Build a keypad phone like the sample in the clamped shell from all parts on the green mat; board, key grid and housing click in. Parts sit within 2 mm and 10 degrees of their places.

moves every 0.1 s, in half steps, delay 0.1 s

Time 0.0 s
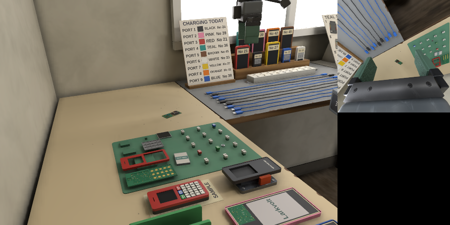C522 R561532459500600500493500400094e639460437

hold
B500500504
B500500513
B500500527
R500500498 B500500541
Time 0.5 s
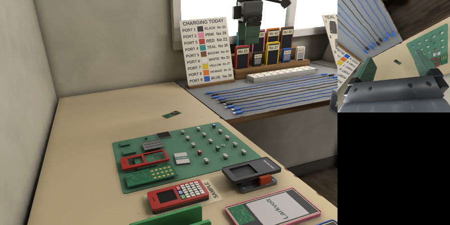C522 R560532456500600500495500400094e639460436

B500500553
R498500498 B500500562
B500500567
B500500571
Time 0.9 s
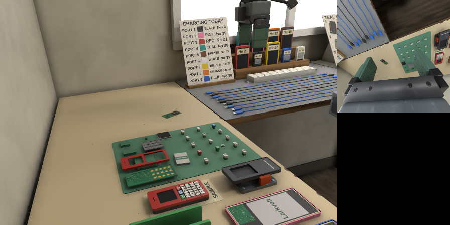C522 R557532435500600500512500401094e639460430

B500500574
B500500575
B500500572
B500500566
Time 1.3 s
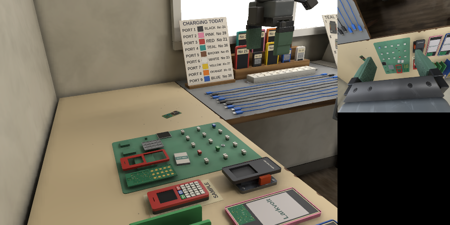C522 R559532408500600500534500406094e639460421

B500500558
B500500548
B500500537
B500500524
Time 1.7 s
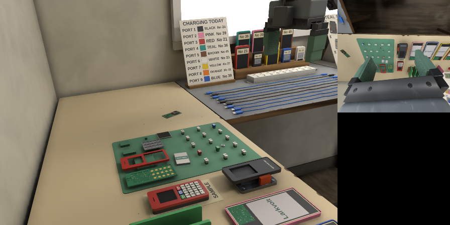C522 R564532388500600500549500413094e642460414

R500500502 B500500511
R499500504 B506500502
B519500499
B534500499
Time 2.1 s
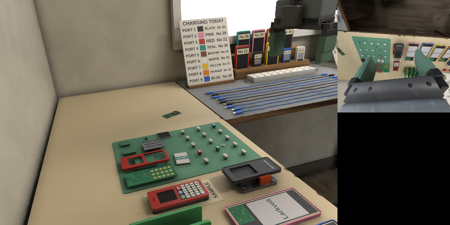C522 R565532384500600500552500414094e642460412

B546500499
B553500500
B556500500
B555500500
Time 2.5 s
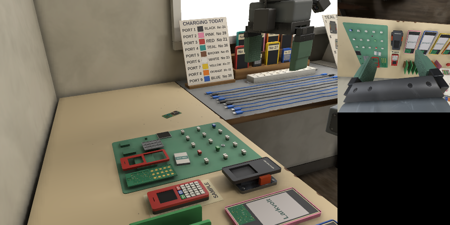C522 R546532373500600500552500414094e626460403

B549500500
B538500500
B524500500
B510500500
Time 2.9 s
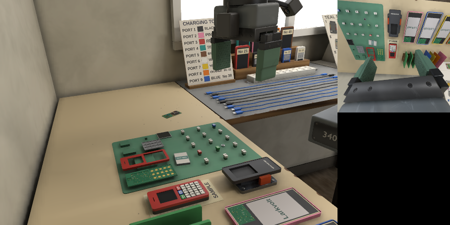C522 R530533364500600500552500414094e608460392

hold
hold
hold
hold
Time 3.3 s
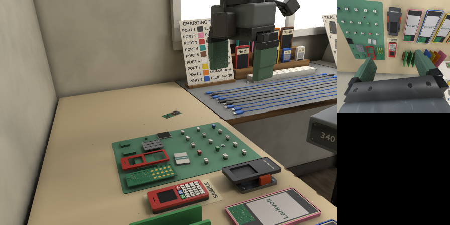C522 R529532363500600500552500414094e605460390

R500504500
R500512500e500514500
R500526500e500528500
R500536500e500538500
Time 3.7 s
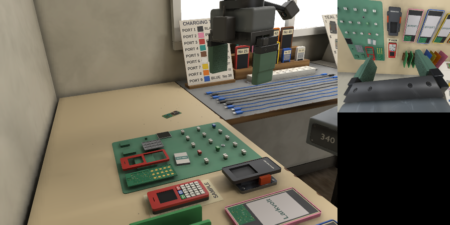C522 R529535363500600500552500414094e605461390

R500546500e498540500
R500552500e498542500
R500548500e498542500
R500542500e500542500
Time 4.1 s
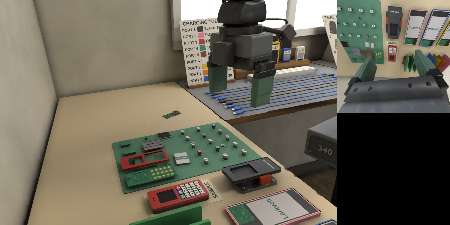C522 R529544363500600500552500414094e605469390

R500538500e500540500
R500536500e502540500
R500538500e502540500
R500540500e500540500
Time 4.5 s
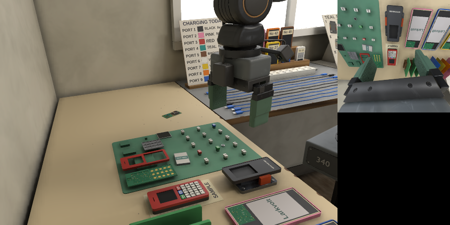C522 R529554363500600500552500414094e605478390

R500538500e500540500
R500540500e500542500
R500542500e500542500
R500542500e500542500
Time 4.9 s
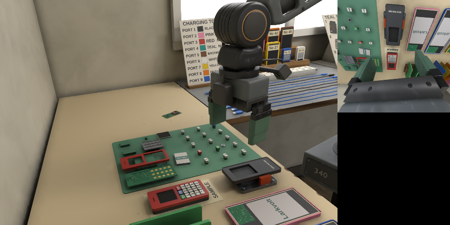C522 R529563363500600500552500414094e605487390

R500540500e500542500
R500530500e502540500
R500518500e502530500
R500506500
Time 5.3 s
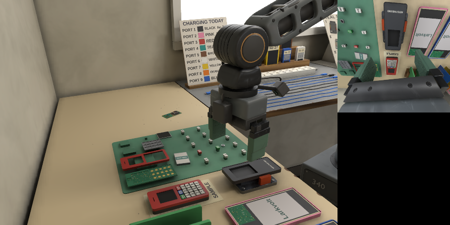C522 R529570363500600500552500414094e605497390

hold
hold
hold
hold
R481508521500508500461
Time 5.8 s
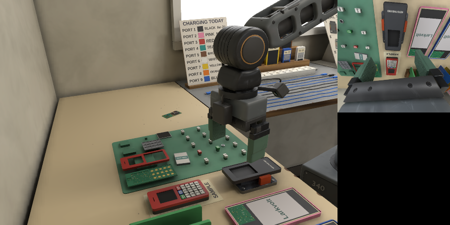C522 R529571363500600500552500414094e606498390

R463516541500518500500
R447522556500522500500
R442526563500524500500
R439532567500526500500
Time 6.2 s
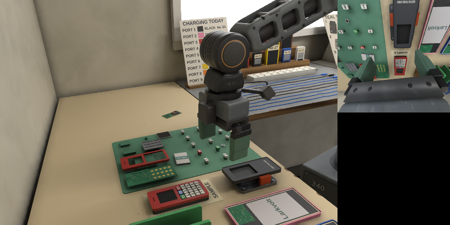C522 R522574370500600500542500409090e600500391

R439536567500526500500
R442540561502526502500
R450540553502524502500
R465532538500520502500
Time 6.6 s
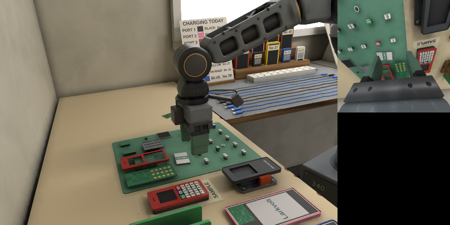C522 R509581384501600500524500403055e588505394

R481522521500514500500
R492512509502508500500
hold
hold
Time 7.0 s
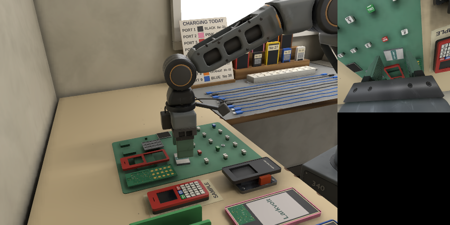C522 R504587390501600500513500401055e583509395

hold
R498514498
R496528497
R498528500
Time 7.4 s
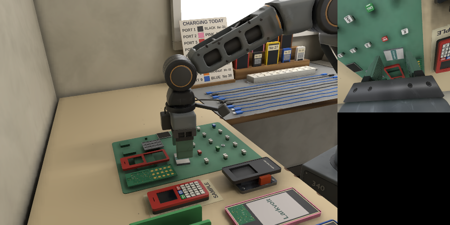C522 R503588390500600500512500401055e583509395

R500518500
R500510500
R500506500
R500504500
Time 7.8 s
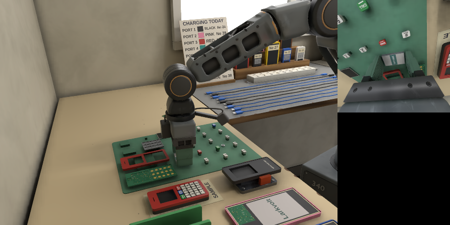C522 R503592389500600500512500401055e581510395

hold
hold
R500498500500500502491
hold
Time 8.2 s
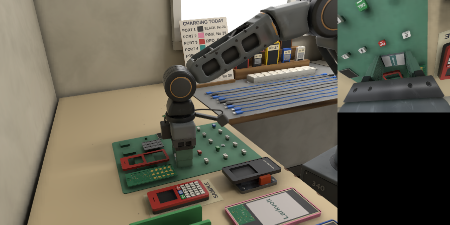C522 R503593389500600500512500401055e581510395

R500500500
hold
hold
hold
R500496500500500498496
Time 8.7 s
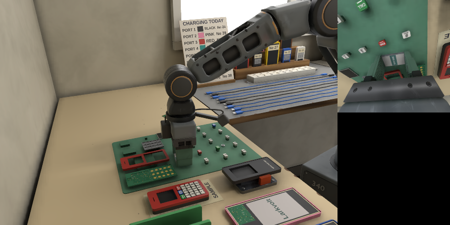C522 R503593389499600500512500401049e581510395

R502488498500502498500
R512480490500518500500
R527472479500538502500
R542470466498554502500
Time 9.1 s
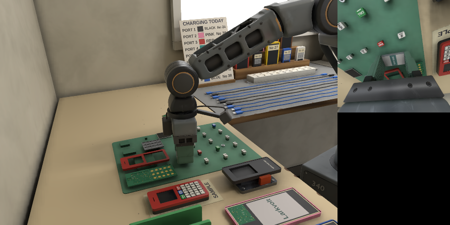C522 R505589388500600500502500400049e583509395

R554470456498566500500
R561476452498572500500
R564482450498572500500
R566490449498574500500
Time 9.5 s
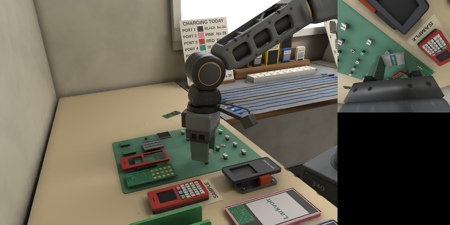C522 R517584378499600499454499411049e594503393

R566496450500574500500
R559500455500574500500
R549504461498570500500
R534504473498554500500
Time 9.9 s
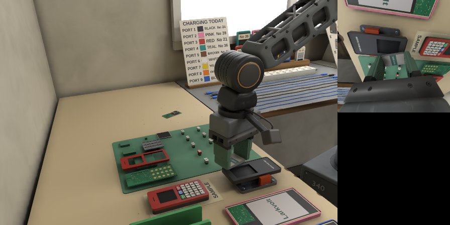C522 R531583368498600500414498450049e605498391

R520504484500536500500
R509502494500518500500
hold
R500500500
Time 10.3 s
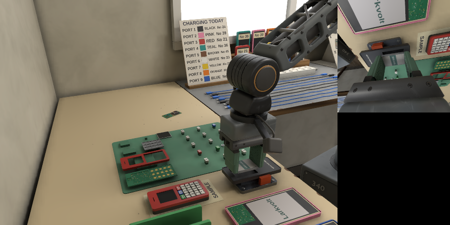C522 R535584365498600500404498471049e608497391

R500500500500500500500
hold
R498506498504500503500
R497510495507498504500
R496510497
R498506500
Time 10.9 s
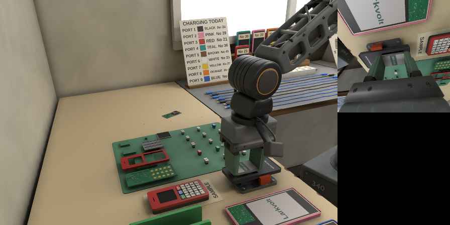C522 R534585365497600503405498470049e607498390

R500504500
R502502498
R504500499
hold
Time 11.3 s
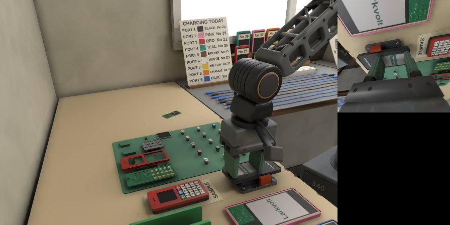C522 R534586365496600504405497470049e607498390

R500502498
R500502500500500500510
R500502500500500500506
hold
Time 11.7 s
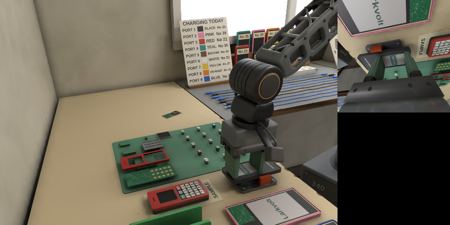C522 R535586365496600504405497470049e607498390

hold
hold
hold
hold
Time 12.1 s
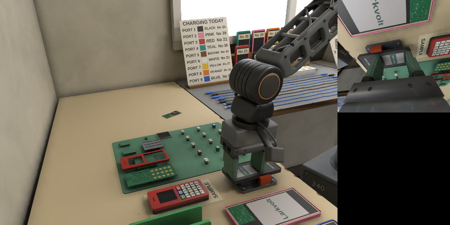C522 R535586365496600504405497470055e607498390

hold
R500492500
R496486499500498500496
R475486503500480500500
R449492508498458500500
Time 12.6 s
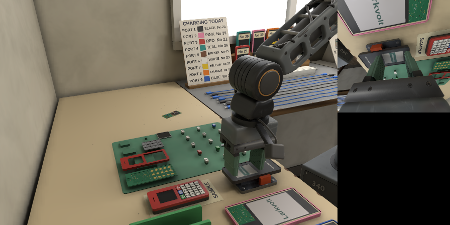C522 R534585364496600504405497470051e607498390

R423496514498438498500
R406498517500424498500
R398502517500418498500
R398506517500418498500
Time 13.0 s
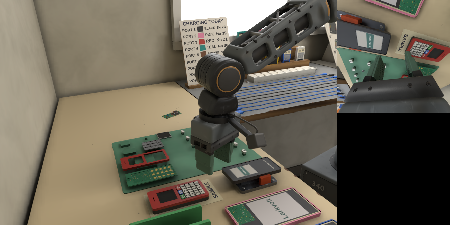C522 R516583367497600501432499426051e596502389

R400510518500420498500
R403514516500418498500
R411518514500418498500
R424520513500420498500
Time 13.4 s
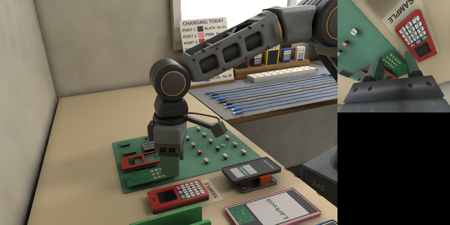C522 R494586371499600500488499401051e578514387

R447518509502438500500
R471512504502460500500
R487506501500480502500
hold
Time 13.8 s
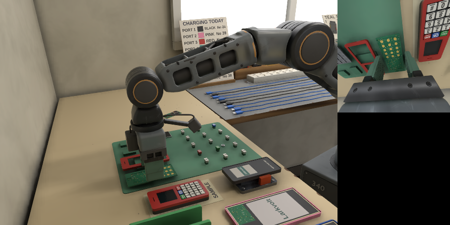C522 R485589372500600500528500404051e567526387

R500500500500500500500
hold
hold
R500506500
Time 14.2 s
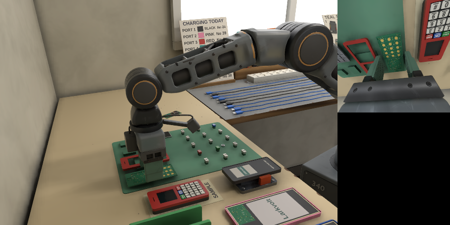C522 R484589373500600500529500404051e567526387

R500514502
R500514502
R500508500
hold
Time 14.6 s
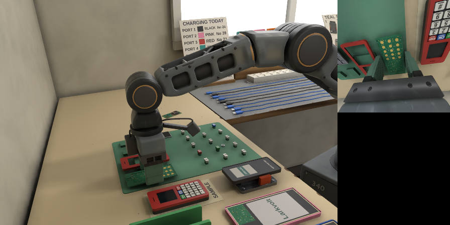C522 R484591373500600500529500404051e566526387

hold
R500500500500500500492
hold
hold
hold
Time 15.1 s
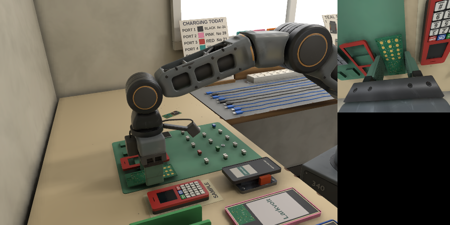C522 R484592373500600500529500404048e566527387

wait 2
R500492500
R504484501
R527478498
R553474493
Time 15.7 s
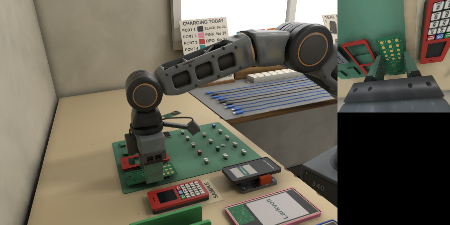C522 R484591373500600500529500404047e567526387

R580472488
R599476488
R607482488
R607488486
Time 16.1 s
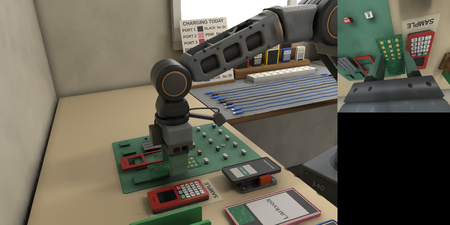C522 R501585371499600500529500404047e581511388

R607494486
R609498486
R601502489
R588506490
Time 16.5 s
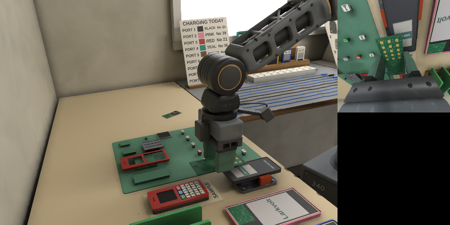C522 R524583368499600500529500404047e600500390

R563508493
R538506494
R515502497
hold
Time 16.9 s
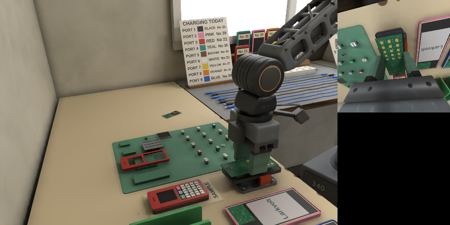C522 R539585366500600500529500404047e610497392

R500500500
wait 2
R500504500
R500508502
R500508502
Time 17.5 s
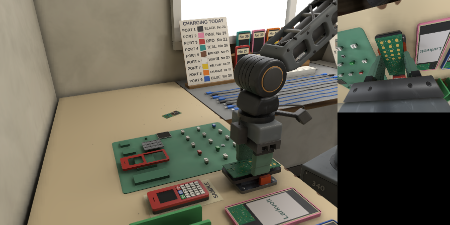C522 R539585366500600500529500404047e611497392

hold
R500504500
R500504500502500500510
R500502500502500500504
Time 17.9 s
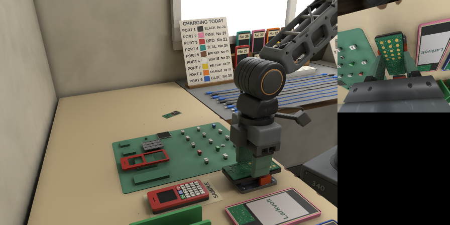C522 R539586366500600500529500404047e610497392

hold
hold
hold
hold
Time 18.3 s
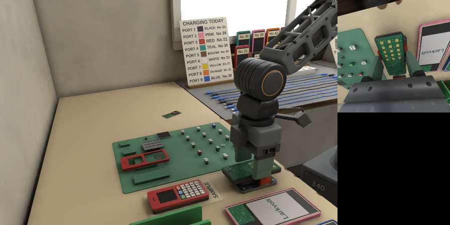C522 R539586367500600501529501404057e610497392

R500500500
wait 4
R500494500
R500488500498500500490
R500488500498500500490
R500494500500500500483
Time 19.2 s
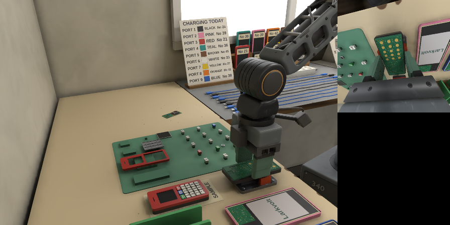C522 R539586366500600501529501404052e610497392

hold
hold
hold
hold
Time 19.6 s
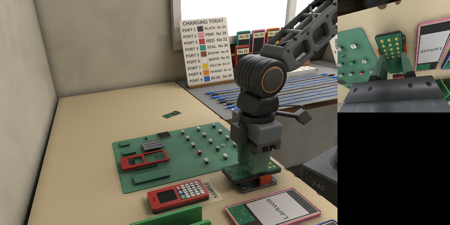C522 R539585366500600500529500404034e611497392

R500504500
R500510500
R500514502
R500514502
R500518502
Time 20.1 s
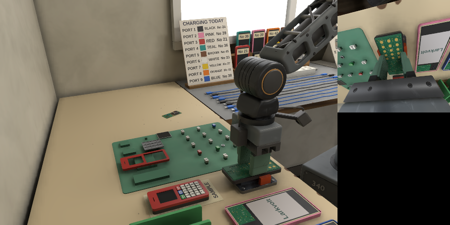C522 R539586366500600500529500404034e610497392

R500522500
hold
hold
R500504502
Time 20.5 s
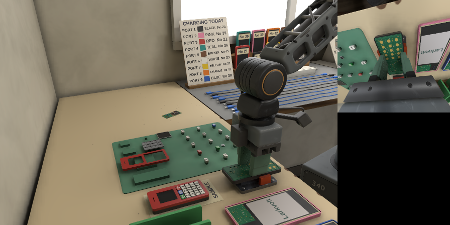C522 R539586366499600500529500404034e610497392

R499492506500502498481
R495486525500514500500
R488488547500526500500
R483496572500538500500
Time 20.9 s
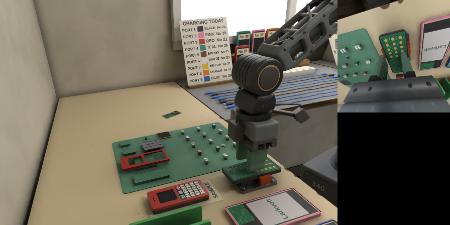C522 R539585369500600500525500403034e611497393

R479500590500548500500
R477506597500552500500
R476512593502550500500
R478516585502552500500
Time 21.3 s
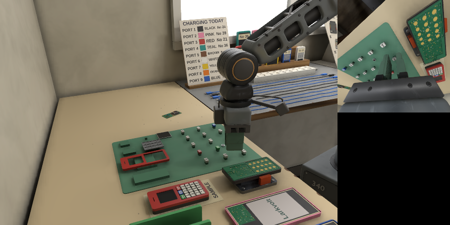C522 R534585389500600499487499401015e609497396

R483516572502550500500
R487516550502538500500
R494514527500524500500
R498506512500512500500
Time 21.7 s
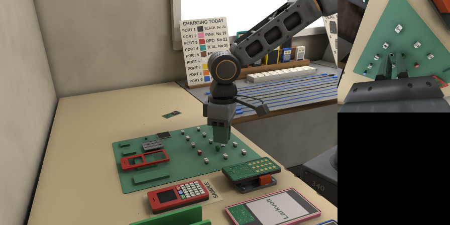C522 R531588402500600500458500409015e605498399

R499502504
hold
hold
R500510498
R502518498
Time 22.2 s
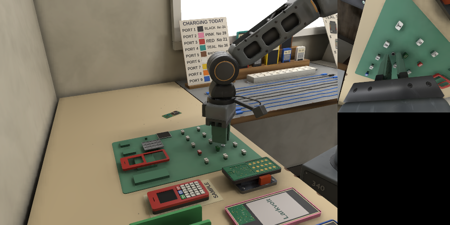C522 R530589404500600500453500412015e604498400

R500516500
R500510500
R500506500
R500504500
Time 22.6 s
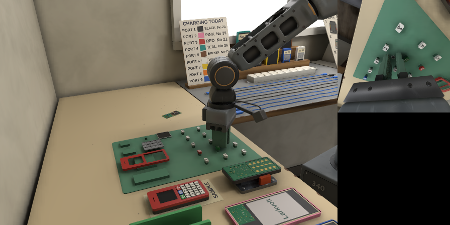C522 R530592403500600500453500412015e603499400

hold
R500502500
R500500500500500502494
R500500500
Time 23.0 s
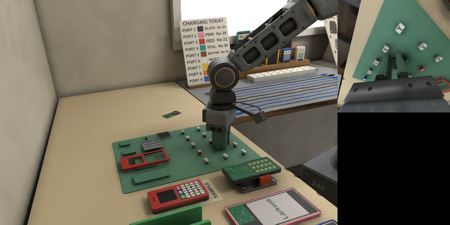C522 R530593403500600500453500412015e602499400

hold
hold
hold
R500500500500500500497
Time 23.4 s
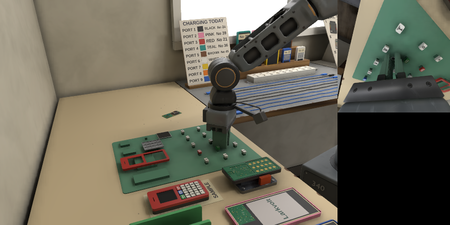C522 R530593403500600500453500412009e603499400

hold
hold
R500484500
R499468496500498500500
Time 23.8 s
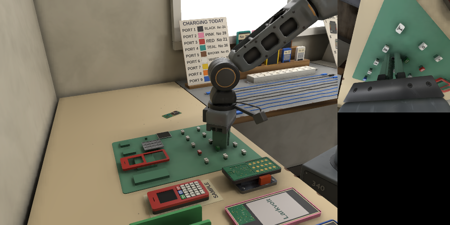C522 R530593403500600500453500412009e603499400

R497466477502488502500
R494474452502474502500
R492476423501462504500
R488478403501454504500
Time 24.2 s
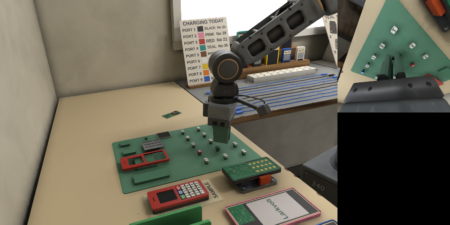C522 R530586398498600500462500407009e606498398

R486486393501448506500
R487496395499448506500
R490500404497448505500
R491504418497452505500
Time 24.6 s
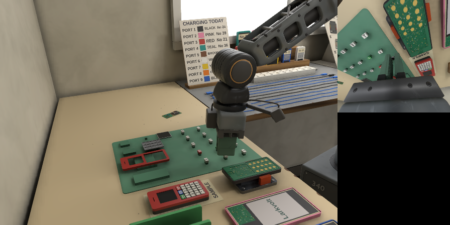C522 R527583376494600500499500400009e605498393

R492506443497462505500
R493506464497474504500
R497504485
R499502496500498500500
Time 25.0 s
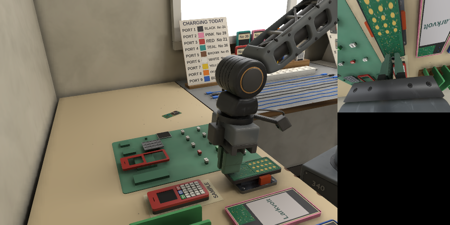C522 R526584363491600496526499403009e603499390

hold
hold
R502504502
R502510502
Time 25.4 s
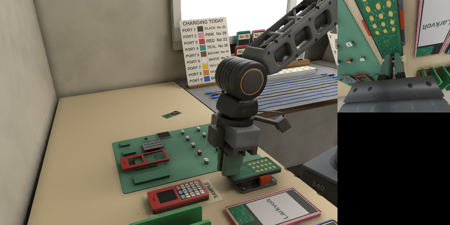C522 R526584362491600496529498404009e603499389

R500508502
R500504502
R501502504
hold
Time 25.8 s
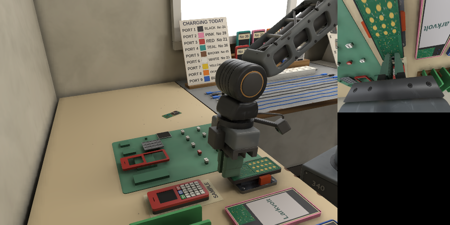C522 R526586362491600496529498404009e602499389

hold
R500500500500498500506
hold
hold
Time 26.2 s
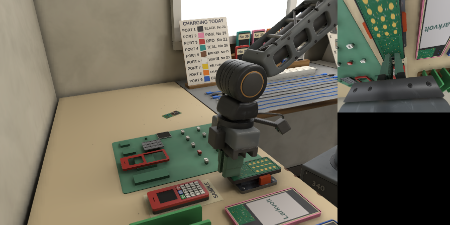C522 R526586362491600496529498404009e603499389

hold
hold
hold
R498492500
R497484504500500500526
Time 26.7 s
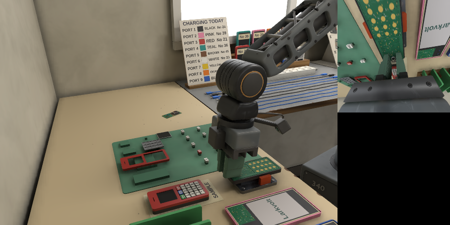C522 R526586362491600496529498404015e603499390

R489486522
R476492544500502498500
R464496566501502496500
R459496579503500496500
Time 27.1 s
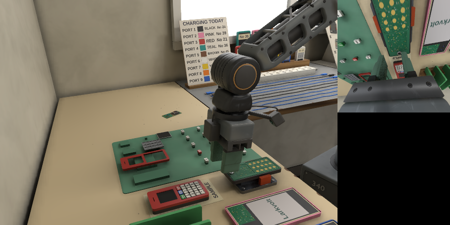C522 R523583367492600496529498404041e602499391

R458498583
R456502585502500498500
R456506585503502496500
R456506585
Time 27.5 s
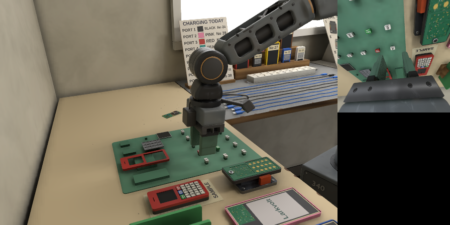C522 R514583385494600497529499404041e595502395

R454508584502500498500
R456512585503500496500
R456516583
R456518581502500498500
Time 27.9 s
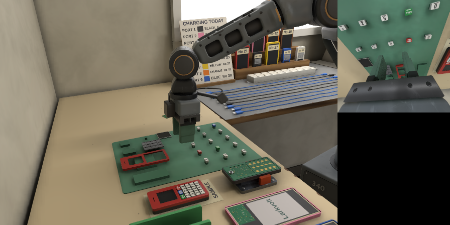C522 R504585404497600498528499404041e585507401

R460520575503500496500
R466522564
R476518544
R486512526502500498500
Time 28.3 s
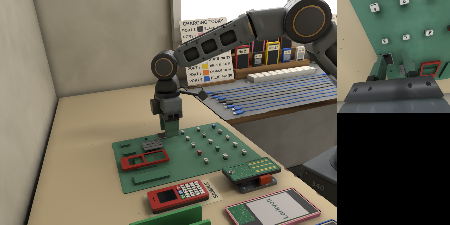C522 R495589420499600499528499404041e576515407

R494506511
hold
R500500500
hold
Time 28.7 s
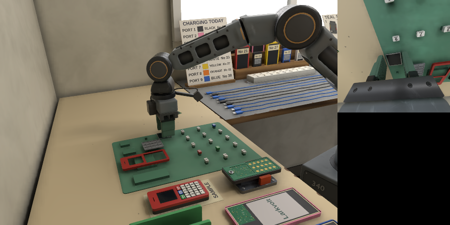C522 R493591424500600500528500404041e573518408

R500502500
R500506500
R500512500
R500512500
R500508500
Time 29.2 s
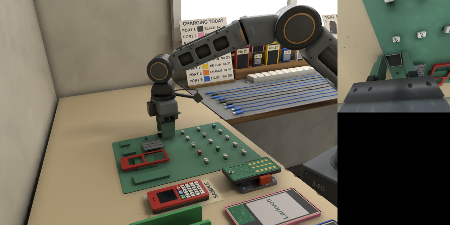C522 R493592424500600500528500404041e573518408

hold
hold
R500500500500500500492
hold
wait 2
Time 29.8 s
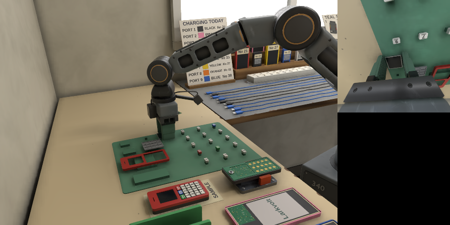C522 R493593424500600500528500404041e573519409

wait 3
R500500500500500500497
hold
hold
R500490500
R503478496
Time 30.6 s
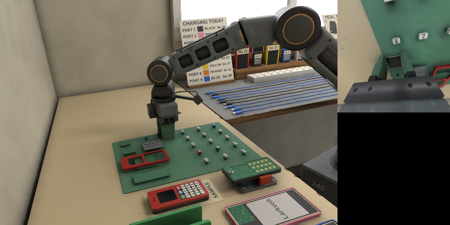C522 R493593424500600500528500404035e573519409

R512468482
R524464464
R541464443498500502500
R552468427
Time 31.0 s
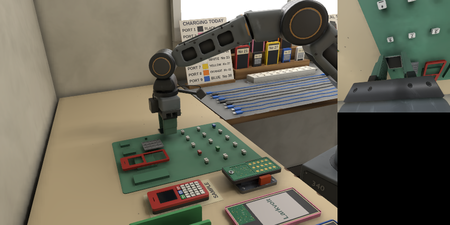C522 R496587420500600500528500404035e576515407

R558474420
R558482418
R559490416
R559494416
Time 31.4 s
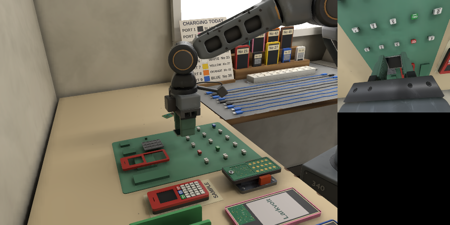C522 R508581403499600499528500404035e589505400

R561498417498500500500
R558500418
R558504418
R558508418
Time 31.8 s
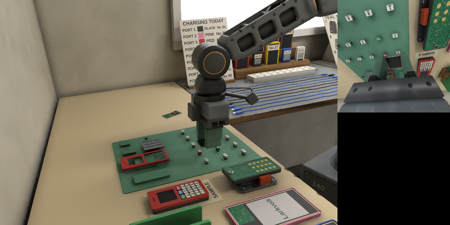C522 R521581385499600499528499404035e600500395

R555512424498498500500
R547514432
R533514452
R518512473498500500500
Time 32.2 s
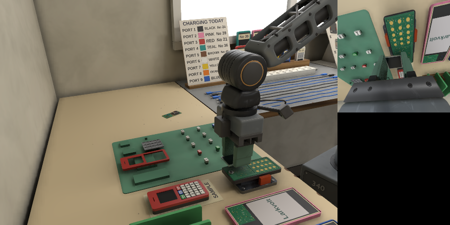C522 R533583368498600498529499404035e607498392

R506508489
hold
R500500500
hold
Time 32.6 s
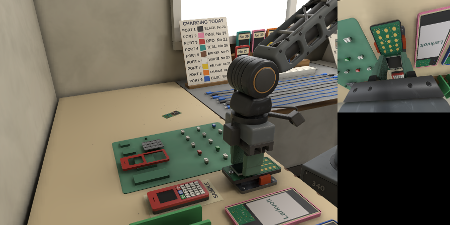C522 R535585365499600498529498404035e608497391

hold
R500504500
R500508500
R502508502
hold
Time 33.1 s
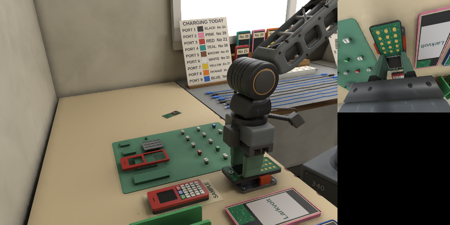C522 R535586365499600498529498404035e607497391

R502502502
R501502504
R502502502
R500502500500500500506
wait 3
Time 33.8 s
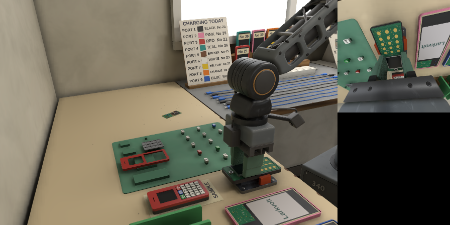C522 R536586365499600498529498404035e608497391

R500502502
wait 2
R500492502
R497484504500500500508
R478484518
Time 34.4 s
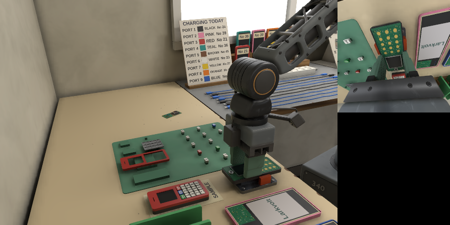C522 R536585365499600498529498404041e608497391

R456490536
R435496554
R423496564502500500500
R418500567
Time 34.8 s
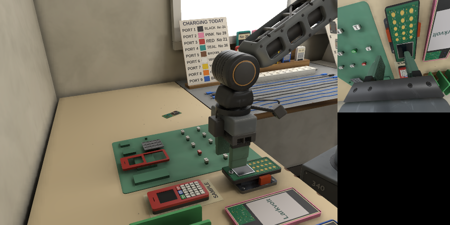C522 R527583373499600497529498404049e603499392

R416502568
R416506568502500498500
R416510568
R417514566
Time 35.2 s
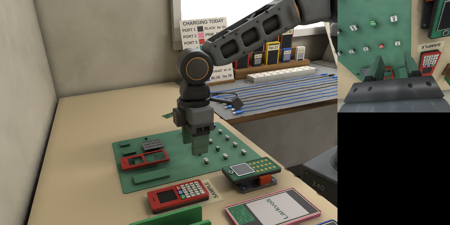C522 R508583387500600498529499404049e588505395

R418514569
R426518562
R434522553502500500500
R453518537
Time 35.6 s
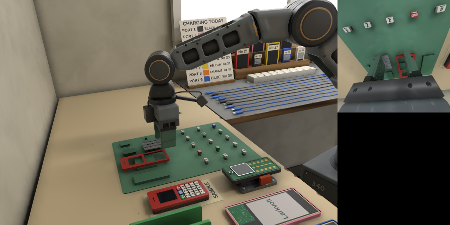C522 R491586402500600499529499404049e573517400

R473514521
R488506508
R496502501
hold
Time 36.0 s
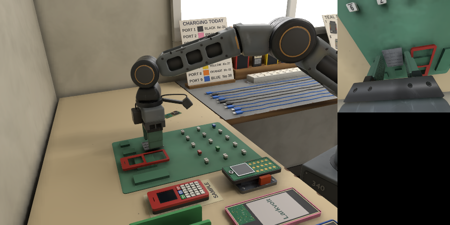C522 R484590407500600499529499404049e567525402

hold
R500506500
R500510500
R500510500
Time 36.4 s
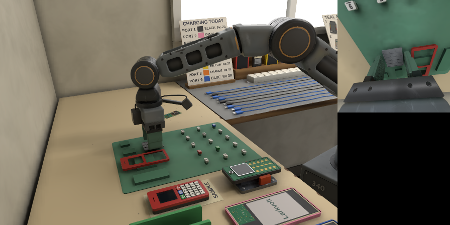C522 R484590407500600500529500404049e567525402

R500508500
hold
hold
R500500500500500500492
hold
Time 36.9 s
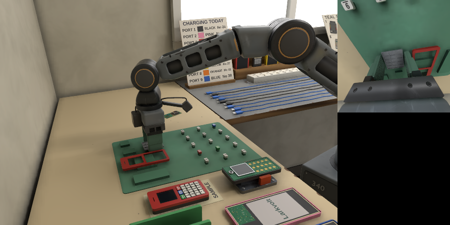C522 R484592407500600500529500404049e566525402

hold
hold
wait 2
R500492500
R504486499
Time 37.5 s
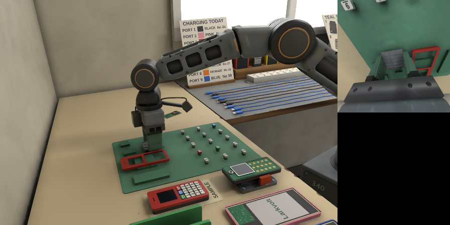C522 R484592407500600500529500404044e566525402

R521476488
R540472474
R562470460
R575474453
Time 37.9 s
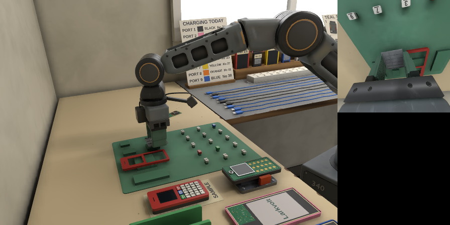C522 R488587404500600500529500404044e571519401

R583478446
R585484444
R587490445
R585494446
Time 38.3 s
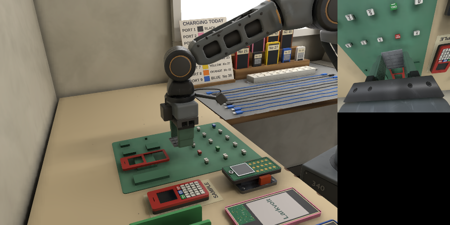C522 R506583393500600500529500404044e587506397

R585498446
R587500445
R585502444
R585504444
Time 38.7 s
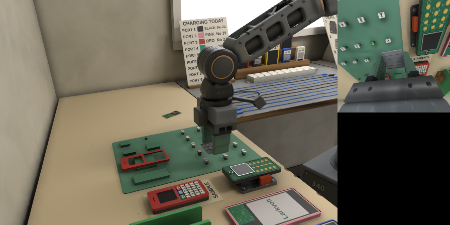C522 R523582383500600500529500404044e602499394

R578508449
R569510455
R548510467
R528510481
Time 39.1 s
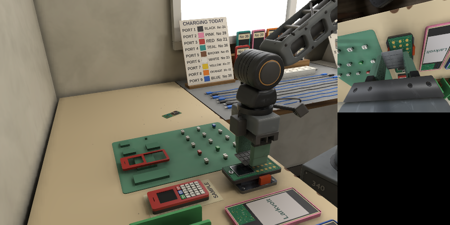C522 R542584371499600500529500404044e614496394

R512506492
hold
hold
hold
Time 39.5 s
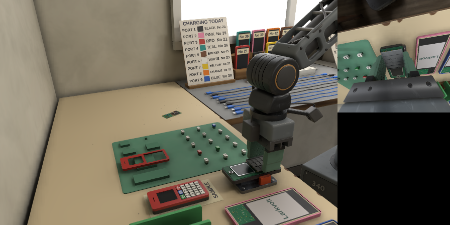C522 R546585368500600500529500404044e616495394

R500504500498502500500
R500506500496502499500
R500506500496500499500
R500504500498500500505
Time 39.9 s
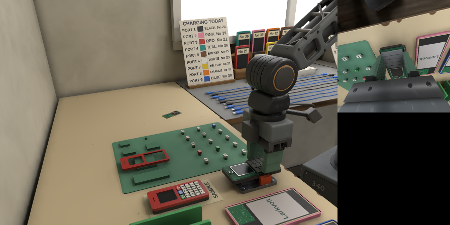C522 R546586368500600498528498404044e616495394

hold
R500502500
hold
hold
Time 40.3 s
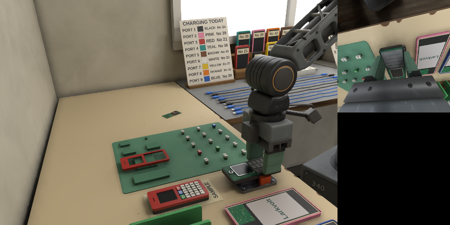C522 R546586368500600497528497404048e616495394

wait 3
R500496500502500500500
R500490500506500501480
R500490500
hold
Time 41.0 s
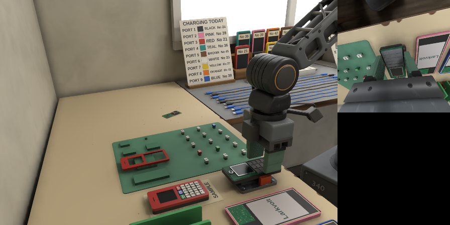C522 R546585368500600500528500404049e616495394

hold
hold
hold
hold
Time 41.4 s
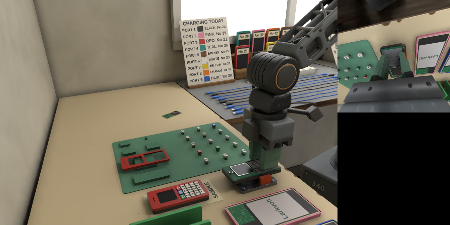C522 R546584368500600500528500404028e617495394

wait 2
R500506500
R500510500
R500510500
R500510500
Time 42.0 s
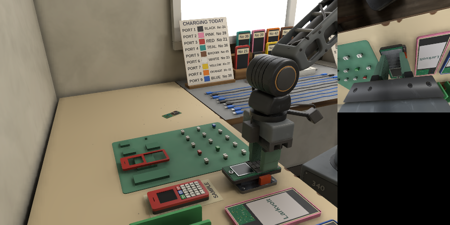C522 R546585368500600500528500404028e616495394

R500514500
R500516500
hold
hold
R500502500
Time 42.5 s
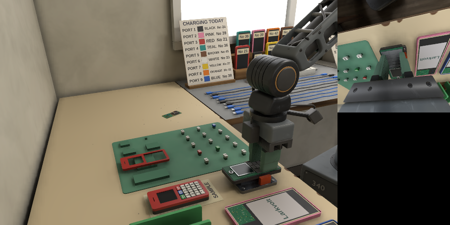C522 R546586368500600500528500404028e616495394

R497490504500500500489
R487484524
R475486550
R462492574
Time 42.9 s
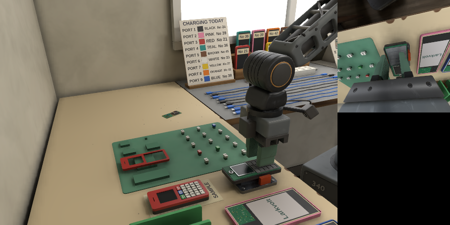C522 R544584372500600500528500404023e616495395

R453496586
R450498594
R451502596
R451506596
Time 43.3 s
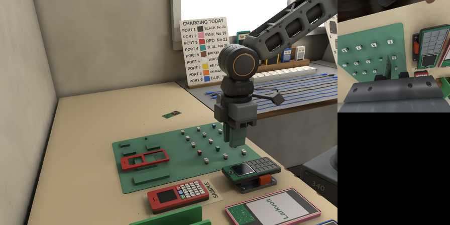C522 R534583391500600499528499404017e611496397

R450508594
R450510594
R452514594
R456516585502498500500
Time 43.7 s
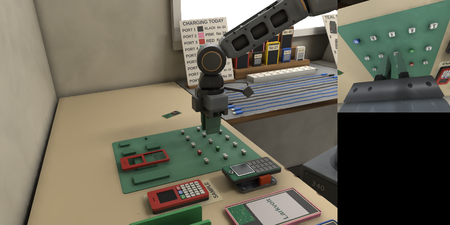C522 R524584409500600499528499404017e601499401

R460518575
R470516553
R483512531
R493506513
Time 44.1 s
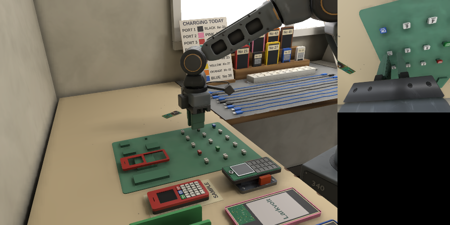C522 R515588426500600500529499404017e591504407

R497502504
hold
hold
R500506500
R500512500
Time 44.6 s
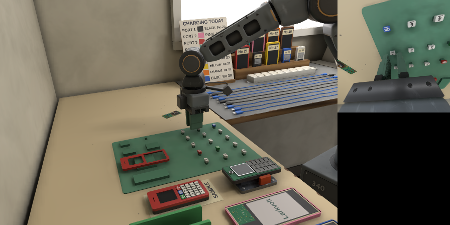C522 R515589427500600500529500404017e590505408

R498510500
R500506500
hold
R500502500
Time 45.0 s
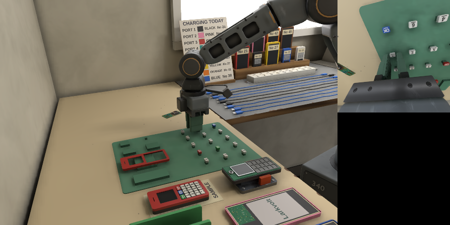C522 R515591426500600500529500404017e589505408

R500500500500500500492
hold
hold
hold
hold
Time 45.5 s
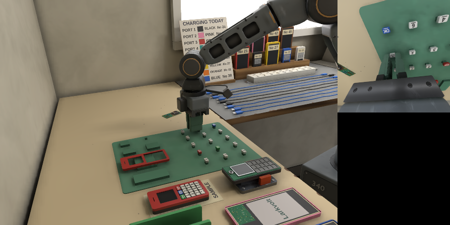C522 R515591427500600500529500404011e589505408

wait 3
R500496500
R501490496
R510482480
R521476457498500502500
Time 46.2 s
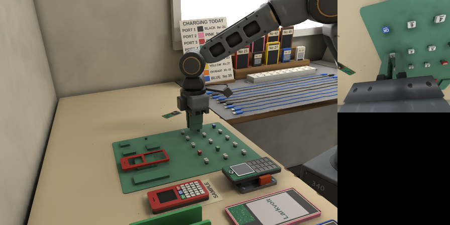C522 R515590426500600500529500404011e590505408

R534474438
R540476425500500502500
R544480417497500504500
R546484416
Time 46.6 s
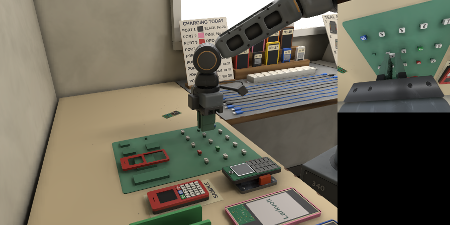C522 R523584411498600499529500404011e599500403

R546488416498500502500
R544492415
R545494413498502502500
R544498415
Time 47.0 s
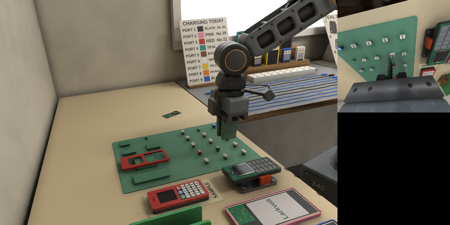C522 R533582393496600498529499404011e610496398

R546500416498500502500
R544502415498500502500
R543504421496500501500
R535508432496500501500
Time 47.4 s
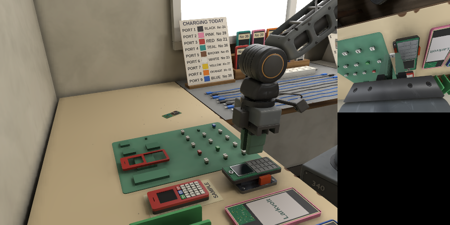C522 R543582374494600497528499404011e619495396

R525506450498500502500
R516504471
R507502487
hold
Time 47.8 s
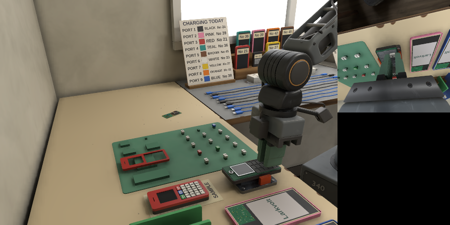C522 R548583365494600496528498404011e621495396

hold
hold
R500508500
R500514500
R502510502
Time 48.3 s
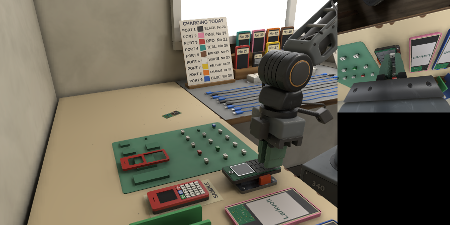C522 R548584365494600495528497404011e621495396

hold
R502502502
R502502502
R500500502
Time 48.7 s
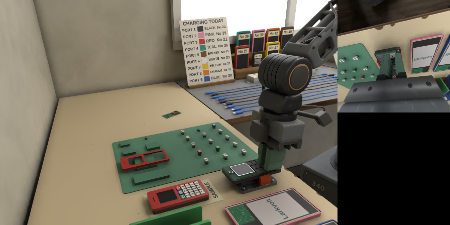C522 R549585365494600495528497404011e621495396

R498500500500500502506
hold
R498500500500500500500
hold
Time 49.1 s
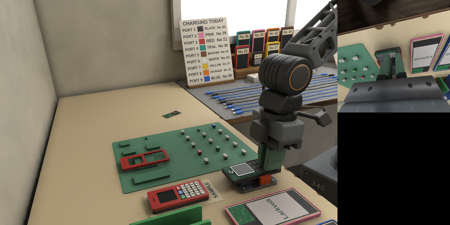C522 R548585365493600495528497404011e621495396

R500500500
hold
hold
hold
R500492500
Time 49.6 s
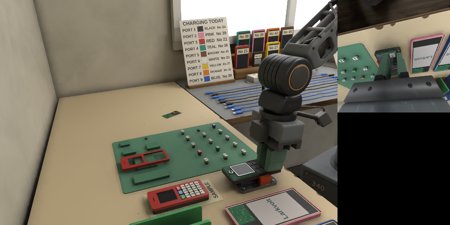C522 R548585365493600495528497404017e621495396

R496486501
R477486512500500498500
R454492523
R433498535503498496500
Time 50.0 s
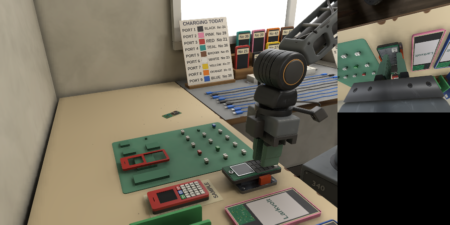C522 R545583367494600495528497404017e620495396

R422504541503498496500
R413510543503500496500
R415514543505500497500
R422520539505500497500
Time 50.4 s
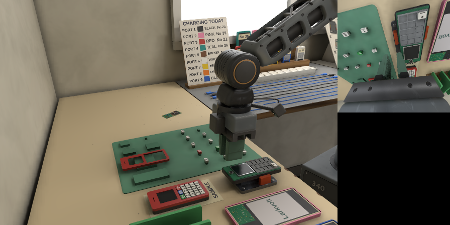C522 R530583375497600497529498404017e606498393

R436522533503500496500
R454520523502500498500
R473516513502500498500
R489510506
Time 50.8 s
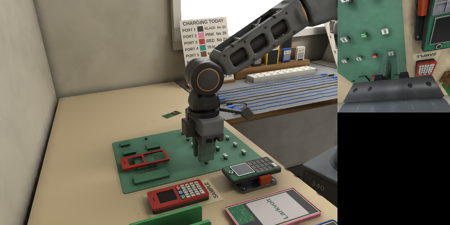C522 R515588382500600499529499404017e593503393

hold
hold
hold
R500504500
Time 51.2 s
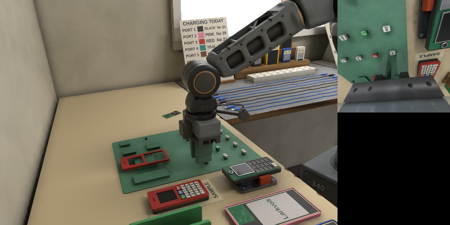C522 R514589383500600500529500404017e591504393

R500508500
R500510500
R500506500
hold
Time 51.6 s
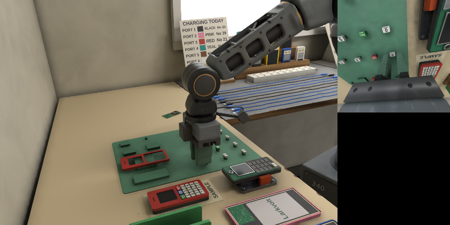C522 R514590383500600500529500404017e590505393

R500502500500500500492
hold
R500500500
hold
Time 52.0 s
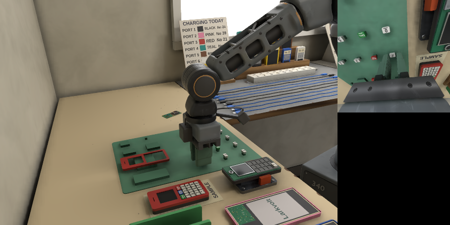C522 R514591383500600500529500404017e590505393

hold
hold
R500494500
R504488499
R518480494500500502500
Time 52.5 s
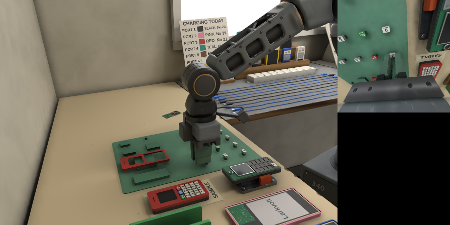C522 R514590383500600500529500404011e590505393

R535474487501500504500
R557470481501500504500
R572474476499500504500
R579482474499500504500
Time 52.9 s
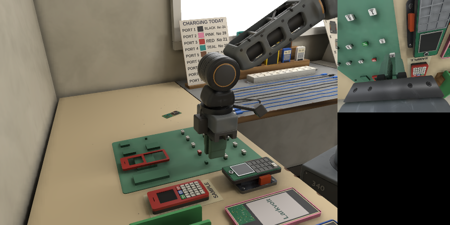C522 R524584379497600500529501404011e599500393

R580490472501500504500
R573496474501502504500
R566502479499502504500
R546504485500500502500
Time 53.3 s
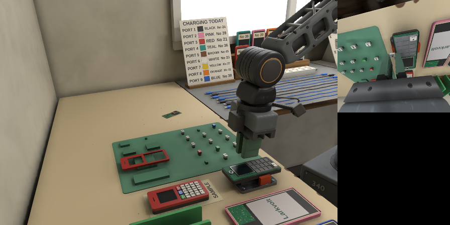C522 R540582374493600500528502404011e615495395

R529504490500500502500
R513502495
hold
hold
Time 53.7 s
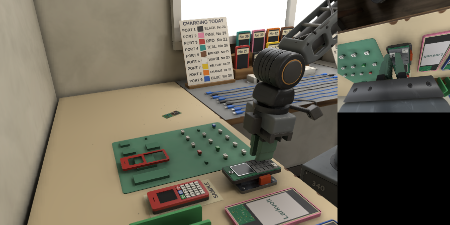C522 R546583372491600500528503404011e622494396

hold
R500508500
R500514500
hold
R502502500
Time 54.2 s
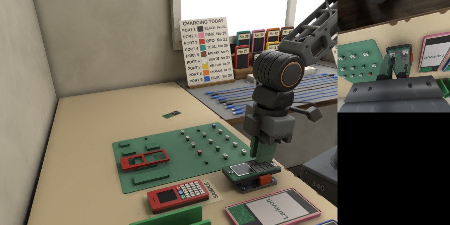C522 R546585372492600500528502404011e621495396

R502502498
hold
hold
R498500500500500500506
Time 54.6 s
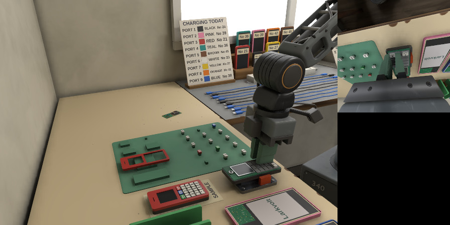C522 R546585372492600500528502404011e621495396

hold
hold
hold
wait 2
R500492500
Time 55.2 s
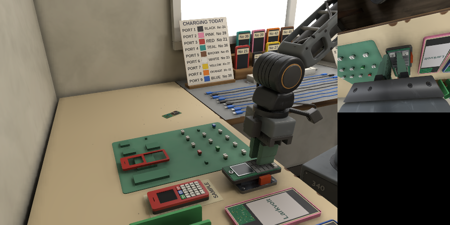C522 R546585372492600500528502404017e621495396

R498486502
R483486513498500508500
R464492527495498513500
R449500540492498517500
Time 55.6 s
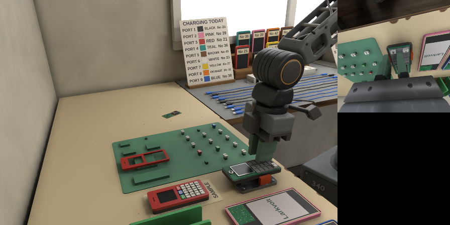C522 R546583372491600500528502404017e622494397

R439508546492500519500
R439514546493500521500
R446518542493498521500
R464520527494498517500
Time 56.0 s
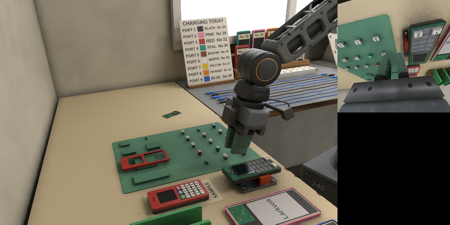C522 R534584381478597494528501404017e618495397

R481516514496500511500
R492508507496500507500
hold
hold
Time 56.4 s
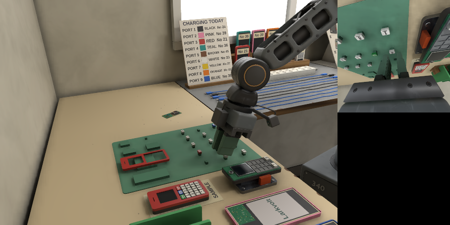C522 R527588386467594490529499404017e615495398

hold
R500506500
R500510500
R500510500
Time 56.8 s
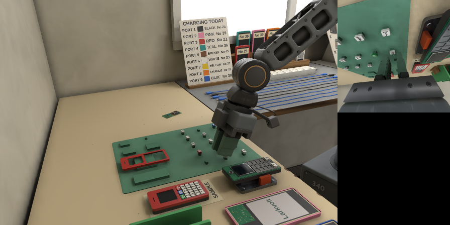C522 R527588386467594489529500404017e615495398

R500506500
hold
hold
R500500500500500500492
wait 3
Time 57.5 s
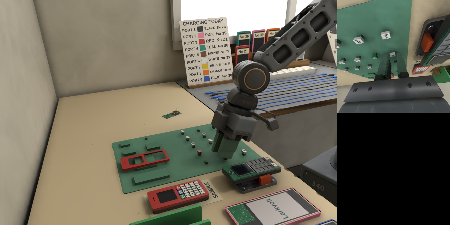C522 R527589386467594489529500404017e614496398

hold
hold
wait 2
R500496500
R503488496500500498500
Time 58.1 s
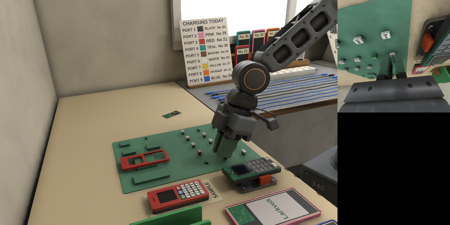C522 R527589386467594489529500404011e614496398

R513470488504500491500
R528458475506500483500
R548462457505500477500
R563474442506500473500
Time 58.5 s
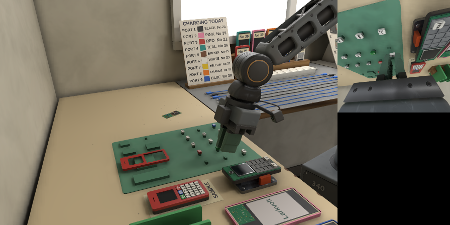C522 R530584384473596492529500404011e617495397

R568490439506502473500
R563506446506502473500
R545514460505500477500
R525516477503500484500
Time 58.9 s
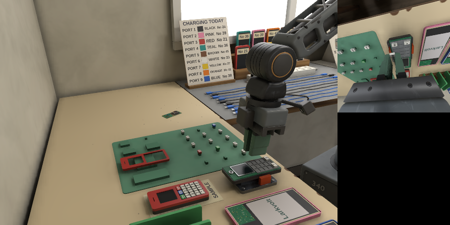C522 R544581371493600497528499404011e621495396

R510512490502500490500
hold
R500500500
hold
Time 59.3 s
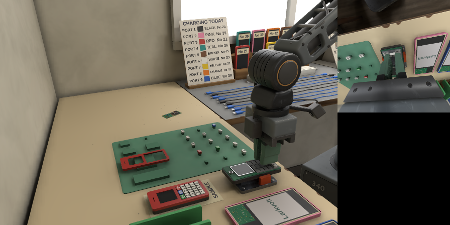C522 R547583368501600499528499404011e618495395

hold
R500506500
R500512500
R498510502
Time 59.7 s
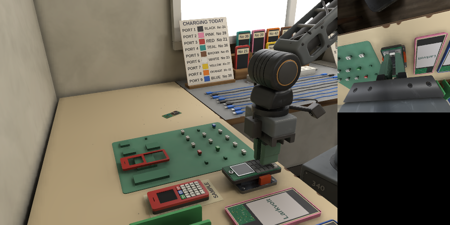C522 R547583368501600499528499404011e618495395

hold
R498502502
R498500502
hold
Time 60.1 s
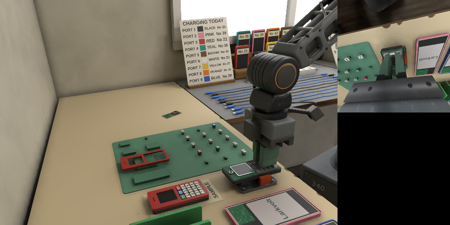C522 R547585369501600499528499404011e617495395

R500500500500500502506
hold
hold
hold
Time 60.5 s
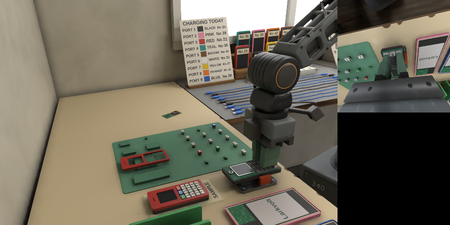C522 R547585369500600498528499404017e618495395

hold
hold
R500492500
R497486504
R482486519
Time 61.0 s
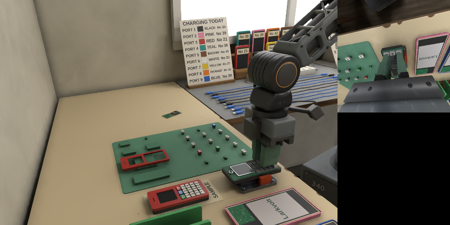C522 R547584369500600499528499404017e618495395

R464490537
R447494556
R439498567
R434500570
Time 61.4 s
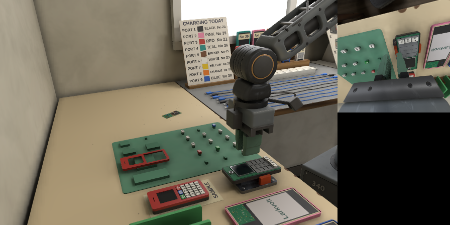C522 R538582378500600498528498404017e614496395

R431504573502498500500
R431508573
R434510572
R434512572
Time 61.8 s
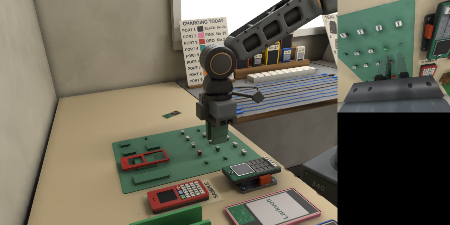C522 R523583394501600499529498404017e602499397

R434516570
R439520565
R447522556
R461520539504500503500
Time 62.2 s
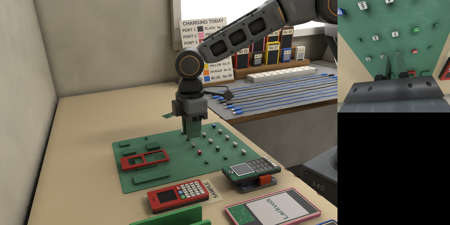C522 R511586407501600499529498404017e589505401

R477516522
R490508508
R497502504500500500500
hold
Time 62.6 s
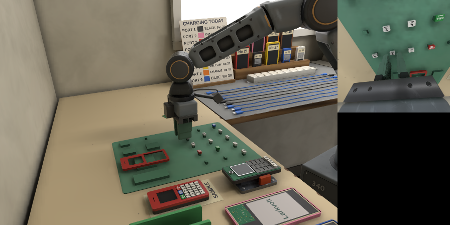C522 R505589413500600500529500404017e584508403

hold
R500506500
R500510500
R500510500
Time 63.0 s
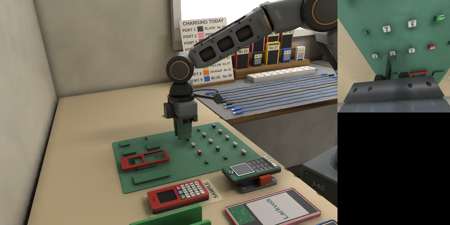C522 R505589413500600500529500404017e584509404

R500506500
hold
hold
R500500500500500500492
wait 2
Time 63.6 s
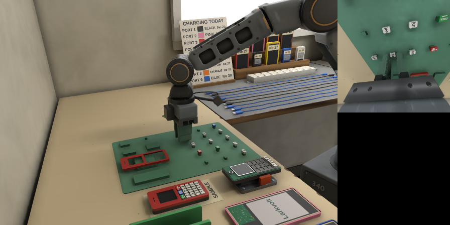C522 R505591413500600500529500404017e583509404

hold
hold
hold
R500496500
R503490496
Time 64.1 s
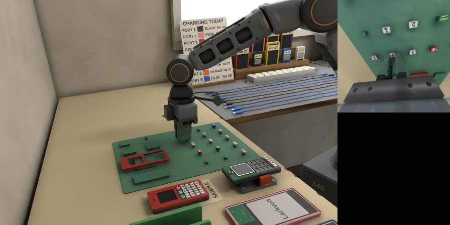C522 R505591413500600500529500404011e583509404

R516480481
R531474461500500502500
R547472442497500504500
R558474428
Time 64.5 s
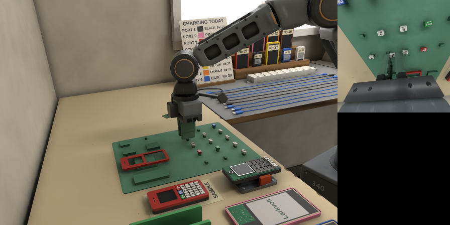C522 R508588410500600500529500404011e588506402

R564478421498500502500
R564486421498500502500
R566490422498500502500
R566494420498500502500
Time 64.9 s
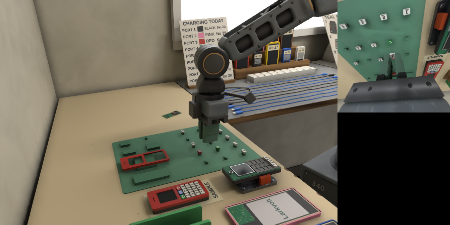C522 R522582392497600498529499404011e601499397

R566498420498500502500
R566502422498502502500
R560504427498500502500
R552506437498500502500
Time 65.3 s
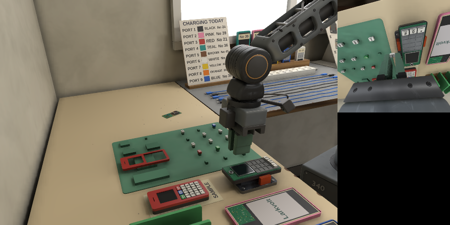C522 R537582375495600497528499404011e614496395

R536506454498500502500
R522506472
R511504486498500500500
hold
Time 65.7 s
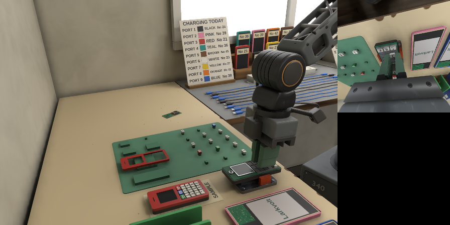C522 R545583365493600496529498404011e619495395

hold
hold
R498506500498500500500
R498512502496500499500
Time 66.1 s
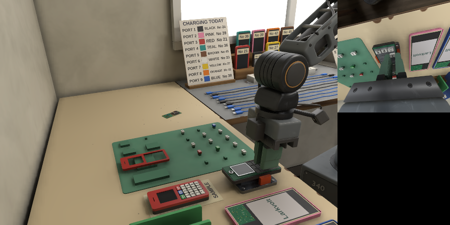C522 R546583364493600495528497404011e619495395

R500510502
R502504502
R504502503
hold
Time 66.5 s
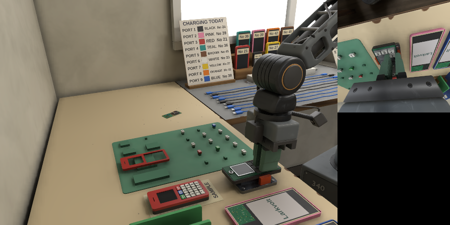C522 R546585365494600494528496404011e618495395

hold
R500502500500500500506
hold
hold
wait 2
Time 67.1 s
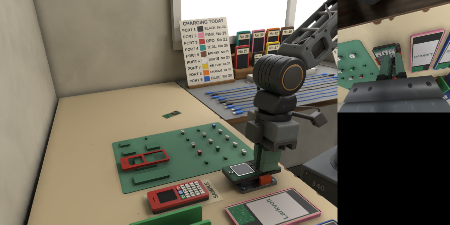C522 R546585365494600494528496404012e619495395

hold
hold
hold
R498492500
R497486504
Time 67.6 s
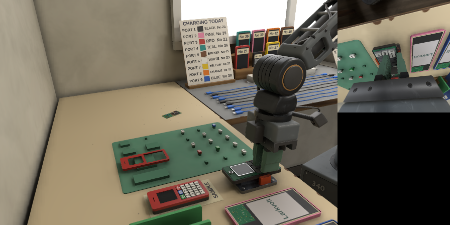C522 R546585365494600494528496404017e619495395

R485486521
R469490542502500498500
R452494561
R445496574502500498500
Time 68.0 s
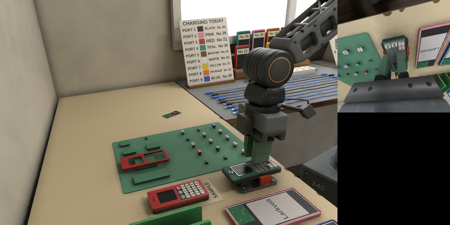C522 R541582371494600494528496404017e618495395

R442498582503500496500
R440502579
R440504579502500498500
R440506581504500499500
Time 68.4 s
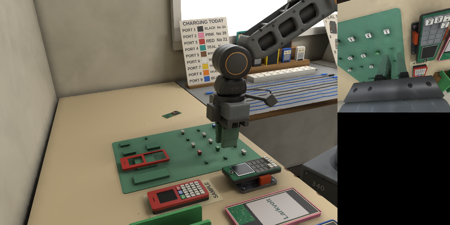C522 R528582388496600495528496404017e608497397

R440508579504498499500
R440510579
R440512579502500498500
R443516578504500499500
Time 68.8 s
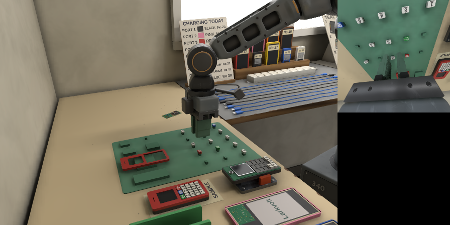C522 R515584406498600497529498404017e596501400

R446518572504500499500
R454518562502500498500
R466516544502500498500
R481514525
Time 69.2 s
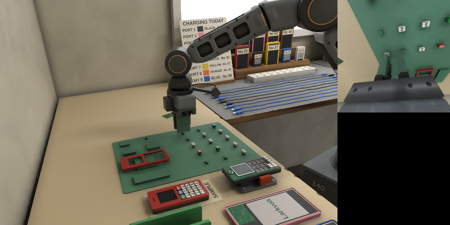C522 R505587419500600499529499404017e584509406

R492508511
hold
hold
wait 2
R500504500
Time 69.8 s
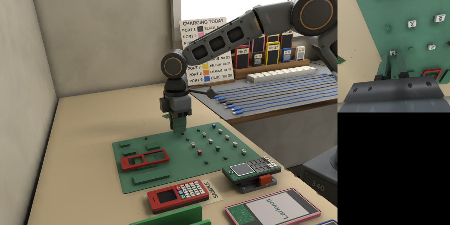C522 R502589423500600500529500404017e581511408

R500508500500502500500
R500510500
R500506500
hold
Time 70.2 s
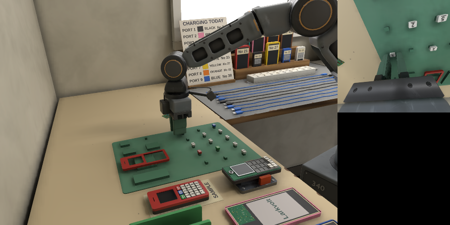C522 R502591423500600500528500404017e580511408

hold
R500500500500500500492
hold
hold
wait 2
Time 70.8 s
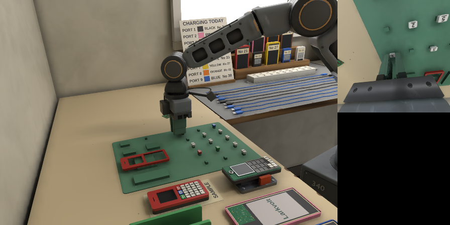C522 R502591423500600500528500404011e580511408

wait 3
R500494500
R503488496
R515480479
R531476458502500502500
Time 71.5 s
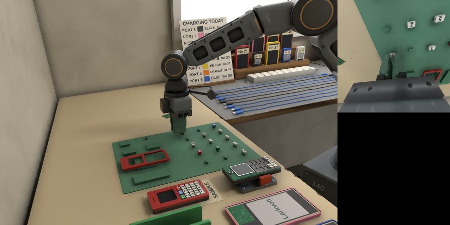C522 R502590423500600500528500404011e581511407

R550472439
R561474425500500502500
R564480419499500504500
R566484418
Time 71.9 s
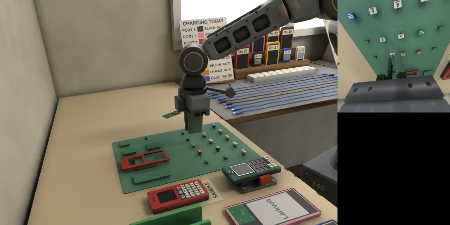C522 R514584408497600500528501404011e592503402

R567488416500500502500
R567494414500500502500
R567498416500500502500
R566502418500500502500
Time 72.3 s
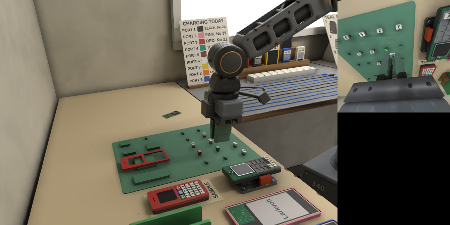C522 R529582390495600501528502404011e607497397

R561506423500500502500
R553506432498500502500
R537506451498500502500
R522506472
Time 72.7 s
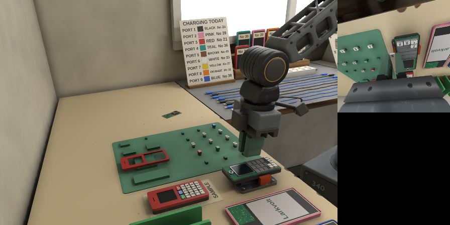C522 R542582374492600500528503404011e617495396

R511504486
hold
hold
hold
R500506500
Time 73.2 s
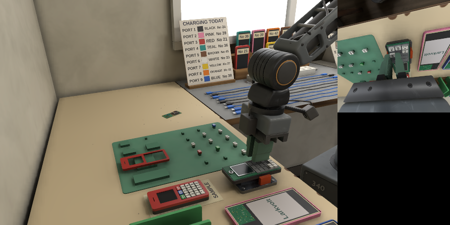C522 R544583371492600500528502404011e619495396

R500512500
R500510500
R502504500
R504502499
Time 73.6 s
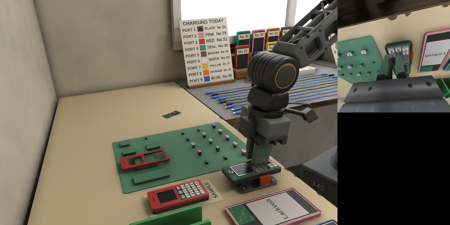C522 R544585371492600500528502404011e618495395

hold
hold
R500502500500500500506
hold
R498500500
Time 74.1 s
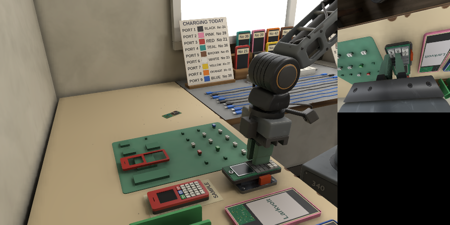C522 R544585371492600500528502404011e619495395

hold
hold
R500500500
hold
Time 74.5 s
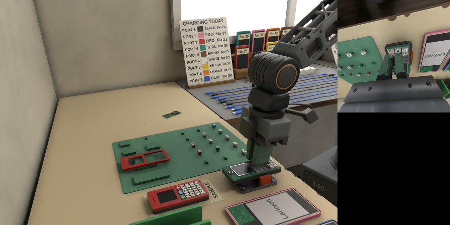C522 R544585371492600500528502404012e618495395

hold
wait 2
R500490500
R499482504500500502500
R494484527496500507500
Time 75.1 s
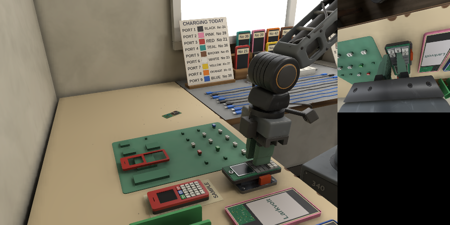C522 R544584371492600500528502404017e619495395

R486494554495500513500
R482502578494500517500
R477508589494498519500
R477516589492498521500
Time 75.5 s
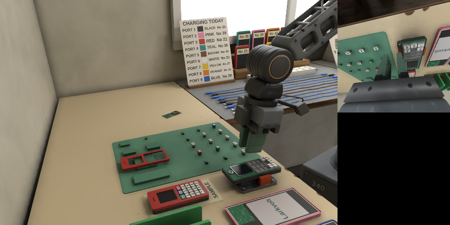C522 R542582379485599497528501404017e623494398

R479522579493500521500
R486520556496500518500
R493516533498500512500
R497510514499500506500
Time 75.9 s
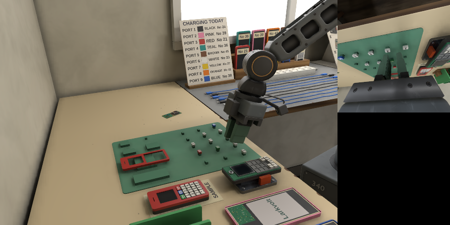C522 R537586397471595491529500404017e624494399

R499504504
hold
hold
R498504500
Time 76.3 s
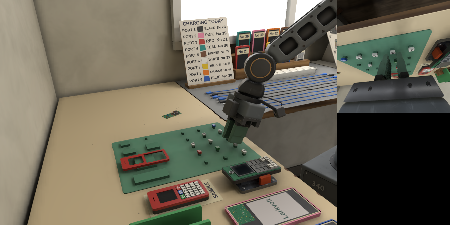C522 R537588400467594490529500404017e624494399

R498508498
R500508498
R500506500
hold
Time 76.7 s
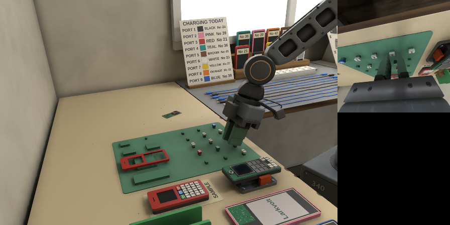C522 R536589400467594490529500404017e623494399

hold
R500500500500500500492
hold
hold
hold
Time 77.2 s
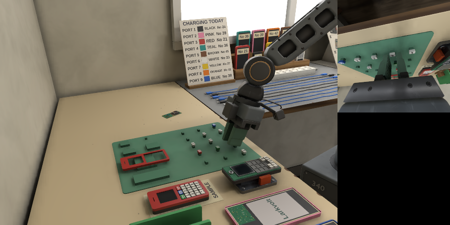C522 R536590400467594490529500404012e622494399

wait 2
R500494500
R500488498
R505474485501500494500
R509464467503500486500
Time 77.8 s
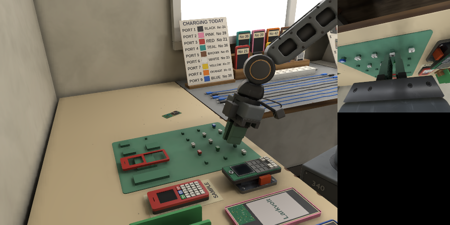C522 R536588400467594490529500404011e623494399

R514464444504500480500
R518470426505500478500
R519482418505500478500
R522494417505500478500
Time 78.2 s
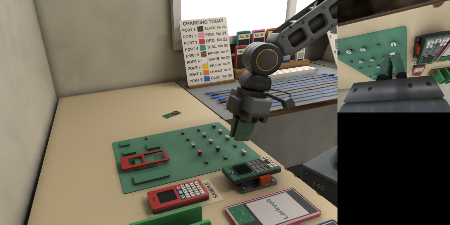C522 R539581389479598493529500404011e625494399

R519506418505500478500
R518512426504500480500
R513516450501500484500
R508516471501500488500
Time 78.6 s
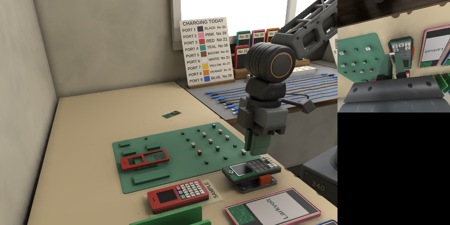C522 R544581371495600498528500404011e619495396

R502510488500500492500
hold
hold
hold
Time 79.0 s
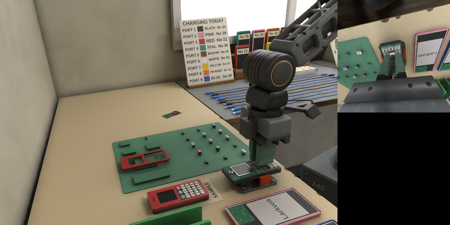C522 R545583368501600498528498404011e616495394

R500506500
R500512500
hold
R498502502
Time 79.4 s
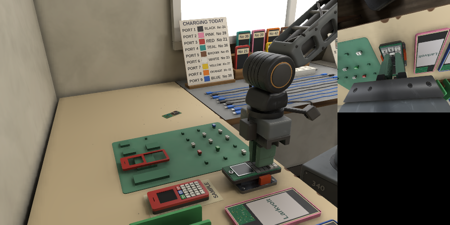C522 R545584368501600498528498404011e615495394

R496500501
hold
hold
R500500500500500500506
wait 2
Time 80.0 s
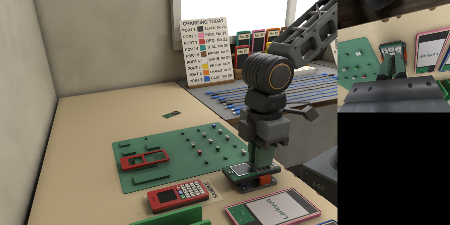C522 R544585368501600498528498404011e615496394

hold
hold
hold
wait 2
R500492500
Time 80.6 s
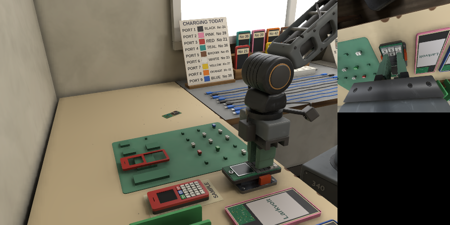C522 R544585368501600498528498404017e615496394

R499486504
R495486522
R489490545
R482496566502500502500
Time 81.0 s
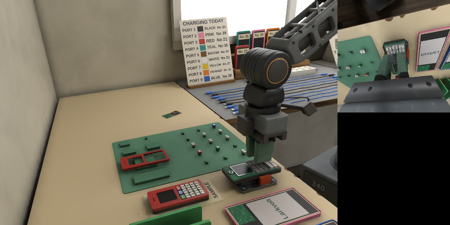C522 R544582371501600498528498404017e616495395

R478500577
R478504583
R478510583
R478514583502498500500
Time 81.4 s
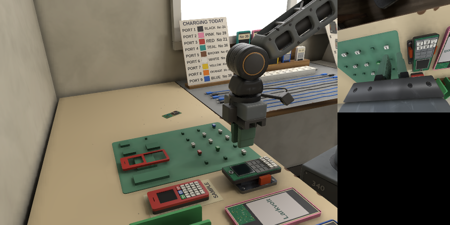C522 R539582388500600498528498404017e615495397

R479516581
R480520574
R482522564502500500500
R489520545
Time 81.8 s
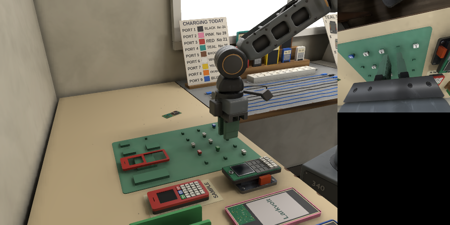C522 R534586405500600499529499404017e610496400

R495516525
R498508510
R499502504502500500500
hold
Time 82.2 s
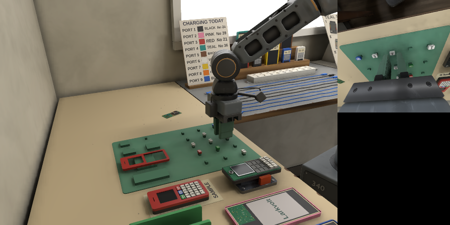C522 R533589410500600499529499404017e606497401

hold
R498506498
R498510500
R500510500
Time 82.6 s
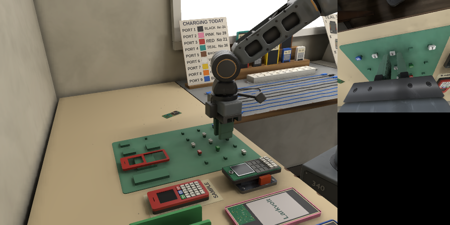C522 R533590410500600500529500404017e606497401

hold
R500502500
R500502500500500500492
R500500500
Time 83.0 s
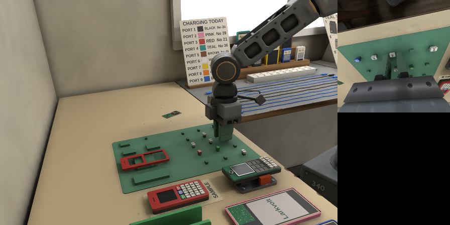C522 R533591410500600500529500404017e605498401

hold
hold
hold
hold
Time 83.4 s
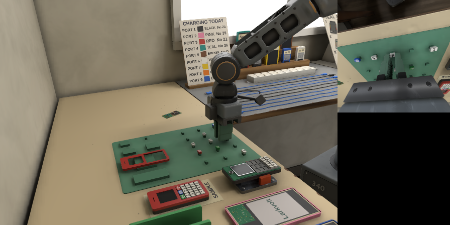C522 R533591410500600500529500404011e605498401

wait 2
R500496500
R500488498
R504474482500502502500
R508462463
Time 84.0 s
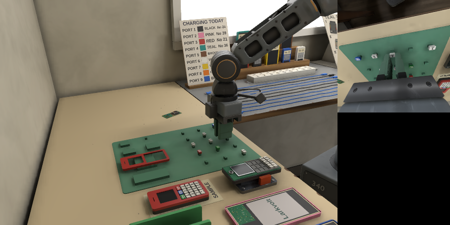C522 R533590410500600500529500404011e606497401

R513460439498500502500
R517464420497500504500
R519474408497500504500
R520486404497500504500
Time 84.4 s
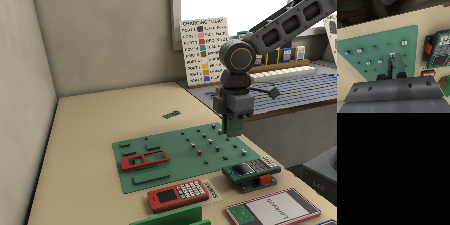C522 R536581395497600499528500404011e614496399

R518496404
R521502402496500501500
R519508412495500503500
R516514424
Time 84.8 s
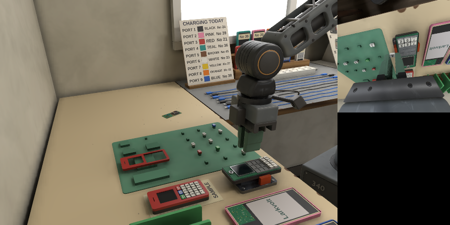C522 R540580376496600497528499404011e617495396

R510516445498500502500
R504516470498500502500
R502510488498500502500
hold
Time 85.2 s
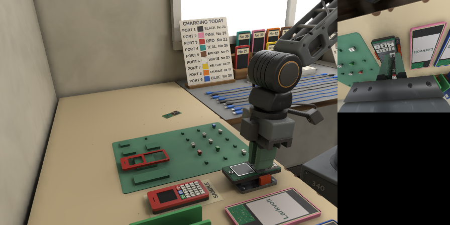C522 R543583364494600496528498404011e617495394

hold
hold
R500506500
R500512500502500500500
R500510500
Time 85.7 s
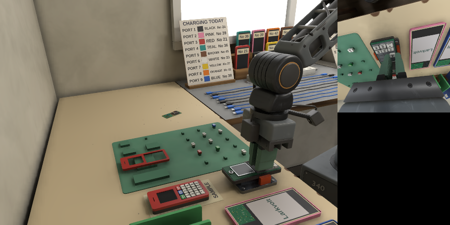C522 R543584364493600495528497404011e616495394

R502502502
R501502504
R501502504
hold
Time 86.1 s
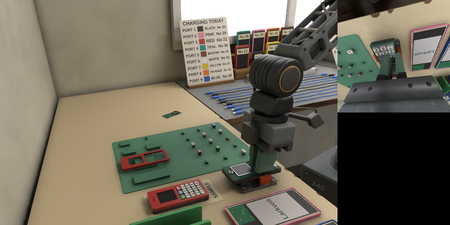C522 R543585364493600496528498404011e616495394

R500500500500500500506
hold
hold
hold
hold
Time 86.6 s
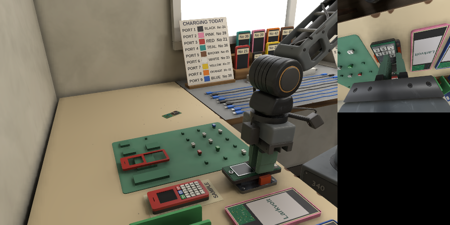C522 R543585364493600496528498404015e616495394

hold
R500492500
R499486504
R493486523
R488490547500500498500
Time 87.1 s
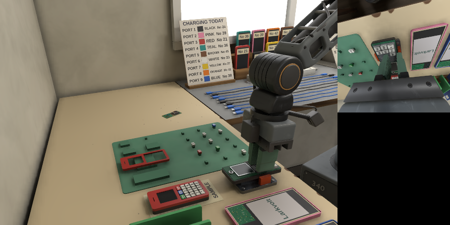C522 R543583364493600496528498404017e617495394

R483494570
R480496584503500496500
R481500592
R481504592502500498500
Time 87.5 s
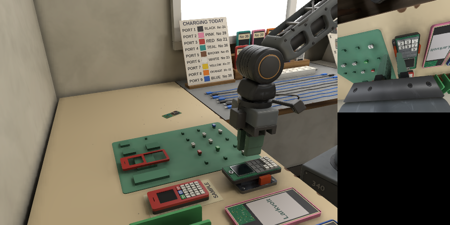C522 R540582378495600497528498404017e617495396

R481508590503500496500
R479510590
R479512592503500496500
R479516590
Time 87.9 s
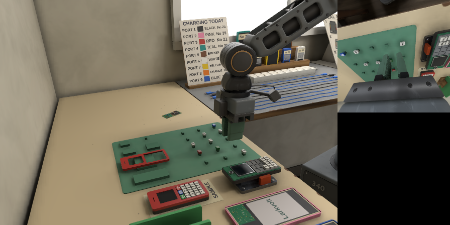C522 R536583396497600498529499404017e613496399

R481520582502498498500
R483520570502498498500
R490518549502500498500
R494514529502500498500
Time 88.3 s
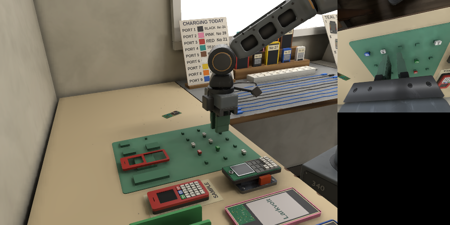C522 R531587416499600498529499404017e605498403

R498508512502500498500
hold
hold
R500500500
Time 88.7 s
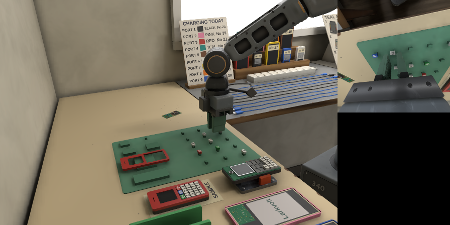C522 R530589420500600500529500404017e603499404

hold
R500506500
R498510500
R498510500
R500506500
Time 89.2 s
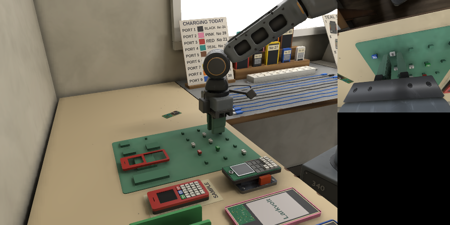C522 R530590420500600500529500404017e602499404

hold
hold
R500500500500500500492
hold
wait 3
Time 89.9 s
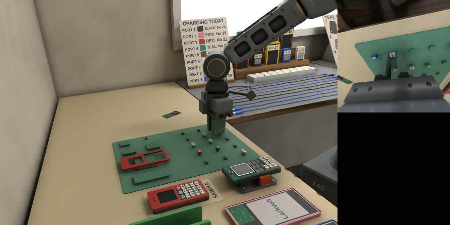C522 R530591420500600500529500404017e602499404

hold
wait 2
R500496500
R501488496
R504472480500500502500
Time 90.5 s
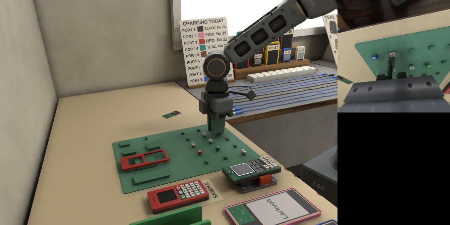C522 R530591420500600500529500404011e602499404

R508460461
R514458435501500504500
R518464414
R523474401499502504500
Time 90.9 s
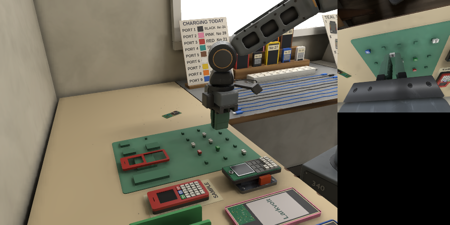C522 R532583412498600500529501404011e609497401

R521486398499502504500
R521496398499500504500
R521502398
R520510406500500502500
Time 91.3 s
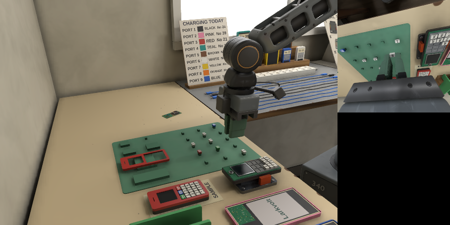C522 R537579390495600501528502404011e616495398

R515514417499500504500
R512516441
R507516469498500502500
R501510486
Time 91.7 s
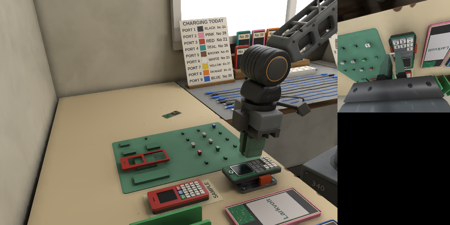C522 R541582372493600501528503404011e617495395

hold
R500500500
hold
hold
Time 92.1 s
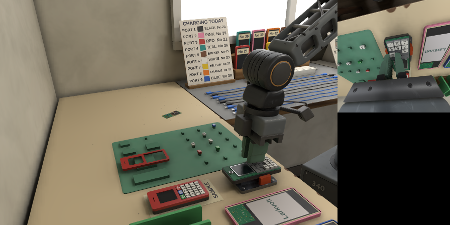C522 R541583371492600500528502404011e617495395

R500506500
R500512500
hold
R502502498
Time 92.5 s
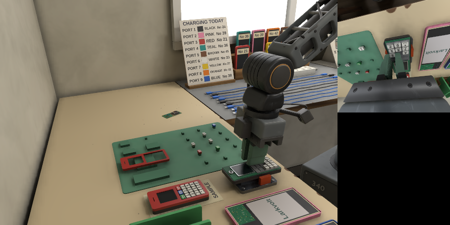C522 R541585371492600500528502404011e616495394

hold
R504502499
R502502500
R500500500500500500506
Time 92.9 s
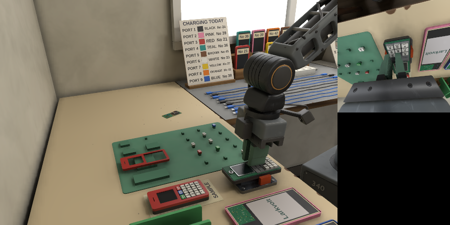C522 R541585370492600500528502404011e616495395

hold
hold
hold
hold
hold
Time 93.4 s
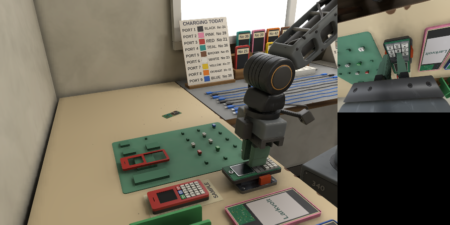C522 R541585370492600500528502404017e616495394

R500492500
R497486504500500502500
R487486524499500506500
R471490549496500509500
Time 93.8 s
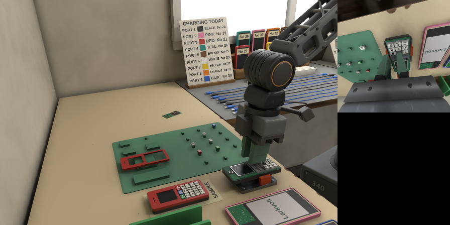C522 R541583371491600500528502404017e617495395

R460496571495500513500
R454502582495500515500
R451506588494498517500
R451510588494498517500
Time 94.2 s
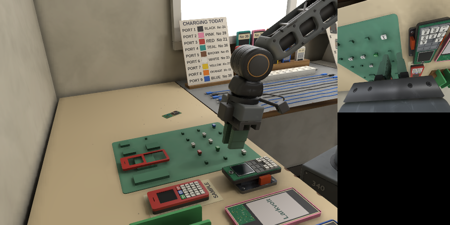C522 R533582385483598496528501404017e617495397

R454516584495500515500
R460520573495500515500
R471520551497500514500
R484514529498500510500
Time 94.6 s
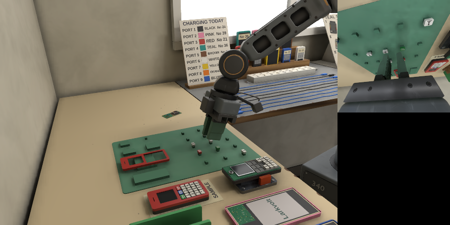C522 R522586404470595490529499404017e611496400

R493508513
hold
hold
hold
R500504498
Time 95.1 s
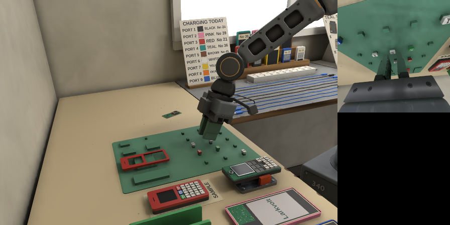C522 R521588407468594490529500404017e609497401

R500508498
R500508500
R498506500
hold
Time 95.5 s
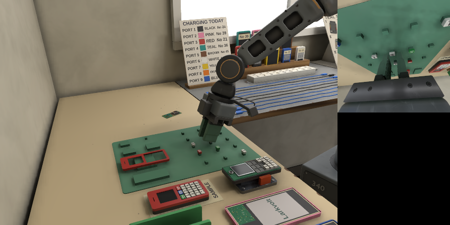C522 R521589406468594490529500404017e608497402

R500500500
R502500500500500502492
R500500500
hold
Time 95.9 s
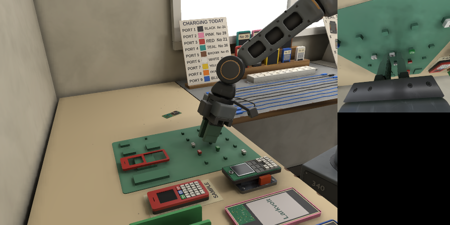C522 R521589406467594490529500404017e608497402

hold
hold
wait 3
R500496500
R502488498500500498500
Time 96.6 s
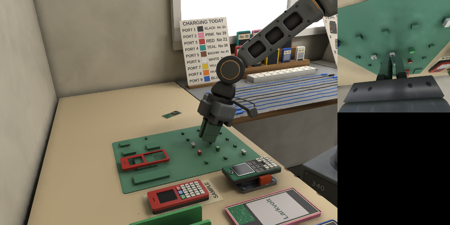C522 R521589406467594490529500404011e608497402

R509474486501500494500
R517464467502500488500
R528466447505500485500
R535472432503500484500
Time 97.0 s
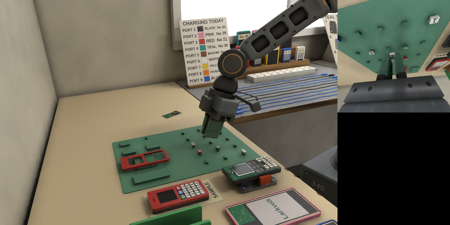C522 R523584403471595491529499404011e611496400

R541478423504500482500
R543488421504500482500
R542496417504500482500
R542504419504500482500
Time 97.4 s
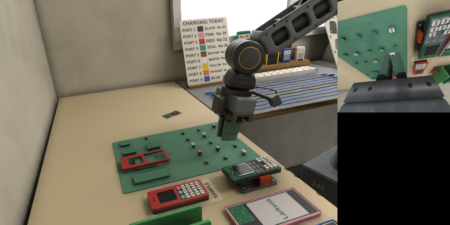C522 R532579387483598494529500404011e617495398

R538510424502500482500
R534514434502500482500
R524516452503500486500
R514516474502500490500
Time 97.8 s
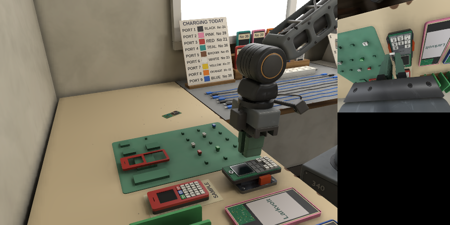C522 R540581370496600498528499404011e616495395

R506510489
hold
hold
hold
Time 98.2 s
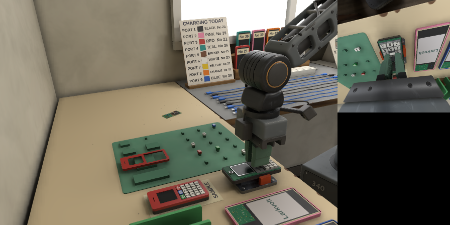C522 R542583367501600499528499404011e614496393

R500506500
R500510500502500500500
R498508502
hold
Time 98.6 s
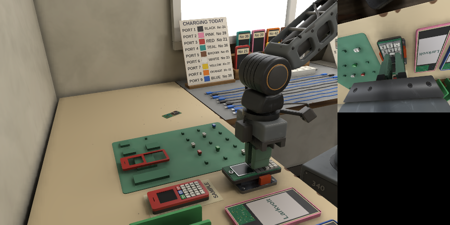C522 R542584367500600499528499404011e613496393

R498500502
R498500502
hold
R500500500500500500506
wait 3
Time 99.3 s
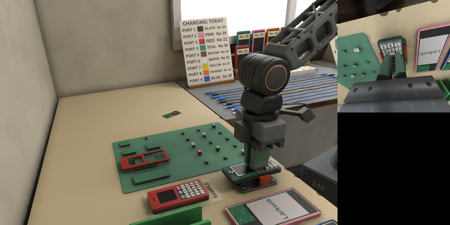C522 R542585367501600500528499404011e613496393

hold
hold
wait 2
R500492500
R499486504
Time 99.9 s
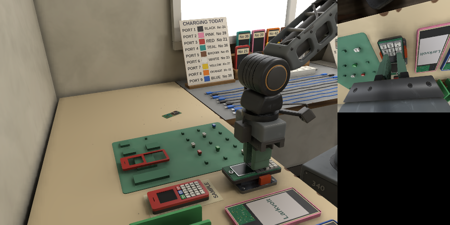C522 R542584367501600500528499404017e613496393

R497488522
R495496542
R493504562
R491514574
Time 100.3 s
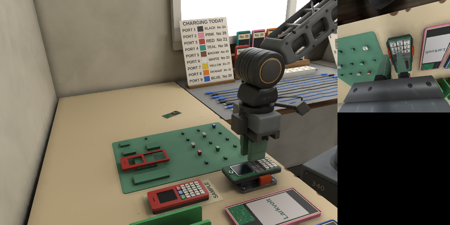C522 R541583374500600499528499404017e614496394

R491522572502498500500
R493524560
R496522540
R497518524
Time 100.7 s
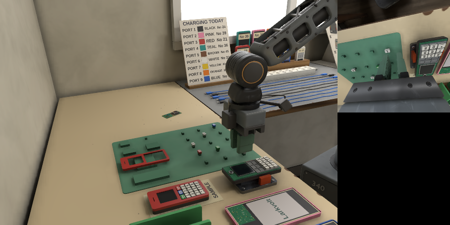C522 R539587388500600500529500404017e613496397

R498510510
hold
hold
R500504498
R500510500
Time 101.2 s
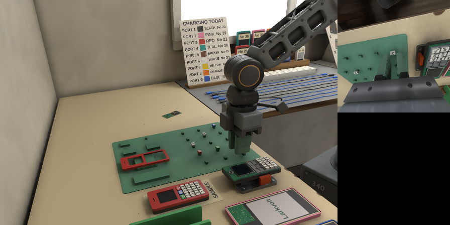C522 R539589390500600500529500404017e612496397

R500510500
R500506500
hold
R500502500
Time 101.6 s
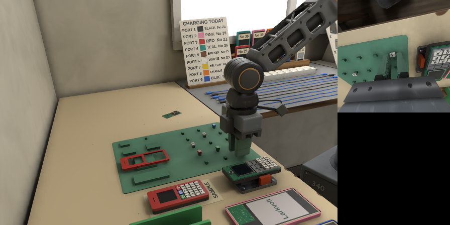C522 R539591390500600500529500404017e611496397

R500500500500500502492
R500500500
hold
hold
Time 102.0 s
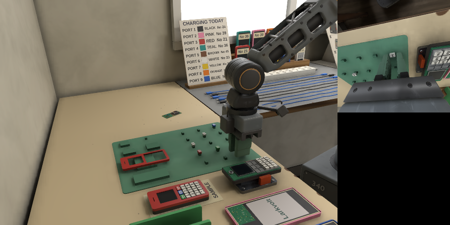C522 R539591390499600500529500404017e611496397

hold
hold
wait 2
R500494500
R498488498
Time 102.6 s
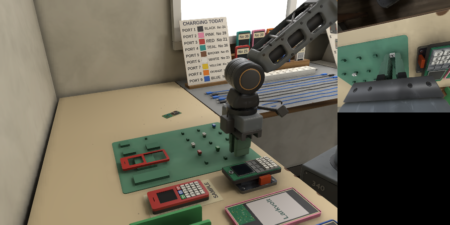C522 R539591390499600500529500404011e611496397

R501470484
R503456466497500504500
R503454435495502505500
R504466413495502505500
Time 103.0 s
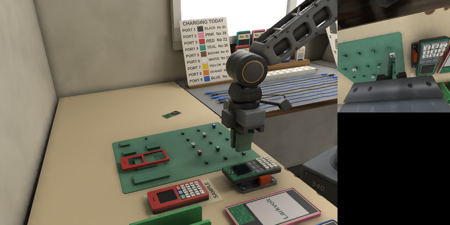C522 R539585386498600499529500404011e615495397

R503488407497500504500
R504504415497500504500
R502514441497500504500
R502516470495500503500
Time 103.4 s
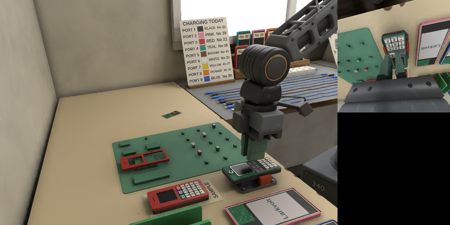C522 R540581367495600497528498404011e615495394

R501510488
R501504496
hold
hold
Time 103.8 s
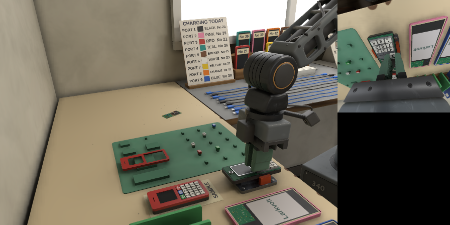C522 R541583363494600495528497404011e614496393

R500506500
R500512500502500500500
R500510502
hold
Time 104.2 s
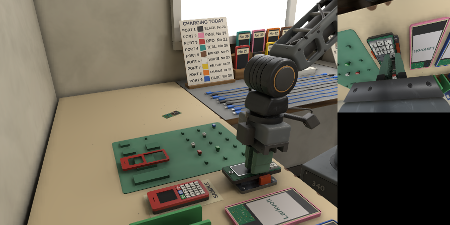C522 R541585363494600496528498404011e614496393

R501502504
hold
hold
R500500500500500500506
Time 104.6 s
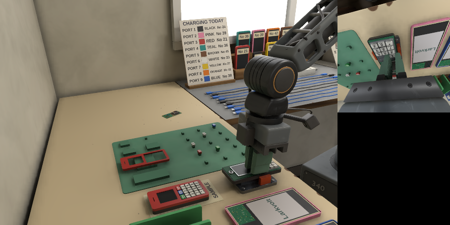C522 R541585363494600496528498404011e614496393

hold
hold
hold
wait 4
R500492500
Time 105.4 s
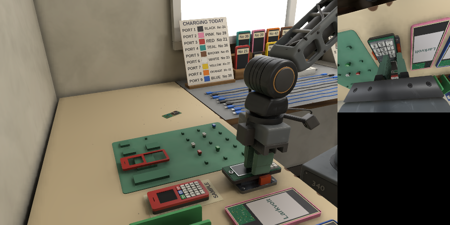C522 R541585363494600496528498404017e614496393

R497484504
R483486521
R465492542502500498500
R450496561503500496500
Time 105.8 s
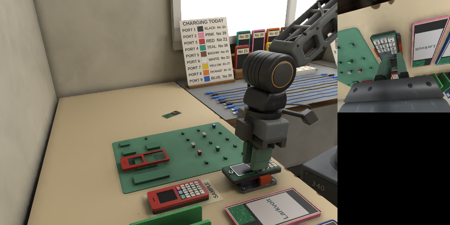C522 R539583365493600496528498404017e614496393

R440498573
R437504577503498496500
R437508577
R436512579503500496500
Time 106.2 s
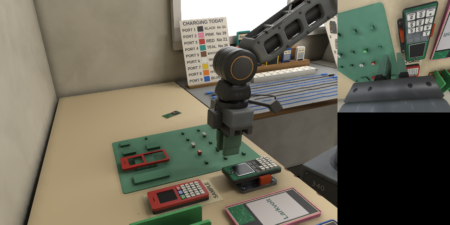C522 R529582378496600497528498404017e605498395

R437516577
R442520570502500498500
R450522561505500497500
R464520544
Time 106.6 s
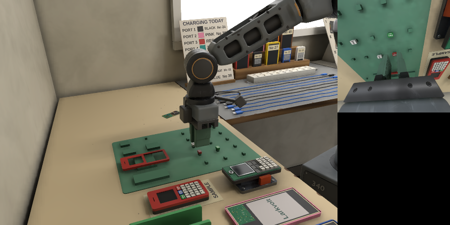C522 R513586396499600498529499404017e592503398

R481516525
R492508511
hold
hold
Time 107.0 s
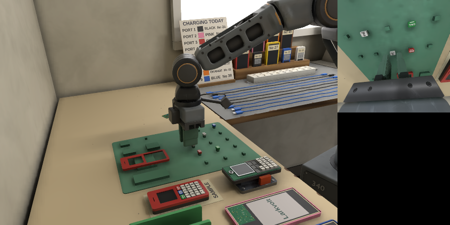C522 R508589403500600500529500404017e586506400

hold
R500504498
R500508498
R500510500
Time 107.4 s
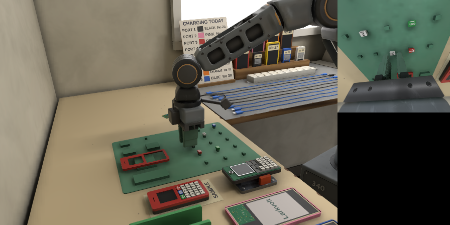C522 R508589403499600500529500404017e586507400

R500508500
hold
hold
R500500500500500500492
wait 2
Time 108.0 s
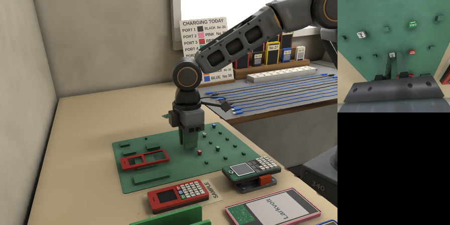C522 R508591403499600500529500404017e586507400

hold
hold
hold
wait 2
R500494500
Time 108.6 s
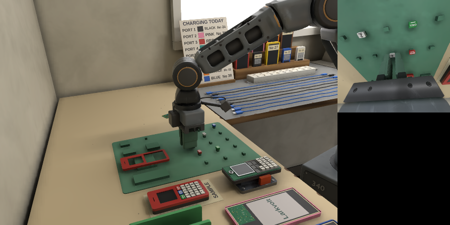C522 R508591403500600500529500404011e586507400

R502488498
R514482484
R527476469500500502500
R542472454
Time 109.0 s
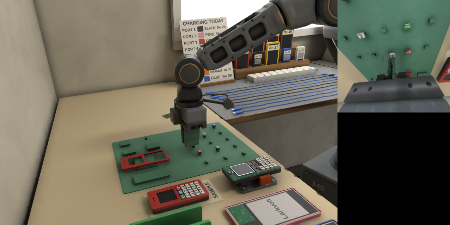C522 R510588400499600500529500404011e588506399

R553472444499500504500
R558480437501500504500
R561486435501500504500
R559492435
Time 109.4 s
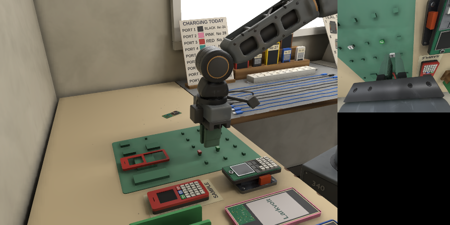C522 R522583388496600500529502404011e600500396

R558496437500500502500
R556502440499500504500
R548506449
R535506462500500502500
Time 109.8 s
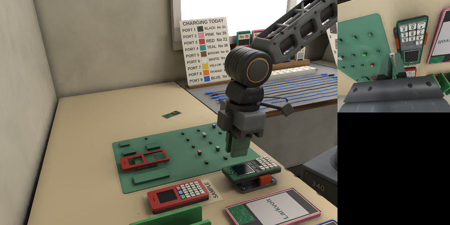C522 R535583374493600501529503404011e611496394

R521504478
R510502490
hold
hold
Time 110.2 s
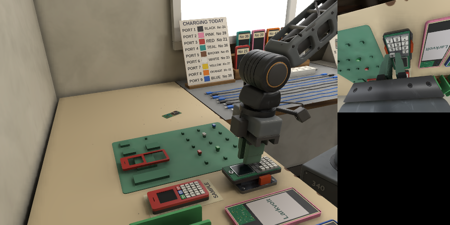C522 R539583370492600501529503404011e615496394

hold
R498506502
R500512500502500500500
hold
R502502498502500502500
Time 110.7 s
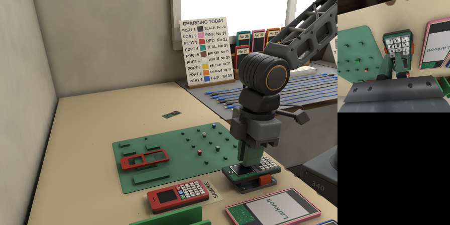C522 R539585370492600501528503404011e614496394

R502500498
hold
hold
R500502500500500498506
hold
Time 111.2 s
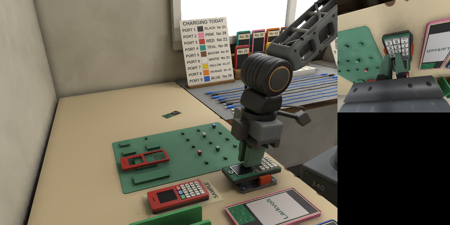C522 R539585370491600502528504404011e614496394

hold
hold
hold
hold
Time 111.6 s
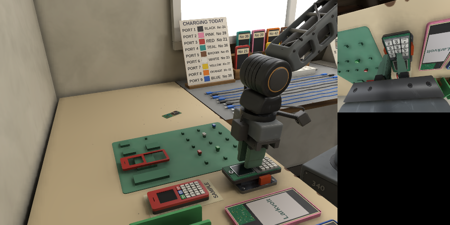C522 R539585370492600502529504404017e614496393

R500492500
R497486504500500502500
R489486524497500505500
R477490550496500507500
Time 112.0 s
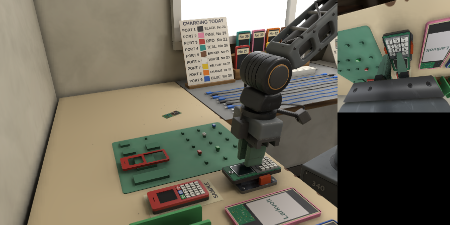C522 R539584370492600502529504404017e615496394

R468494573496500511500
R464498584495500513500
R463500590495500513500
R461504590496498511500
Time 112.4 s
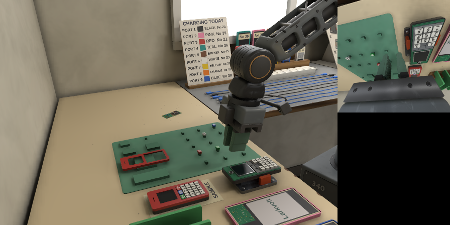C522 R532582384484599498528503404017e616495397

R461510590496498511500
R460514592495500513500
R464516584495500513500
R468518575495500513500
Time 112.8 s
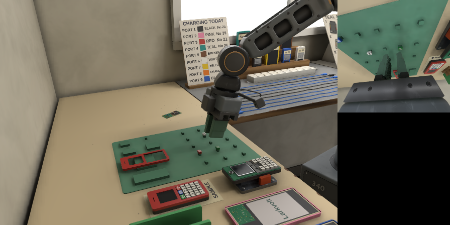C522 R524584404475597493529501404017e611496400

R477516552496500511500
R485512532498500508500
R493508513
hold
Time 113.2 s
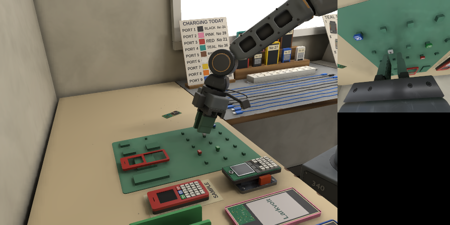C522 R519587416468594490529500404017e606498404

R500500500500500500500
hold
hold
R500504500
R500508498
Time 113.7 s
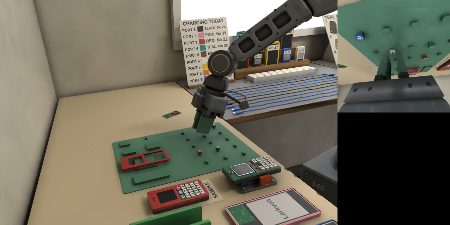C522 R518588417467594490529500404017e605498404

R500508498
R500506500
hold
R500502500
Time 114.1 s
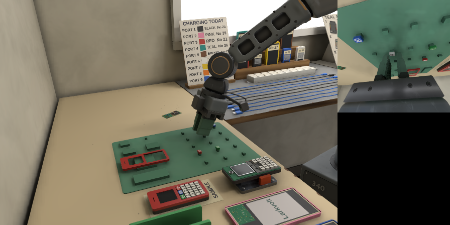C522 R518589416467594490529500404017e605498404

R500500500500500500492
R500500500
hold
hold
hold
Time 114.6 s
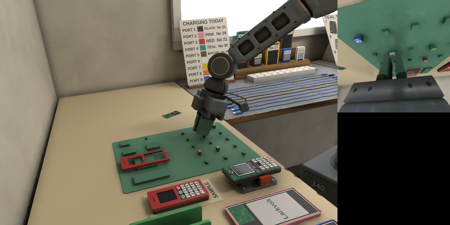C522 R518589416467594490529500404011e605498404

hold
R500496500
R501488496
R508476483501500496500
R515466466502500490500
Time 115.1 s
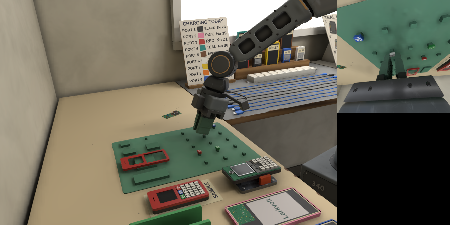C522 R518588416468594490529500404011e605498404

R524464444503500486500
R529468429503500486500
R533478419503500486500
R536486418503500484500
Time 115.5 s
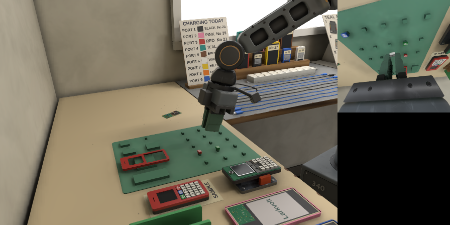C522 R524580403476597493529500404011e611496401

R536492416503500484500
R536498416503500486500
R534502417501500486500
R534506417501500484500
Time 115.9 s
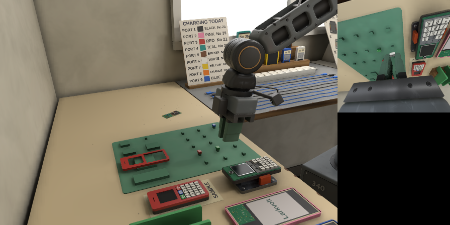C522 R532579385487599496529500404011e615495397

R533512421501500484500
R529516429503500486500
R521516451502500488500
R512514472500500492500
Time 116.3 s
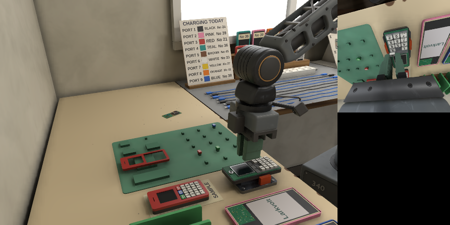C522 R538581370497600498528499404011e613496394

R504508489499500496500
hold
hold
R500506500
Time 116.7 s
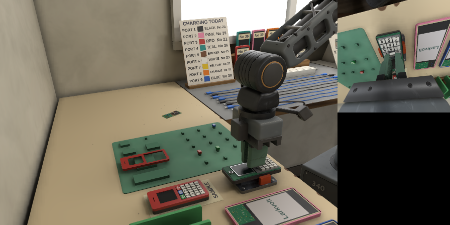C522 R540583366501600499528498404011e612496393

R498512500
hold
R498502502
hold
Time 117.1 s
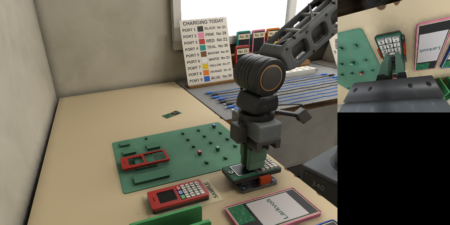C522 R540584366501600498528498404011e611496392

R498500502
hold
R500502500500500500506
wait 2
R500500500
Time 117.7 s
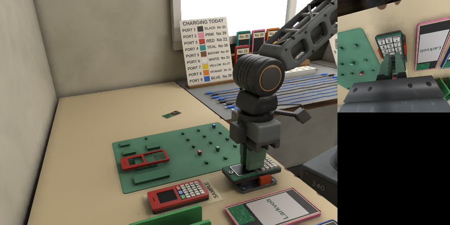C522 R539585366501600498528498404011e611497392

hold
hold
hold
hold
R500492500
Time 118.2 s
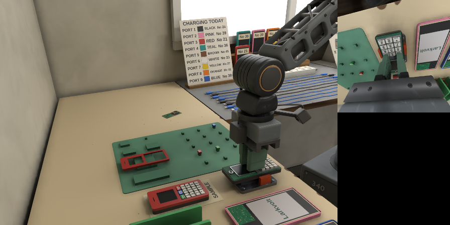C522 R539585366501600498528498404017e611497392

R497484504
R490486520
R479494541
R469500559
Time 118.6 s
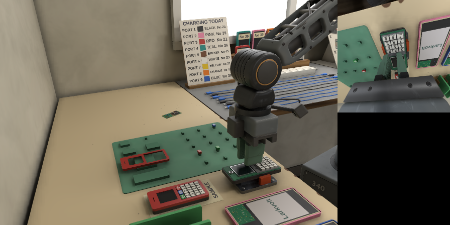C522 R538582370500600498528498404017e611496393

R463504570502500500500
R460510575
R462516576
R466522566502498500500
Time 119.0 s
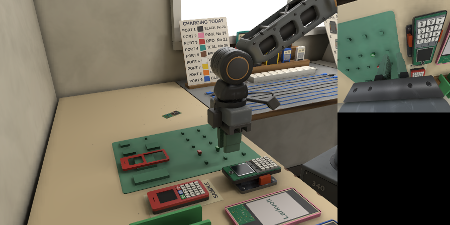C522 R530584385501600499528498404017e606498395

R470524557
R479520541502500502500
R489516522
R496508509502500500500
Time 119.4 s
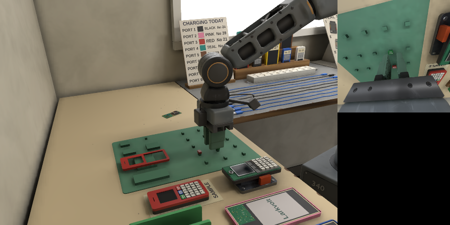C522 R524588396500600499529499404017e600500398

hold
hold
R500500498
hold
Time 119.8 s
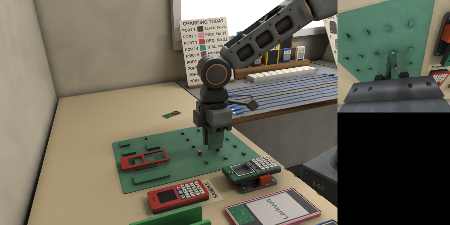C522 R524589396500600500529500404017e599500398

hold
R500504500
R500510500
R500510500
R500506500
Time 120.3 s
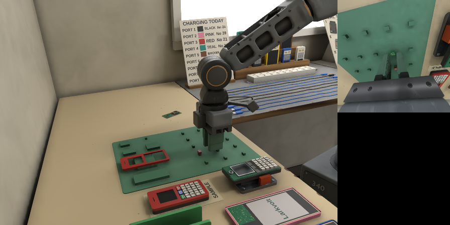C522 R524590396500600500529500404017e598500398

hold
R500502498
R500500498500500500493
R500500500
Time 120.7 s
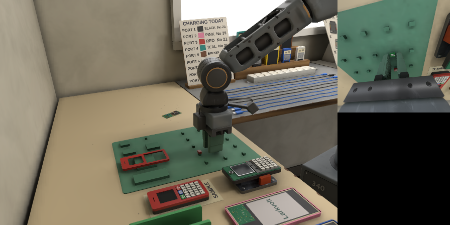C522 R524591396500600500529500404017e598500398

hold
hold
R500500500500500500497
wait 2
R500494500
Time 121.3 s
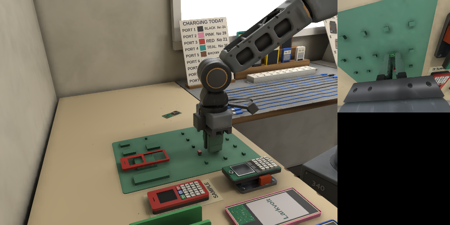C522 R524591396500600500529500404011e598500398

R500488498
R505472485500500502500
R513458468497500504500
R525458442497500504500
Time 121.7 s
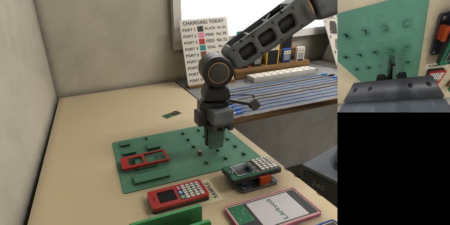C522 R524586394499600500529500404011e600500398

R533466423497500504500
R537478412497500504500
R537490410497500504500
R535502413495500503500
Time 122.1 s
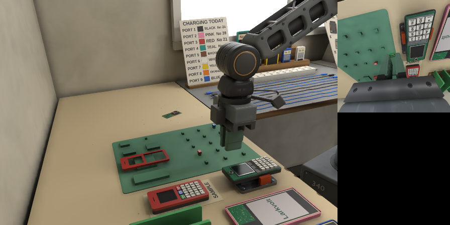C522 R532580377496600498529499404011e609497395

R532512427495502503500
R521516449
R512516472498500502500
R504510489
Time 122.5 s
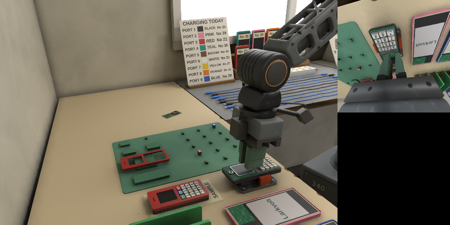C522 R538582363494600496528498404011e612496393

hold
hold
hold
R500506500498500500500
R500512500496500499500
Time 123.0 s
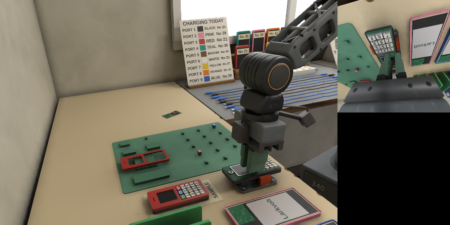C522 R538583362493600495528497404011e612496392

R500510500
R500504502
R501502504
hold
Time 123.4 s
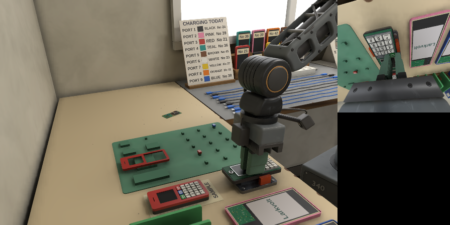C522 R538585362494600493528495404011e612496392

hold
R500500500500500500506
hold
hold
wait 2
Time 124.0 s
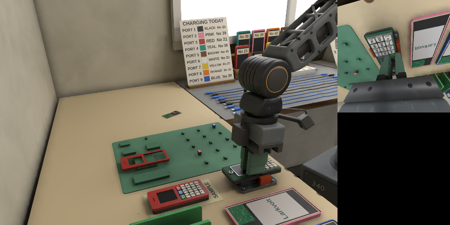C522 R538585363494600493528495404014e612496392

hold
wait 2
R500492500
R497486504
R481486521502500498500
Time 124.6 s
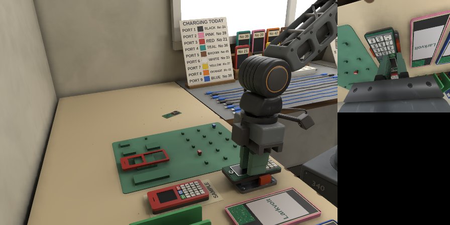C522 R538584363494600493528495404017e612496392

R463492539
R447500558503498496500
R438504571505498497500
R433510576505500497500
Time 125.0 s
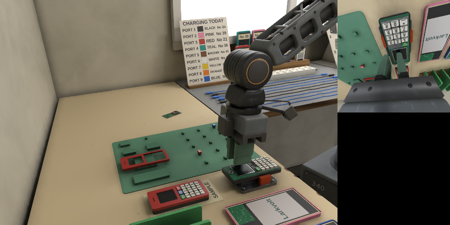C522 R533582369495600494528496404017e608497393

R433514576505500497500
R439520567505500497500
R447522558505500497500
R465520542
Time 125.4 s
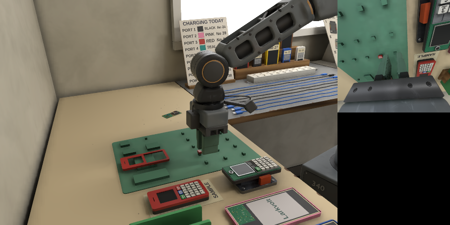C522 R517585386498600498529498404017e595502395

R479516522502500498500
R492510509
R497504504
hold
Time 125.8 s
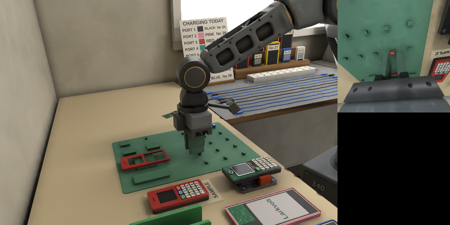C522 R511589392500600499529499404017e589505396

hold
R500506498
R500510500
R500510500
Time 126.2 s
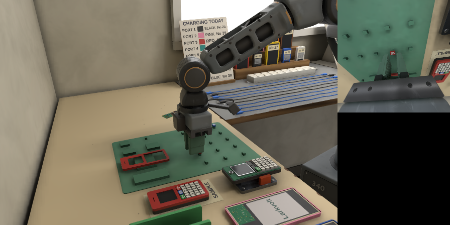C522 R511589393500600500529500404017e589505396

R500506500
hold
hold
R500500500500500500493
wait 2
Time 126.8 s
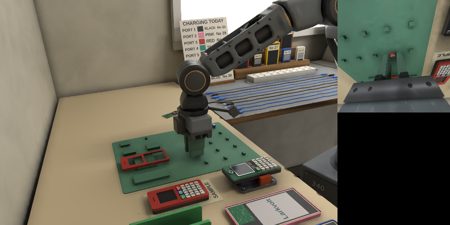C522 R511591393500600500529500404017e588506396

hold
R500500500500500500497
hold
hold
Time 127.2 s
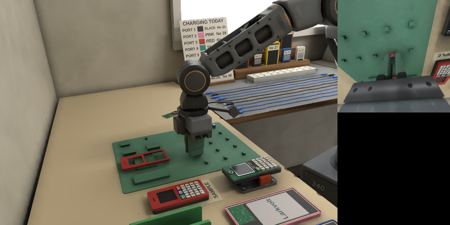C522 R511591393500600500529500404011e588506396

hold
R500494500
R502488498
R513480486502500502500
R528474473
R544470458499500504500
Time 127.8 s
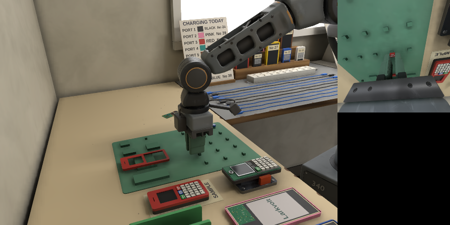C522 R512589392499600500529500404011e590504396

R556474448499500504500
R561480441501500504500
R562488439501500504500
R557498445499500504500
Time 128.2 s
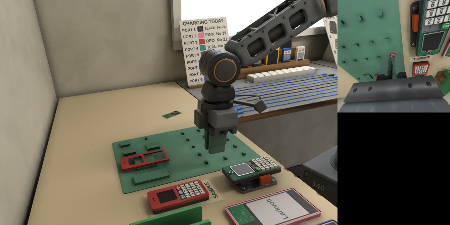C522 R524583381496600500529502404011e602499394

R551502453499500504500
R536504467499500504500
R523504478
R508502489
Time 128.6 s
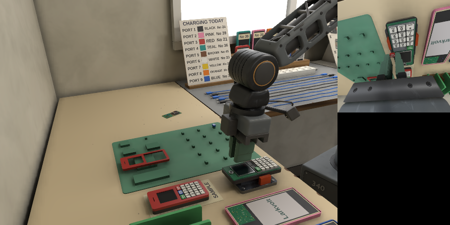C522 R535583371492600500529503404011e611496393

hold
R500500500
hold
R500502500
R500506500
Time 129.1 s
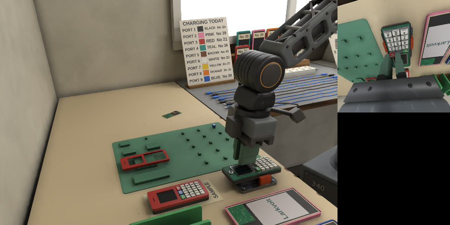C522 R536583369492600500529502404011e612496393

R502510500
R502508500
hold
R502500498
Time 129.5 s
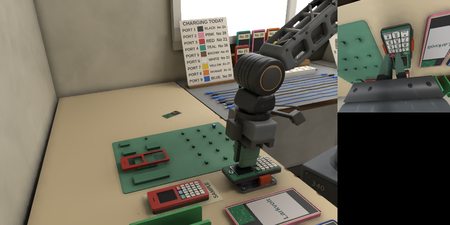C522 R536585369492600500529502404011e612496393

hold
hold
R500502500500502500506
hold
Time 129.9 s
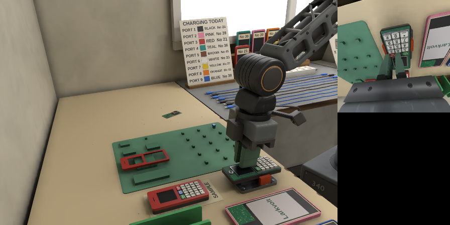C522 R536585369492600500529502404011e612496393

R500500500500500500500
hold
R500500500
hold
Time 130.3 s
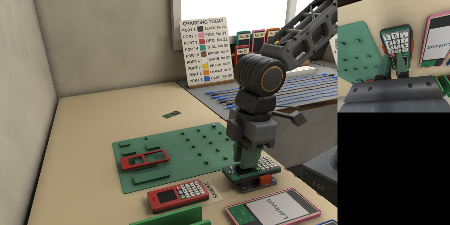C522 R536585369492600500528502404017e612496393

hold
R500492500
R499484504
R497484526499500504500
R493490554498500508500
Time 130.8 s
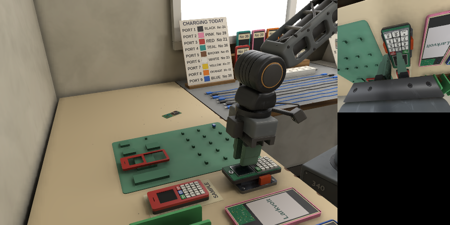C522 R536583370492600500528502404017e613496393

R490494578496500509500
R487496591496498509500
R486498597496498511500
R488502598496500511500
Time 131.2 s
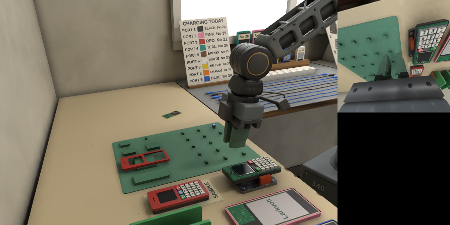C522 R534582387485599497529501404017e617495397

R488504598498500512500
R486508597498500510500
R486512597498500510500
R486514597498500512500
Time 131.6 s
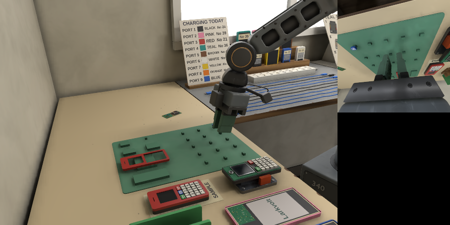C522 R531583406478597494529500404017e617495400

R487516591498500512500
R489518580498500510500
R492516556496500507500
R495512534499500506500
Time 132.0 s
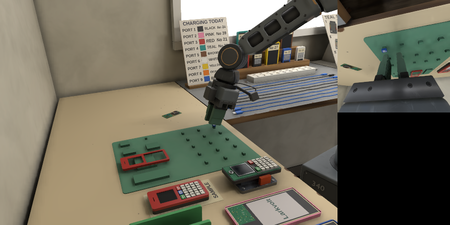C522 R528586426470595491529500404017e612496405

R497506516
R499504504500500502500
hold
R502500500
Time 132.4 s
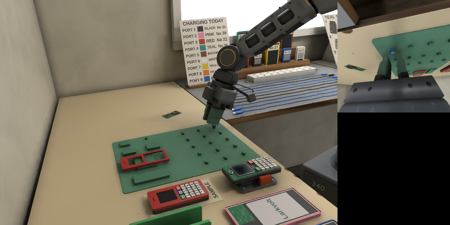C522 R527588430467594490529500404017e610497407

R500500500
R500504500
R498508498
R500508498
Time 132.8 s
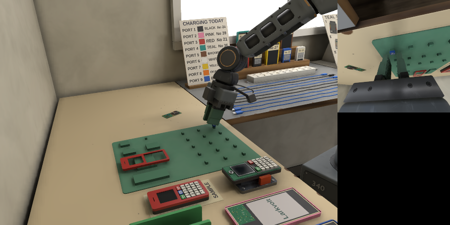C522 R528588430467594490529500404017e610497407

R500506500
hold
hold
R500500500500498500493
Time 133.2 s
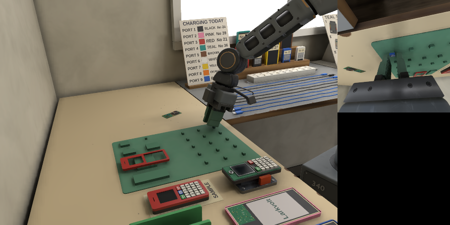C522 R527590430467594490529500404017e610497407

hold
hold
hold
hold
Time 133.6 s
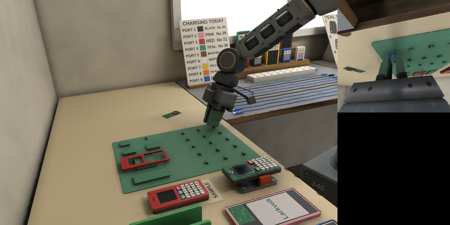C522 R528590430467594490530500405011e609497407

R500500500500500500497
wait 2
R500496500
R501488496
R502476480501502496500
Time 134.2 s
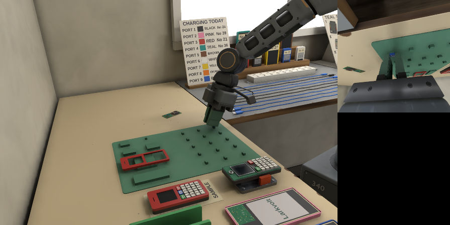C522 R528589430467594490530500405011e610497407

R504468460502502490500
R509466439502500488500
R512470423502500488500
R514478413502500488500
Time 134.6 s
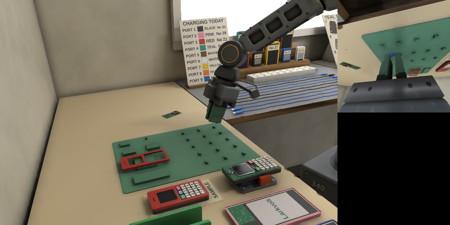C522 R528584424471595491529500404011e614496403

R512486413503500486500
R513490411503500486500
R513494411502500488500
R513498411501500488500
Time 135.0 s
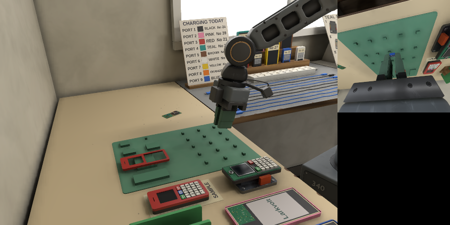C522 R532579403482598494529500404011e618495400

R513502409501500488500
R511504408502500488500
R513508411502500488500
R511514417501500486500
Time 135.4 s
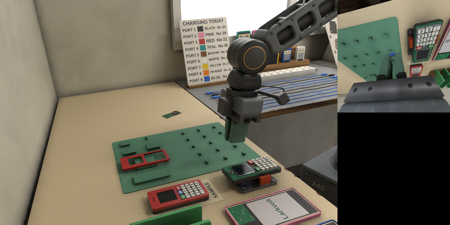C522 R535579383490599497528500404011e616495397

R510514424501500488500
R507516446500500490500
R504514470500500492500
R501508488
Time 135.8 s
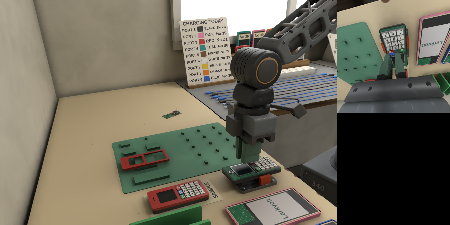C522 R537582367499600498528499404011e611496393

hold
hold
hold
R500506500
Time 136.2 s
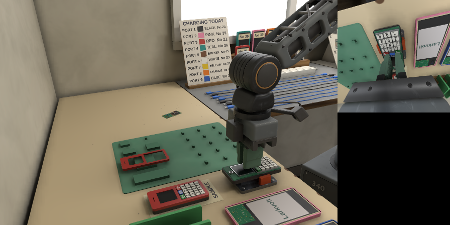C522 R537583366501600498528498404011e609497392

R500512500
R498510502
hold
R498500502
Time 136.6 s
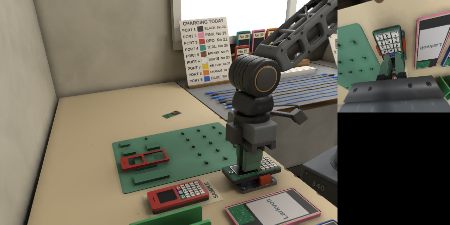C522 R537585366501600498528498404011e609497392

R498500502
hold
R500500500502500500506
hold
hold
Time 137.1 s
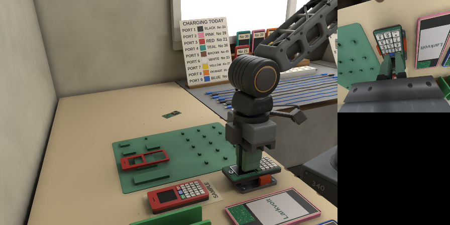C522 R537585366501600499528499404013e608497392

hold
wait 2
R500492500
R496484501500500500540
R476486509
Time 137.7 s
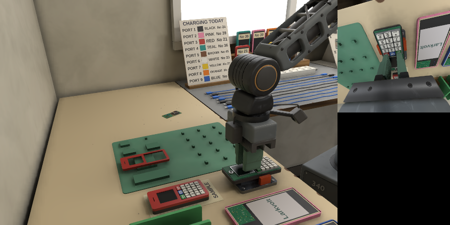C522 R537584366501600499528499404017e609497392

R451490520
R428494530
R413496535
R409502536
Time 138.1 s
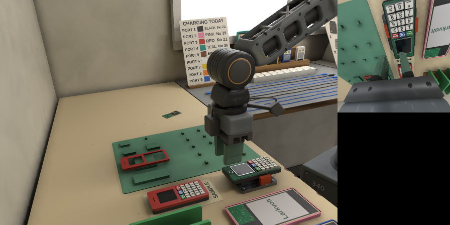C522 R527581370501600499528499404030e602499391

R408504538
R408508538502498502500
R408510538
R408514538
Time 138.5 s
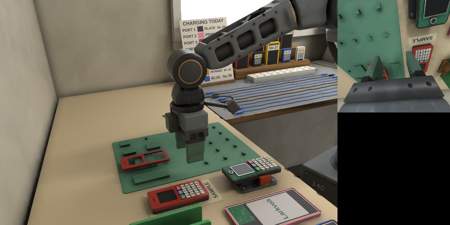C522 R504582379501600499529499404057e586507391

R409518536
R418520532
R429522528
R449520520
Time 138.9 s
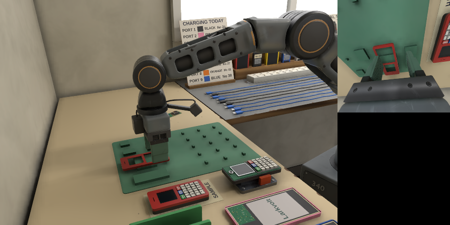C522 R485586386501600499529499404057e570521393

R469516512
R489508506
hold
R500500500502500500500
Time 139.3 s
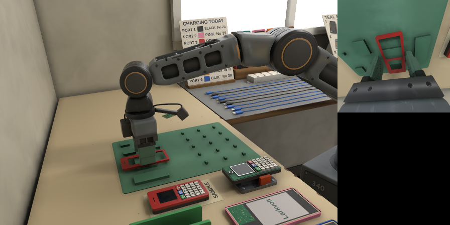C522 R480589389500600499529499404057e564529394

hold
hold
R500506498
R500510498
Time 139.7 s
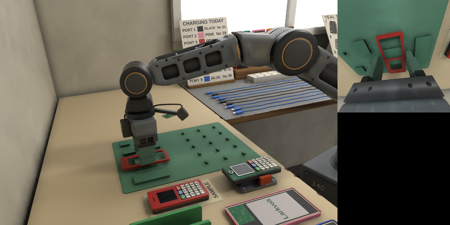C522 R480589389500600500529500404057e564529394

R500510500
R500506500
R500504500
hold
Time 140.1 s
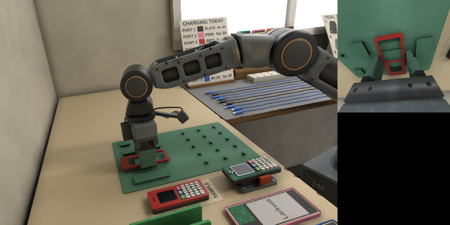C522 R480591388500600500529500404057e563530394

hold
R498500500500500500491
hold
R500500500
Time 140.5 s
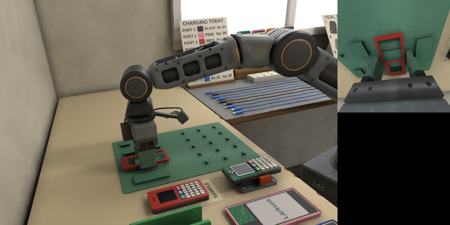C522 R479591388500600500529500404057e563530394

hold
hold
hold
R500494500500500500496
R504488499
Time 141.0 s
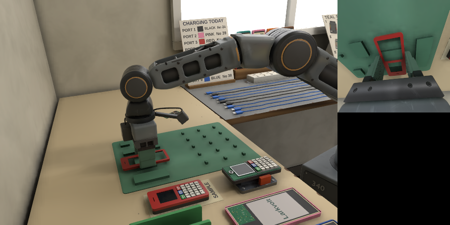C522 R479591388500600500529500404052e563530394

R522480492
R545474483
R569468474
R589470468
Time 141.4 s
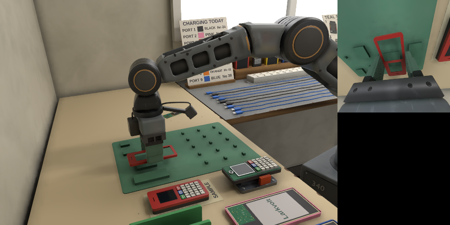C522 R486586386500600500529500404051e568524393

R596478463
R598484463
R598490463
R598494461
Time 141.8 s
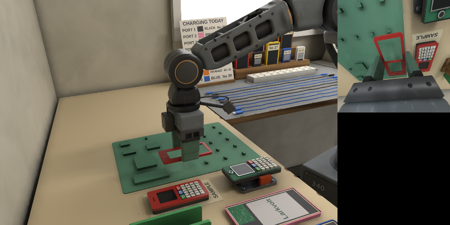C522 R507582378499600500529500404051e585508391

R598500463
R598502463
R589506466
R578508469
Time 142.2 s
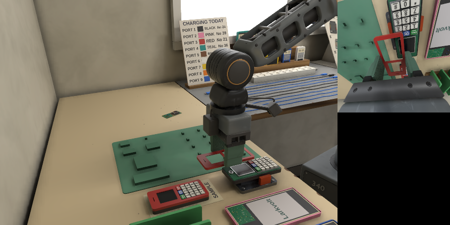C522 R529582370499600500529500404051e602499391

R556508479
R533506487
R513504495
R502502498
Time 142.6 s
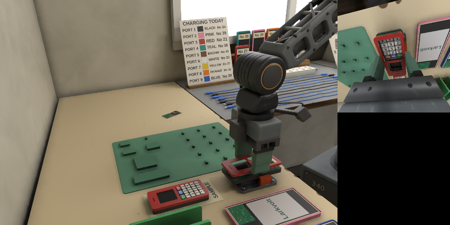C522 R539583367500600500529500404051e611496392

hold
hold
R500502500
R500504500
R500506500
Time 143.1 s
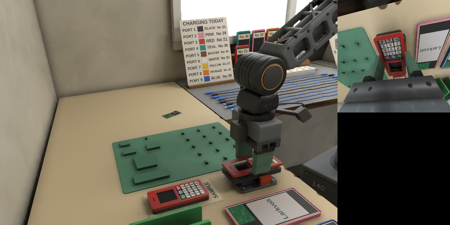C522 R539584366500600500529500404051e611496392

R500506500
R500506500
R500506500500500500510
R500504500500500500506
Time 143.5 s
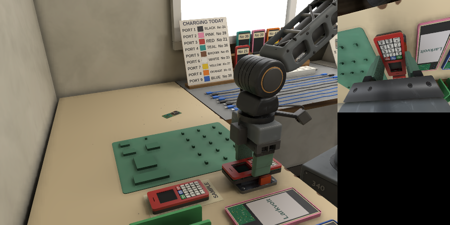C522 R539585366500600500529500404051e610497392

hold
hold
hold
hold
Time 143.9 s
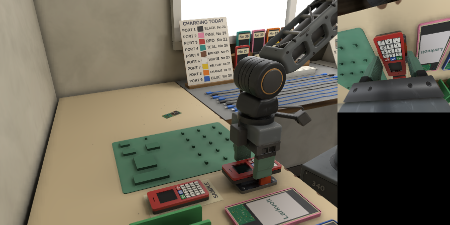C522 R539586366500600500529500404061e610497392

hold
hold
hold
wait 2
R500492500
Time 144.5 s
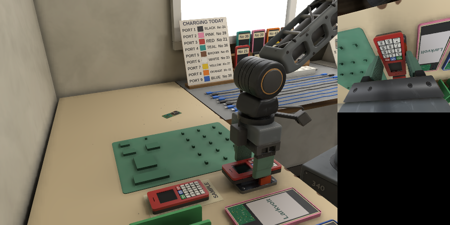C522 R539586366500600500529500404057e610497392

R500486500500500500486
hold
hold
R500500500
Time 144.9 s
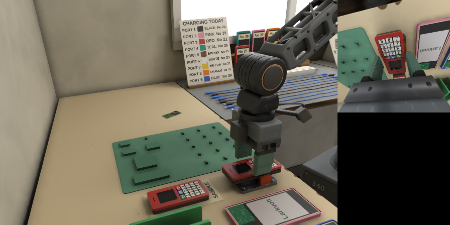C522 R539584366500600500529500404057e611496392

hold
hold
hold
R500504500
R500508500
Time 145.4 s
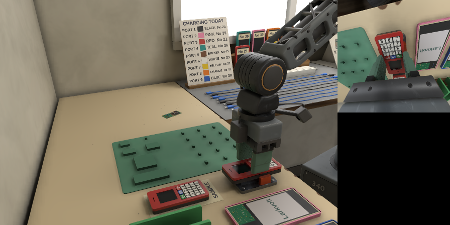C522 R539584366500600500529500404043e611496392

R500510500
R500510500
R500514500
R500516500
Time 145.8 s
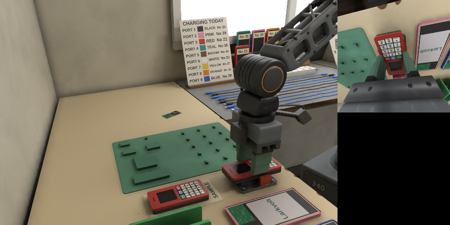C522 R539585366500600500529500404043e610497392

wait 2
R500510500
R500504500
R500508500
R500514500
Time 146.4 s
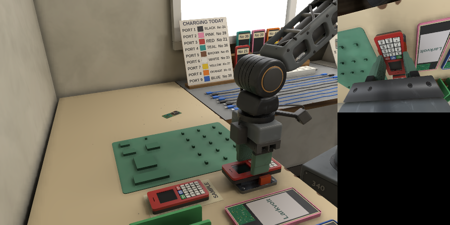C522 R539585366500600500529500404043e611497392

R500518500
R500522500
hold
hold
R500504500
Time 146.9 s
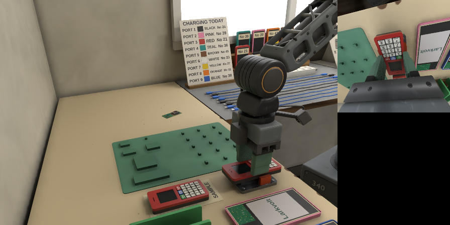C522 R539585366500600500529500404043e610497392

R500488500500500500527
R502464500
R504444501
R506436501
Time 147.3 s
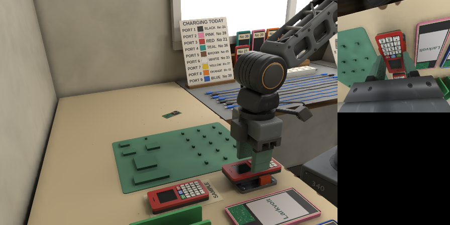C522 R540582366500600500529500404043e612496393

R510436502
R511452504
R511474504
hold
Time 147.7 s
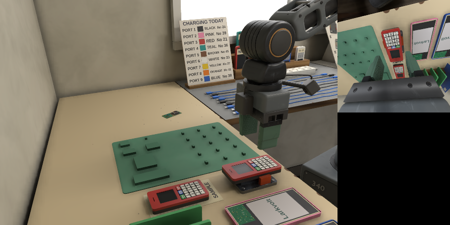C522 R542569367500600500529500404059e618495395

R502498500
hold
hold
hold
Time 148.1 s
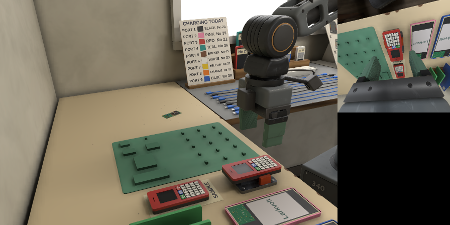C522 R542567367500600500529500404070e619495395

hold
hold
hold
hold
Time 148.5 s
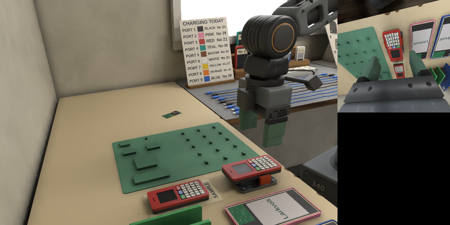C522 R542567367500600500529500404070e619495395

hold
hold
hold
hold
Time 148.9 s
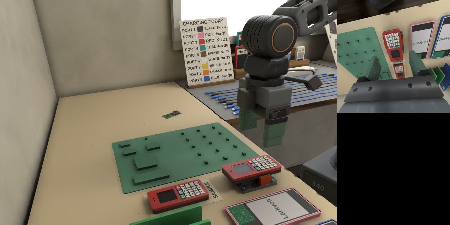C522 R542567367500600500529500404070e619495395

done
